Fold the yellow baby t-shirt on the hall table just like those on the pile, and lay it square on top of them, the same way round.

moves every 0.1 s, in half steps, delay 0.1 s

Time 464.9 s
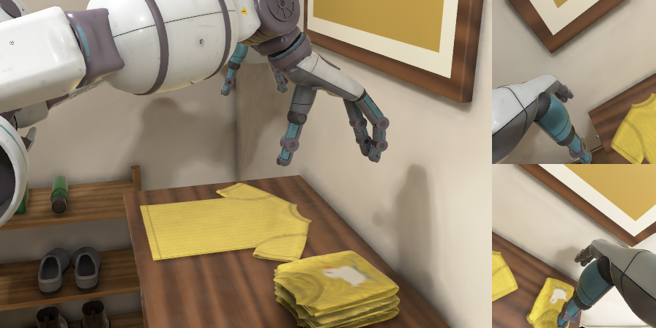C520 R531579483499600500597501526119t521486652i530630654m506630655e419535402 L504582624500600500403500475119t522514652i530370654m506370654e410575700

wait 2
R500502500
Re500494500 L500502500e498496500
Re500490498 Le496492502
Re500486498 Le494490502
R500502500e500486498 Le494490502
Re500482498 Le494488502
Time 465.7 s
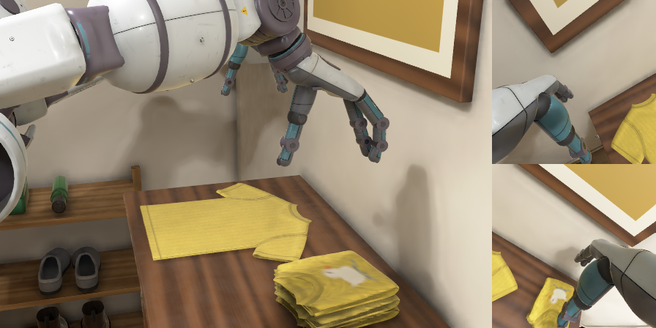C520 R531579483500600500597500526119t521486652i530630654m506630655e419532401 L504582624501600500403501475119t522514652i530370654m506370654e409573700

Re502480498 Le492486502
Re502478498 L500502500e492484502
Re502476498 Le490482503
Re502474498 Le490480503
R500502500e502470498 Le488478503
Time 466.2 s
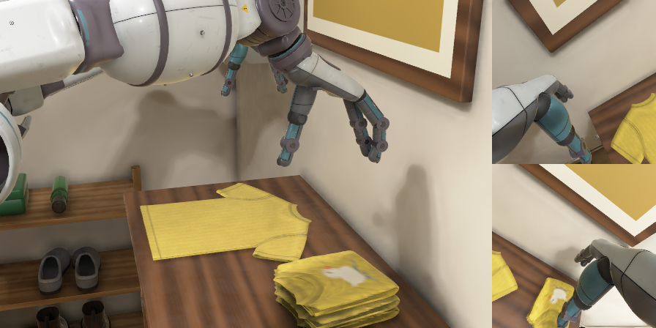C520 R531579483499600500597501526119t521486652i530630654m506630655e419526401 L504582624500600500403500475119t522514652i530370654m506370654e407568701

Re502468498 Le488478503
Re502468498 L500502500e488476503
Re502468498 Le488476503
Re504468498 L500502500e488476503
Re504464500 Le488474503
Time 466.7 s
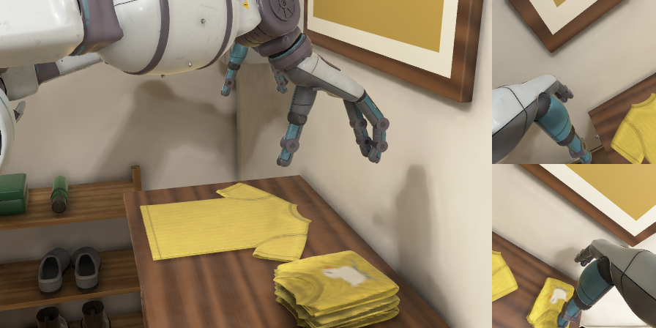C520 R531579483499600500597501526119t521486652i530630654m506630655e419518400 L504582624500600500403500475119t522514652i530370654m506370654e404562702

R500502500e504462500 Le488472503
Re504462502 Le488472503
R500502500e504464502 Le488474501
Re506464502 Le488474501
Re506458504 Le488470501
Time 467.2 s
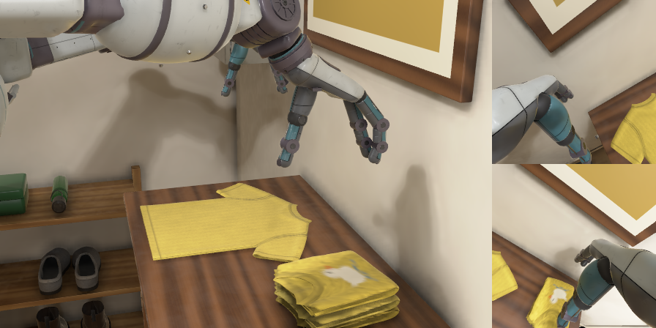C520 R531579483499600500597501526119t521486652i530630654m506630655e421508401 L504583624500600500403500475119t522514652i530370654m506370654e402555702

Re506456504 Le486468501
Re506454506 Le486468499
Re508454508 Le486466499
Re509452510 Le486464497
Re509452510 L498500500e484462497
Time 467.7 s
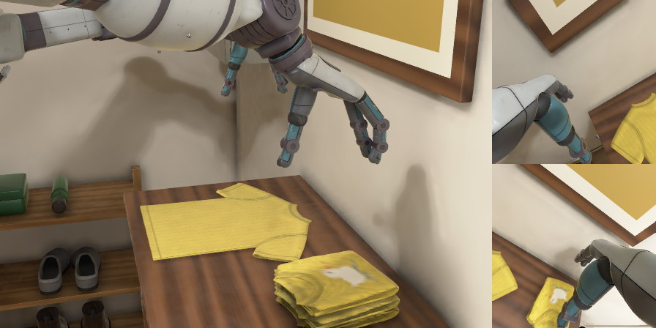C520 R531579483499600500597501526119t521486652i530630654m506630655e422496402 L504583624500600500403500475119t522514652i530370654m506370654e398546701

Re509454510 Le486464495
R500500500e507462510 Le488470495
Re504470508 L500500500e490476497
R500498500e504476506 Le492480496
Re502476506 Le492482496
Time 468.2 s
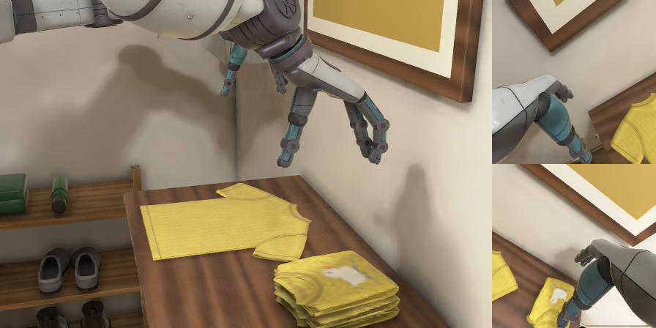C520 R531580483499600500597501526119t521486652i530630654m506630655e424486405 L504583624500600500403500475119t522514652i530370654m506370654e396539700

L500496500
R498498500e500486504 L498498500e494488498
R500496500e500490502 Le496488498
Re498490500
hold
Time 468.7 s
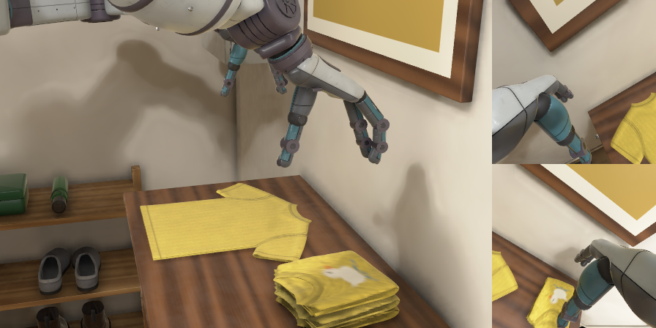C520 R531578483500600500597500525119t521486652i530630654m506630655e425483406 L504582624501600500403501475119t522514652i530370654m506370654e394535699

R500500500
hold
hold
hold
hold
R498498496
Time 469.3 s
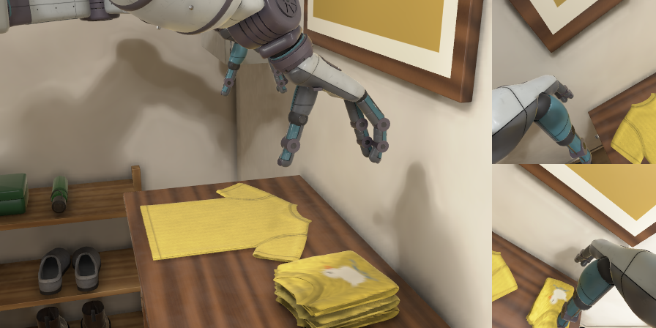C520 R531579483499600500597501525119t521486652i530630654m506630655e425483406 L504582624500600500403500475119t522514652i530370654m506370654e394535699

R498498492
R495498486
R493500482500502500500
R491500479
R490502475e483504487
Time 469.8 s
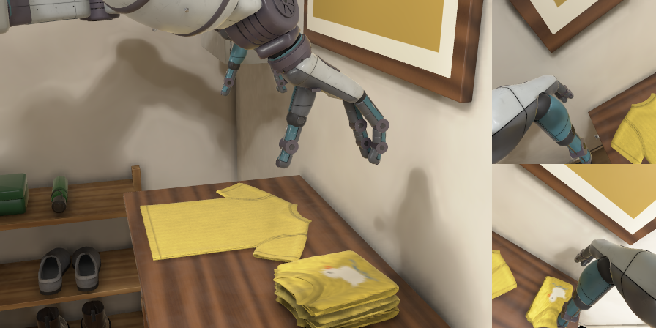C520 R530579480499600500597501525119t521486652i530630654m506630655e422485403 L504582624500600500403500475119t522514652i530370654m506370654e394535699

R488502471500502500500
R486504467500502502500
R484506465500502502500
R482508463500502502500
R480510465500502502500e473516478
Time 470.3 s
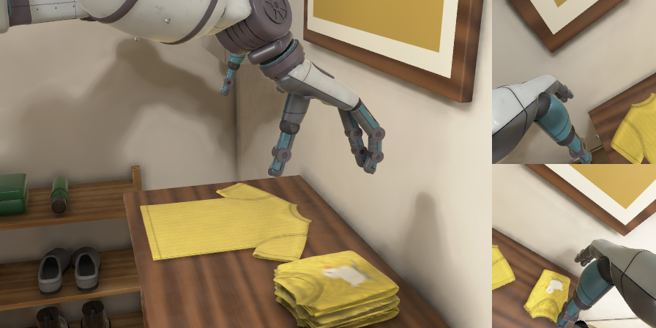C520 R526580472499600500597501523119t521486652i530630654m506630655e416489397 L504582624500600500403500475119t522514652i530370654m506370654e394535699

R476514465e471518478
R474514467500500504500
R472518468502500504500
R472520472502500504500
R469528476502500504500
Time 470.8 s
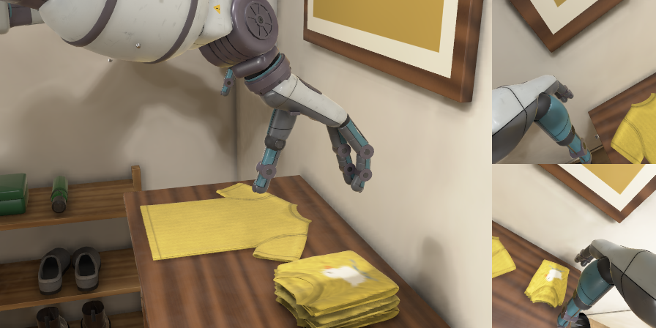C520 R520584464497600502597503523119t521486652i530630654m506630655e407497389 L504582625501600500403501475119t522514652i530370654m506370654e394536699

R467530482504498506500
R467530490504496506500e472550474
R468532496504494506500e477556475
R466536504504494506500e479560477
R467538512506492504500e481560481
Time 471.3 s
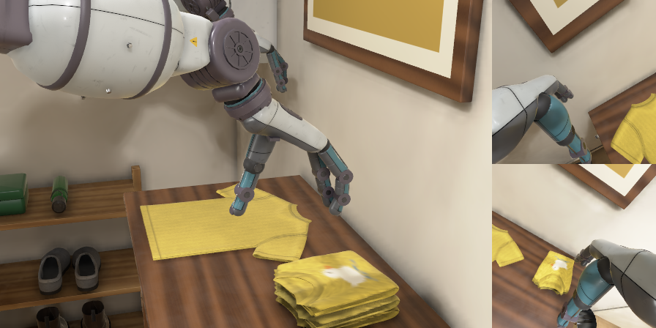C520 R511592461492600505596506526119t521486652i530630654m506630655e400510383 L504582624501600500403501475119t522514652i530370654m506370654e394535699

R467540522506490506500e489566485
R468536530506488506500e489566487
R468536540508486504500e496570492
R469538550508486504500e504574494
R471530558508484504500e508574500
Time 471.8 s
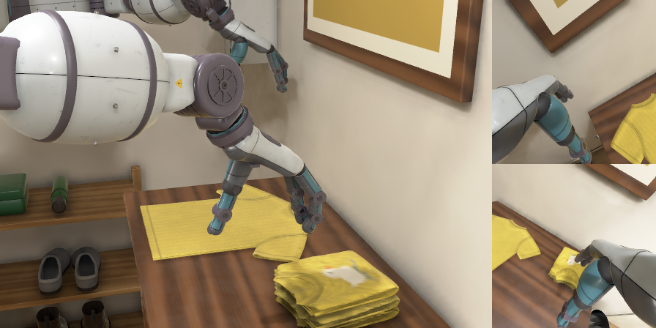C520 R502603470488599511592507537119t521486652i530630654m506630655e399527380 L504582624500600500403501475119t522514652i530370654m506370654e394535699

R468532564508480504500e512578503
R470530572508478504500e519576509
R473524578508478502500e525568513
R469516594508474500500e533570518
R464518602508472502500e539574524
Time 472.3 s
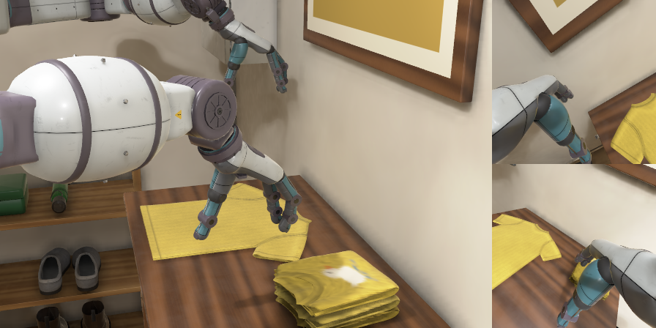C520 R495609486484598515585506552119t521486652i530630654m506630655e404546382 L504582624501600500403501475119t522514652i530370654m506370654e394536699

R470512596506474500500e542562526
R469506594506472498500e542556528
R467504594506470498500e546552531
R465498592506470498500e548544535
R465494592504470496500e550538535
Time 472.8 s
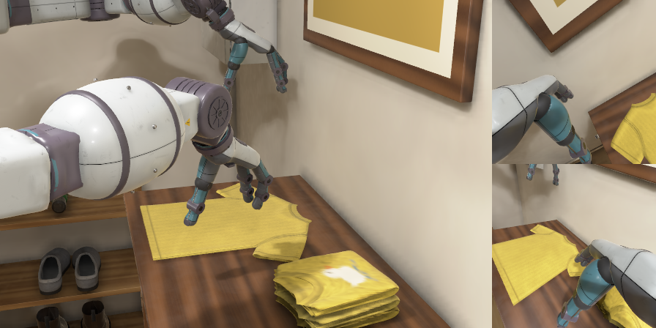C520 R486611511481597515569502573119t521486652i530630654m506630655e415560390 L504582624500600500403501475119t522514652i530370654m506370654e394535699

R463492590504470494500e552534539
R463490588502470494500e554528541
R461488584502472494500e555522543
R461484580502472494500e553516543
R460486572502472492500e551512543
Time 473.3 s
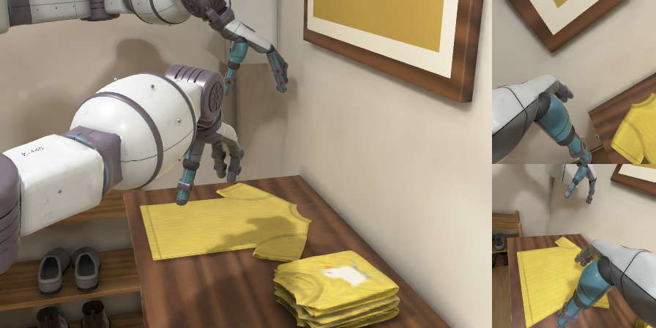C520 R476608534483598512547498588119t521486652i530630654m506630655e429567401 L504582624500600500403501475119t522514652i530370654m506370654e394536699

R462484568500472492500e551506543
R462488562500472492500e551504543
R463484558500474492500e547500541
R463486552498474492500e544496539
R465484548498476492500e542492540
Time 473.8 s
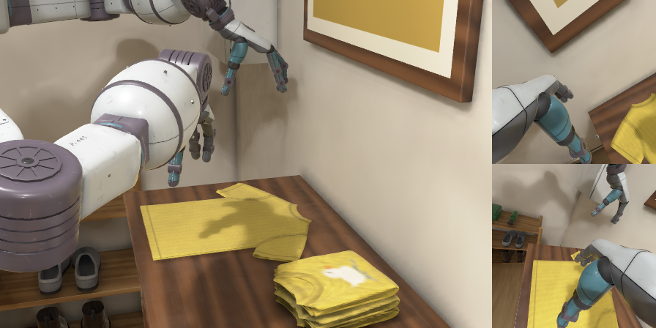C520 R466605550488599507524496597119t521486652i530630654m506630655e442568412 L504582624500600500403500475119t522514652i530370654m506370654e394535699

R466490542498478492500e538492538
R470492538498480492500e534492534
R474490534498482492500e532488532
R474492528498484494500e528488528
R475494523498484494500e525490525
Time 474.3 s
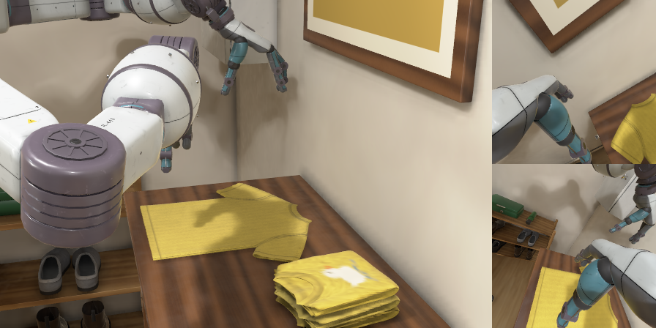C520 R458602560495600503505498600119t521486652i530630654m506630655e451565421 L504582624500600500403501475119t522514652i530370654m506370654e394535699

R479492519498486494500e521490523
R483494517498488496500e519492521
R487496513498490498500e515492517
R490498509498492498500e511494511
R492496506e508494508
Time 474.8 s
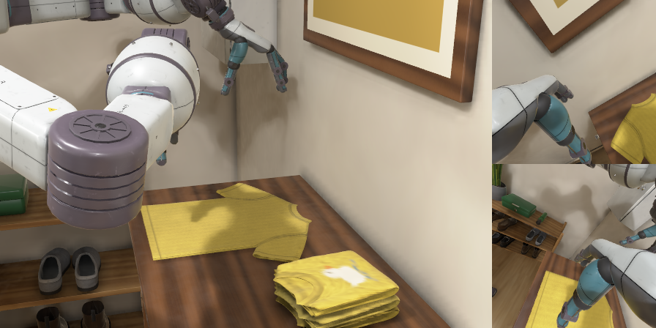C520 R454601564499600500493500600119t521486652i530630654m506630655e455563426 L504582624500600500403500475119t522514652i530370654m506370654e394535699

R494498504500498498500
hold
R500498502
hold
hold
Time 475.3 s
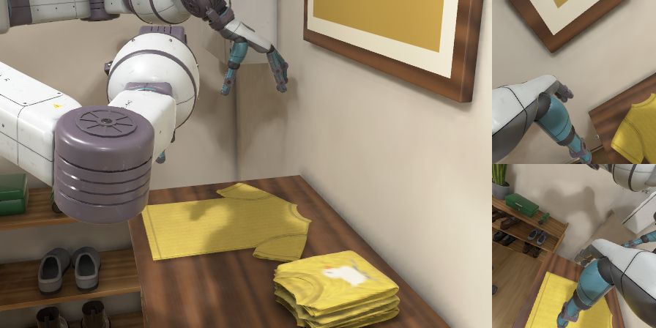C520 R453601565500600500492500600119t521486652i530630654m506630655e456563427 L504582624500600500403501475119t522514652i530370654m506370654e394536699

Rt500501500i500499500m500499500 L500502500500502500500t500499500i500501500m500501500
R498502502t500504501i500496501m500496500 L500502498500504500500t500496501i500504501m500504500
R496504504500498500500t500507501i500493501m500492500 L498506496500506500500t500493501i500507501m500508500
R496504506t500509501i500491501m500490500 L496508494500510500500t500491501i500509501m500510500
R496504506t500510500i500490500m500489500 L494512494500512500500t500490500i500510500m500511500
R494506508500498500500t500511500i500490500m500489500 L494514492500516500500t500489500i500510500m500511500
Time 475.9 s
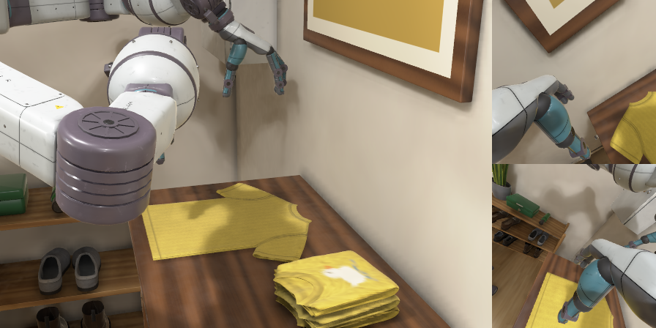C520 R452601566500600500491500600105t522495653i530620655m506621654e457564428 L503583623500600501402501481105t522505653i530380655m506379654e393537700

R491508511t500511500i500490500m500489500 L493516490498520500500t499489500i500510500m500511500
R491508513500498500500t500511500i500490500m500489500 L491518490498522500500t500489500i500510500m500511500
R491508513500498500500t500511500i500489500m500489500 L491520488500524500500t500489500i500511500m500511500
R491510513500496500500t500511500i500490500m500489500 L491524486500526500500t500489500i500510500m500511500
R489514513t500511500i500489500m500489500 L491526486498528500500t500489500i500511500m500511500
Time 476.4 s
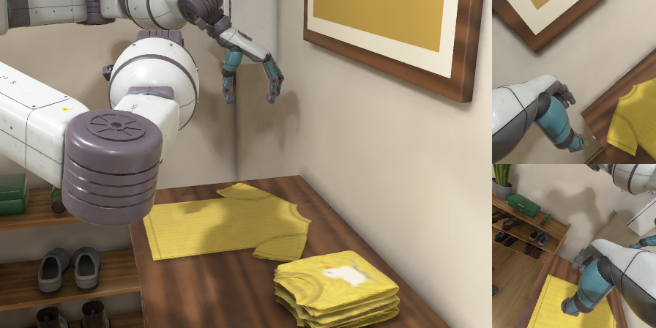C520 R450603569500600500489500599071t522512653i530604655m506604654e458565431 L501588621500600501400500500071t522488653i530396655m506396654e390539701

R489514515500496500500t500510500i500489500m500489500 L491528488498530500500t500490500i500511500m500511500
R489514515t500509500i500489500m500489500 L491528488498530500500t500491500i500511500m500511500e486506507
R489516515500496500500t500509500i500489500m500489500 L489530487500532500500t500491500i500511500m500511500
R489518515500496500500t500509500i500494500m500495500 L489532487500534500500t500491500i500506500m500505500
R489520513500496500500t500503500i500498500m500499500 L491534486498534500500t500497500i500502500m500501500
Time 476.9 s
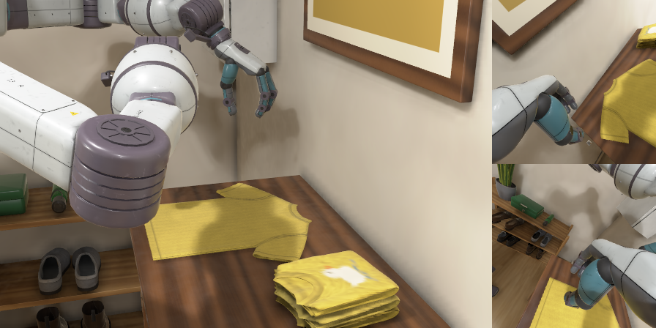C520 R447607572500600500486500599040t522526653i530587655m506587655e460569435 L499596617500600501404500527040t521474653i530413655m506414655e388542703

R491520513500496500500t500505499i500494499m500497499 L493534488498534500500t500495499i500506499m500503499
R491520513500496500500t500499500i500498500m500498500 L491534488498536500500t500501500i500502500m500502500
R491522513500496500500t500503500m500498500 L491538488498536500500t500497500
R491522511500496500500t500506499i500496499m500499500 L493538490498536500500t500494499i500504499m500501500e502512498
R491524511502496500500t500501500i500501500 L493538490498536500500t500499500i500499500
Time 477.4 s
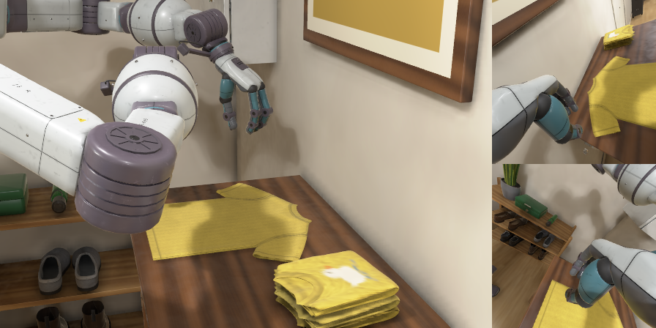C520 R445613575500600499482501598032t522531653i530583655m506584654e460572439 L496605614501600500417500556032t521469653i530417655m506416654e387546703

R493522510502496500500t500500501i500501500 L495536490500534500500t500500501i500499500
R494524508500496500500t500498501 L493538490500534500500t500502501
R494524508500496500500 L496536492500532500500
R494524506500496500500 L496536494498532502500
R494524506 L498534496500530502500
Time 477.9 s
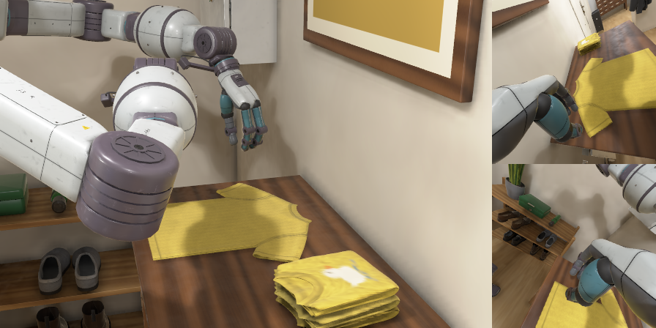C520 R443619578500600500479500598031t521532653i530583655m506584654e460576441 L495615612501600500438500579031t521468653i530417655m506417654e390552700

R496522504500498500500 L498532496500528500500
R496522504500496500500 L498532496500528500500e515516487
R496520504 L498530496500526500500e515512487
R496518504500498500500 L498526496500522500500
R498518502500498500500 L498526498500520502500
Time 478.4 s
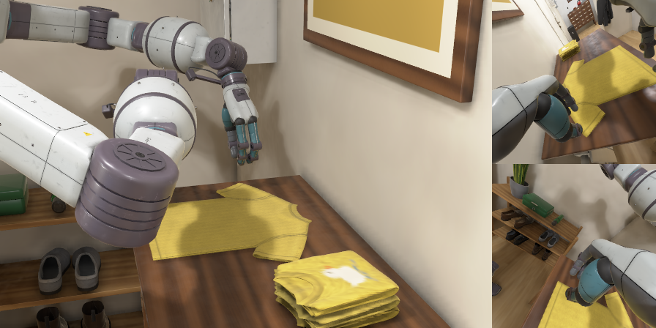C520 R442624579500600500476500597031t522532653i530583655m506584654e459579442 L494623611501600500460500592031t521468653i530417655m506417654e393556697

R498516502 L500520500500518500500
R498512500500498500500 L500518498500514500500
R498510500 L500516498500512500500
R500506500 L500510498500508502500
R500504500 L500506500500506502500
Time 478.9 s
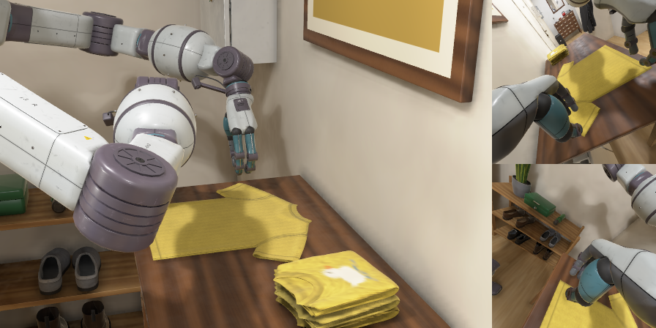C520 R441628579500600500475500597031t522532653i530583655m506584654e459580442 L494628610500600499473501596031t521468653i530417655m506417654e396559695

R500502500 L500504502500502500500
hold
hold
hold
R500502500 L500502498
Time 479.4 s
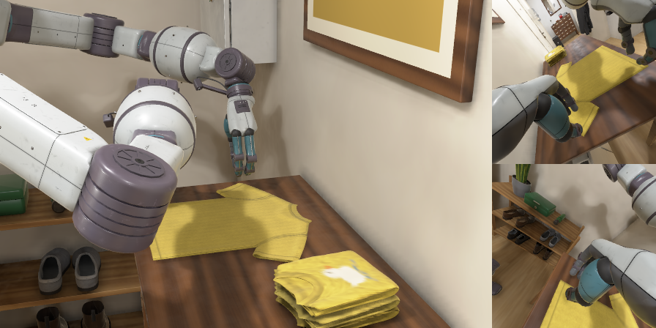C520 R441628579500600500475500597031t522532653i530583655m506584654e458580442 L494628610500600499474501597031t521468653i530417655m506417654e396560695

R498504500
R498508500 L502506498
R498510498 L504510498
R498514498 L502514496
R498516498e500502496 L502516496502500500500
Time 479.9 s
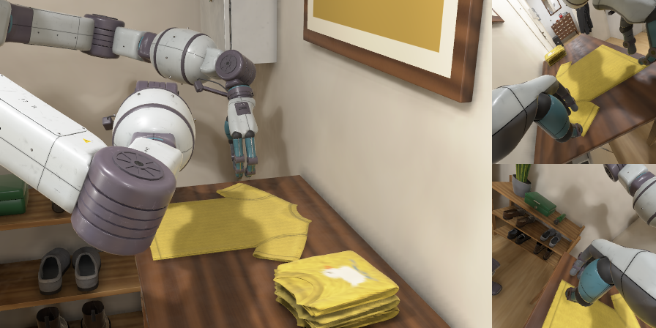C520 R441630579500600500475500597031t522532653i530583655m506584654e458581442 L495630610500600499474500597031t521468653i530417655m506417654e397561694

R498520500 L502520496
R500522500500498500500 L502522496
R500522500 L502522498e504502496
R500518500 L500520498
R500514500 L500514500
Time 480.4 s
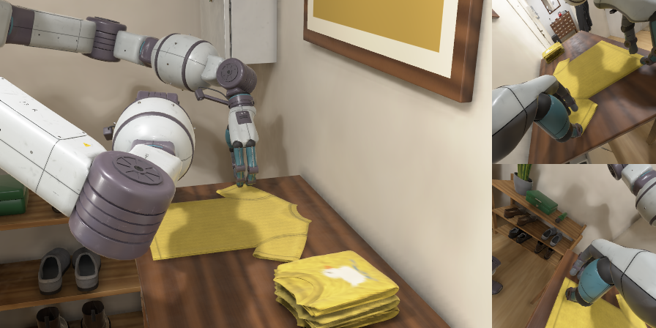C520 R441635579500600500474500597031t522532653i530583655m506584654e457583442 L495635609500600500474500597031t521468653i530417655m506417654e398562693

R498512500 L500510500
L502504500
hold
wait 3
R500502500 L500502500
R500504500 L500506500
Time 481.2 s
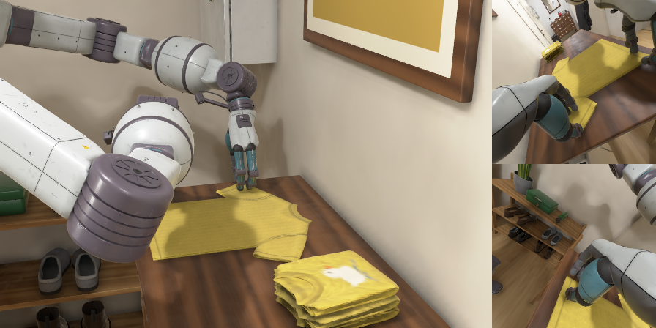C520 R440637579500600500474500597031t522532653i530583655m506584654e457584442 L495637609500600500474500597031t521468653i530417655m506417654e398563693

R500506500 L500508500
R500506500 L500508500
R500506500 L500506500
R500506500 L498506500
R500506500 L498508500
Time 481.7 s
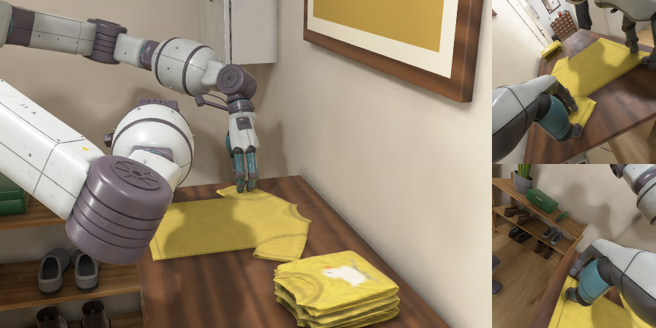C520 R440639579500600500474500597031t522532653i530583655m506584654e456584442 L495638609500600500474500597031t521468653i530417655m506417654e398564693

R502506500
R502508500
hold
hold
R502506500502500500500
Li500499500m500499500
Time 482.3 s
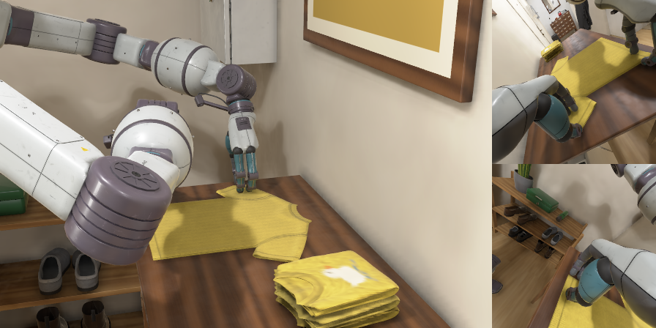C520 R440639579500600500474500597031t522532653i530583655m506584654e456585442 L495638609500600500474500597031t521468653i530417655m506417654e398564693

hold
Li501499500
Lm500500501
Lt501500500
Rt499499500
R500506500498500500500
R500504502496500500500 L500506502502500502500
R502504502496500498500
R502504500496500498500t500499500 L500508500502500502500i499499501
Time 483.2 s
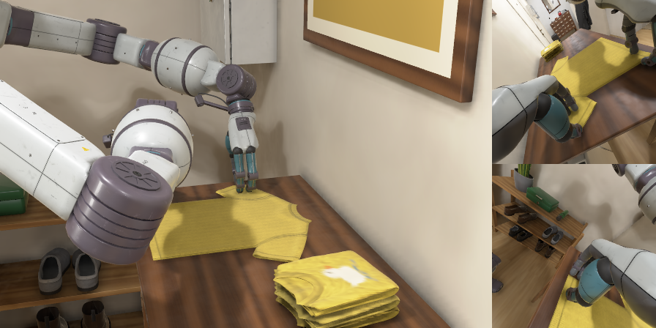C520 R440639579501600498474503597031t521532653i530583654m506584654e457584443 L495638609500600501474499597031t521468653i530416654m506417655e398564692

R502506500i500501500 L500508500502500500500t501501500m499499500
R500506500498500500500
Rt500501500 L500506502
R502506500
hold
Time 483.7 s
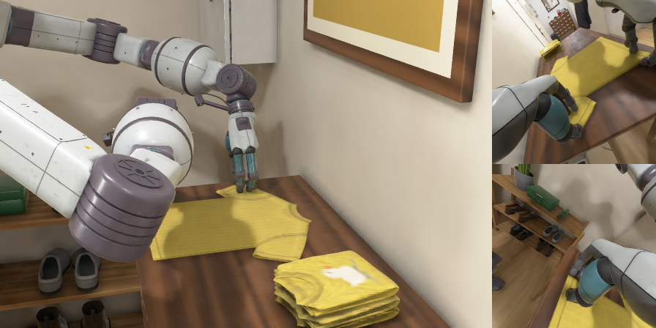C520 R440639579501600497474503597031t521532653i530583654m506584654e457584444 L495638609500600502474498597031t522468653i530417655m505416654e398564692

Ri500501501
Lt499500500m501499500
Ri500502501
Rt500502500i500499500m500499500 L502508500t499498500i500503500m501501500
R502506496t500505500i500496500m500496500 Lt500495500i500506500m500505500
R502506494500500500500i500495500 L502508498500500500500i500506500
R504506492t500504500i500494500m500496500 L502508496t500495500i500507499m500505500
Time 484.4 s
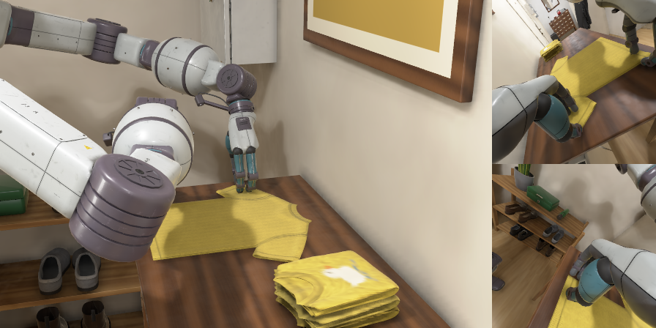C520 R440639579501600497474503597026t521535653i530582655m506581654e457584443 L495638609500600502474498597026t521465653i530420655m506419654e398564692

R504506492500500500500t500504500i500494500m500496500 L502508496t500496500i500507499m500505500
R504506492t500504500i500494499m500496500 L502508496t500496500i500506500m500505500
R502508492t500504500i500493499m500496500 L502508496t500496500m500505500
R502506492t500504500i500493499m500496500 L502508494t500495500i500505500m500505500
R504506494t500504500m500496500 L502508494t500495500i500506500m500505500
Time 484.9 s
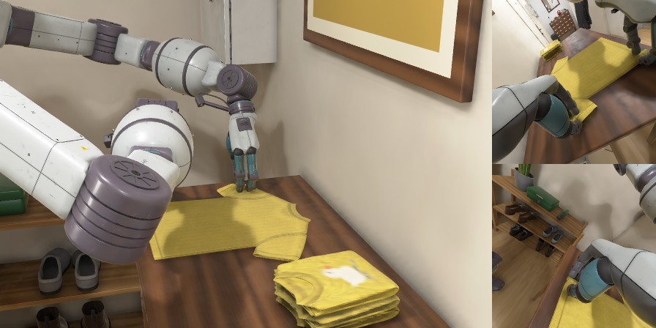C520 R441639577501600498474502597013t521541653i530574654m506575654e456584441 L496638607500600501474499597012t522460653i530428655m506426654e399564692

R504506494t500503500i500496500m500496500 L502508494t500495500i500505500m500505500
R504506494t500503500i500496500m500495500 L502508494t500495500i500506500m500505500
Rt500503500i500496500m500495500 Lt500495500i500506500m500505500
Rt500503500i500495500m500495500 Lt500494500i500506499m500505500
R502506498t500504500i500495500m500495500 Lt500493499m500505500
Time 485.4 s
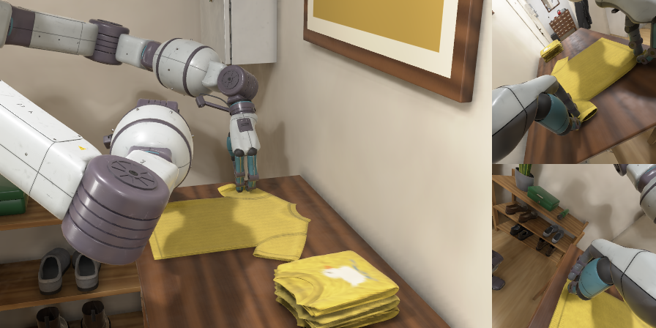C520 R441639576501600498474503597001t521547653i530569655m506568655e456584440 L496638606500600502474498597000t522455654i530436655m506435655e400564691

Rt500504500i500494500m500495500 Lt500498499i500502499m500505500
Rt500505500i500493499m500495500 Lt501486495i500510496m500503498
Rt500506500i500493499m500495500 L500508500t502475491i499518493m500505496
R500506498t500507498i500492498m500497499 Lt503467486i498523490m501507495
Rt502519493i499484494m500493496 Li498523490
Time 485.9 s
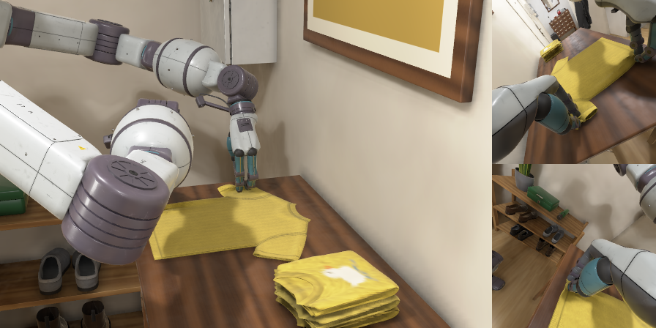C520 R441639576501600497474503597000t521548655i530566656m506564656e456583440 L496638606500600502474498597000t521453654i530436655m506440652e400564691

Rt503530488i498477491m501489494
Rt504533486i498475489m501488494 Lt503469487m500504498
Rt504533486
Ri497477490
hold
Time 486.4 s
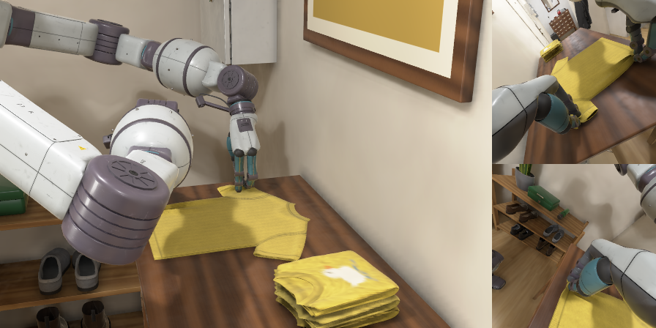C520 R441639576501600497474503597000t520549654i530564655m505562655e456583440 L496638606500600502474498597000t521452653i531436655m506442651e400564691

L500506500
R502502498504500502500 L502498498502500502500
R502500498508500502500 L502488498504500502500
R502498496510500503500 L504480494504500502500
R502496496512500503500 L502476492504500502500
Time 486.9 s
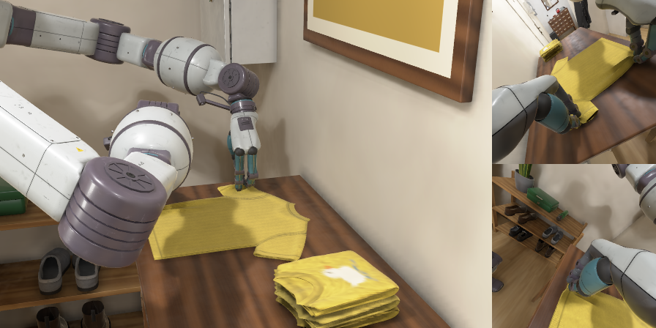C520 R441639576500600501474499597000t520549654i531560654m505562655e454584438 L496636606499600504474496597000t521451653i531436655m506442652e401562691

R502496496512500503500 L501478488504500502500
R500496494510500503500 L503478488506500502500
R502496494510500503500 L505480486506500502500
R502496494510500501500 L505480482504500502500
R502496494510500501500 L503482480504500502500
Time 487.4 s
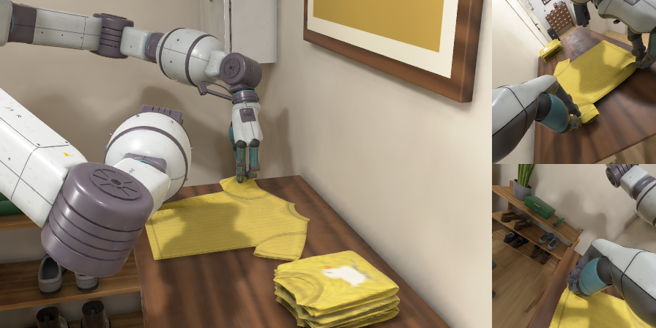C520 R442637575497599512474488596000t519549654i531559654m505562655e450584432 L497630602498600508475491596000t521451653i531436655m506442652e405559689

R502496492510500503500 L505480478506500502500
R502496492510500503500 L507482476
R502496492510502503500 L506484474504500502500e523482485
R504496492510500503500 L506486474504500502500
R504496492510500503500 L508484473506500502500
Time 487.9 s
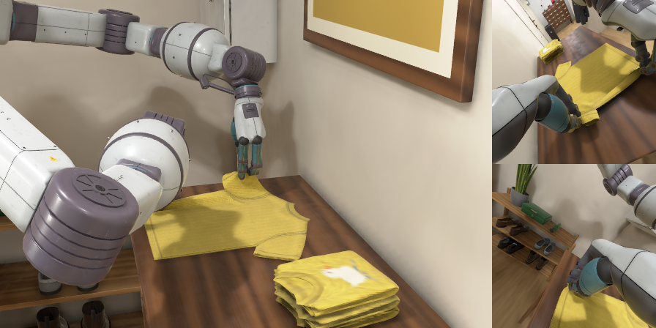C520 R442636574495598520475479595000t519549654i531559654m505562655e447583426 L499625596497599512475487596000t521451653i531436655m506442652e410555686

R501498490510500503500 L506492472506500502500
R501498490510500503500 L508490467504500502500
R501496490510500501500 L508490467504500502500
R502498492510500503500 L508492467504500502500
R501498490512500503500 L508494467506500500500
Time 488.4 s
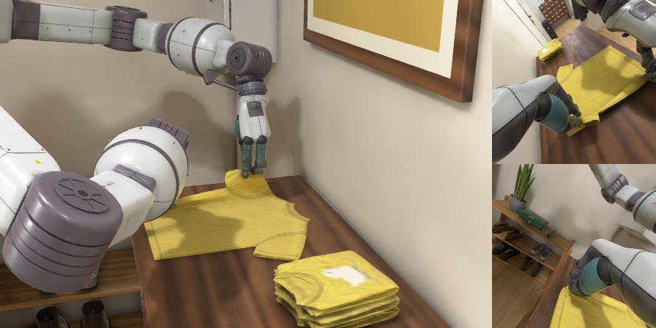C520 R442635572492596529476470592000t519549654i531559654m505562655e442583421 L500623588495598517475482595000t521451653i531436655m506442652e417553680

R503500490510500503500 L510496467506500500500
R501498490510500501500 L510498465504500502500e529488474
R501500490510500503500 L510500467504500502500
R501500490510500503500 L508502467504500502500
R504498492510500503500 L508502467504500500500
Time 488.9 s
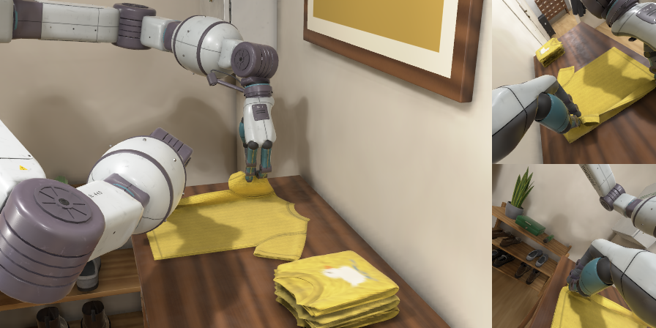C520 R443634569490592537476461589000t519549654i531559654m505562655e438583416 L503622580494598521475478594000t521451653i531436655m506442652e424551673

R502500492510500503500 L508504467506500500500
R503502490510500503500 L506506470506500502500
R503502490510500503500 L506508470504500502500
R503502490510500501500 L508512471504500502500
R502502492510500501500e481504487 L508512473504500500500
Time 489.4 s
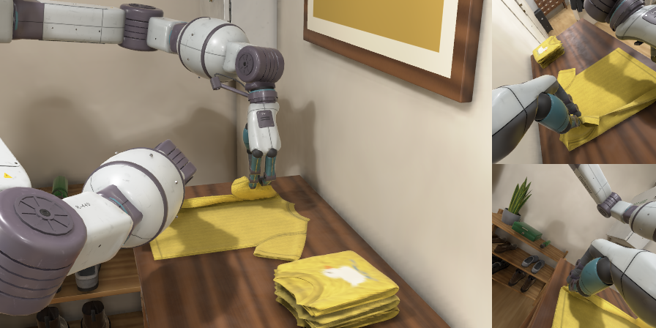C520 R444634567488588546477452585000t519549654i531559654m505562655e433585413 L505624572493596526475473593000t521451653i531436655m506442652e430551666

R502504494510502503500e483506489 L507512476504500500500
R502502496 L503508484
hold
hold
hold
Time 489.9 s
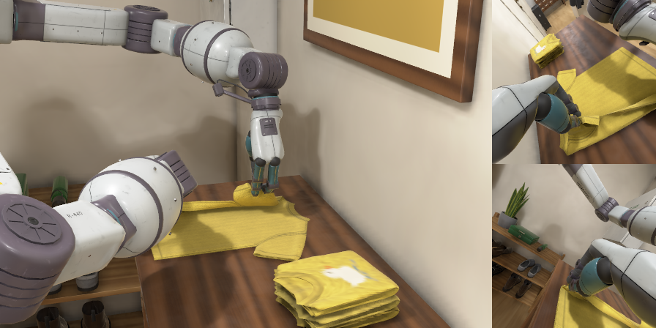C520 R444634566487586550479449583000t519549654i531559654m505562655e431586411 L506625569493596527475472593000t521451653i531436655m506442652e432552662

hold
hold
hold
R500500500502500500500 L500502498502500502500
R500502500 L502506496
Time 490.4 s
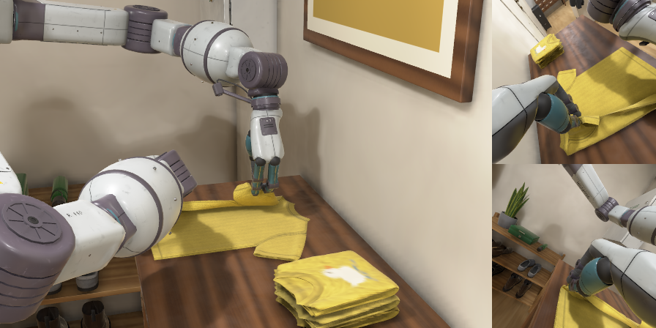C520 R444634566487586550479448583000t519549654i531559654m505562655e431586411 L506626569492596527476471593000t521451653i531436655m506442652e432552662

R500502498504498500500 L503510490
R500502498504498500500 L503514488504500500500
R500504496504500502500 L503518486e511498481
R502504496506500502500 L503520486504500500500
R500504496506500502500 L503522486504500502500
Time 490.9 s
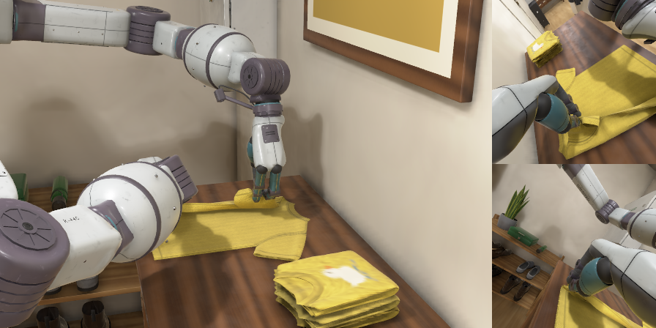C520 R444634566486584553479445581000t519549654i531559654m505562655e428588411 L507629566492595530476469592000t521451653i531436655m506442652e434552658

R500504498506500502500 L501524488504500502500
R502502498506500502500 L503520490504500500500
L504518492
R500502498502500500500 L502516494502502500500
R500502498502500500500 L500510498
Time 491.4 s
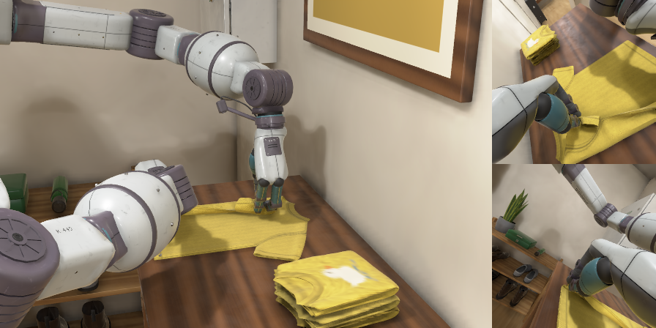C520 R444635566485581556479442578000t519549654i531559654m505562655e426590410 L507635564491594533476466591000t521451653i531436655m506442652e436554654

L500504500502500500500
L500502500
hold
hold
hold
R500500500498500500500t506532487i497484493m502490495 L500500500498500500500
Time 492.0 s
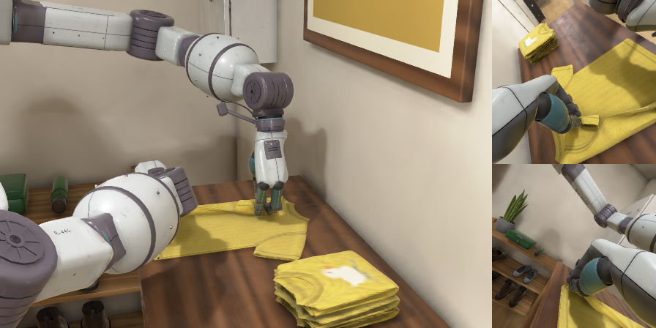C520 R444635565485581557479441578000t519549654i531559654m505562655e425590410 L507635563491594534476465591000t521451653i531436655m506442652e437554654

R500498500496500498500t504520492i498495498m501498497 L500500500496500500500t503481492i498513494m500496500
R500496500490500497500t503499498i499510501m500513500 L500500498492500498500t501502498i499492500m499486501
R502496498486500497500t502485500i500522502m500521500 L502498498490500497500t500517500i499481499m500481502
R502496498480500495500t502479500i499523501m500519500 L502498498488500497500t501521501i498481500m500478503
R500496496478500495500t501480501i499520500m500513500 L500500496486500497500i499484499m500485502
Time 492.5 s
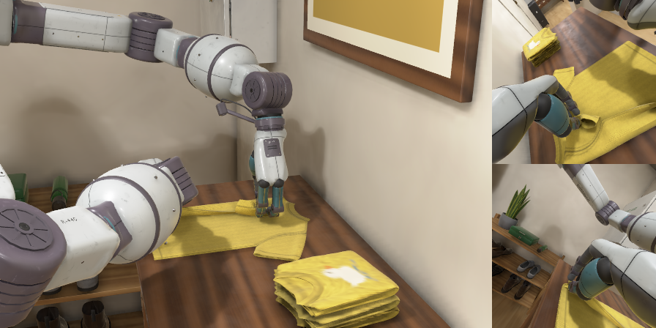C520 R444635565487587548478450584020t521538653i531577655m506580655e430585410 L508635563493596527476472593021t521463653i530421655m506423654e435557656

R502494496476500493500t500492500i499510499m500505500 L500502494484500497500t500507501i500494500
R502496496474500494500i500503499e539464514 L502500496482498495500t500501500e483516523
R502496496474500494500 L502500496482498495500
R502498496474500494500t500501500i500499500 L500502496482500495500
R502500496474500494500 L500502496484500497500
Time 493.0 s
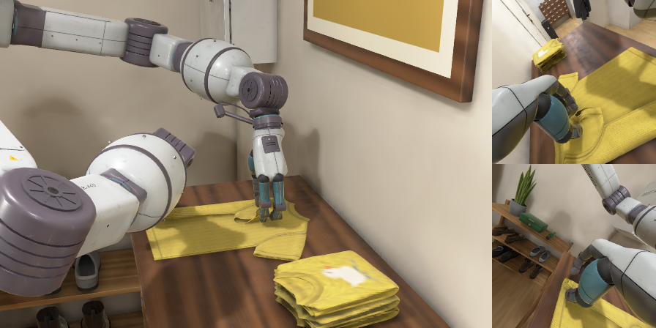C520 R445635563493596528475471593035t521530653i530586654m506585655e439577414 L508635561496599512475487596034t521469653i530414655m506415655e430562661

R502500496476500493500 L502498498484500495500
R502500496480500495500 L502500496486500497500
R500500496482500497500 L500500498488500497500
R500500496486500497500 L500500498492500498500
R500500498 L500502498494500498500
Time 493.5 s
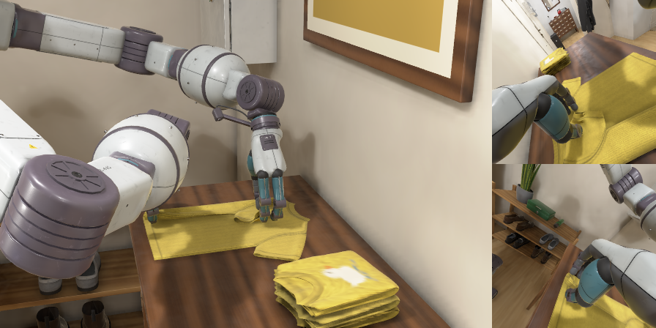C520 R445635561497599510475489596034t521530653i530585654m506585655e445576419 L508635560499600501475499597034t521469653i530415655m506415655e426567665

R500500500496500498500
hold
R500500500
hold
Rt500502500i500499500m500498500 Lt500498500i500502500m500501500
R502504496496500500500t500503500m500499500 L502502496502500500500t500496499i500503499
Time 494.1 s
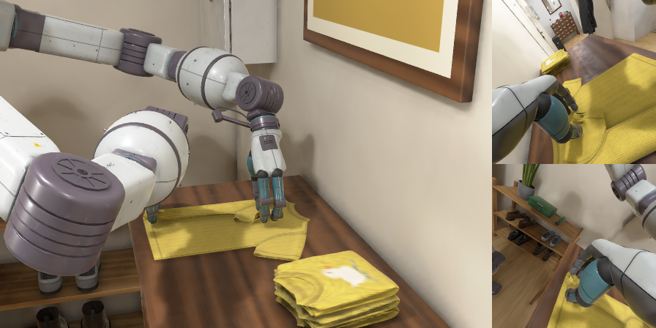C520 R445635561498600509474491596034t522531653i530585654m506585655e445576420 L508635559500600499475500597034t521469653i530415655m506415655e426567665

R504508492492500498500t500507498i500497499m500498499 L503506490t500499500i500501500
R503508488490500497500t500501500i499500500m500499500 L505506486502500500500m500501500
R503506488490500497500t500499500i500500501 L505504486
R503504486492500498500i500501501 L505500482
R503502484e502486494 L505500478
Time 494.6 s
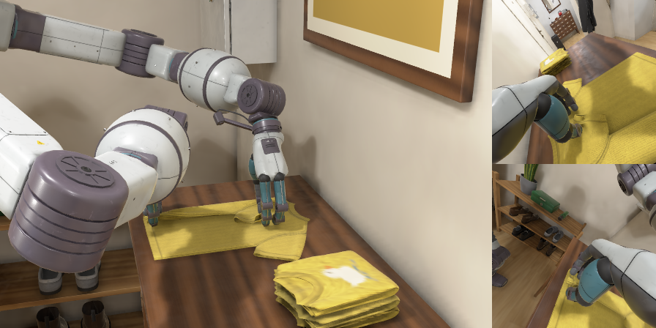C520 R446637557500600501474499597030t521533653i530584655m506583654e446575420 L509636556500600501475499597032t521468653i530416655m506416654e428568662

R505500482498500500500 L506500474
R505500482498500500500 L506500474e515492479
R505500480 L507498476e513490481
R505500478 L505496480e511494485
R505502476 L499498490e506500494
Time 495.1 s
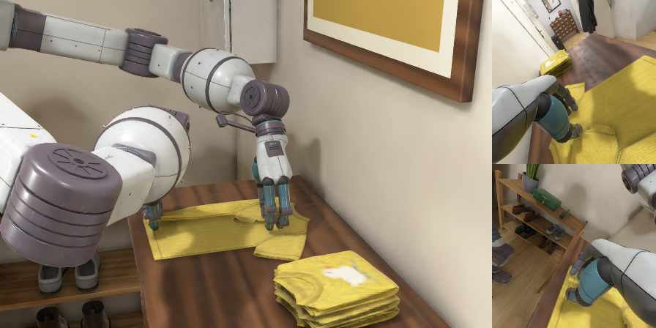C520 R448637552500600500474500597031t521533653i530584655m506583654e444571417 L511636549499600501475499597032t521468653i530416655m506416654e431567657

R507500476498500500500 L500490500e502496502
R508496473 L498474506
R510496467 L494468508
R514488461 L495460510
R515480453 L493458510
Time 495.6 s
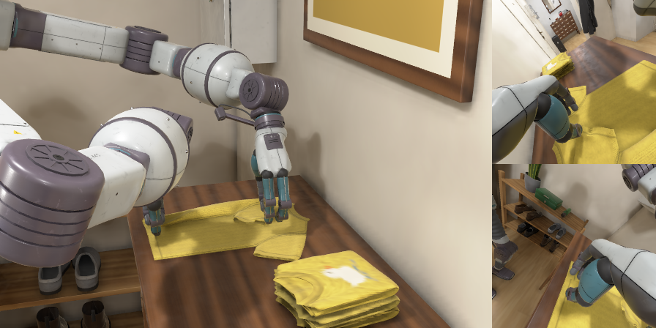C520 R450636544500600499474501597031t521533653i530584655m506583654e440568410 L510629551500600501474499597032t521468653i530416655m506416654e431564659

R519474449 L491460511
R523468445 L491464513
R527464444 L489476515
R529466446 L485484515
R529470450 L479490515
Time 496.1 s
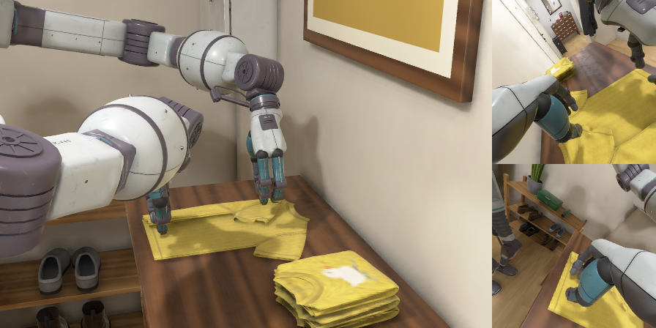C520 R456628530500600499474501597031t521533653i530584655m506583654e432559401 L507622554500600501475499597032t521468653i530416655m506416654e429560664

R527476456 L473490516e485486525
R532482462 L465492518
R536486466 L459492518
R546488467 L453496517
R552488471 L451494515
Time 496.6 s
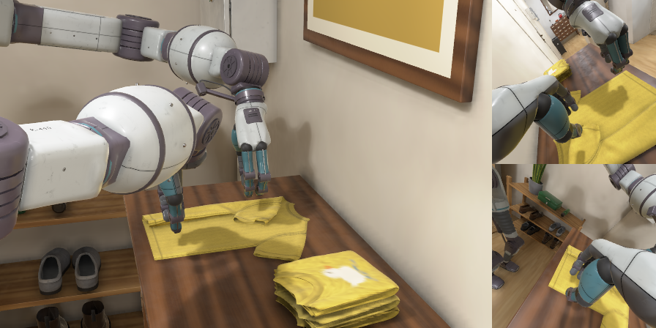C520 R465623520500600499474501597031t521533653i530584655m506583654e428555396 L498620558500600501474499597032t521468653i530416655m506416654e423558672

R559488475e508490504 L449494513
R563490478 L447496513
R565490484 L444496509
R563494488 L446496507e477490525
R560494492 L450498503
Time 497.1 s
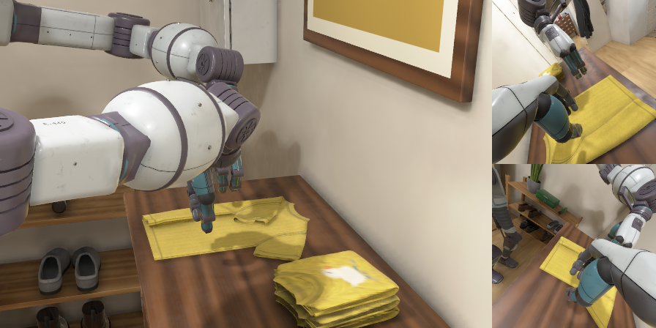C520 R481620515499600499474501597031t521533653i530584655m506583654e431554399 L484618561500600501474499597032t521468653i530416655m506416654e416557680

R556496499 L454498497
R552500503 L453502489
R552502507 L457500481
R551502509 L458502470
R553504511e532506528 L458504460
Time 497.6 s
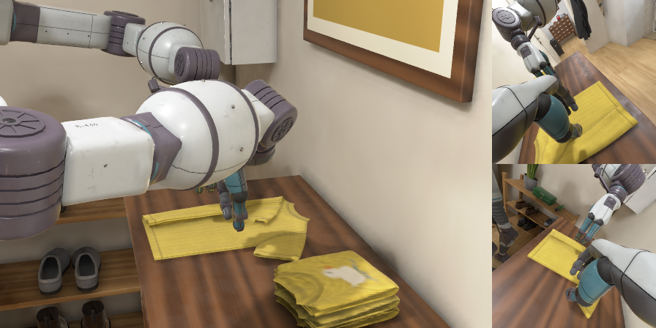C520 R495620516499600499474501597031t521533653i530584655m506583654e438557405 L472618557500600501474499597032t521468653i530416655m506416654e413558682

R555504513e532504528 L457504450e519500483
R553506513 L459504446
R551508511 L463504444
R549508511 L460508440
R545506509 L467508442500500500500
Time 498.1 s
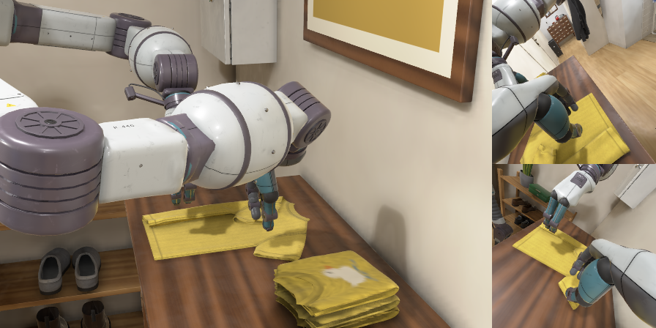C520 R509622520499600499474501597031t521533653i530584655m506583654e446560413 L462620544500600501474499597032t521468653i530416655m506416654e419559676

R539508508 L471508446
R530508506 L479510451
R522508507 L484510459
R516508505 L488510467500500500500
R510510503 L492510472
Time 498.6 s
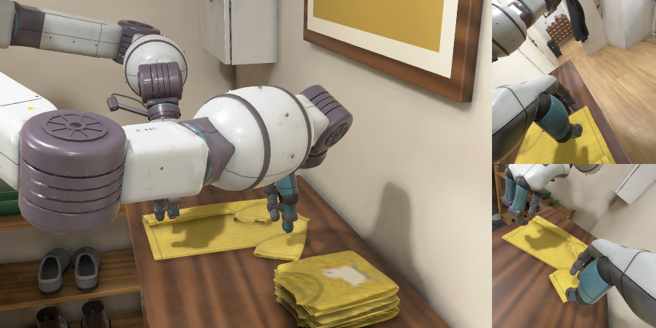C520 R516624521499600499474501597031t521533653i530584655m506583654e450562418 L456622532500600501474499597032t521468653i530416655m506416654e425563668

R508510502 L496512474
R506510502 L497514476e513506481
R506512502 L499516478
R504514502e502498504 L499516480
R504514502 L501516484
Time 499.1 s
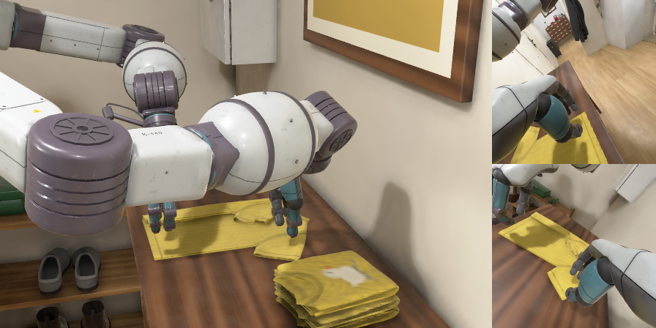C520 R518627522500600499474501597031t521533653i530584655m506583654e451563420 L456626525500600501474499597032t521468653i530416655m506416654e428566662

R502512500 L501516486
R500512500 L499514490
R500504500
hold
hold
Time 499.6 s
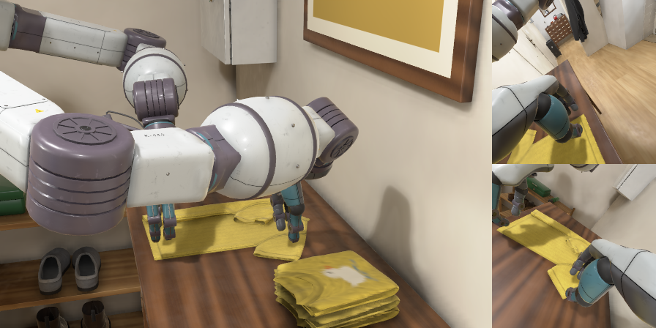C520 R518629522500600499474501597031t521533653i530584655m506583654e451563420 L456628523500600501474499597032t521468653i530416655m506416654e429567660

R498502502 L500502500
L502504500
R498506504 L502506498
R498510504 L504510496
R496514506 L504514494
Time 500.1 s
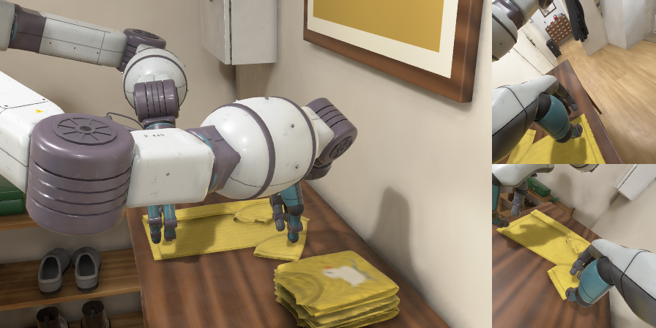C520 R518630523500600499474501597031t521533653i530584655m506583654e451564420 L456629523500600501474499597032t521468653i530416655m506416654e429568660

R498516506 L504518494
R498518506 L502520496
R498520504502500498500 L502522498
R500520502 L502522498
R500520500 L500520498502500500500
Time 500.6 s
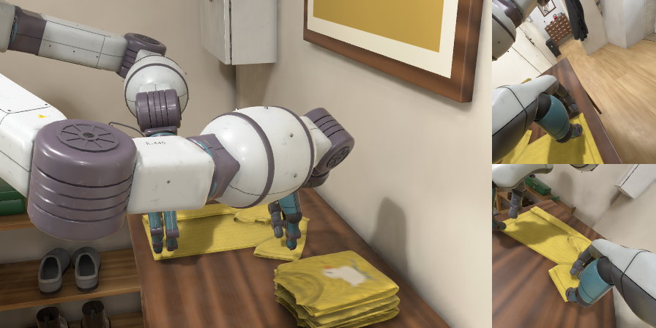C520 R517635524501600500474501597031t521533653i530584655m506583654e450566421 L457635522500600501474499597032t521468653i530416655m506416654e429571659

R500516500 L500514498
R500512500 L500510500
R500506500
hold
hold
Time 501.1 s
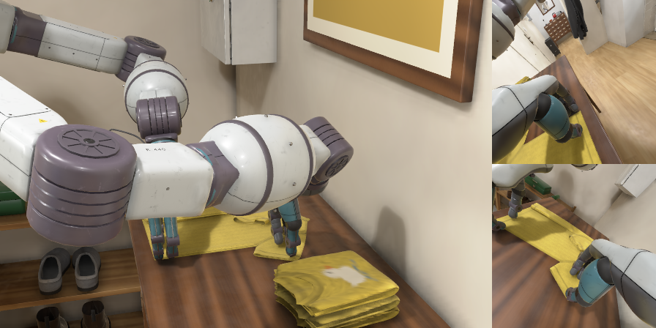C520 R517637524501600500474501597031t521533653i530584655m506583654e450567421 L457637522500600502474498597032t521468653i530416655m506416654e429572658

hold
R500502498 L500504500
R500506500 L500506500
R500508500 L500506500
R500508500 L500506500
R502506500 L500508500
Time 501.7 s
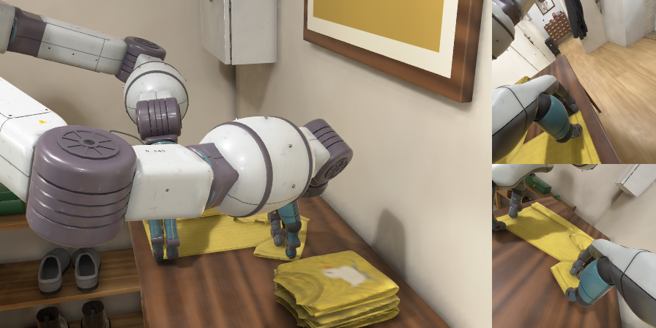C520 R517639524501600500474501597031t521533653i530584655m506583654e450568421 L457638522500600502474498597032t521468653i530416655m506416654e428573658

R500506500 L500508500
R500506500 L500508500
R500508500
R500510500m500501500
R500508500t500499500
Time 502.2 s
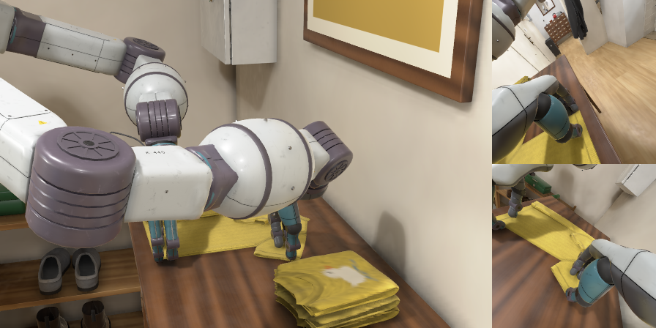C520 R517639524501600500474500597031t521532653i530584655m506583654e450568422 L457639522500600502474498597031t521468653i530416655m506416654e428573658

L500506500t500499500
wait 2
Rt500500501
R500506500t500503500i500496500m500497500 L500506502t500496500i500503500m500503500
R500506502t500505500i500495500m500496500 L498506506500500500500t500495500i500505500m500505500
R498506506t500505500i500494500m500495500 L498506508t500495500m500505500
R498506506t500505500i500494500m500495500 L498506508t500495500i500506500m500505500
R498506506t500504500i500494500m500495500 L498506508i500506500m500505500
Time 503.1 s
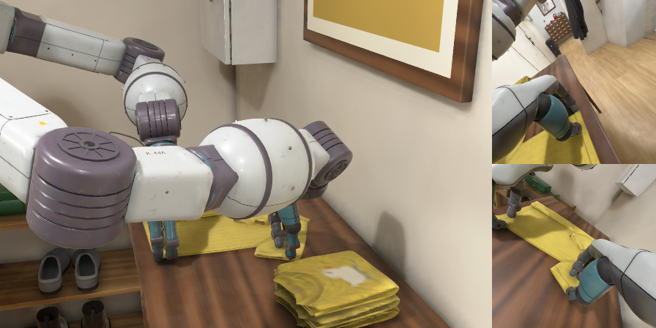C520 R517639525501600500474500597022t521536653i530578655m506579654e450568422 L457639523500600501474499597022t521463653i530420655m506421655e427574659

R498508506t500505500i500494500m500496500 L498506508t501496500i500506500m500505500
R498508506t500505500i500494500m500495500 L500506508t501496500i500507500m500505500
R498506506t500505500i500494500m500495500 L500506508t500496500i500507499m500505500
R498508506t500505500i500494500 L499506510t500496500i500507499m500505500
R498508506t500505500i500493499m500495500 L499506510t500496500i500507499m500505500
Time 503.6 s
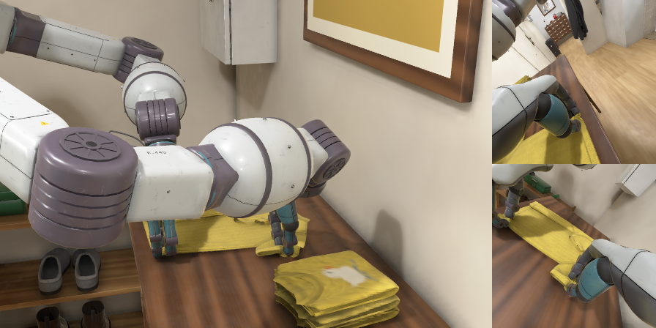C520 R517639526501600500474500597008t521542653i530570655m506571654e451569423 L456639524500600501474499597008t521457653i530428655m506428655e426574660

R498508506t500505499i500493499m500495500 Lt500497500i500505500m500506500
R498506506t500506499i500494499m500495500 L500506504t500497500i500505500m500506499
R498506504t500506500i500495500m500495500 Li500505500m500506500
R500508502t500501500m500495500 Lt500496500i500506499m500506499
R500508502i500496499m500495500 Lt500495500i500506499
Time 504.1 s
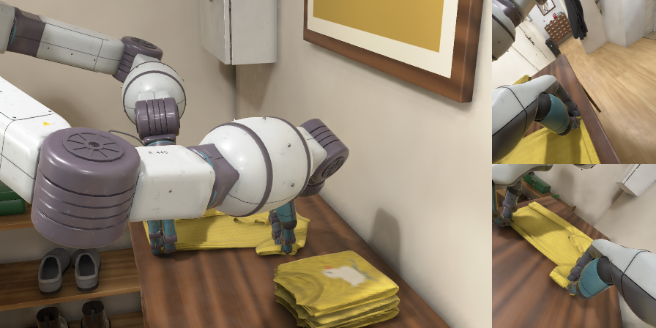C520 R516639528501600500474501597000t521545654i530564655m506565655e451569423 L456639525500600501474499597000t521453653i530434656m506436655e426573661

Rt501510497i500493498m500498499 L502508502t500498500i500504499m500502499
R500506500t501517495i499490496m500497498 Lt501492497i499508497m500504498
Rt502522493i499487495m501497497 Lt502485495i499513495m500507497
Lt502479493i499514495m501508497
hold
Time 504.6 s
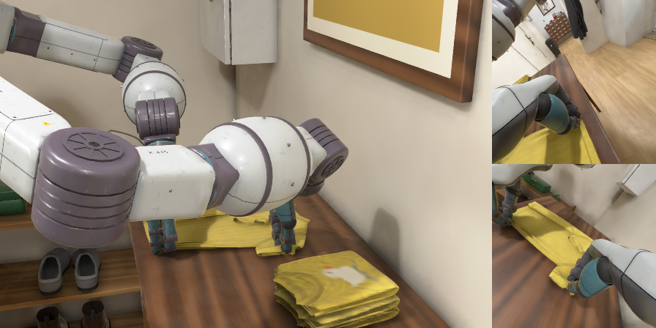C520 R516639528501600499474501597000t521546654i530564655m506561653e451569423 L456639525500600502474498597000t521454654i530438655m505440654e426573661

hold
hold
hold
hold
hold
hold
hold
R500506500
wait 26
R500496502498500500500 L500504502496500500500
R500488502496500500500 L500502504492500498500
R500480506494500498500 L500502504488500497500
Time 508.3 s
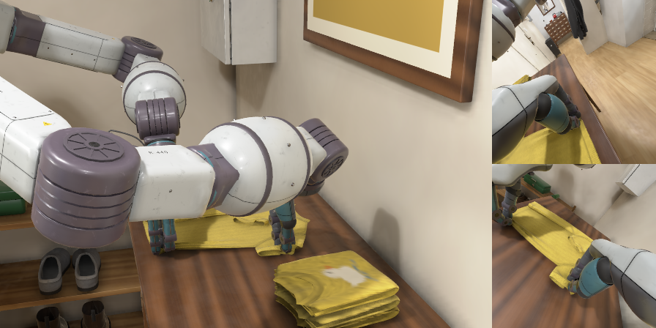C520 R516639528501600499474501597000t520547654i531564655m507561653e452568424 L456638525500600500474500597000t521454654i530437655m506440655e425574662

R499476510494500498500 L500500506488500497500
R497474512494500498500 L498498506488500499500
R497478512 L498498506490500499500
R497478514496500500500 L498496506490500497500
R495478518494500500500 L498496506490500497500
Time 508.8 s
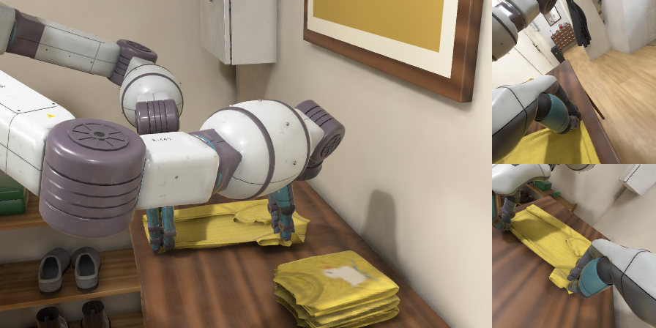C520 R516632530502600494475506597000t520547654i531564655m507562653e454566425 L456638526502600491475509596000t521453654i530437655m506440655e420577667

R495480522494500498500 L498496506490500499500
R493482522494500498500 L498496508490500499500
R493482524494500500500 L498496508490500497500
R493482524494500500500 L498496506490500497500
R494486526496500498500 L498498508490500499500
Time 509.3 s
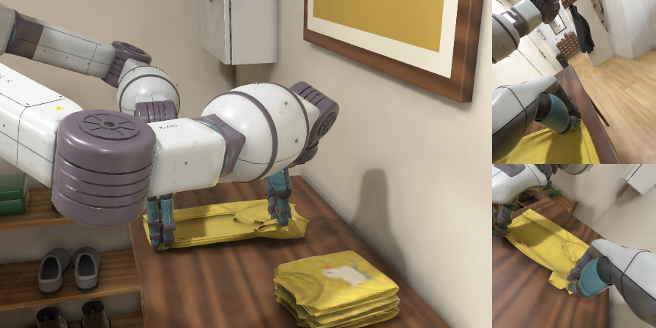C520 R514627536503599489475512596000t520548653i531564655m507562653e457564429 L456636527505598482475519595000t521453654i530437655m506440655e415579672

R494488528496500498500e515488515 L498496508490500499500
R492488529496500498500 L496496508490500499500
R492488529494500498500 L496496508490500497500
R492490529 L498498508490500497500
R492494531496500500500 L496498508490500499500
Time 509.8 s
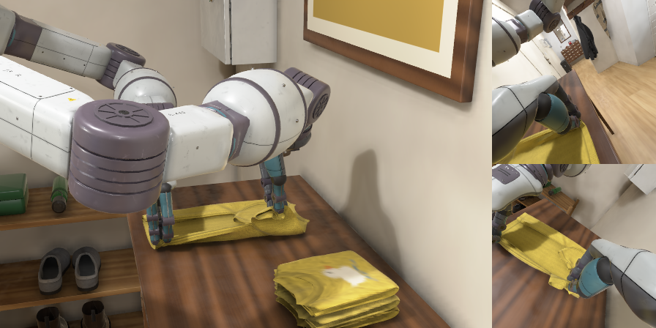C520 R513623543505599484475516595000t520548653i531564655m507562653e461561434 L455635529507596473476528593000t521453654i530437655m506440655e410580676

R492496531494500500500 L499500510490500499500
R494496530494500498500 L499498510490500499500
R494498530496500498500 L498500508492500498500
R494500530496500498500 L496500508492500498500
R492500529496500498500 L496500508490500499500
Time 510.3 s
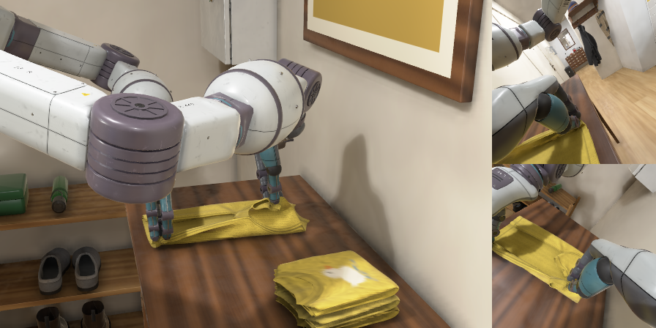C520 R511622551505598480475521595000t520548653i531564655m507562653e464561440 L455634531509593465476536590000t521453654i530437655m506440655e405581680

R492502529496500498500 L498500508490500497500
R494504526496500500500 L498500508492500496500e487496513
R494506526496500500500 L498500508492500498500e489494513
R493506524496500498500 L498500506492500498500e489494511
R493510522494500498500 L496502506492500498500e489498511
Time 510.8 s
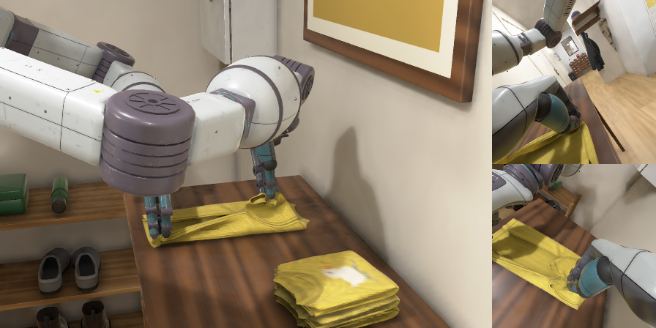C520 R509623557506597476475524594000t520548653i531564655m507562653e467562446 L454634533511590458477543587000t521453654i530437655m506440655e401580683

R493508522 L496502506492500498500e489496511
R493510522496500500500 L498502506490500499500e491498511
R497508520496500498500 L500500506490500499500
R495514518496500498500e509496521 L498502506492500498500
R497512516496500498500 L498502504494500498500
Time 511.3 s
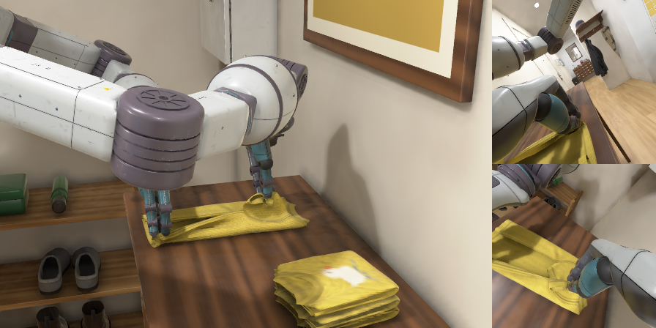C520 R507626563507596472475529593000t520548653i531564655m507562653e470562452 L454634534512586451478550584000t521453654i530437655m506440655e399580686

R497510514496500498500 L498504504492500498500
R495516514 L498506504492500498500
R497516514496500498500 L500504506492500498500e482516505
R499514512 L498502504494500498500e480522503
R496514508496500500500 L498502502494500498500e474530502
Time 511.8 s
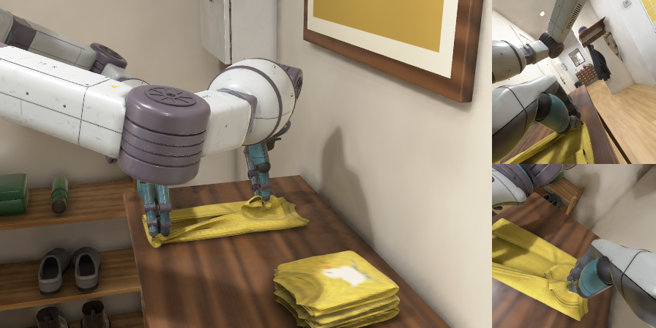C520 R507629566508595469476532591000t520548653i531564655m507562653e471562457 L454635535513583446479556580000t521453654i530437655m506440655e394583687

R496516506 L498504500494500498500e476530499
R498512506498500498500 Le482520499
R500510504
R500504502 L500502500
hold
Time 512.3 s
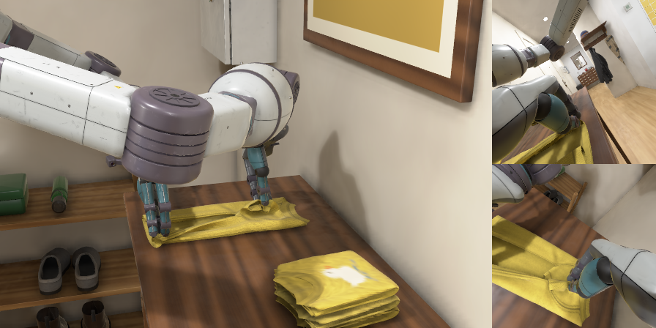C520 R506632568509594467476534591000t520548653i531564655m507562653e471563459 L453635535514581443480559578000t521453654i530437655m506440655e391588686

hold
hold
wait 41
R500500500502500502500t504517494i498488495 L500498500t502481493m500505497
R500500500504500502500t503508497i499497498m499503500 L500498502504500502500t502490496i499503498m499497499
R500502500506500502500t502493500i500512501m499514501 L500498502510500501500t501505499i500488501m500487500
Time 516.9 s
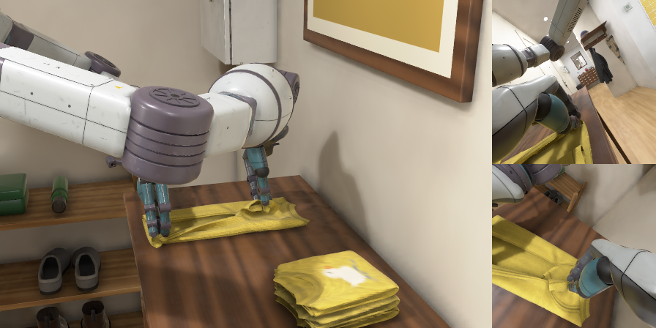C520 R506632568508594468476533591000t519548653i530564655m506563653e471564458 L453635536514581443479558579000t521454654i530437655m506440654e392586687

R500502502510500501500t502483500i500520499m500516500 L500496500516500503500t501515500i500479501m500473503e548434503
R500506502512500503500t502480501i500520499m500514500 L498494500518500505500t501518500i500479499m500478501e540450500
R500506502514500505500t501487500m500512500 L498494502522500507500t500513500
R498506502516500505500i500505500 L498498506524500507500t500505500i500495499m500497498
R500500504518500503500 L500496506526500506500
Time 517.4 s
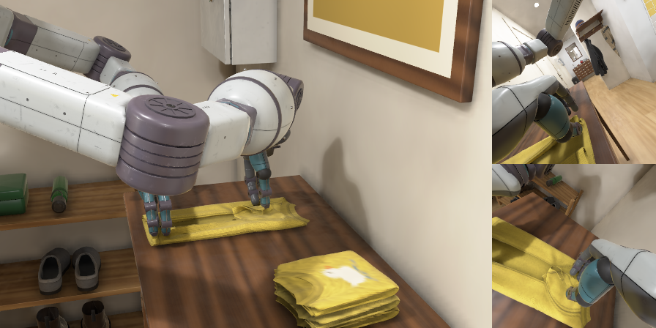C520 R506633569505597477475523594033t521531653i530586654m506583654e469567454 L453635537511590457477545587034t521469653i530415654m506415655e401576686

R498502506516500503500i500499500 L498498506526500506500
R498504506516500505500 L500496504528500506500i500501500
R498502506516500505500t500501500 L500498506526500506500
R498502504516500503500 L500500504524500507500
R500498506514500503500 L498500504520500505500
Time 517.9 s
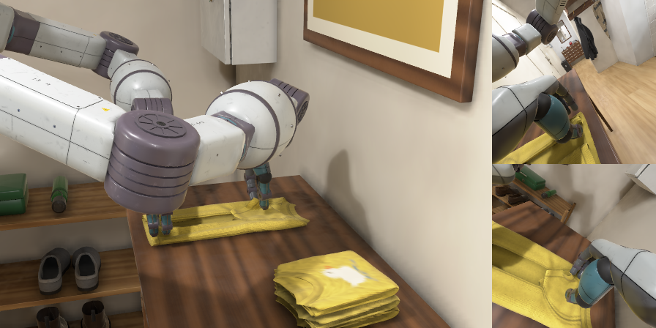C520 R505634571501600492474508596034t522530653i530585654m506586654e466572450 L453635539506597479475522594035t522470653i530415655m506415654e408571682

R498500504512500503500 L498500504518500505500
R498502506508500502500 L498500502512500503500
R500500504506500502500 L498500500508500502500
hold
L500500500
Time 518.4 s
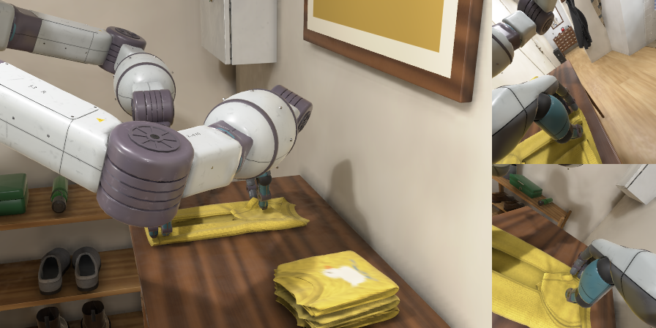C520 R505634572499600500474500597034t522531653i530585654m506586654e464574449 L452635540503599490474510596035t522470653i530415654m506415654e412569679

hold
hold
R498486500500502498500 L500488500504500502500
R498472498 L500476500506498504500
R500464498500502500500e506476494 L500468500508498502500
R498468496500502500500 L498474500508498502500
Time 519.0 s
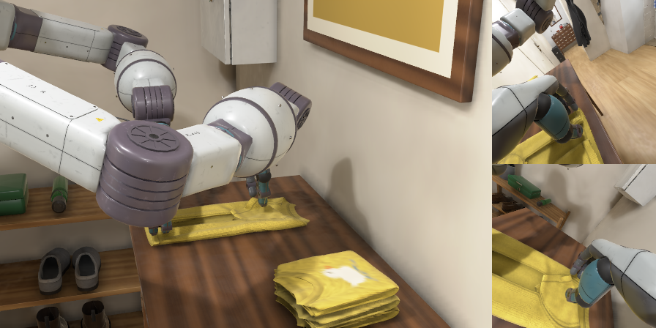C520 R505630572500600500475500597034t522531653i530585654m506586654e465572448 L452632540502600493473507596035t522470653i530415654m506415654e415566678

R500470496498504500500 L500474502508498504500
R500476494498504500500 L500476504508496504500
R500480494500506500500 L500480504506494502500
R497482490500508500500 L500482506504492502500
R495484478500512500500 L497484516502490502500
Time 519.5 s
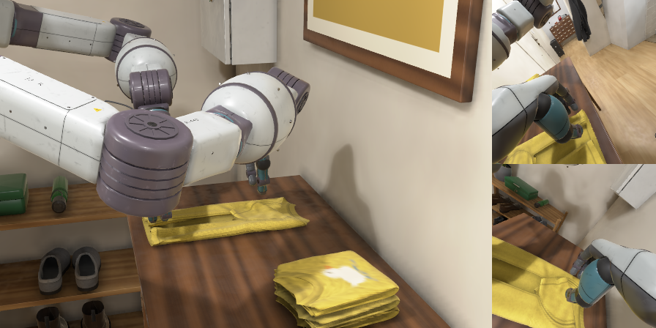C520 R505623571500600500480500598034t522531653i530585654m506586654e465569445 L452626541500600500470500595035t522470653i530415654m506415654e417562677

R494486464500514500500 L496484526502486500500
R491488452500514500500 L492486539500484500500e470488532
R489488445500514500500 L490486543500484500500
R486490437500516500500 L493486549500484500500
R484492435500516500500 L491488551502486500500
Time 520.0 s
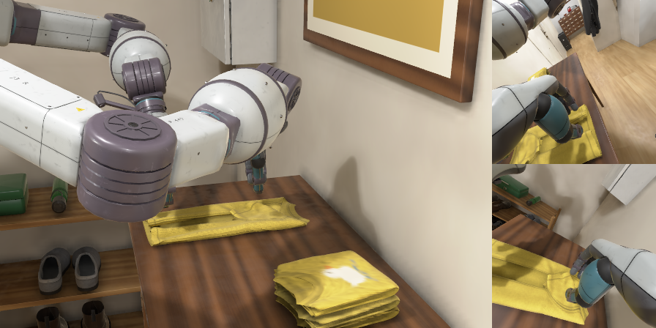C520 R502620558500600499493501600034t522531653i530585654m506586654e458566431 L450621551500600500456500590035t522470653i530415654m506415654e409559686

R482492437502516500500e460480434 L493490551502486500500
R478494441500516500500 L493492547500484500500
R477496449500514500500 L496494540500484500500
R475498457500514502500 L498496532500484500500
R476498469500516502500 L499498524500482502500
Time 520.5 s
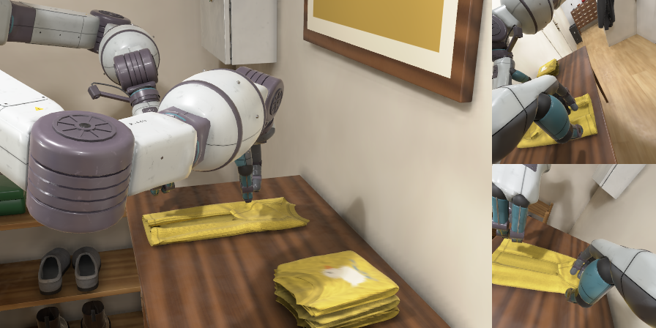C520 R497618545501600500506500600034t522531653i530585654m506586654e448561416 L449619562500600500446500584035t522470653i530415654m506415654e398558694

R475500475500518504500 L501500520500478502500
R471500480500520504500 L503500516498476502500
R471500482502520504500 L503500516498476502500e484504507
R469500484502520504500 L503500514498476502500e488504507
R467502482500518504500 L503500512498476502500
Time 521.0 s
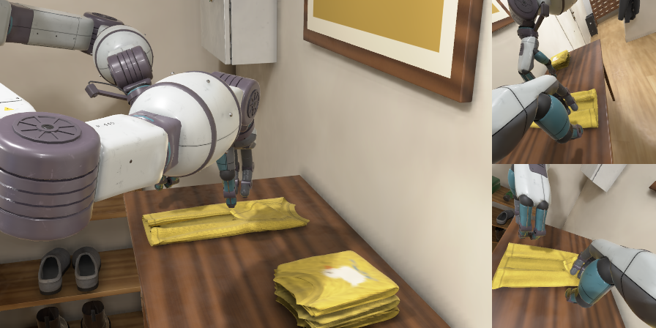C520 R490618539498600501523500597034t522531653i530585654m506586654e441559408 L449619567498600498430500571035t522470653i530415654m506415654e394560696

R465506484500518504500 L503504512498476502500
R465502484502520504500 L507500510498476502500
R463504486502520504500 L506500508498476502500
R465506488500518504500 L506500506498476502500
R478504493
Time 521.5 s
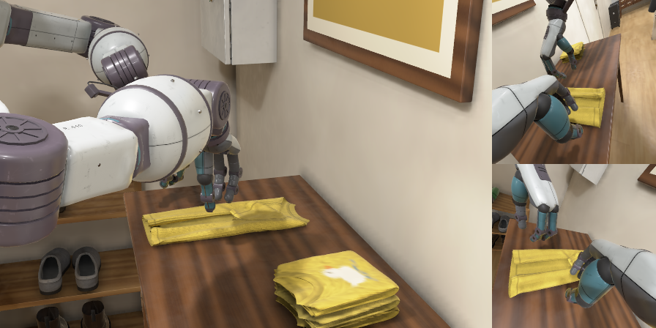C520 R480619535495600502541500591034t522531653i530585654m506586654e434558402 L450619569496600495415500552035t522470653i530415654m506415654e392563696

R492502496500504502500 L502502502500494500500
R500500500 L502500500
hold
hold
R500500502 L500500502
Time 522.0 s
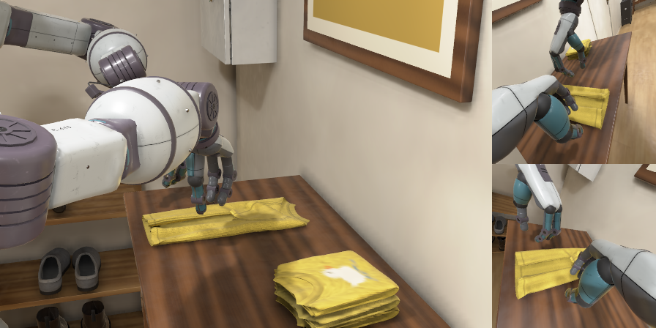C520 R479619534494600503543500590034t522531653i530585654m506586654e434558401 L451619569496600494413500550035t522470653i530415654m506415654e392564696

R500500504 L500500504 B499498500
R502500508 L500500508 B498497500
R502500508 L503500510 B497495500
R503500510 L503500512 B497494500
R503500514 L503500514 B496493500
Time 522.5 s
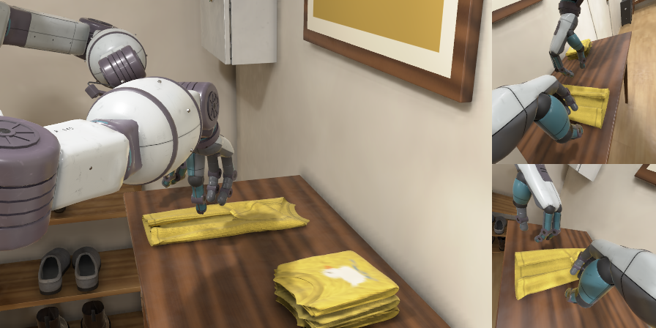C520 R479619534494600502543500590034t522531653i530585654m506586654e435559401 L451619570496600494413500550035t522470653i530415654m506415654e390563695

R505500518e517500515 L505500516 B496492500
R505500522 L507500520 B495491500
R507500524 L507500524 B494490500
R507502524 L505500524 B494489500
R506498526 L506498526e481484513 B493488500
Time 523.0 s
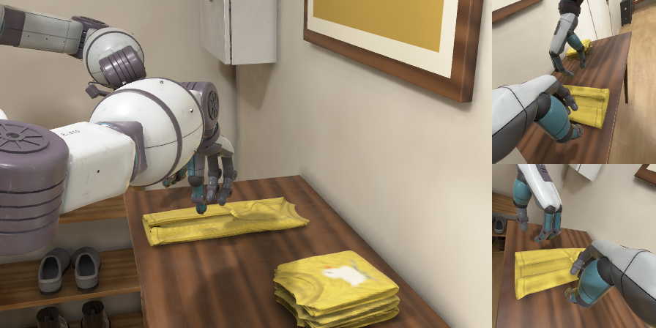C520 R479620534494600502543501590034t522531653i530585654m506586654e438560400 L451619570496600494414500550035t522470653i530415654m506415654e384562693

R508498528 L508500528 B493488500
R508500530 L508500530 B492487500
R508502532 L508500530 B492486500
R508500532 L510500531 B492485500
R510500531 L510500531 B492485500
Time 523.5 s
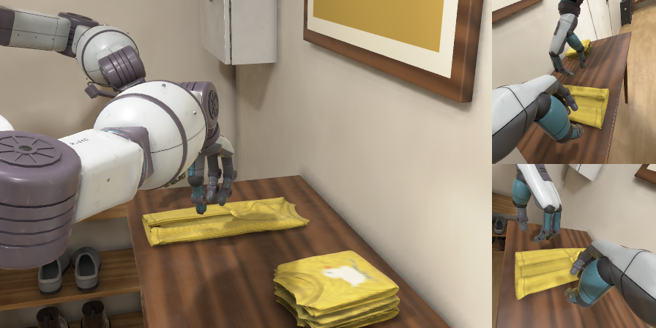C520 R479620535494600502543501590034t522531653i530585654m506586654e441563399 L450619570496600494414500550035t522470653i530415654m506415654e376558689

R510500531 L510500533 B492485500
R508500534 L508500536 B491485500
R508500536 L508500534 B491485500
R510500533 L508500534 B491485500
R510500533 L510500533 B492485500
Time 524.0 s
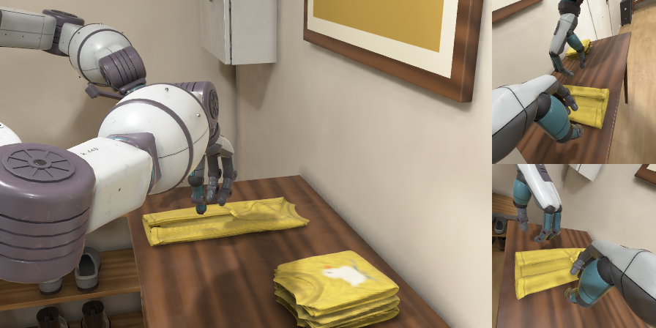C520 R479620534494600502543501590034t522531653i530585654m506586654e445566398 L450619569496600494414500550035t522470653i530415654m506415654e367556683

R510500531 L510500533 B492485500
R508500534 L510500533e481484509 B492485500
R508500532 L508500532 B492486500
R506498530 L508498530 B492487500
R508500528e515500523 L506500528 B492487500
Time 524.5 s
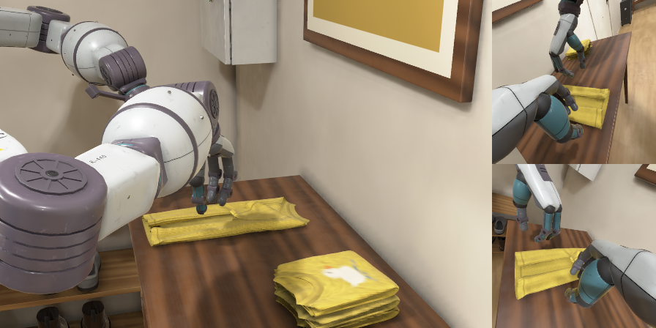C520 R479620534494600502543501590034t522531653i530585654m506586654e447569397 L451619569496600495414500550035t522470653i530415654m506415654e360553677

R508500528e515498523 L506500526 B493488500
R507500524 L507500524 B494489500
R505502522 L507502524 B494490500
R507500522 L507502522 B495490500
R505498518 L505500520 B496492500
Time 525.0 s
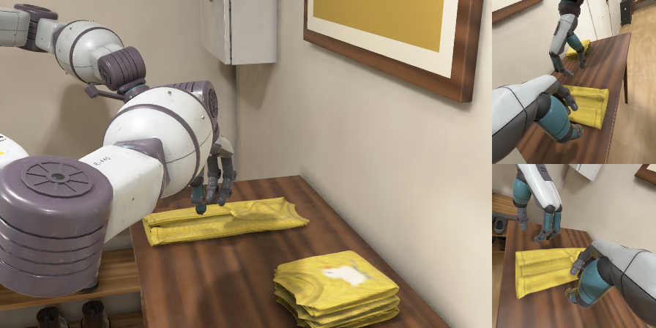C520 R479620534494600502543501590034t522531653i530585654m506586654e449569397 L451619569496600495414500550035t522470653i530415654m506415654e354552672

R503498516 L503498514 B496493500
R503502514 L503500512 B496494500
R503500512 L503500510 B497495500
R502500506 L502500508 B498497500
R502500504 L502500506
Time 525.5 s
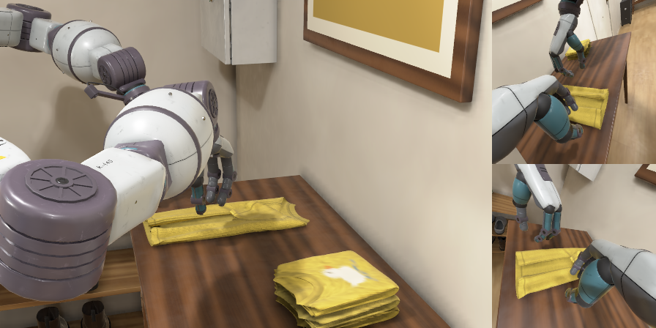C520 R479619534494600502543500590034t522531653i530585654m506586654e449570396 L450619569496600495414500550035t522470653i530415654m506415654e352551669

hold
hold
hold
hold
hold
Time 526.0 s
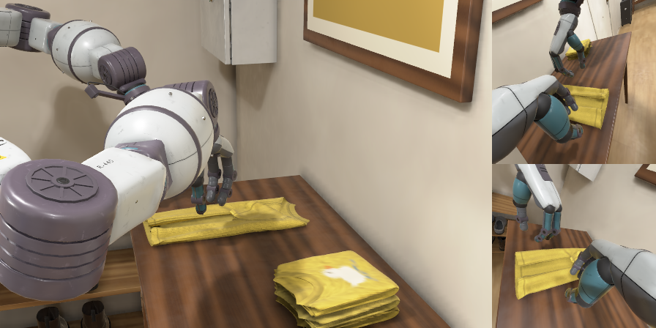C520 R479620534494600502543500590034t522531653i530585654m506586654e449570397 L451619570496600495414500550035t522470653i530415654m506415654e352551669

R498500500500502500500 L500500498500498500500
R494502500500504500500 L498502498500496500500
R488504501500508500500 L498504498500494500500
R482506501500510500500 L498506496500492500500
R476508501500514500500 L496508494498490500500
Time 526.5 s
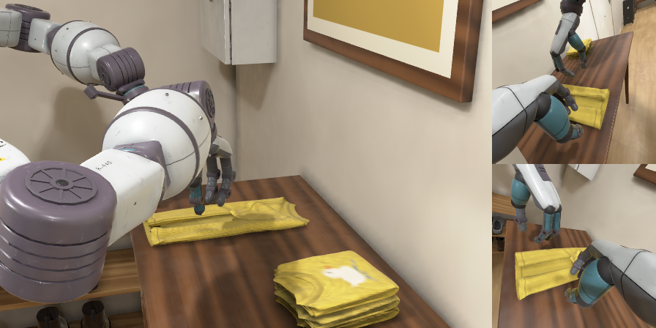C520 R477620534494600503546500589034t522531653i530585654m506586654e449571396 L450620569496600494412500547035t522470653i530415654m506415654e352552669

R474510500502516502500 L494510494498486500500
R470510502502518502500 L494510492500484500500
R468510502502520500500 L494510492500482500500
R464512502500522500500 L493512490498482500500
R464512502500522500500 L491514490498482500500
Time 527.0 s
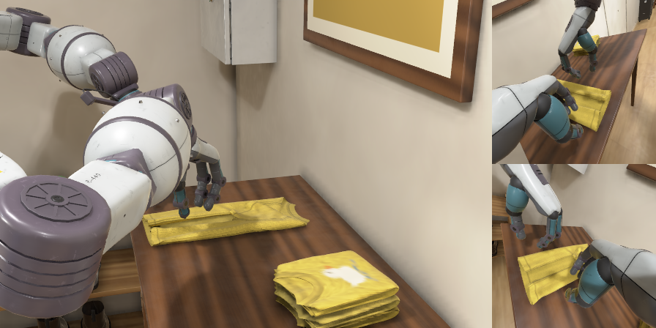C520 R470622535494600505560499580034t522531653i530585654m506586654e447576396 L449622567497600493406500535035t522470653i530415654m506415654e352555669

R462514502500522502500 L493514490500482500500
R462512502502522502500 L494514492500482500500
R464512502502522502500e495520510 L493512490498482500500
R466512502500520500500 L493510490498482500500
R468512502500518500500 L494510492500482500500
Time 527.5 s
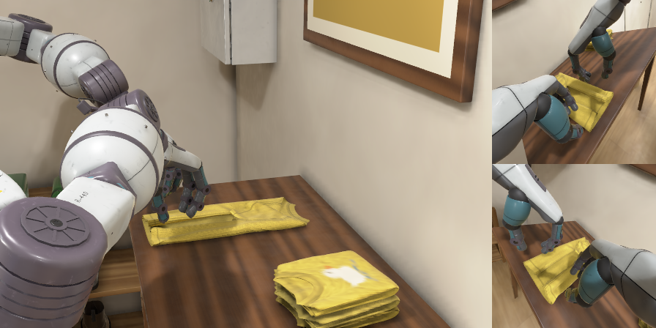C520 R460625535494599508575500566034t522531653i530585654m506586654e445582398 L447625565498600490402500519035t522470653i530415654m506415654e353559667

R470512502500518500500 L494512492500484500500
R478508501500516500500 L496508494500488500500
R480506501500512500500 L498508494500490500500
R486504501500508500500 L498504496
R490504501500506500500 L498504498500496500500
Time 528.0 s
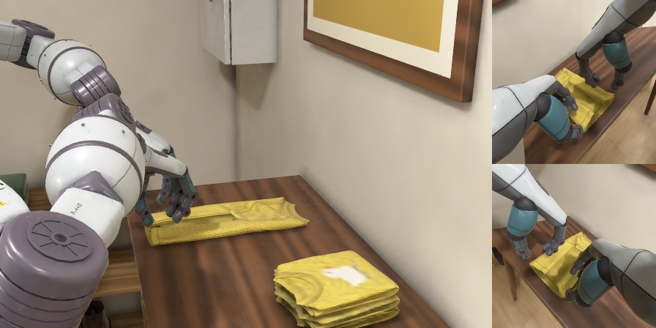C520 R454628535495599509583499555034t522531653i530585654m506586654e443587400 L446628563499599490400500507035t522470653i530415654m506415654e354562666

hold
hold
hold
R500502502t500497500i500503500m500503500 L500502498t500501500i500498500m500498500
R500504502498500500500 L502504496t500503500i500497500m500497500
R500506504498500498500 L502506494502498498500e512500497
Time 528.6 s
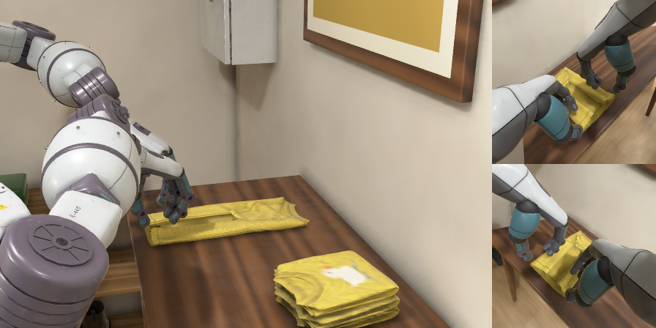C520 R453628536495599509584499554036t522530653i530586654m506587654e443588401 L446628563499599490400500506036t522470653i530414655m506414654e354563666

R502508506498502498500 L504508494504498498500e514504495
R500512506498502498500 L504512494504498498500e514510493
R500514506498502496500 L504514494504498498500
R500520504498502496500 L502520494504498498500
R500520504498502496500e501506510 L502518494504498498500
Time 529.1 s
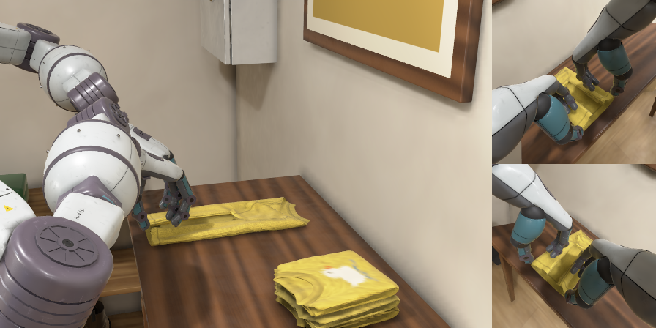C520 R453631537497600507585499553040t522528653i530588654m506588654e444591404 L447631561501600492400502504040t521473653i530412655m506412654e358565665

R500522504498502496500e501504510 L502520494504498498500
R500520504498502496500 L502518496504498498500
R500516502 L500516498504498498500
R498510500498500498500 L500510500
R500504500 L500506500
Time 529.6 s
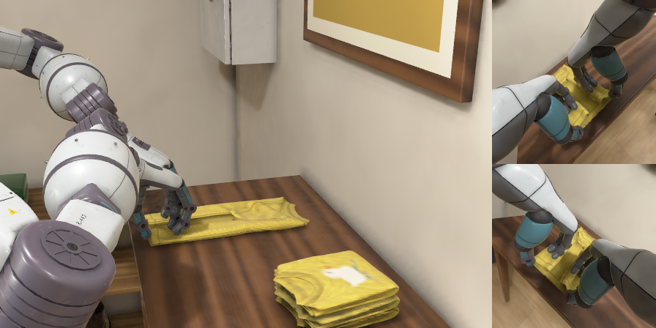C520 R454636537500600505586497551040t522528653i530588654m506588654e443592405 L447636560503600496400503502040t521473653i530412655m506412654e359569663

L500502500
hold
R500500500
hold
R500504500 L500502500
R500506500 L500504500
R500508500 L500508500
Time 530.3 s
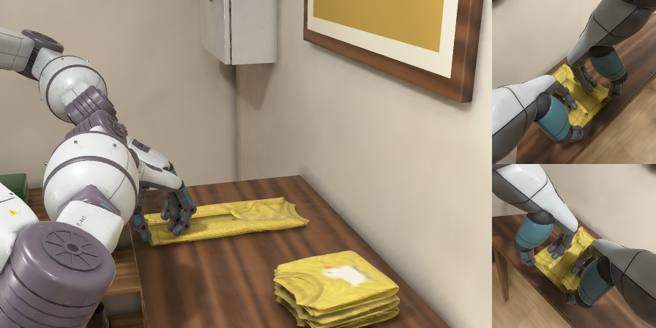C520 R454637537500600505586497552040t522528653i530588654m506588654e443592405 L447637560503600496400503502040t521473653i530412655m506412654e359569663

R500506500 L500508500
R500508500 L500508500
R500508500 L500506498
R500508500 L500506498
R500508500 L500506500
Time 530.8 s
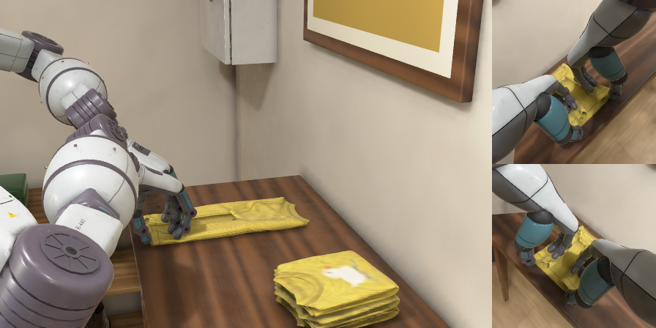C520 R453639537500600505586497552040t522528653i530588654m506588654e443593405 L447638560503600496400504502040t521473653i530412654m506412654e359570663

R500508500m500500501
L500506500m500499501
hold
Li500499500
L500506500
R500508500i500501500
Ri500501501
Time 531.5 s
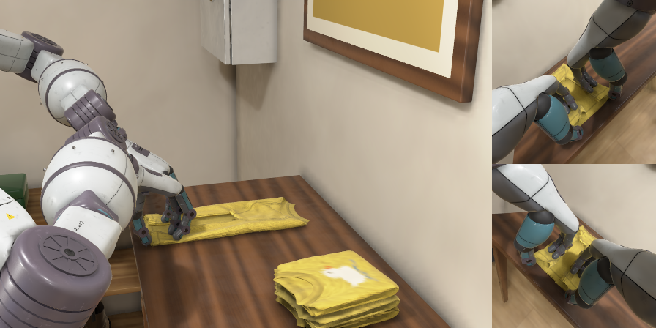C520 R454639538501600505586496552039t522528653i530588655m506588654e442593405 L447638560504600496400504502040t521473653i530412654m506412654e359570662

Lm500499502
Rm501501502 Li499499501
Ri500502500 Lm500498502
Rt500501500i500498500m500499501 Lt500498500i500501501m500501501
R502508502500500502500t500504501i500494500m500496500 L502508502t500494500i500505500m500505500
R504506504500500500500i500495500m500494500 L506508502500500500500i501507500m500506500
R504506504t500504500i500494500 L506506500t500495500i500508499m500506500
R504508502t500506500i500494500m500495500 L506506500t500496500i500507499m500505500
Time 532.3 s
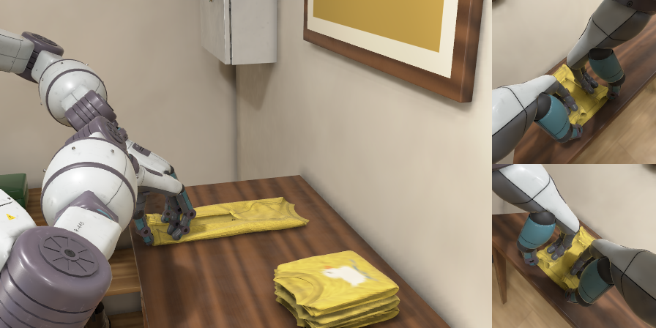C520 R454639538502600506586495552032t521530654i530583655m506583654e442594406 L448638560505600496400505502029t522467653i530418655m506418654e359570662

R506506504i500494500m500495500 L506506502t500496500i500507500m500505500
R506506504t500505500i500493500m500495500 L506506502t500496500i500505500m500505500
R506506504t500506499i500493499m500495500 L506506502t500495500i500505500m500504500
R506506502t500506499i500493499m500496500 L506508502t500495500i500507500m500504501
R506506502t500505500i500493500m500496501 L506508502t499495500m500504501
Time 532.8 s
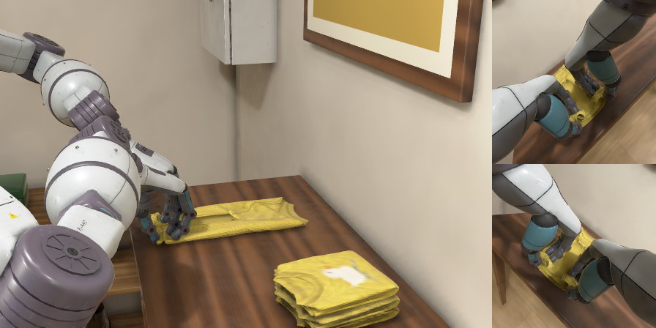C520 R456639539502600506586496552015t522539653i530574655m506575654e443594406 L450638560505600496400505502015t522461653i530426655m506425654e360571662

R506506502t500503500i500495500m500496500 L506506502t499495500i500506500m500504501
R506506502t500503500i500495500m500496500 L506508500t500495500i500507499m500505500
R506508504t499505500i500493499m500495500 L506508500t500494500i500507499m500505500
R506508504i500494500 L506508502t500494499i500507499m500505500
R506506502t500506500i500494500m500496501 L506506502t500493499i500506499m500505500
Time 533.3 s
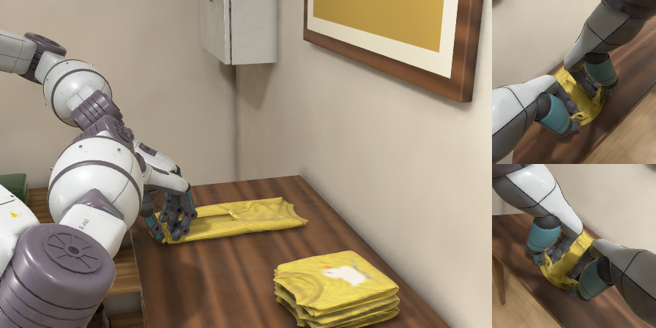C520 R457639540502600506586496552006t522541654i530566655m506569654e443594407 L452638560505600496400505502003t521457654i530434655m506432654e361571661

R506508502t500502499i500495499m500496500 L506506502t500497499i500506499m500502500
R506508504m500495500 L506508502t501490497i500505498m500501499
Rm500495500 Lt501483495i499509496m500503498
Rm500496500 Lt502477493i499511495m500505498
Rt500510498i500498499m500500499 L502506500
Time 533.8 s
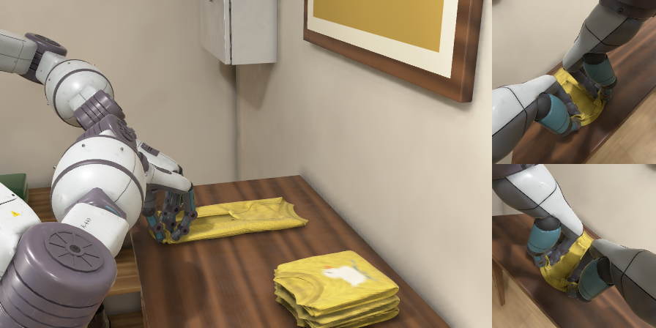C520 R458639540502600506586496552004t521537654i530560654m506563654e443593408 L452638560505600496400505502000t522455654i530435655m505434653e362571661

R500508500t501516496i499494498m500499499
Rt502522494i499490496m500497498
Rt502523493i499490496m500496498
L502508502
hold
hold
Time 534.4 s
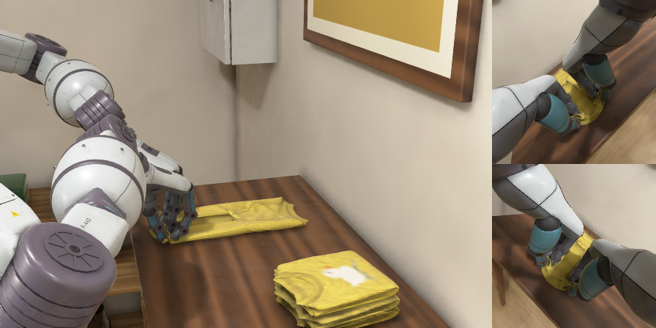C520 R458639540501600506585496552001t521541654i529561654m506563653e443593408 L453638560505600496400505503000t522455654i530435655m505435653e362571661

hold
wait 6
R502500500 L502500502
R502492500500502502500 L502494504500498502500
R504488502500502504500 L504488504498498504500i499513495
R504484502 L504484504
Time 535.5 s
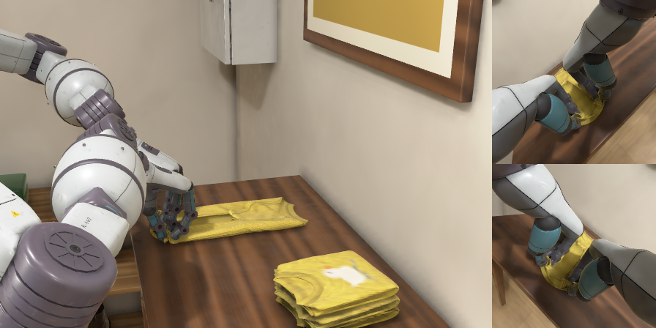C520 R458638540500600506586497551001t521541654i529561655m506563653e444593408 L453637560504600495400504502000t522454654i530435655m505435654e362570661

R504480502498500502500 L504482504498500504500
R504480502498500504500 L504482502
R506480504 L508480504498500504500
R508480504500500504500 L510478503
R510478503500500504500 L512478505498500504500
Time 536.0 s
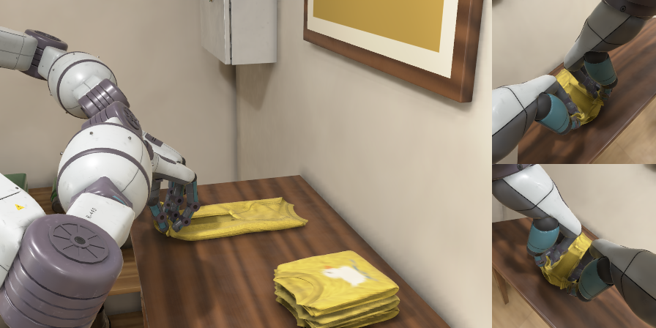C520 R459633541498600505586499551000t521541654i529561655m506562653e446591409 L454632561501600494400501502000t521454654i529435655m505435654e363567662

R514478503498500506500 L512478505498500504500
R516478505e515480509 L514478507498498504500
R518478505498502504500 L516476507498498504500
R520478505500502504500 L520478507498500504500
R522478505500500504500 L523480509500500506500e516480499
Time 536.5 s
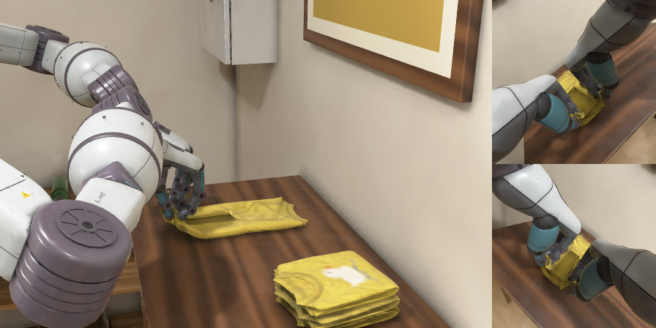C520 R463627542494600504586503550000t521541654i529561655m506562653e449587411 L458626563498600492400498501000t521454654i529435655m505435654e365564662

R524478507500500504500 L525478509500500506500e518480499
R526478506498502506500 L527478508498500504500e516482499
R529480508498502506500 L529482510498498504500
R531478510500500504500 L531478512498498504500
R533480510500500504500 L533478512498500504500
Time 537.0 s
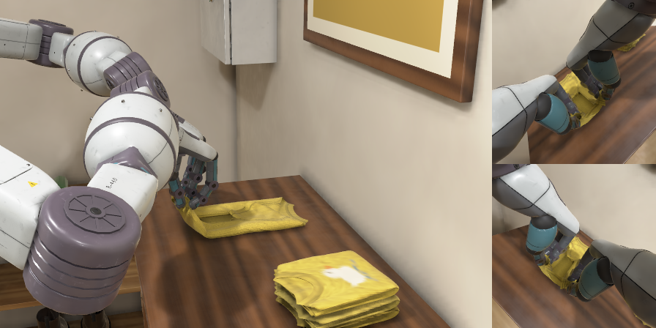C520 R470621544490599504587507550000t521541654i529561655m506562653e452583414 L464620565493599492400493500000t521454654i529435655m505435654e370560661

R533482508500500504500 L535482512498500504500
R535482508498500504500 L537484512498500504500
R537486510498500506500e513482515 L539486512498500504500
R539488512500502506500e511482515 L539488514498500504500
R541488512500502504500 L539488514498498504500
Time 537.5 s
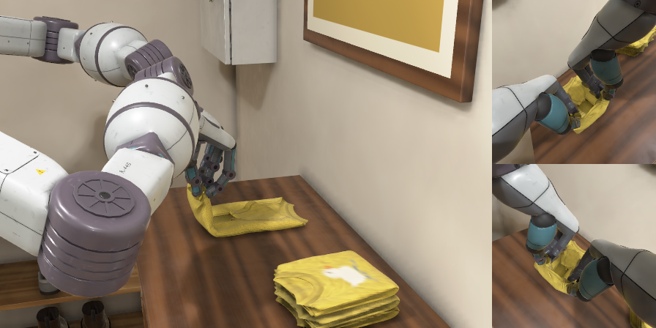C520 R479617547485599503586512550000t521541654i529561655m506562653e455579418 L474616568489599490401489501000t521454654i529435655m505435654e375557660

R541490510500500504500 L539490514498498504500
R541492510500500504500 L541492514498500504500
R541494510500502504500 L543494514498500504500
R541494512500502504500 L543496514498498504500e525492488
R539498512500500504500 L541498514498498504500
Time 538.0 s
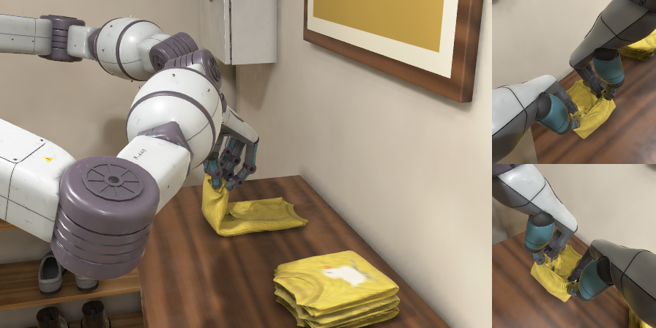C520 R489614549481598503586515549000t521541654i529561655m506562653e457577423 L484614571485598488401485500000t521454654i529435655m505435654e381556657

R539500510498500504500 L539500514498500504500
R539502510498500504500 L539502514498500504500
R539504510500500504500 L539502514
R537506510500502504500e507492518 L537504512498500504500
R537506508500502504500 L535506512498500504500
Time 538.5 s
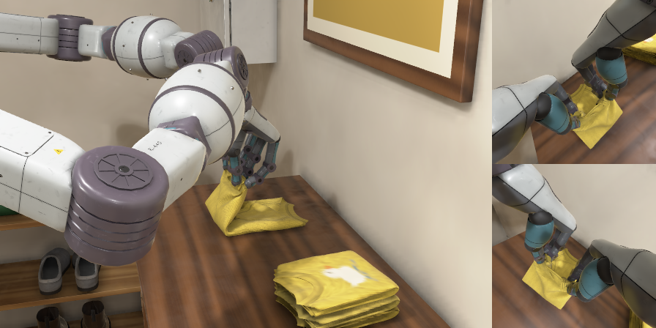C520 R499615552476597502585519549000t521541654i529561655m506562653e459576428 L494614575481597486402481500000t521454654i529435655m505435654e387556653

R535506508500500504500 L533508512498498504500
R531510508500500504500 L533512510
R529512508500502504500 L531512508498500502500
R528512506 L529512508498500504500e521498485
R526514506498500502500 L526514506
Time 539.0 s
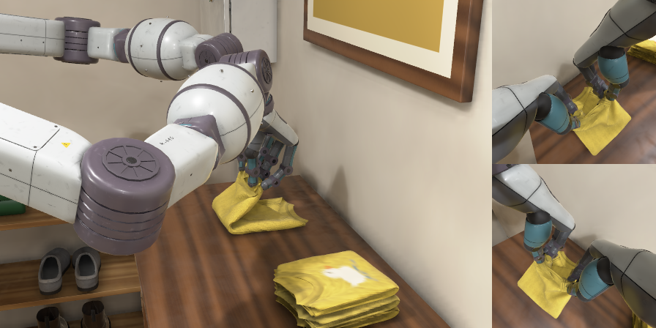C520 R507617555472596502585523547000t521541654i529561655m506562653e460575433 L502616577478596484403477500000t521454654i529435655m505435654e392557649

R524514505498500504500 L524514507500498502500
R520516505 L522516507498498502500
R520516505500500502500 L520514507498500504500
R518514505500500502500 L518514505
R516514503500502504500 L516514503500500502500
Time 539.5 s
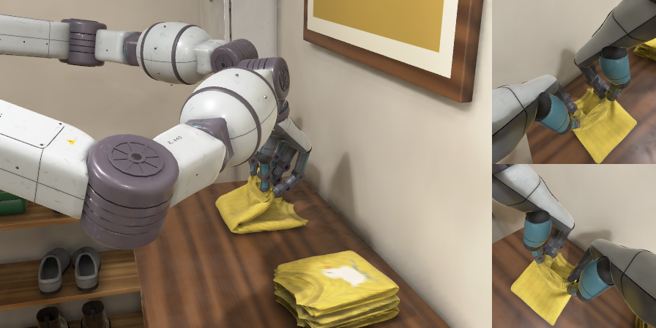C520 R513621556469595502584526547000t521541654i529561655m506562653e461576438 L508620579474595483404474500000t521454654i529435655m505435654e396558646

R514516503 L514516503500500502500
R512516501500500502500 L512516503498500502500
R510514501500500502500 L512516505498498502500
R510512501500500502500 L510512503500498502500
R506508502 L506508502500500502500
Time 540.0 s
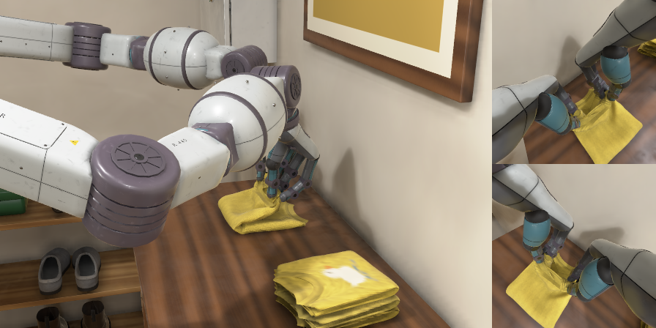C520 R516624557467594502584529547000t521541654i529561655m506562653e461577440 L512624580472594482404472499000t521454654i529435655m505435654e399560643

hold
R500500500
hold
hold
hold
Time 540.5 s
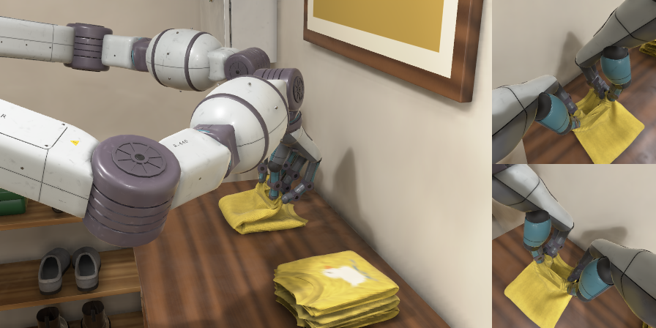C520 R517625557467594502584529547000t521541654i529561655m506562653e461577441 L512624580472594482404471499000t521454654i529435655m505435654e399560643

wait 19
R500504500 L500502500
R502506500 L502506500
R504512502498500502500 L504512500
R504514502 L504514500
R504518502 L506518502500500502500
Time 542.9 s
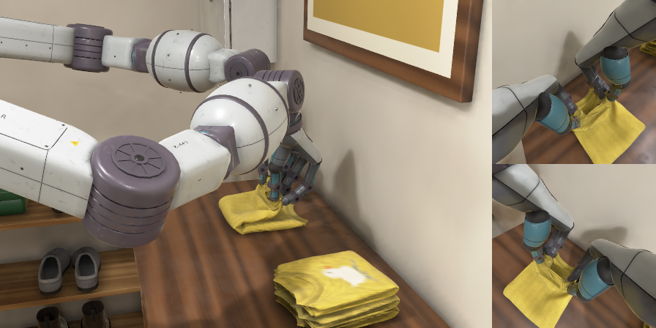C520 R517627557466594501583530547000t521541654i529561655m506562653e461578442 L512626580472594482404471500000t521454654i529435655m505435654e399561642

R506520502 L506518502
R506518502 L506516500
R506516502500500502500e500500504 L506514500
R504512502e502498504 L504512500
R502510502e500500502 L502510500
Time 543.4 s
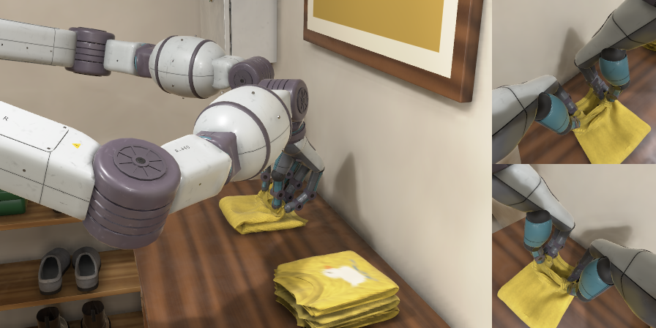C520 R518631558465594501583531547000t521541654i529561655m506562653e460578443 L514630580471594482405470500000t521454654i529435655m505435654e401563640

hold
hold
hold
hold
hold
R502500500500500498500t502517495i500491497m500500499 Lt502484495i500510496m501501499
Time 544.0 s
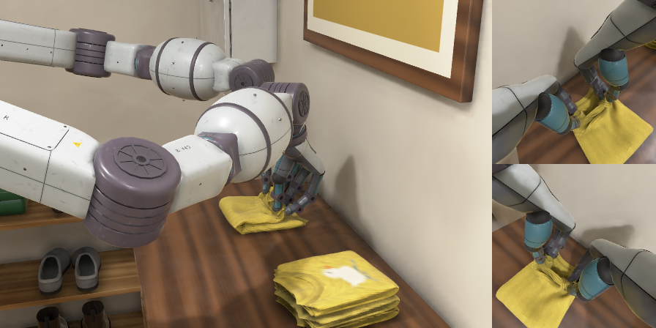C520 R518632558465594501583530547000t521541654i529561655m506562653e460579443 L514631580471594482405470500000t521454654i529435655m505435654e401563640

Rt501503498i501507501m500512501 L502500500500500498500t501499498i500495500m500489501
R502498500500500496500t500488500i500521502m500525502 L502500500502500496500t500517500i500479500m500479501
R502498502502500494500t500482500i500529500m500522501 L502500500502500496500t500523500i500475500m500476501
R504498502502502494500t500481500i500527498m500515500 L504498500502500494500t500523500i500478499m500481500e496492504
R504500502502502492500t500490500i500515498m500509500 L506498500502500492500t500511500i500489499m500491500
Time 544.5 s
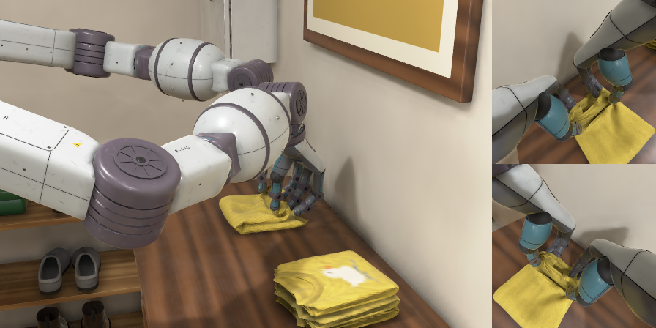C520 R519632558469595502584527546040t521527653i530587655m506586654e460579442 L515631580474595483404473499042t521473654i530411655m506410655e400563641

R504500502501500490500t500497500 L506498502503500490500t500503500
R502502502501500490500 L504502502503498490500
R506500502503502490500 L504500502503498490500
R506498502503502488500 L506498502503498490500i500501500
R504500502501502488500 L506500500503500490500
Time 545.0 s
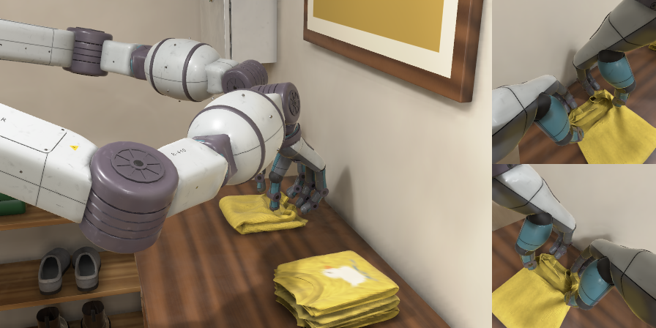C520 R521632559478597504587518546048t521523653i530592654m506592654e459580440 L517631581483597486402482497049t521477654i530407654m506407655e398563642

R504500502501500488500 L506500498503500490500
R506498504501500490500 L506500500503498490500
R506500502503500490500 L506500502503498490500
R506498502503502490500 L506500500503500490500
R504500500501502490500 L506500500503500490500
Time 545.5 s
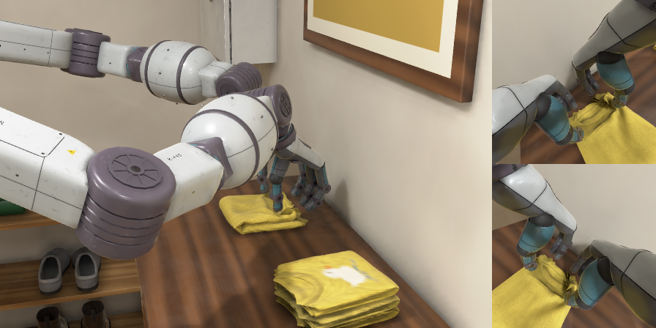C520 R523632559487599506589508545048t521523653i530592654m506592654e459581438 L519631581492599488400491496048t521477654i530408654m506407655e397564643

R504498502502502492500 L504500500504498492500
R504500502502500494500 L502500502502498494500
R502500502500500496500 L502500502502500496500
R502502500500500496500 L502500502
hold
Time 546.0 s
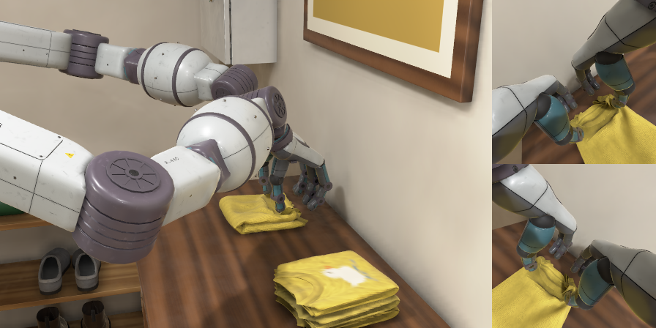C520 R524631560493600507589503545048t521523653i530592654m506592654e458582437 L520631581497599490400496496048t521477654i530408654m506407655e396565644

hold
hold
R498492498t500506500i500497500m500497500 L500494502500500498500t500496500i500503500m500504500
R498486498502498500500t500509500i500493500m500493500 L498486502498502498500t500492500i500506500m500507500
R498482498504496500500t500512500i500490500m500490500 L496482502498504496500t500489500i500509500m500510500
R498484496504496500500t500512500i500489500m500489500 L494484502t500488500i500511500m500511500
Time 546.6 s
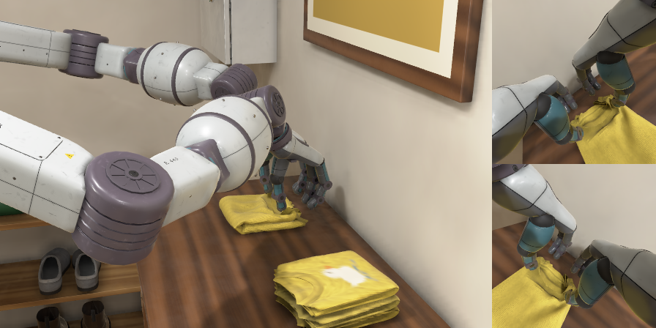C520 R524630559493599508589502546037t521530653i530588655m506587654e458581436 L520629581498599490400497497039t521471654i530412654m506412655e394564645

R496486496502496500500t500510500i500489500m500489500 L494490502498504498500t500489500i500511500m500511500
R496488496502496498500t500503500i500495500m500495500 L494490502498504498500t500498499i500501500m500501500
R496494496502496498500t500503500i500495500m500496500 L494494502498504498500t500492498i500504499m500503499
R494498494t500504499 L494496502498502496500t500499500i500502500m500503500
R490498495504498500500t500501500i500499500 L490498501498502496500t500499500i500502500m500502500
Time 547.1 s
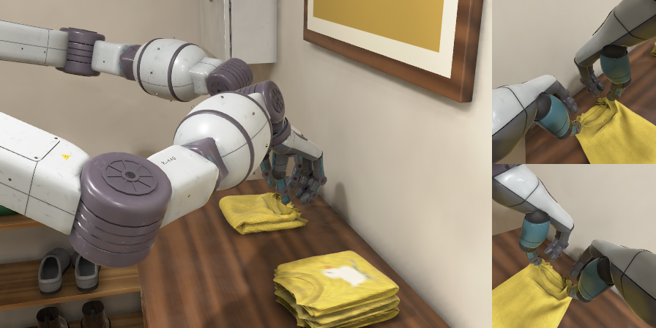C520 R523627558494599510587500549015t521540654i530576655m506576655e458581433 L518626581500599488400500500017t522459652i530422654m506422654e392564647

R486498495504498498500i500499500e497500480 L484500499t501494498i500505499m500503499e487496513
R482502493t500499500 L478500497500502496500t500500501i500501500m500501500e483496515
R475500491502498496500 L476500497t500498500i500501500m500502500
R473502490 L472502498500500496500t500494498i500503499m500503499
R471502490502500498500 L470502496t500501500i500499500m501500500
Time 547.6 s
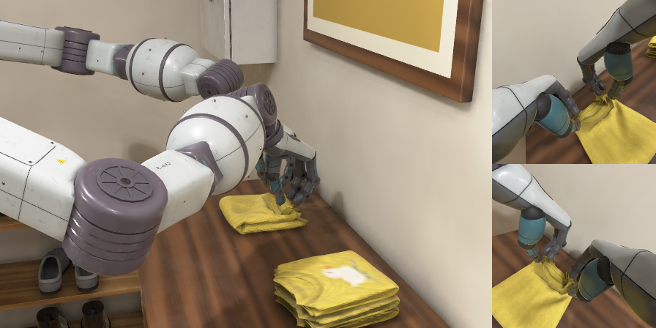C520 R518627557497599512586497550013t521541653i530574655m506575655e456582428 L514626581503599488400503501011t522457653i530425654m506426654e387564651

R473502492502500498500 L470504494500502498500i500499501m500499501
R475504491502498498500 L474504496500502496500m500498501
R480506493502498498500 L478504497
R484506495 L482504499500500498500
R488504497500500498500 L488506499t500501500
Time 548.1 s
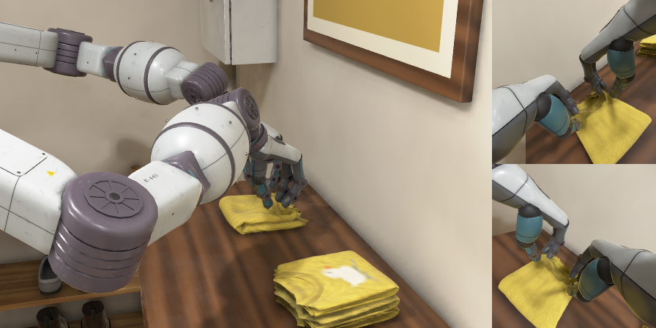C520 R512628554499599514586494551013t521541653i530574655m506575655e454585423 L507627580506599488400506502012t522458653i530425655m506425655e382565654

R492506498 L492508498
R494510498 L496510498
R496512498 L496510500
R496514498 L496512500
R498516498 L496514500
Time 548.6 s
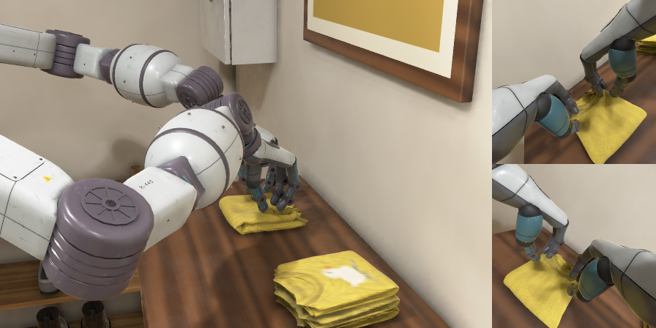C520 R510630554499599514586494551013t521541653i530574655m506575655e453586422 L505629580506599488400506502013t522459653i530425655m506425655e380566654

R498518500e498502498 L498516498
R498516500 L498516498
R500510500 L500510500
L500506500
hold
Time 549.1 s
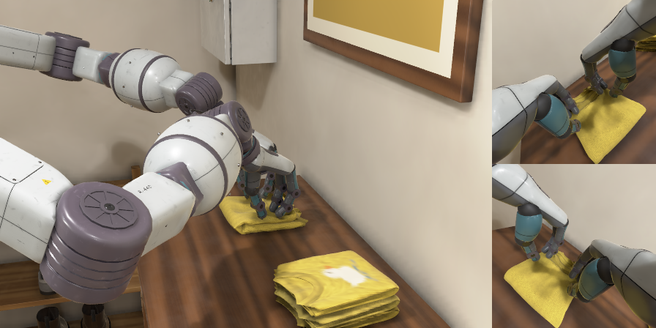C520 R510633554499599513586494551013t521541653i530574655m506575655e453587422 L504633580506599488400506502013t522459653i530425655m506425655e380568654

hold
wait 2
R500502500 L500502500
hold
R500504500 L500504500
R500504502 L500504500
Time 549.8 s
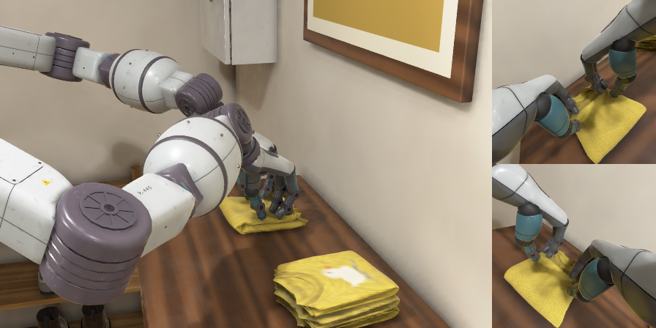C520 R510634554499599514586494551013t521541653i530574655m506575655e453587422 L504633580506599488400506502013t522459653i530425655m506425655e380568653

R500504502 L500504500
R500504500 L500504500
R500504500 L500504500
R500504500 L500504498
R500504500 L502504498
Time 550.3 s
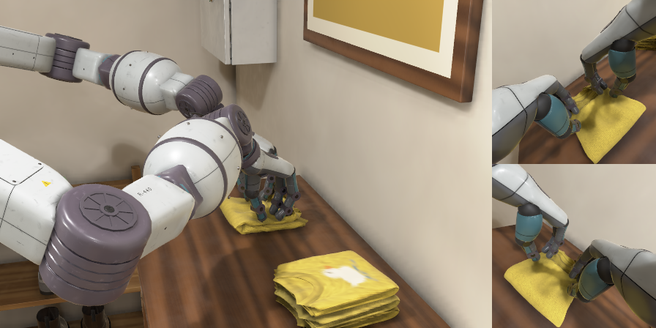C520 R510635554499599514586494551013t521541653i530574655m506575654e452588422 L504634580506599488400506502013t522459653i530425655m506425655e380569653

R500504500 L502504500
R500504500 L500504500
R500504502 L500504500
L500504500
R500504500 L500504500
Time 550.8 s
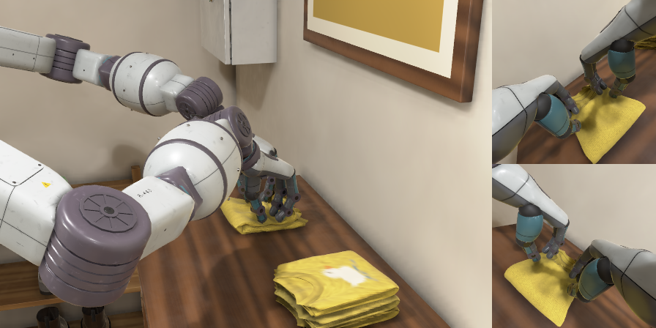C520 R510636554499599514586494551013t521541653i530574655m506575654e452588423 L505635579506599488400506502013t522459653i530425655m506425654e380569653

R500504500 L500504500
hold
hold
L500502500
Lt499500501
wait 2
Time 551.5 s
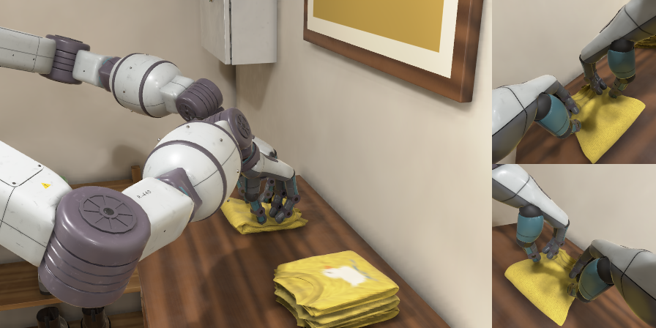C520 R509636554499599514586494551013t521541653i530574655m506575654e452588423 L505636579506599488400506502013t521458654i530425655m506425654e380570653

Ri500501500m500501500 Li500501500
R502502502t500496500i500504500m500504500 L502500500t500504500i500497500m500496500
R504502504t500491500i500508500m500508500 L504502500t500509500i500493500m500492500
R506502504t500486500i500510500m500511500 L508502500t500514499i500490500m500487500
R506502504t500483500i500511500m500514500 L508502500t500517499i500489500m500484500
R506502504500500502500t501481500i500511500m500516500 L508500502t501519499i500489500m500482500
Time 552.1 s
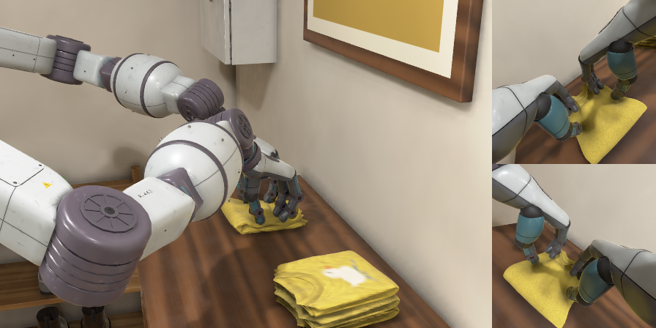C520 R510636555499599513586494551035t521530653i530585655m506586654e452588424 L506636579506599488400506502035t521470653i530416655m506413654e381570652

R506500504t501480499i500511500m500514500 L506502502500502502500t501520499i500489500m500482499
R506500504t501480499i500511500m500515500 L506502500t501520499i500489500m501483499
R504502504498500500500t500481498i500511500m500512500 L506500500t500519498i500489500m501484499
R506502504t499483498i500511500 L508500500t500517498i500489500m500494501
R506500504t499485498i500511500m500507500 L508500500t499515498i500488500m499498501
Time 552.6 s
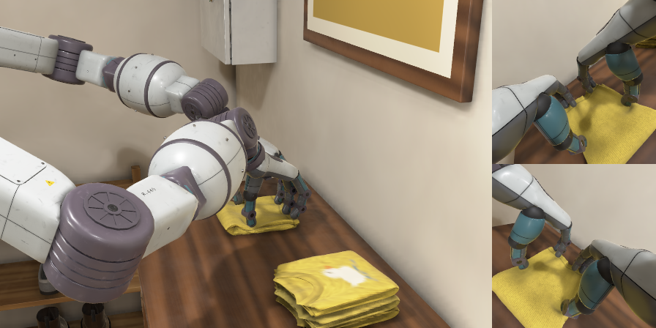C520 R512637556498599513586495551082t523502651i530602655m506606654e453588425 L507636579505599488400505503084t522498651i530399655m507389653e383570651

R506500502500500502500t499486499i500511500m500507500 L506502500500500502500t499513499i500488500m499498501
R506500502i500508500m500507501 L506502500t499509500i500491500m500496501
R506502504t499496500i500505500m500504500 L508502500t499504501
R506504504t499502501 L508502500t500493502
R506502504498498500500t499505501 L506502500500500502500t500489503
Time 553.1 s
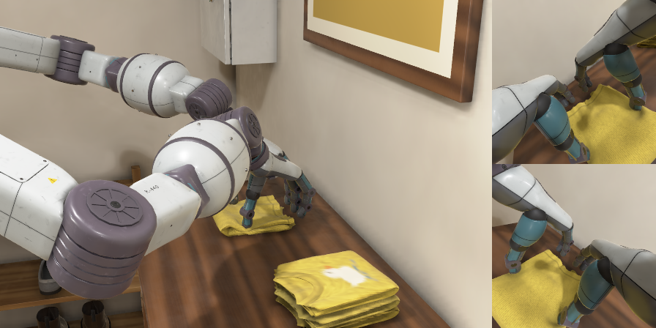C520 R513637557497599513586496551104t522490651i530614655m505614654e453588427 L509637579504599488400504503103t521509651i530386655m506386655e384570650

R506502504t499507501 L506502500t500488502
R504502506500500502500t500508501 L506504500t500491502
R504504504t500508501 L508504500t500494501
R506500504t500507501 L508504500
R506502504498500500500t500506501 L508502500500500502500t500497500
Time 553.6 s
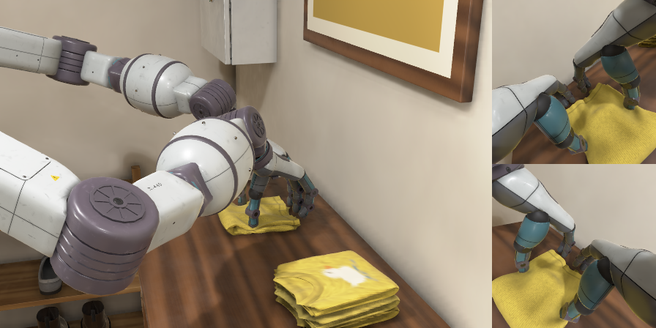C520 R515637558496599512586497551094t521500652i530614655m505614654e454587429 L511637579503599488400503503090t521497654i530386655m506386655e386570649

R506502504t500505500 L506502500
R508502504t500504500 L508502500t500499500
R508502504500500500500 L508504500
R506502504500500502500t500502501 L508502500500500500500
R506502504 L506500500t500501500
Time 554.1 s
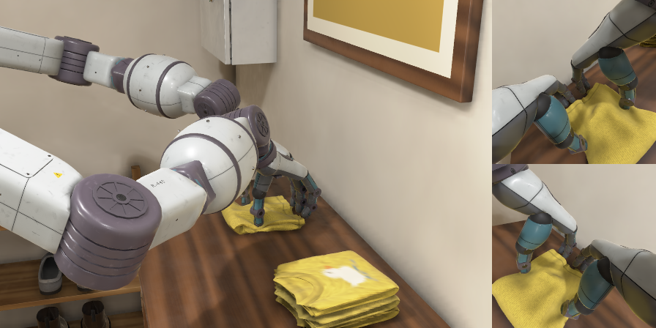C520 R516637558495599511586499551090t521504653i530614655m505614654e455587431 L513637579502599488400502503090t521496654i530386655m506386655e388570648

R506502504t500501501 L506502500500500502500t500501499
R506502504500500500500 L508502500
R506502504 L508502500
R504502504t501501500 L506502500
R504500504t501500500 L506502500
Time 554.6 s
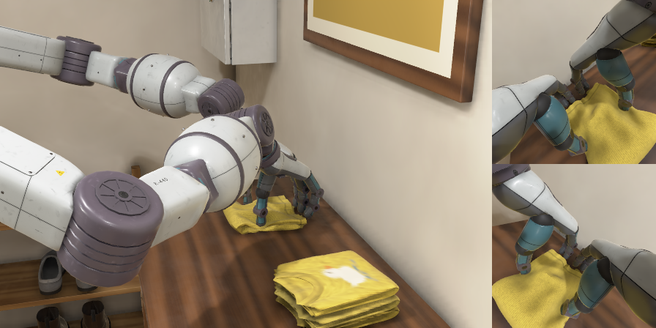C520 R517638559494599511586500551091t521503653i530614655m505614654e455586432 L514637579500599488400501503092t521498653i530386655m506386655e389570647

hold
R502502502500500500500
Lt500500501
R500502500
hold
Rt501500500
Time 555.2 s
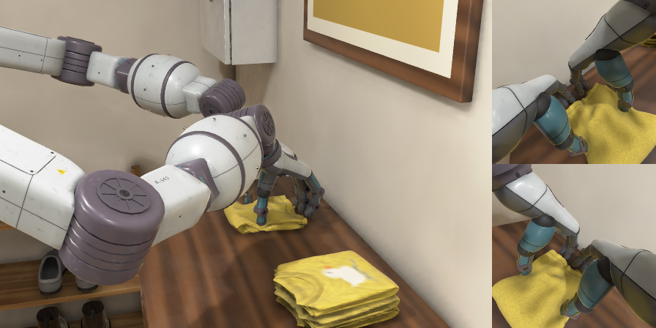C520 R518638559494599510586500552091t521503653i530614655m505614654e455586433 L514637579500599488400501503092t521499653i530386655m506386655e390570647

hold
R502494500t500499500 L500492500
R502480498 L498478502
R500468498502500498500 L498468504t501499500
R498464496 L498466504
R498470496502500500500 L498468502498500498500t500500499
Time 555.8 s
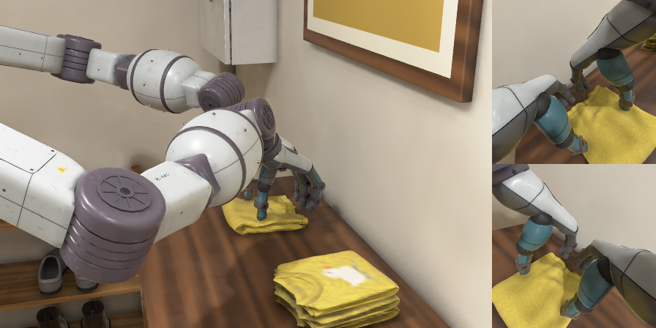C520 R518632559495599511586499552092t521502653i530614655m505614654e456585431 L514632579501599488400501503091t522498654i530386655m506386655e389568648

R500474496 L498472502t500501500
R500484498502500500500 L498482502
R500492500
hold
hold
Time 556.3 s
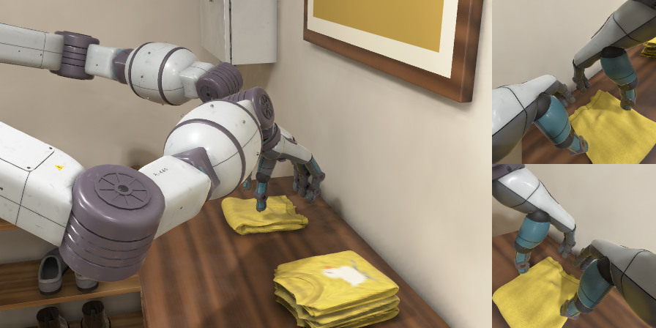C520 R518628559495599512586498551092t521502653i530614655m505614654e456584430 L514628580502599487400502503092t522499654i530386655m506386655e388566649

R500498500 Lt500501500i500499500
R498492498t500504500i500497500m500496500 L498494502500498500500t500497500i500503500m500503500
R496488496500502500500t500507500i500494500m500492500 L496488502t500494500i500506500m500507500
R490486493t500510500i500491500m500490500 L490484501t500490500i500510500m500510500
R483488491t500511500i500489500m500489500 L482488497t500489500i500511500m500511500
R477488491500500498500t500511500i500489500m500489500 L476490493502500498500t500490500i500511500m500511500
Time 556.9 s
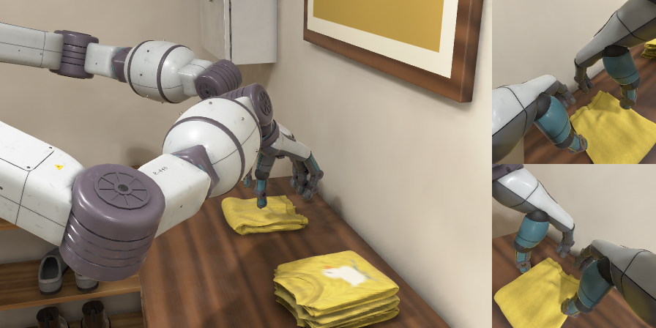C520 R516626557495599512586498551076t522509653i530607655m506606654e456583428 L512626580502599487400502502078t522492654i530394655m506394655e387566650

R471490490t500510500i500489500m500489500e499494480 L470490494t500491500i500511500m500511500e483490515
R467490488t500509500i500489500m500489500 L465490492t500491500i500511500m500511500
R465490486498500498500t500509500i500489500m500489500 L461490492t500491500i500511500m500511500
R463494488t500509500i500489500m500490500 L461494490502500498500t500491500i500507500
R461496488t500509500i500494500m500495500 L461494492t500490500i500506500m500506500
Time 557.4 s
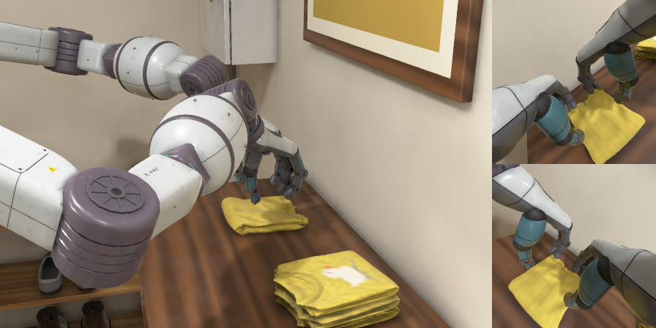C520 R509623554497599512586496551044t522524653i530589655m506588654e455583423 L504623578503599488400503502046t522478654i530411655m506411655e381564654

R465496488500500498500t500499500m500499500 L461496490t500500499i500503499m500502499
R467496490t500505499i500494499m500497500 L465496492t500495499i500507499m500505499
R469498492t500501500i500498500m500498500 L469498492t500499500i500502500m500502500
R476498493t500505500 L476498493502500500500t500496500
R480502495t500505499i500498499m500498499 L478500495t500496500
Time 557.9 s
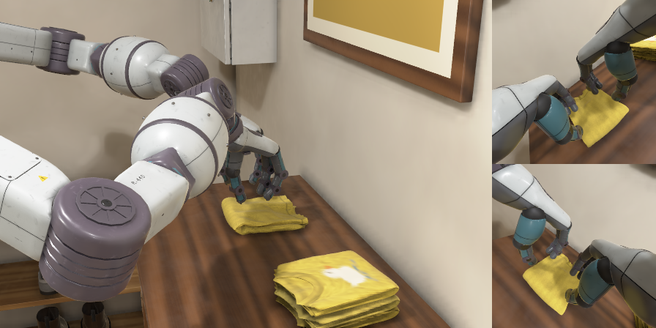C520 R500622552499599512586495551031t522530653i530582655m506583654e453584419 L495622576504599489400505501033t522471653i530418654m506417654e376565657

R482504495t500502500i500501500m500501500 L480502495t500495499i500503499m500502499
R482506495m500501500 L482506495t499500500i501500500m500501500
R482506495e498498492 L484508495t499500500i500499500e492496504
R484508497 L486510495m500499500
R486510497 L486510497
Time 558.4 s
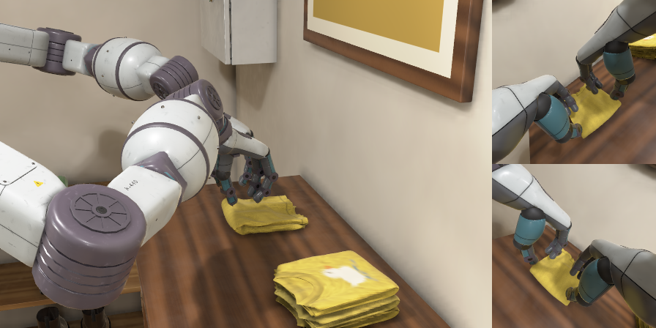C520 R495623550498599512586495551030t522533653i530583655m506583654e452585417 L490623575505599490400505501030t521468653i530417654m506417655e374564658

R488514497 L486516497
R490512499 L488514497
R494508500
R496504500
hold
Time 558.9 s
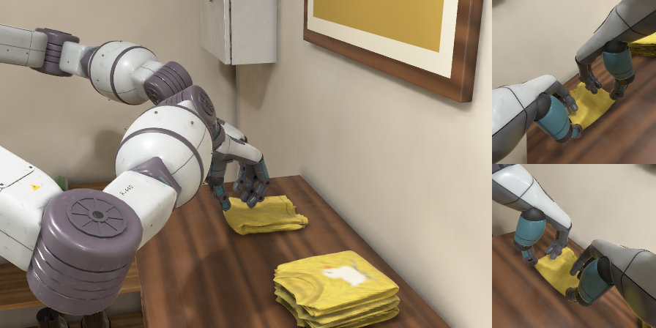C520 R492626550498599512586495551030t522533653i530583655m506583654e451587416 L487626574504599490400505501031t521468653i530417654m506417654e373566658

hold
hold
R500502500500500498500 L500502500
R500504500 L500504500500502498500
R500510500498498498500 L500508500
R500512500 L500510500
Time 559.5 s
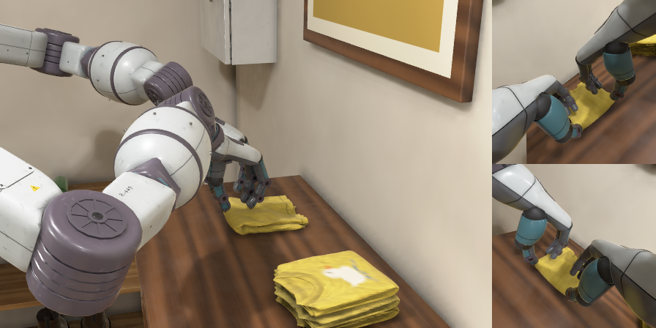C520 R492627550499599512586495551030t522533653i530583655m506583654e451587416 L488626574505599490400505502031t521468653i530417654m506417654e372566658

R498512500498498498500 L500512498502500500500
R498512498 L500512498504502498500
R500512498500500498500 L500512498
R500512500500500498500 L500512500
R498512500498498498500 L502512500502500500500
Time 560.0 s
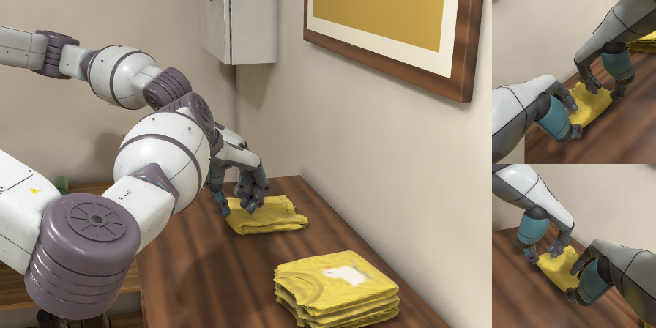C520 R492630549500599511585494552030t522533653i530583655m506583654e450588416 L488629574506599491400506503031t521468653i530417654m506417654e372568658

R498512500498498496500 L502512498502502498500
R500512500 L500512498502502498500
R500512500 L500512498
R500512500498498498500 L500510498502502500500
R498512500 L500512498502502498500
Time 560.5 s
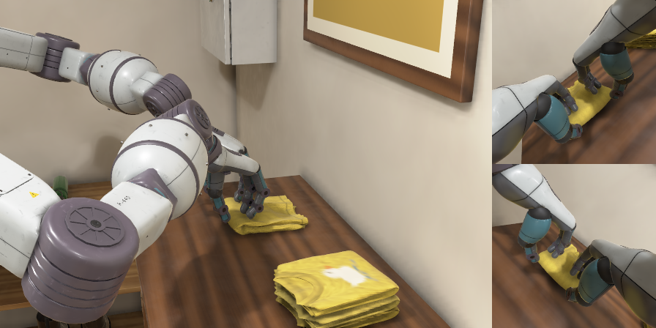C520 R492633550502600509585493553030t522533653i530583655m506583654e449589416 L488632573507599492400507504031t521468653i530417654m506417654e372569657

R498512500 L502512500
R500512500500500498500 L500512500502500498500
R500512500500498496500 L500512498
R498512498e502498498 L500512498502502500500
R500510498498500498500e502496498 L502510500502502500500e504498500
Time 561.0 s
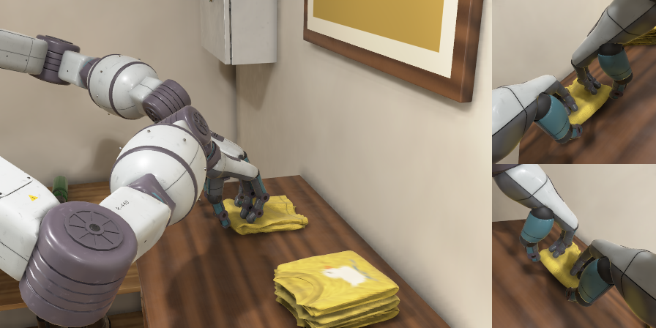C520 R492636550504600509584492554030t522533653i530583655m506583654e449590416 L488635573508600494400508505031t521468653i530417654m506417654e372571657

R500506500
L500502500
hold
L500502500
hold
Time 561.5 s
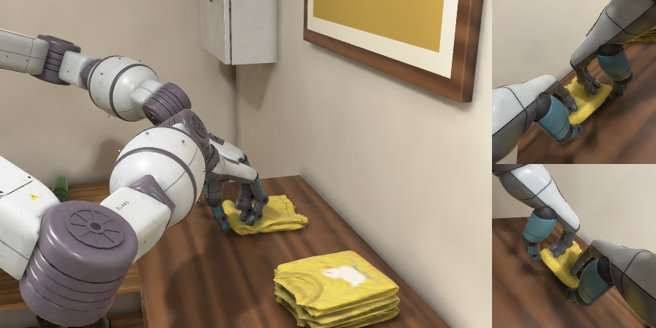C520 R492637549505600508584492554030t522533653i530583655m506583654e449590416 L488636573508600495401508506031t521468653i530417654m506417654e373571657

Rm500500501 Li500501500
hold
R502502500 L500502500
R502504500i500501500 L500504500m499500500
R500506500 L500506500m499500501
hold
R500504500m501500500 L500504500
hold
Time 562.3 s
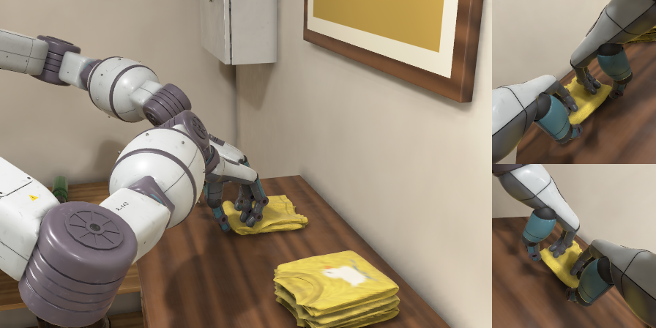C520 R492637549505600508584491554030t522533653i530583655m506583655e449591416 L488637573508600495401508506030t521468653i530417654m505417655e373571656

R502506500 L502506500i501500500
Lm500499500
hold
R500504500m499501500 L500506500i500499501
R500506500
Lm501498501
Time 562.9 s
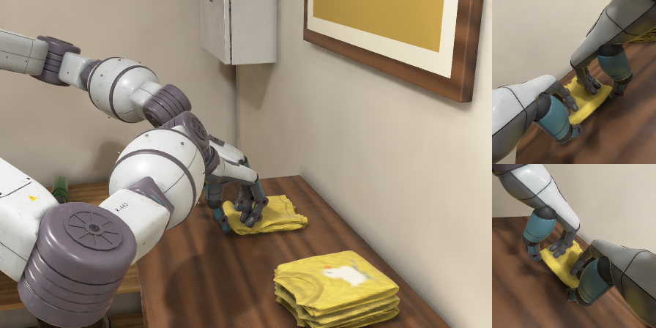C520 R492638549505600508584491554030t522533653i530583655m506583654e448591416 L488637573508600495401509506030t521468653i530417655m505418654e373571656

hold
Rm500501500
Li500499500m500498501
hold
Rm500501501
R504504502t500503500i500497500m500498501 Lt500497500i500505499m500503500
R506504502t500505500i500495500m500496501 L504504502t500496500i500506499m500505500
R506504502m500496500 L508504502i500506500
R506504502t500504500i500495500m500495500 L508504502t500497500i500505500m500504500
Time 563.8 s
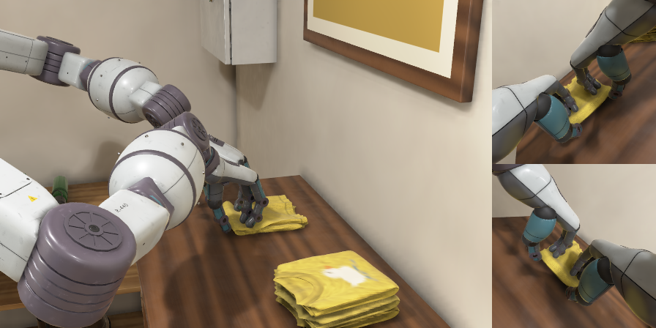C520 R492638550505600508584491554024t522536653i530580655m506580654e449591416 L489637573509599495401509506024t521465653i530421654m506420654e373571656

R508504502t500504500i500495500m500495500 L506504502t500497500i500504500m500504500
R508504500t499504500i500495500 L506504504i500505500m500504501
R506504500t499504500i500495500m500496500 L506504504t500496500i500505500
R506506500t500504500i500495500m500496500 L506506504t500496500i500505500m500504500
R508506502t500505500i500495500m500496500 L506506504t500496500i500506500m499505500
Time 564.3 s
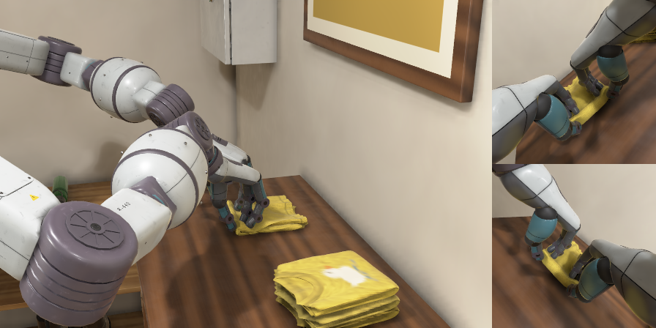C520 R494638550505600508584491554012t521541653i530574655m506574654e449591417 L490637573508599495401509506014t521461653i530428655m506426654e374571656

R508504502t500505500i500494500m500496501 L506506504t500495500i500506500
R508504500t500506500i500494500m500496501 L506506504t500495500i500506500m500504500
R508506500t500507499i500493499m500495500 L506506504t500494500i500507499m500505500
R508506500t500503499i500493499m500494499 L506506506t500498500i500507499m500505500
Ri500493499m500494499 Lm500505500
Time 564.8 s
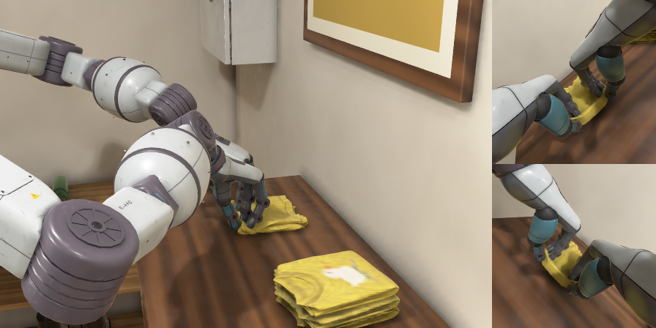C520 R495638551505600508584491554003t522544654i530567655m506568655e449590418 L492637573508599494401509506005t522459654i530434655m506432655e375571655

Ri500498499m500494499 Lt499498499m500506500
Rm500494500 L500506502t499494499m500503500
Rt500509498i499495498m500498499 Lt500488497i499506498m500502498
Rt500515496i499492497m500497498 Lt500482495i499510496m501503497
R502506498t501521494i499489496m500495497 Lt501479494i499512495m501505497
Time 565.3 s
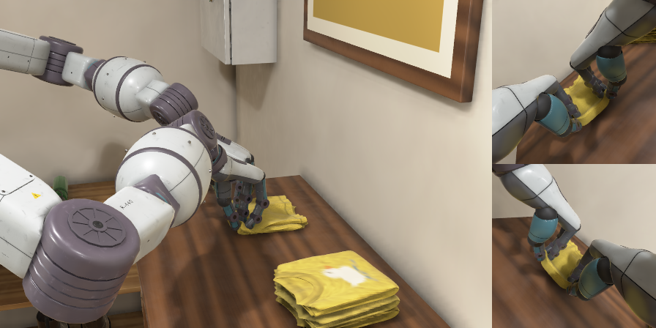C520 R495638551505600508584491554002t522541655i530562654m506564655e449590418 L492637574508600495401509506003t522459654i530437655m506435654e375571655

Rt501522494
hold
Rm501496498
Rm501495498
R502504498 L500504502
R502500498 L500500504500498500500
R504496496502500502500 L500496504
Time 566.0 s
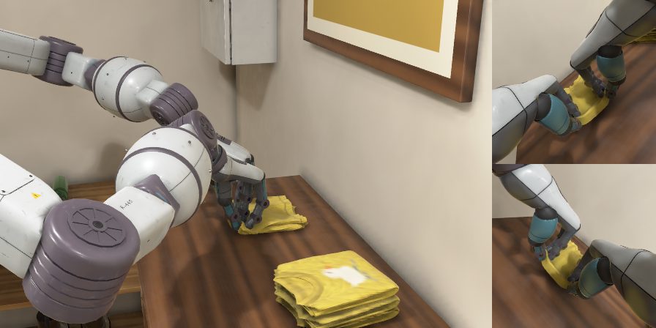C520 R495637551505600508584492554000t522543655i529563655m506564655e449590418 L492637574508600495401509506002t522457654i531436655m506435655e375571655

R504494496 L500494504500498500500
R502490496502502502500 L500490504
R502488498 L500488502498498500500
R502486498502502502500 L500486502
R502484500t501520494 L500484502498498502500
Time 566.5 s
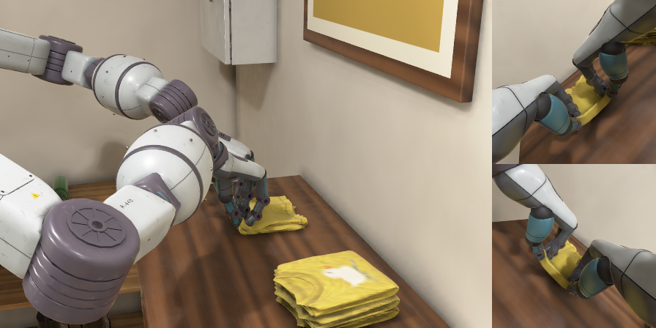C520 R496635550504599509584492553000t522543654i529563655m506563655e449590417 L492634574509599494400509504001t522457654i531436655m506435655e374570656

R500480500 L500480502
R500478500500500502500 L500478500
R500476498 L500476500498500502500
R500474498500500502500i500488495 L498474500
R500472500500500502500 L498472500
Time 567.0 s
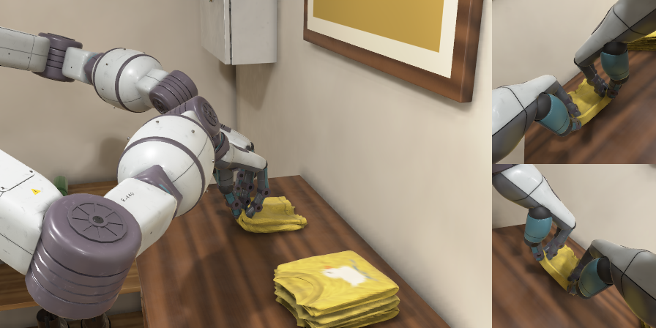C520 R496629550502599510585492553000t522543654i530563655m506563655e451587416 L492628574507599492400507503001t522457654i531436655m506435655e374568657

R498472500 L498472500498500502500
R498470500500502502500e510482499 L500470500e504480504
R500468500i498487495 L500468500
R500466500500500502500 L500468500498500502500
R498470498500500504500 L500470500
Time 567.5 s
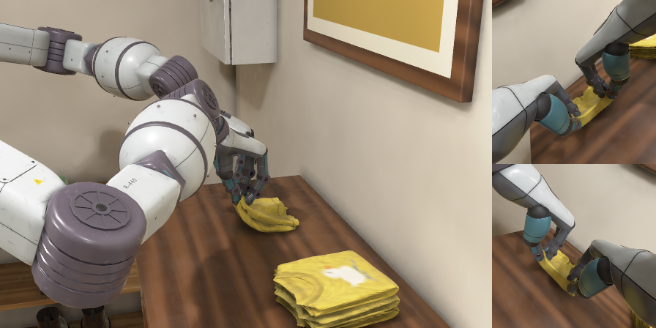C520 R496621550501599511585493552000t522544654i531564655m506563655e453583417 L491620574506599491400507503001t522457654i531436655m506435655e375564658

R500470498 L500468500
R500470500502500502500 L498470500
R498470500 L498472500498498502500
R498472498500500502500 L498472500
R498474498 L498472500498500502500
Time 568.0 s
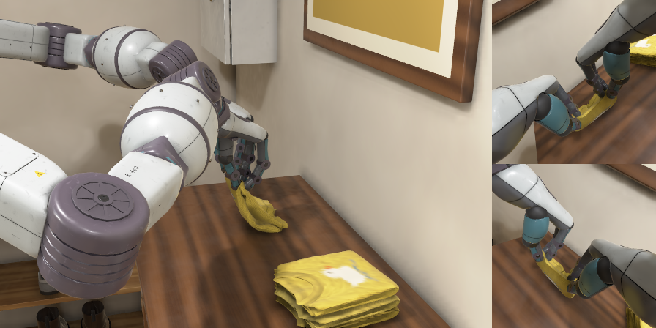C520 R495613550500599512585494552000t522544654i530564655m506563655e454581417 L491613574505599490400505502001t522457654i531436655m506435655e375561658

R498474498500500504500 L498474498
R498474498 L498474498500500502500
R498472498498500502500e508480500 L498472496500500502500e506480502
R496472496498500502500e510478499 L496472496498500504500
R496472494 L496472496
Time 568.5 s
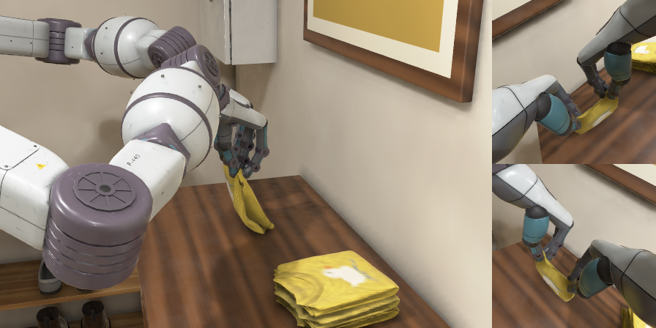C520 R495606549498599511586496552000t522544654i530564655m506563655e456576417 L490605574504599489400504502001t522457654i531436655m506435655e376557659

R496476494 L496476494
R496472494500500502500 L496472494500500502500
R494474492498500504500 L496474494
R494478492 L494478492500500504500
R494482492 L493482490
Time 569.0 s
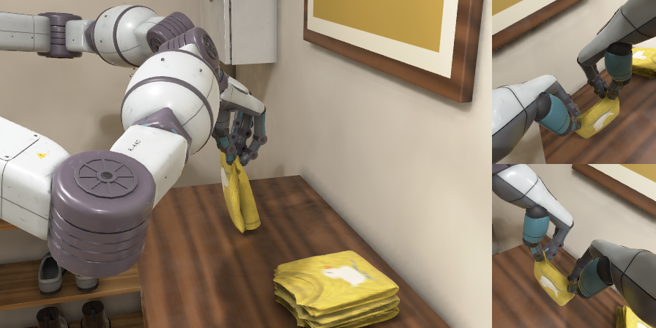C520 R493599548495599511586498552000t522544654i530564655m506563655e457574416 L489599572502599489400502502001t522457654i531436655m506435655e378554659

R495484490500500502500 L493484490
R495488488500500504500 L495488490498500502500
R497490486 L495490488
R497492482 L497494482
R498494474 L496494474
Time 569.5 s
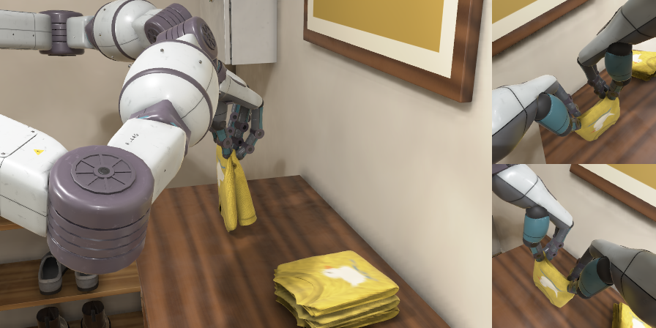C520 R492596545494599511586500552000t522544654i530564655m506563655e456572414 L488595569500599488400500502001t522457654i531436655m506435655e379554658

R498494466500498500500 L498494466
R498496460 L498494462e525494484
R500496458 L500496458
R500496458 L500496458500498500500
R500498462 L498500460
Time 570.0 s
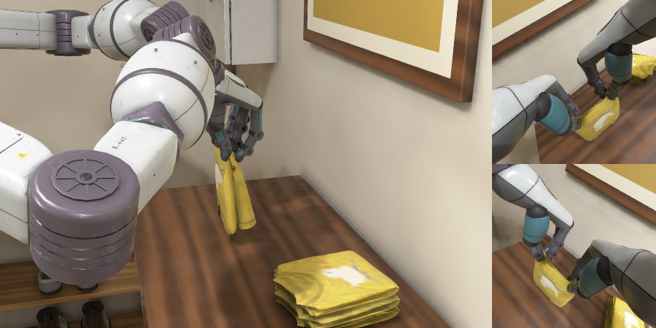C520 R491594536494599511585500552000t522544654i530564655m506563655e453571404 L487594560500599488400500502001t522457654i531436655m506435655e385553654

R502500464498498500500e488488465 L498500464
R500500468 L498500470
R500500474 L498500474500498500500
R499498478500498502500 L499500478
R501500480 L497500482502498500500
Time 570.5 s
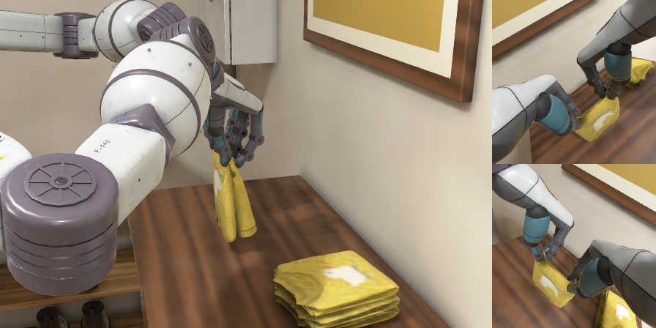C520 R492594527494599510585500553000t522544654i530564655m506563655e450569397 L487594552500599488400500500001t522457654i531436655m506435655e391555651

R501500486500498500500 L497500486
L500500492500498500500
R500500498
hold
hold
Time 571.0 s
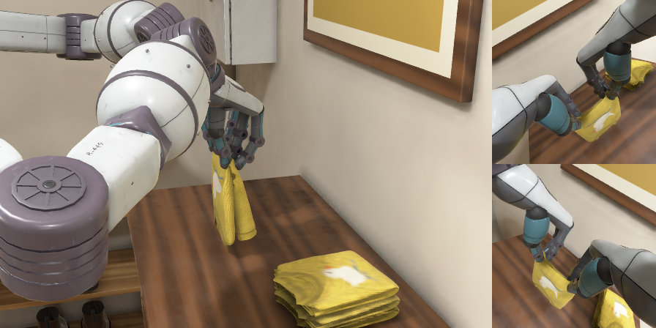C520 R492594525493599510584500554000t522544654i530564655m506563655e449569395 L487594549500599488400500498001t522457654i531436655m506435655e392555649

hold
hold
hold
hold
hold
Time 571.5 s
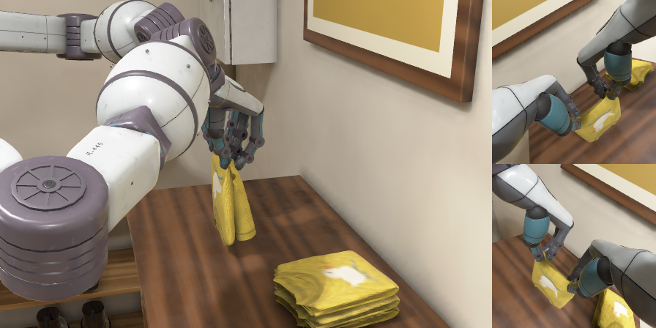C520 R492594525493599510584500554000t522544654i530564655m506563655e449569395 L487594549500599488400500498001t522457654i531436655m506435655e392555649

hold
hold
R500498494 L498498496
R497496490 L497496490
R497496484 L499494484
R497498480 L499494480e514492491
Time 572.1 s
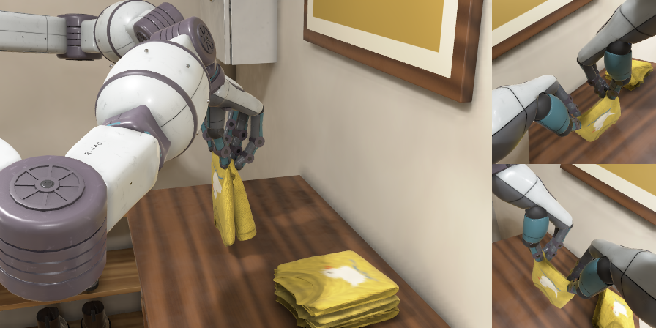C520 R491594524493599510584500554000t522544654i530564655m506563655e448568394 L486593548500599488400500498001t522457654i531436655m506435655e393555649

R498498474500498500500 L498496474
R500496470 L500496468
R502496462500498500500 L500498460500498500500
R501498456502496500500 L499498456
R503498448 L499498448500498500500
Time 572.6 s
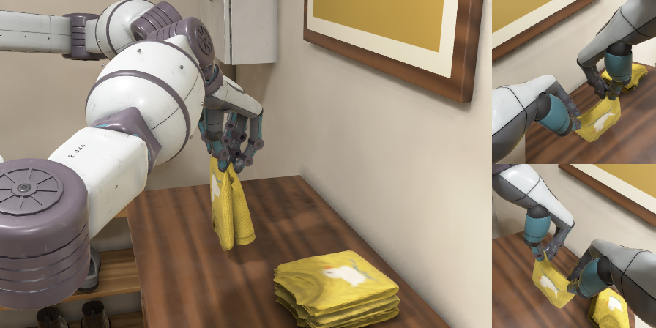C520 R491593516494599510583500555000t522544654i530564655m506563655e444567386 L486592540501599488400500498001t522457654i531436655m506435655e399555644

R501500446500498502500 L501498446500498500500e538498466
R503496444500498500500 L501498444500498500500
R505498442e467478452 L503498442500498500500
R507498442500498500500e465476452 L503500442500496502500
R509498441500496502500 L505498442
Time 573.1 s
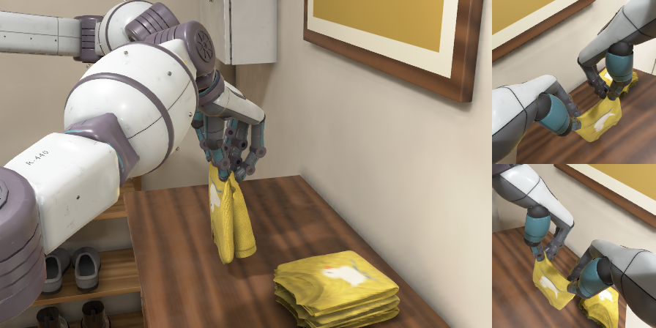C520 R492593500493599510582500557000t522544654i530564655m506563655e435563373 L487592524500599488400500495001t522457654i531436655m506435655e410555634

R511498443 L507496446500498500500
R509500447 L507500448
R509498449500498500500 L507500449500498498500
R511496449 L509498449e532494458
R513498449 L509498447500498500500
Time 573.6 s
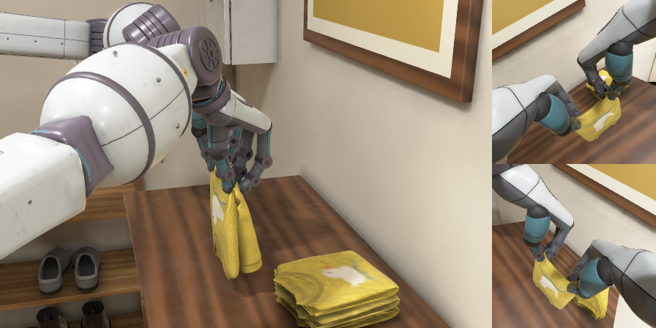C520 R495592488493599510581500559000t522544654i530564655m506563655e427559364 L488592512501599488400500494001t522457654i531436655m506435655e419556622

R513498447500498500500 L511496447
R513500443 L511500445
R513500443 L513498445500498500500
R513498445 L511498445e529494450
R513498447500498500500 L511498447
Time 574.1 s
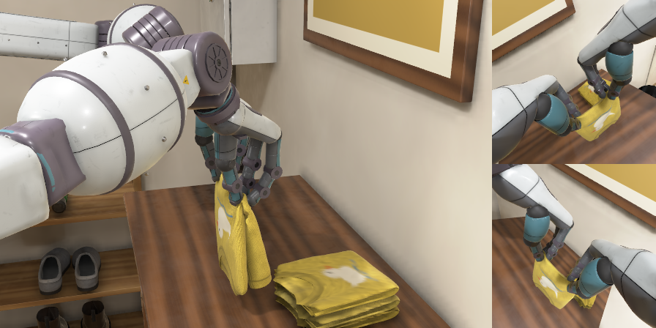C520 R498592474493599510580500560000t522544654i530564655m506563655e419554356 L491591497500599488400499492001t522457654i531436655m506435655e427555610

R513498449 L511498451500498498500
R513500451 L509498453
R512498457 L510498457
R510498459498498500500 L510498459
R508498465 L508498465500498500500e514492465
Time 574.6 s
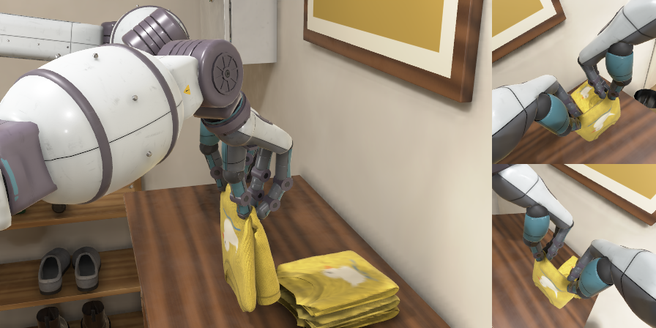C520 R501591461493599510579500561000t522544654i530564655m506563655e412551351 L494591484501599488400500491001t522457654i531436655m506435655e432555598

R506500472500498500500 L506500472e512492471
R507498476 L507498476
R507500480 L507502482
R509498483 L509498483
R511500485 L509498485
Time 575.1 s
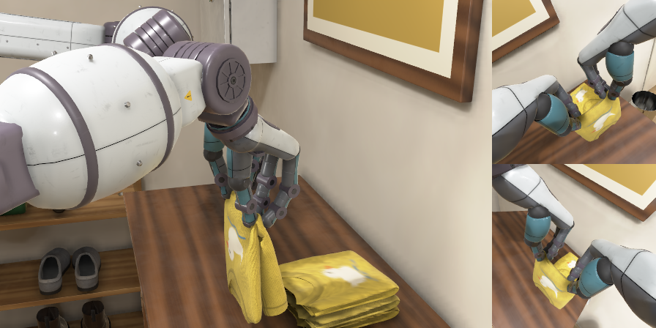C520 R503591455493599510579500562000t522544654i530564655m506563655e410549349 L496590478501599488400500490001t522457654i531436655m506435655e434554592

R511500487 L511498489
R511500489 L512498491
R512500493e504494502 L512500495
R512500499 L510500497
R512498503498500502500 L512500503
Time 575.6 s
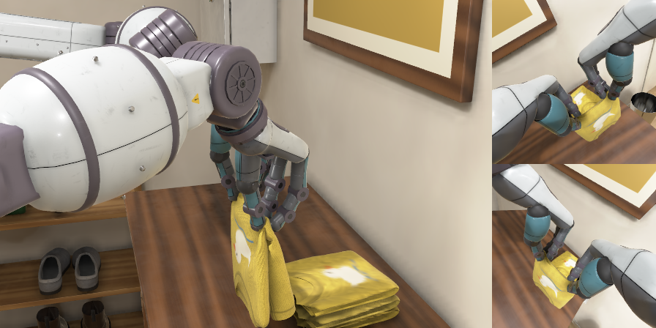C520 R506591452492599510579500562000t522544654i530564655m506563655e410548350 L499590476501599488400500490001t522457654i531436655m506435655e435554589

R514500505 L514500505498500502500
R518500507498500502500 L519502509498500504500
R520502507498500504500 L521502509498500504500
R521502509 L521502509
R523502511498500502500 L523502509498500502500
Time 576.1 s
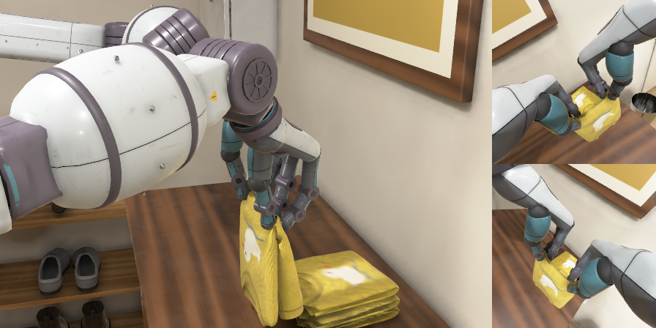C520 R510591454490599509579503562000t522544654i530564655m506563655e416551353 L503591477498599487401497490001t522457654i531436655m506435655e435554589

R523502509498500502500 L523502511498500504500e500494502
R525502509498500502500 L523502511
R525502509498500502500 L525502511500500502500
R523504511498500502500 L523504509498500502500
R521504509498500502500 L523504509498500502500
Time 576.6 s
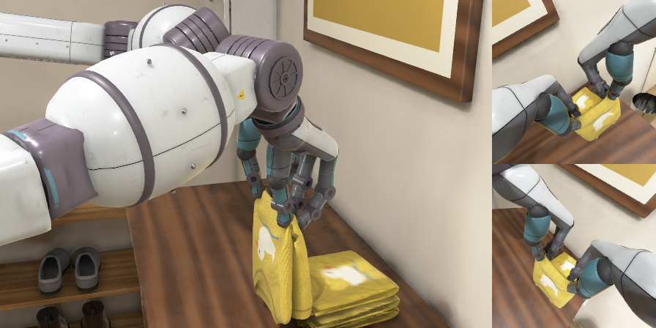C520 R516592456487599507579506562000t522544654i530564655m506563655e422554359 L509591480496599486401494490001t522457654i531436655m506435655e435554589

R521504509498500502500 L521504511498500502500
R521506509498500504500 L519506509498500502500
R520508507 L519508509498500502500
R518510507500500502500 L518510507500500502500
R518510505498500502500 L518510507500500502500
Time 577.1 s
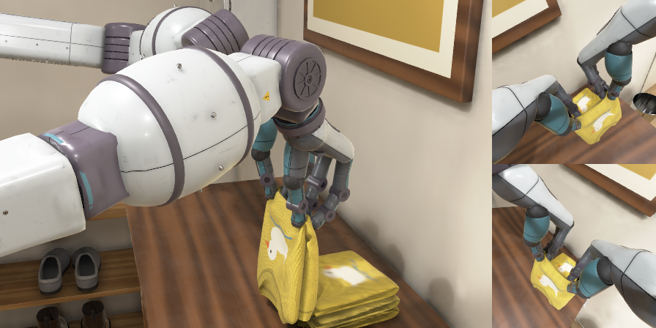C520 R521594459485599506578508561000t522544654i530564655m506563655e427556363 L514593482493599485401492490001t522457654i531436655m506435655e435555589

R518512507498500502500 L518512507498500502500
R519514509498500502500 L519514509498500504500
R519514509 L519514509e502500498
R518514507500500502500 L518514507498500502500e502498498
R518514505500500502500 L516514507
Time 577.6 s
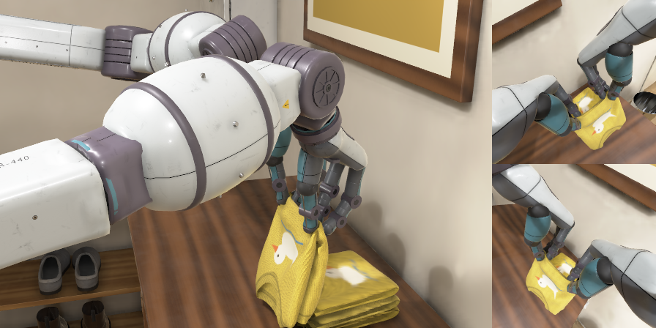C520 R526597460482598505578511561000t522544654i530564655m506563655e431559368 L519596484490598484401489491001t522457654i531436655m506435655e436556588

R518514505498500502500 L516516507498500502500
R516516507498500502500 L518514507
R517516509498500502500 L518514507500500502500
R518516507 L518514507500500502500
R518516507 L516516507
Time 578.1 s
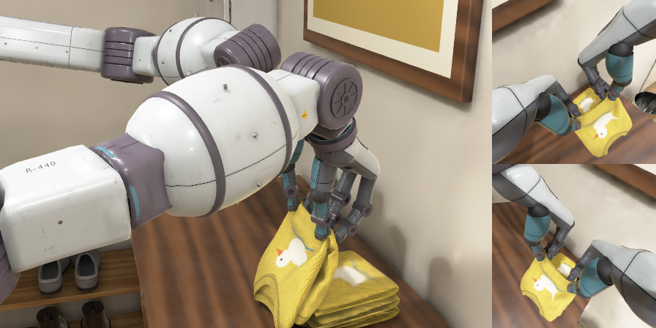C520 R531601462480598505578513561000t522544654i530564655m506563655e435561372 L523600485488598483401487491001t522457654i531436655m506435655e436557586

R516518505 L516518507
R516518505e511500511 L516518507
R516518505 L516518507
R516518507 L516518507
R516518507 L516520507
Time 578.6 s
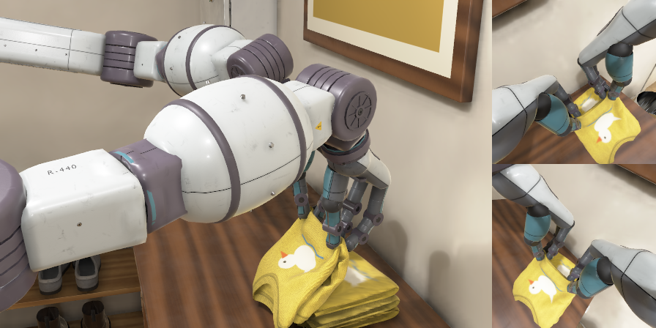C520 R535605464480598504578513561000t522544654i530564655m506563655e438562376 L528605487488598483401486491001t522457654i531436655m506435655e436559585

R518520507 L517518509
R516520505500500500500 L516518507
R514520505 L516518507
R508512504 L508512504
R504504502
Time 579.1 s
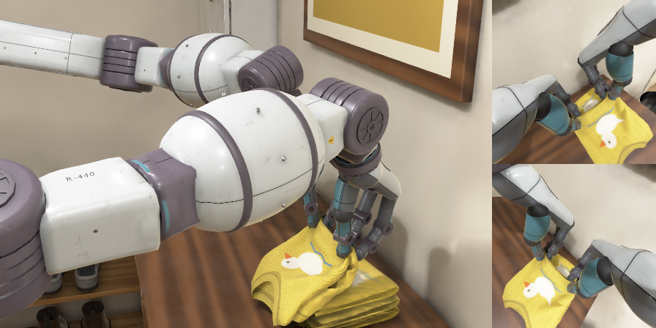C520 R539610466480598504578513561000t522544654i530564655m506563655e440564379 L532610489488598483401486491001t522457654i531436655m506435655e436561583

hold
L500500500
hold
hold
R502502500 L504502502
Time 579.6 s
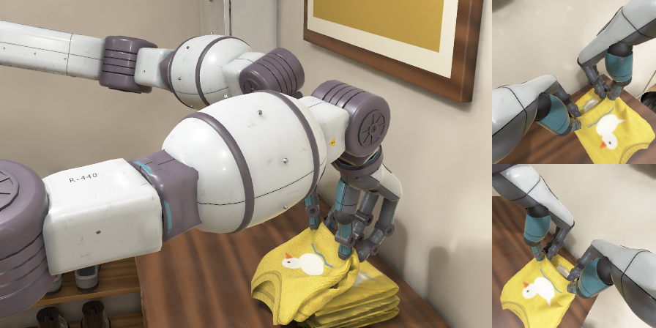C520 R539610466480598504578513561000t522544654i530564655m506563655e440564379 L532610489488598483401486491001t522457654i531436655m506435655e435561583

R504504500 L506504504
R506504502 L508506504500498498500
R506506502 L508506504
R508506502 L510506503
R508506502 L510506503
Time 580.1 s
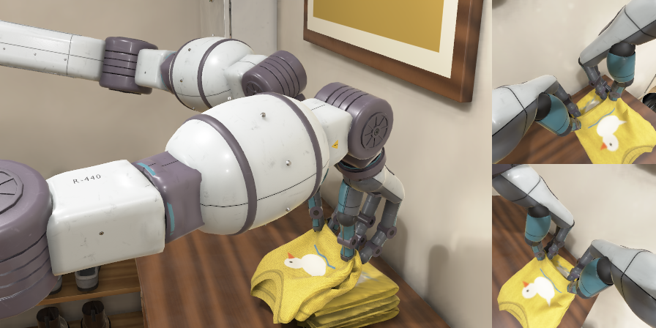C520 R541612466480598504578513561000t522544654i530564655m506563655e441565380 L534611490489598483401487490001t522457654i531436655m506435655e436562583

R508506504 L510508503
R508506504 L508508506
R508506504 L508506506
R510506503 L510506503e500496500
R510506503500502498500 L510506503e500496498
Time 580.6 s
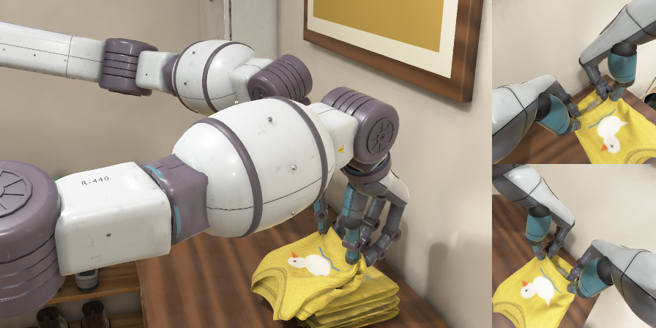C520 R543613467480598504578513561000t522544654i530564655m506563655e442566382 L537613491489598483401487490001t522457654i531436655m506435655e436562582

R510508501 L508506506e500498500
R508506502 L508506506
R508508504 L508508504500500498500
R510506505 L510506503
R510506503 L508506506
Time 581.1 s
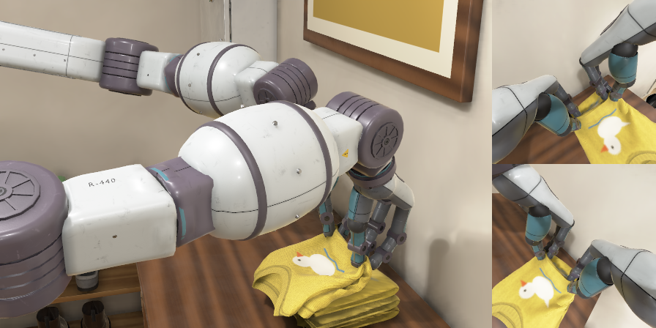C520 R545615468481598505579513561000t522544654i530564655m506563655e443566384 L539614491490598483401488490001t522457654i531436655m506435655e436562581

R508506504 L508506506
R508506502 L508506504
R508506504 L508506504
R510506503 L508506504
R510508503 L508506504
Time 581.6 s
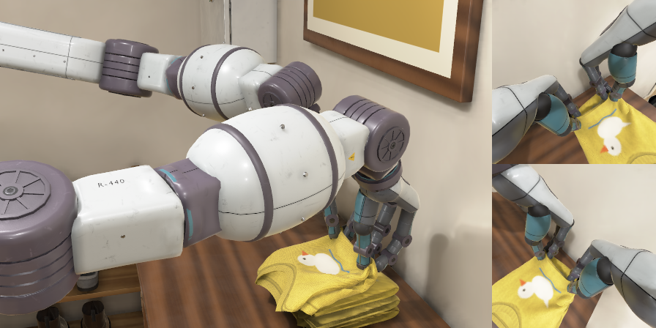C520 R547616469481598505579513560000t522544654i530564655m506563655e445567387 L541616492490598483401488490001t522457654i531436655m506435655e436563580

R510506503500500498500 L510506503
R508506504 L508506504502500498500
R508506504502500498500 L508506504
R508506504 L508506504
R508506502 L508506504500500498500
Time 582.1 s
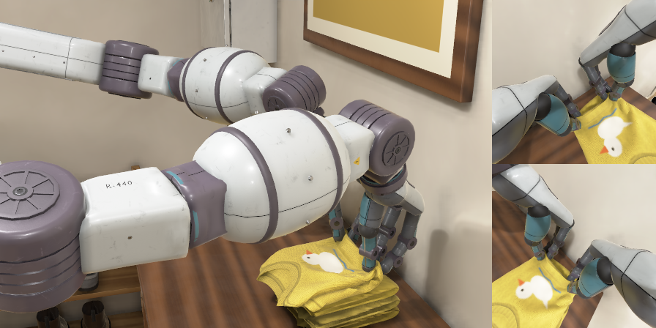C520 R550618470482598505579511561000t522544654i530564655m506563655e445568389 L543617493491598484401489490001t522457654i531436655m506435655e436563578

R508506502500500498500 L508506504
R508506502 L506506504
R506504502 L506504504500500498500
R502502502
hold
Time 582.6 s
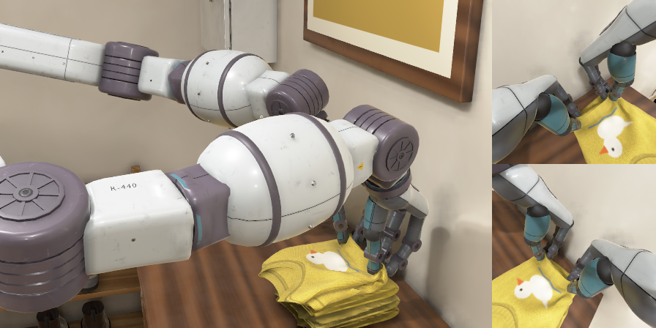C520 R552619470482598506579511561000t522544654i530564655m506563655e446569390 L545619494492598483401490490001t522457654i531436655m506435655e436564578

hold
hold
hold
R502500500502498498500 L500500500502500500500
R504502502 L502500502
R506502504502500498500 L502502502502498498500
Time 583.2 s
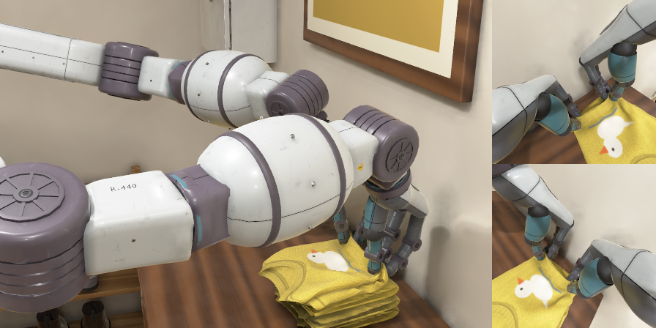C520 R552620470483598506578509561000t522544654i530564655m506563655e446569390 L545619494492598484401490490001t522457654i531436655m506435655e436563578

R508502506502500496500 L502502504502496498500
R510502503502500496500 L502502504502496498500
R510502503502500496500 L504500504500496498500
R508502504502500496500 L502502504500496498500
R506502504 L502504504502498498500
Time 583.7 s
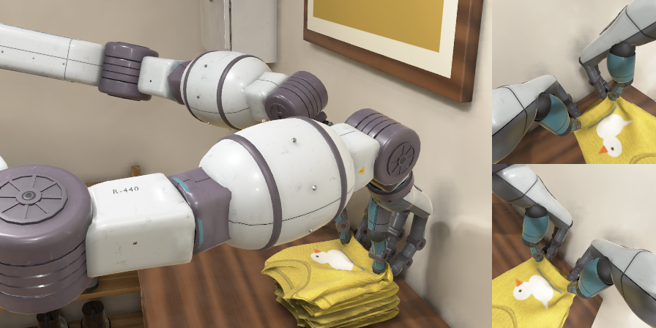C520 R554620472486599508579506561000t522544654i530564655m506563655e446570391 L546619495494599485401492486001t522457654i531436655m506435655e436564578

R506500502502500498500 L502502502502498498500
hold
hold
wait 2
Rt501512496i499494498m500501499 Lt501488496i499505498m500500499
R502500500502500500500t500499498i500511501m500511499 Lt500500498i499492500m500490499
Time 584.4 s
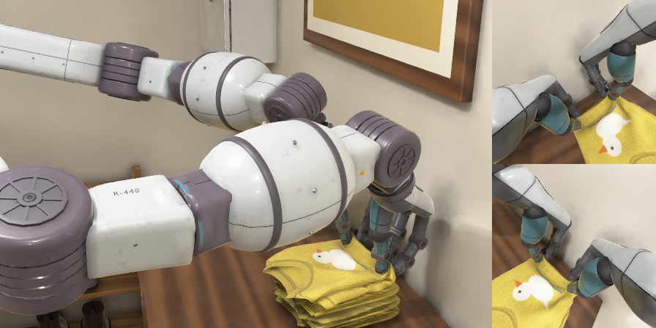C520 R555620472487599509579505561000t522544654i530565655m506564655e446570391 L546619495496599485401493485002t522457654i531436655m506435655e436564578

R502500500502500498500t500490499i500516500m500513500 L502500500500500498500t500508499i499483499m500484500
R504500500502502498500t500488499i500517499m500514499 L502500502502500498500t499510500i499483499m500485500
R502500502502502498500t499488500i500513499m500511500 L502498502502500498500t499510500i499486499
R504498502502502498500t500495500i500505499 L504498500502500496500t500504500i500495500m500497500
R504498500502502496500t500499501m500503501 L504498500t500501500
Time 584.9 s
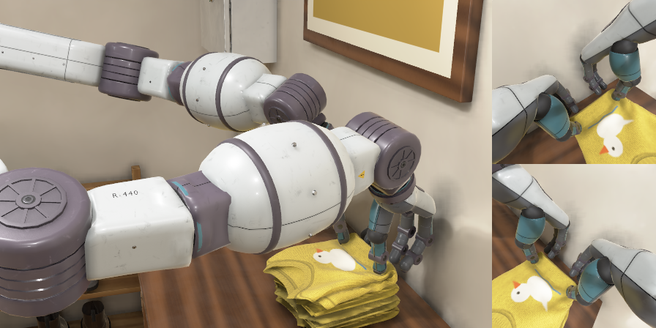C520 R556620472489599510579503561028t521533653i530583655m506581654e446571391 L547619496497599486401495485029t521466653i529417654m506417655e436564578

R504498500504502496500i500499500 L502500500502500496500
R502500500t500501500i500499500 L504498500
R502500502502502498500 L504500500502500496500
R504500502502502498500 L504498500
R504500502502502498500 Le500492504
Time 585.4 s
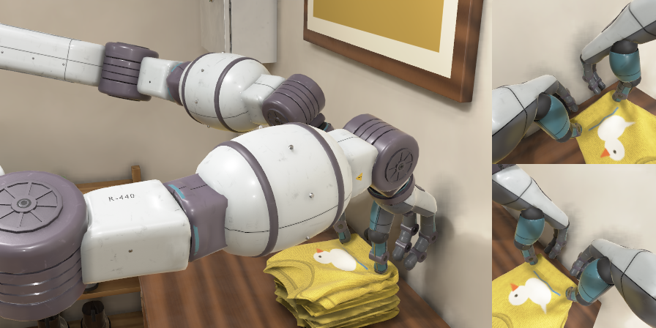C520 R557619473491599513581499559028t522534653i530582655m506583655e445571390 L548619496501599488401499485029t521467653i530417654m506417655e436564578

Re498494496 L502500502500500498500
hold
L500500500
hold
hold
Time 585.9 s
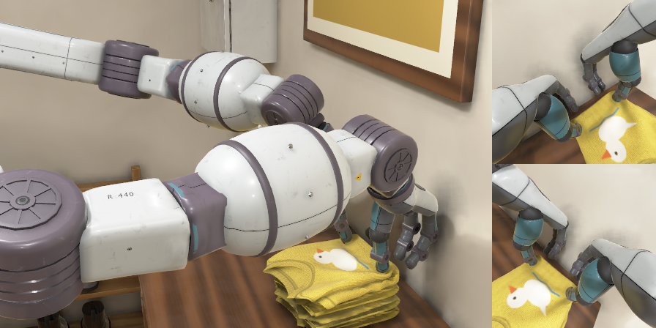C520 R557620473492599513581499559029t522534653i530582655m506583655e445571389 L548619496501599488401500485029t521467653i530417654m506417655e436563579

hold
R500492500 L500492500
R500484500 L500484500
R498480498 L498480500
R496482498 L498482500
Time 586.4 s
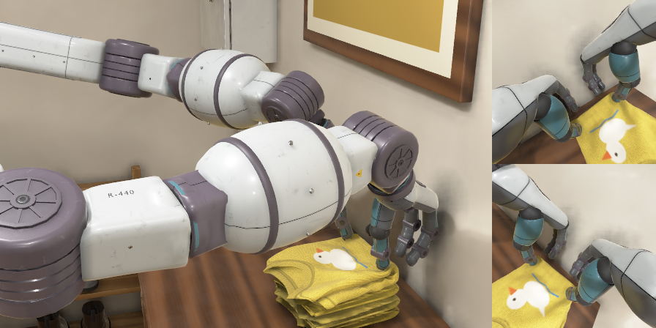C520 R557617473492599513581498559028t522534653i530582655m506583655e445570389 L548616496502599488401500485029t521467653i530417654m506417655e436562579

R498482498 L498482500
R498480500 L498480500
R498480498 L498480500
R496480498 L496480500
R496478498 L496480498
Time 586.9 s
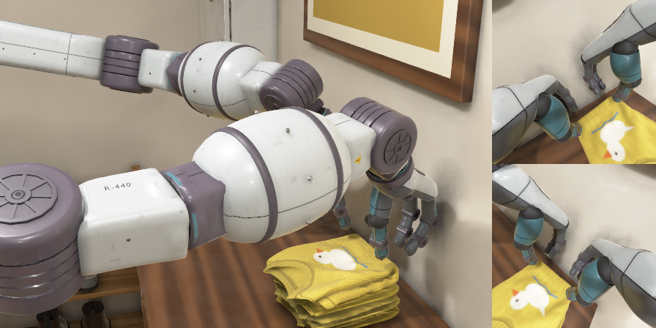C520 R556612472492599513581498559028t522534653i530582655m506583655e445568388 L548611496502599487401500485029t521467653i530417654m506417655e437560580

R496480498 L496482500502500500500
R494480496500500498500 L494480500502504500500
R494480494500498498500 L492480502502508500500
R494488494 L494486502
hold
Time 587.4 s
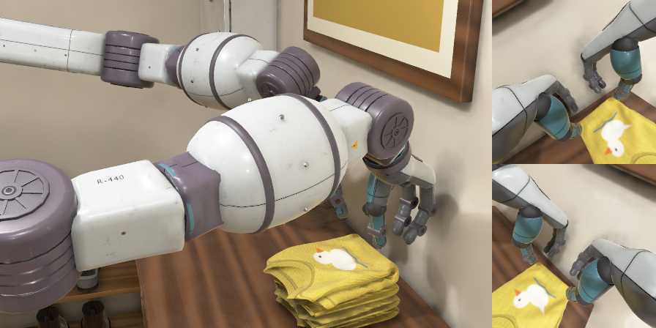C520 R555607471493599513580498559028t522534653i530582655m506583655e444566386 L546606496502599489401500488029t521467653i530417654m506417655e437558582

hold
hold
L500500500500502500500
hold
R496492498498500500500t500496500i500504500m500504500 L494494502500504500500t500504500i500496500m500496500
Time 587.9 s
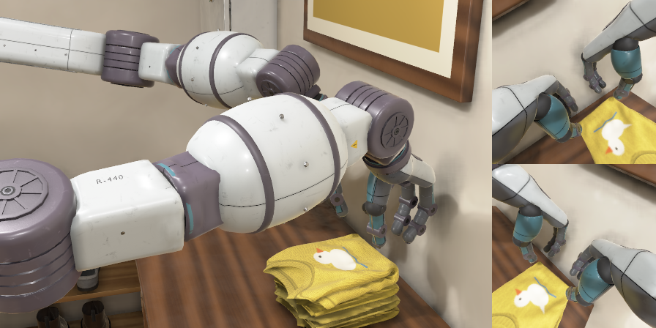C520 R555607471493599513580498559028t522534653i530582655m506583655e444566386 L546606496501599489401500489029t521467653i530417654m506417655e437558582

R492482494496498500500t500493500i500507500m500507500 L484486503500508500500t500507500i500493500m500493500
R485474489494496500500t500490500i500510500m500510500 L476478507500510500500t500510500i500490500m500490500e496486530
R481472483t500489500i500511500m500511500 L473474510500512500500t500511500i500489500m500489500
R479474479496498498500t500488500i500511500m500511500 L471474514500512500500t500512500i500489500m500489500
R479476477498496498500t500488500i500511500m500511500 L469476512502512502500t500512500i500489500m500489500
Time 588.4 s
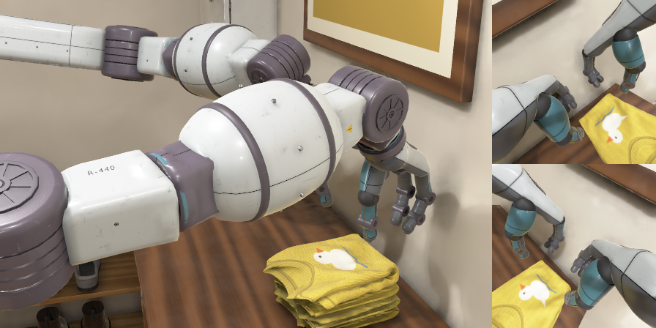C520 R551602468493599509579500561055t521521653i530596655m506596655e442564382 L540601498501599489400501498056t521480653i530404654m506404655e435555590

R479478475498496500500t500488500i500511500m500511500 L467480514502510502500t500512500i500489500m500489500
R478480473498498500500t500489500i500511500m500511500 L467482514502512502500t500511500i500489500m500489500
R477484475496498500500t500489500i500511500m500511500e482482473 L467488518500512502500t500511500i500489500m500489500
R477490475496496498500t500489500i500511500m500511500 L467492518500512500500t500511500i500489500m500489500
R477492477498494498500t500488500i500511500m500511500 L467496518502512500500t500512500i500489500m500489500
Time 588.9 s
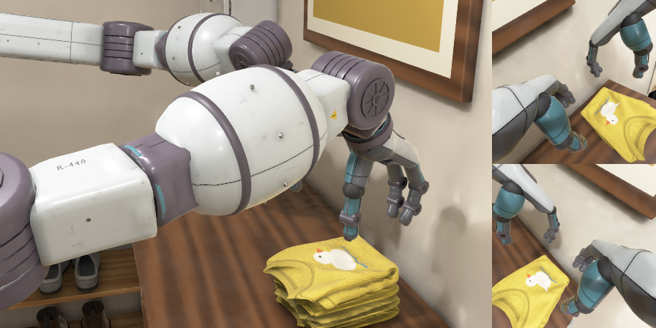C520 R545597461495600506577500563090t521503653i530614655m505614655e438560375 L532597502500600491400501508090t521497653i530386655m506386655e432555599

R477500475498492500500t500488500i500509500m500511500 L467500516502516502500t500512500m500489500
R481498475498490500500t500489499i500511499m500511499 L469498516502518502500t501511499i500491500m500489500
R480500473498490500500t500491499i500509499m500510500 L471500520502518500500t501508499i500492500m500490500
R478502473498490498500 L469500520502518500500i500493499e482496539
R476502473498490498500 L467500522502518500500t500503499e482494539
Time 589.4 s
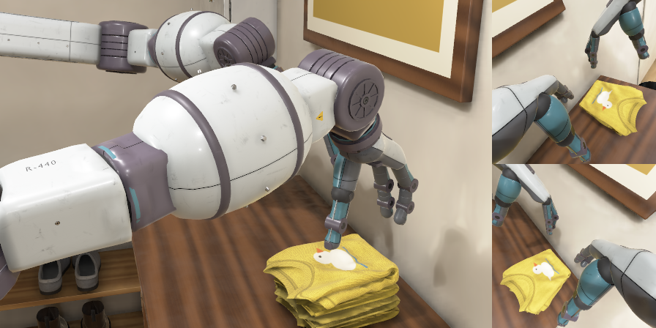C520 R540597455496600504572500569119t521487652i530630654m505630655e433559369 L523597507499600493403501523119t522512652i530372654m506370655e427555609

R476498471498488498500 L465498524502520500500
R476498469500488500500 L465500526502520500500
R478500469500490500500 L465502526502518500500
R478502469498490500500 L465502526502518500500
R476502467498490498500 L466502528502518500500
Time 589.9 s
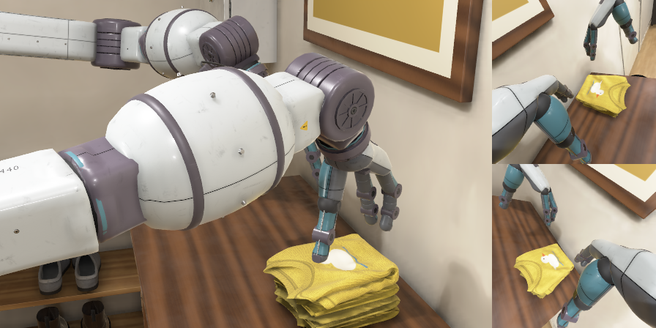C520 R534597447497600503565500576119t521486652i530630654m505630655e427558363 L514597514500600496408501539119t521514652i530370653m506370655e421555619

R476502467498490498500 L464500530502518500500
R476502465498490500500 L462500532502518502500
R474502465498488500500 L462502532502520502500
R474502465498488498500 L462502532502520500500e470494538
R476502463498490498500 L462502534502518500500e468492540
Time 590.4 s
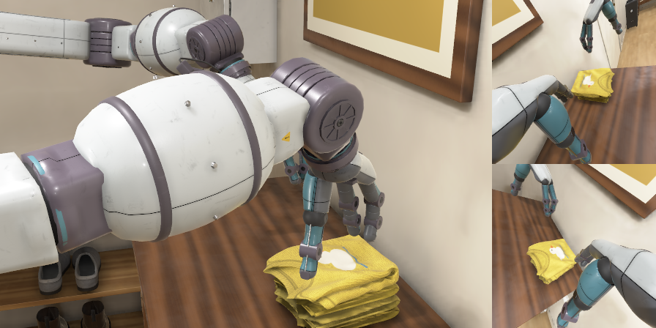C520 R527597438499600501557500582119t521486652i530630654m505630655e420555357 L505598522500600498416501555119t521514652i530370653m506370655e414555629

R476502463498490500500 L460502534502518500500
R474504461498490500500 L458506535502518502500
R480502469500492500500 L470504530502514502500
R489500485500496500500
R498502496 L498500502500502502500
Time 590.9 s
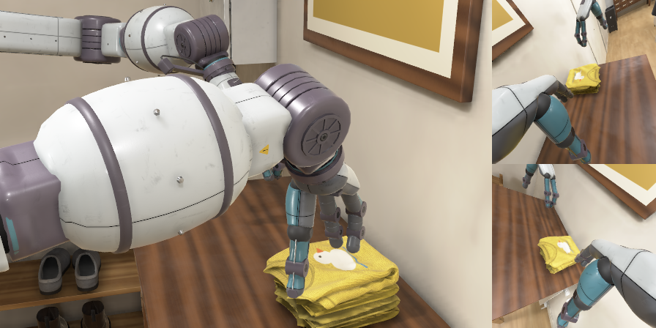C520 R522597430500600500551500586119t521486652i530630654m505630655e414553352 L496598529500600500424500565119t521514652i530370653m506370655e407555637

hold
L502500500500500500500
hold
hold
hold
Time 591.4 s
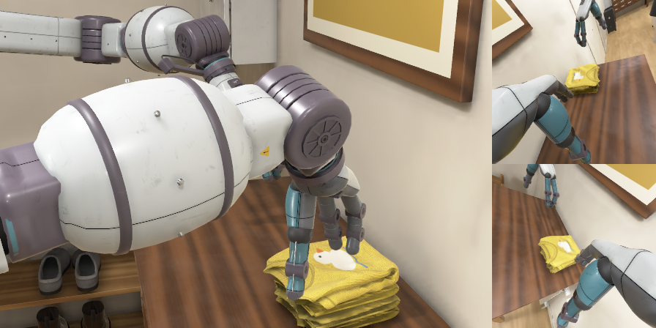C520 R522598430500600499551501586119t521486652i530630654m505630655e414553352 L496598529500600500424500565119t521514652i530370653m506370655e407555637

hold
hold
hold
hold
hold
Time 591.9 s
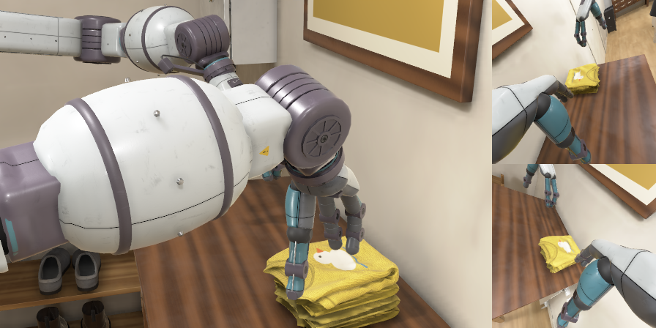C520 R522598430500600499551501586119t521486652i530630654m505630655e414553352 L496598529500600500424500565119t521514652i530370653m506370655e407555637

hold
hold
hold
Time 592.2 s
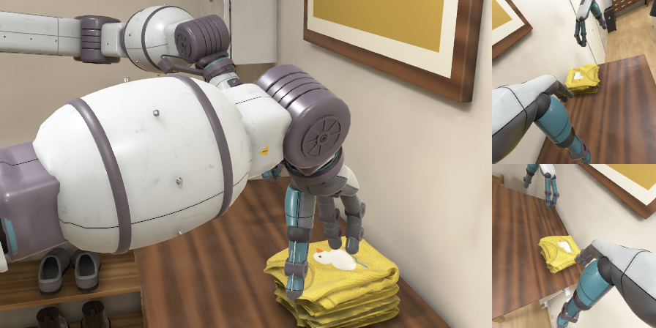C520 R522598430500600499551501586119t521486652i530630654m505630655e414553352 L496598529500600500424500565119t521514652i530370653m506370655e407555637

hold
hold
hold
hold
hold
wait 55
done
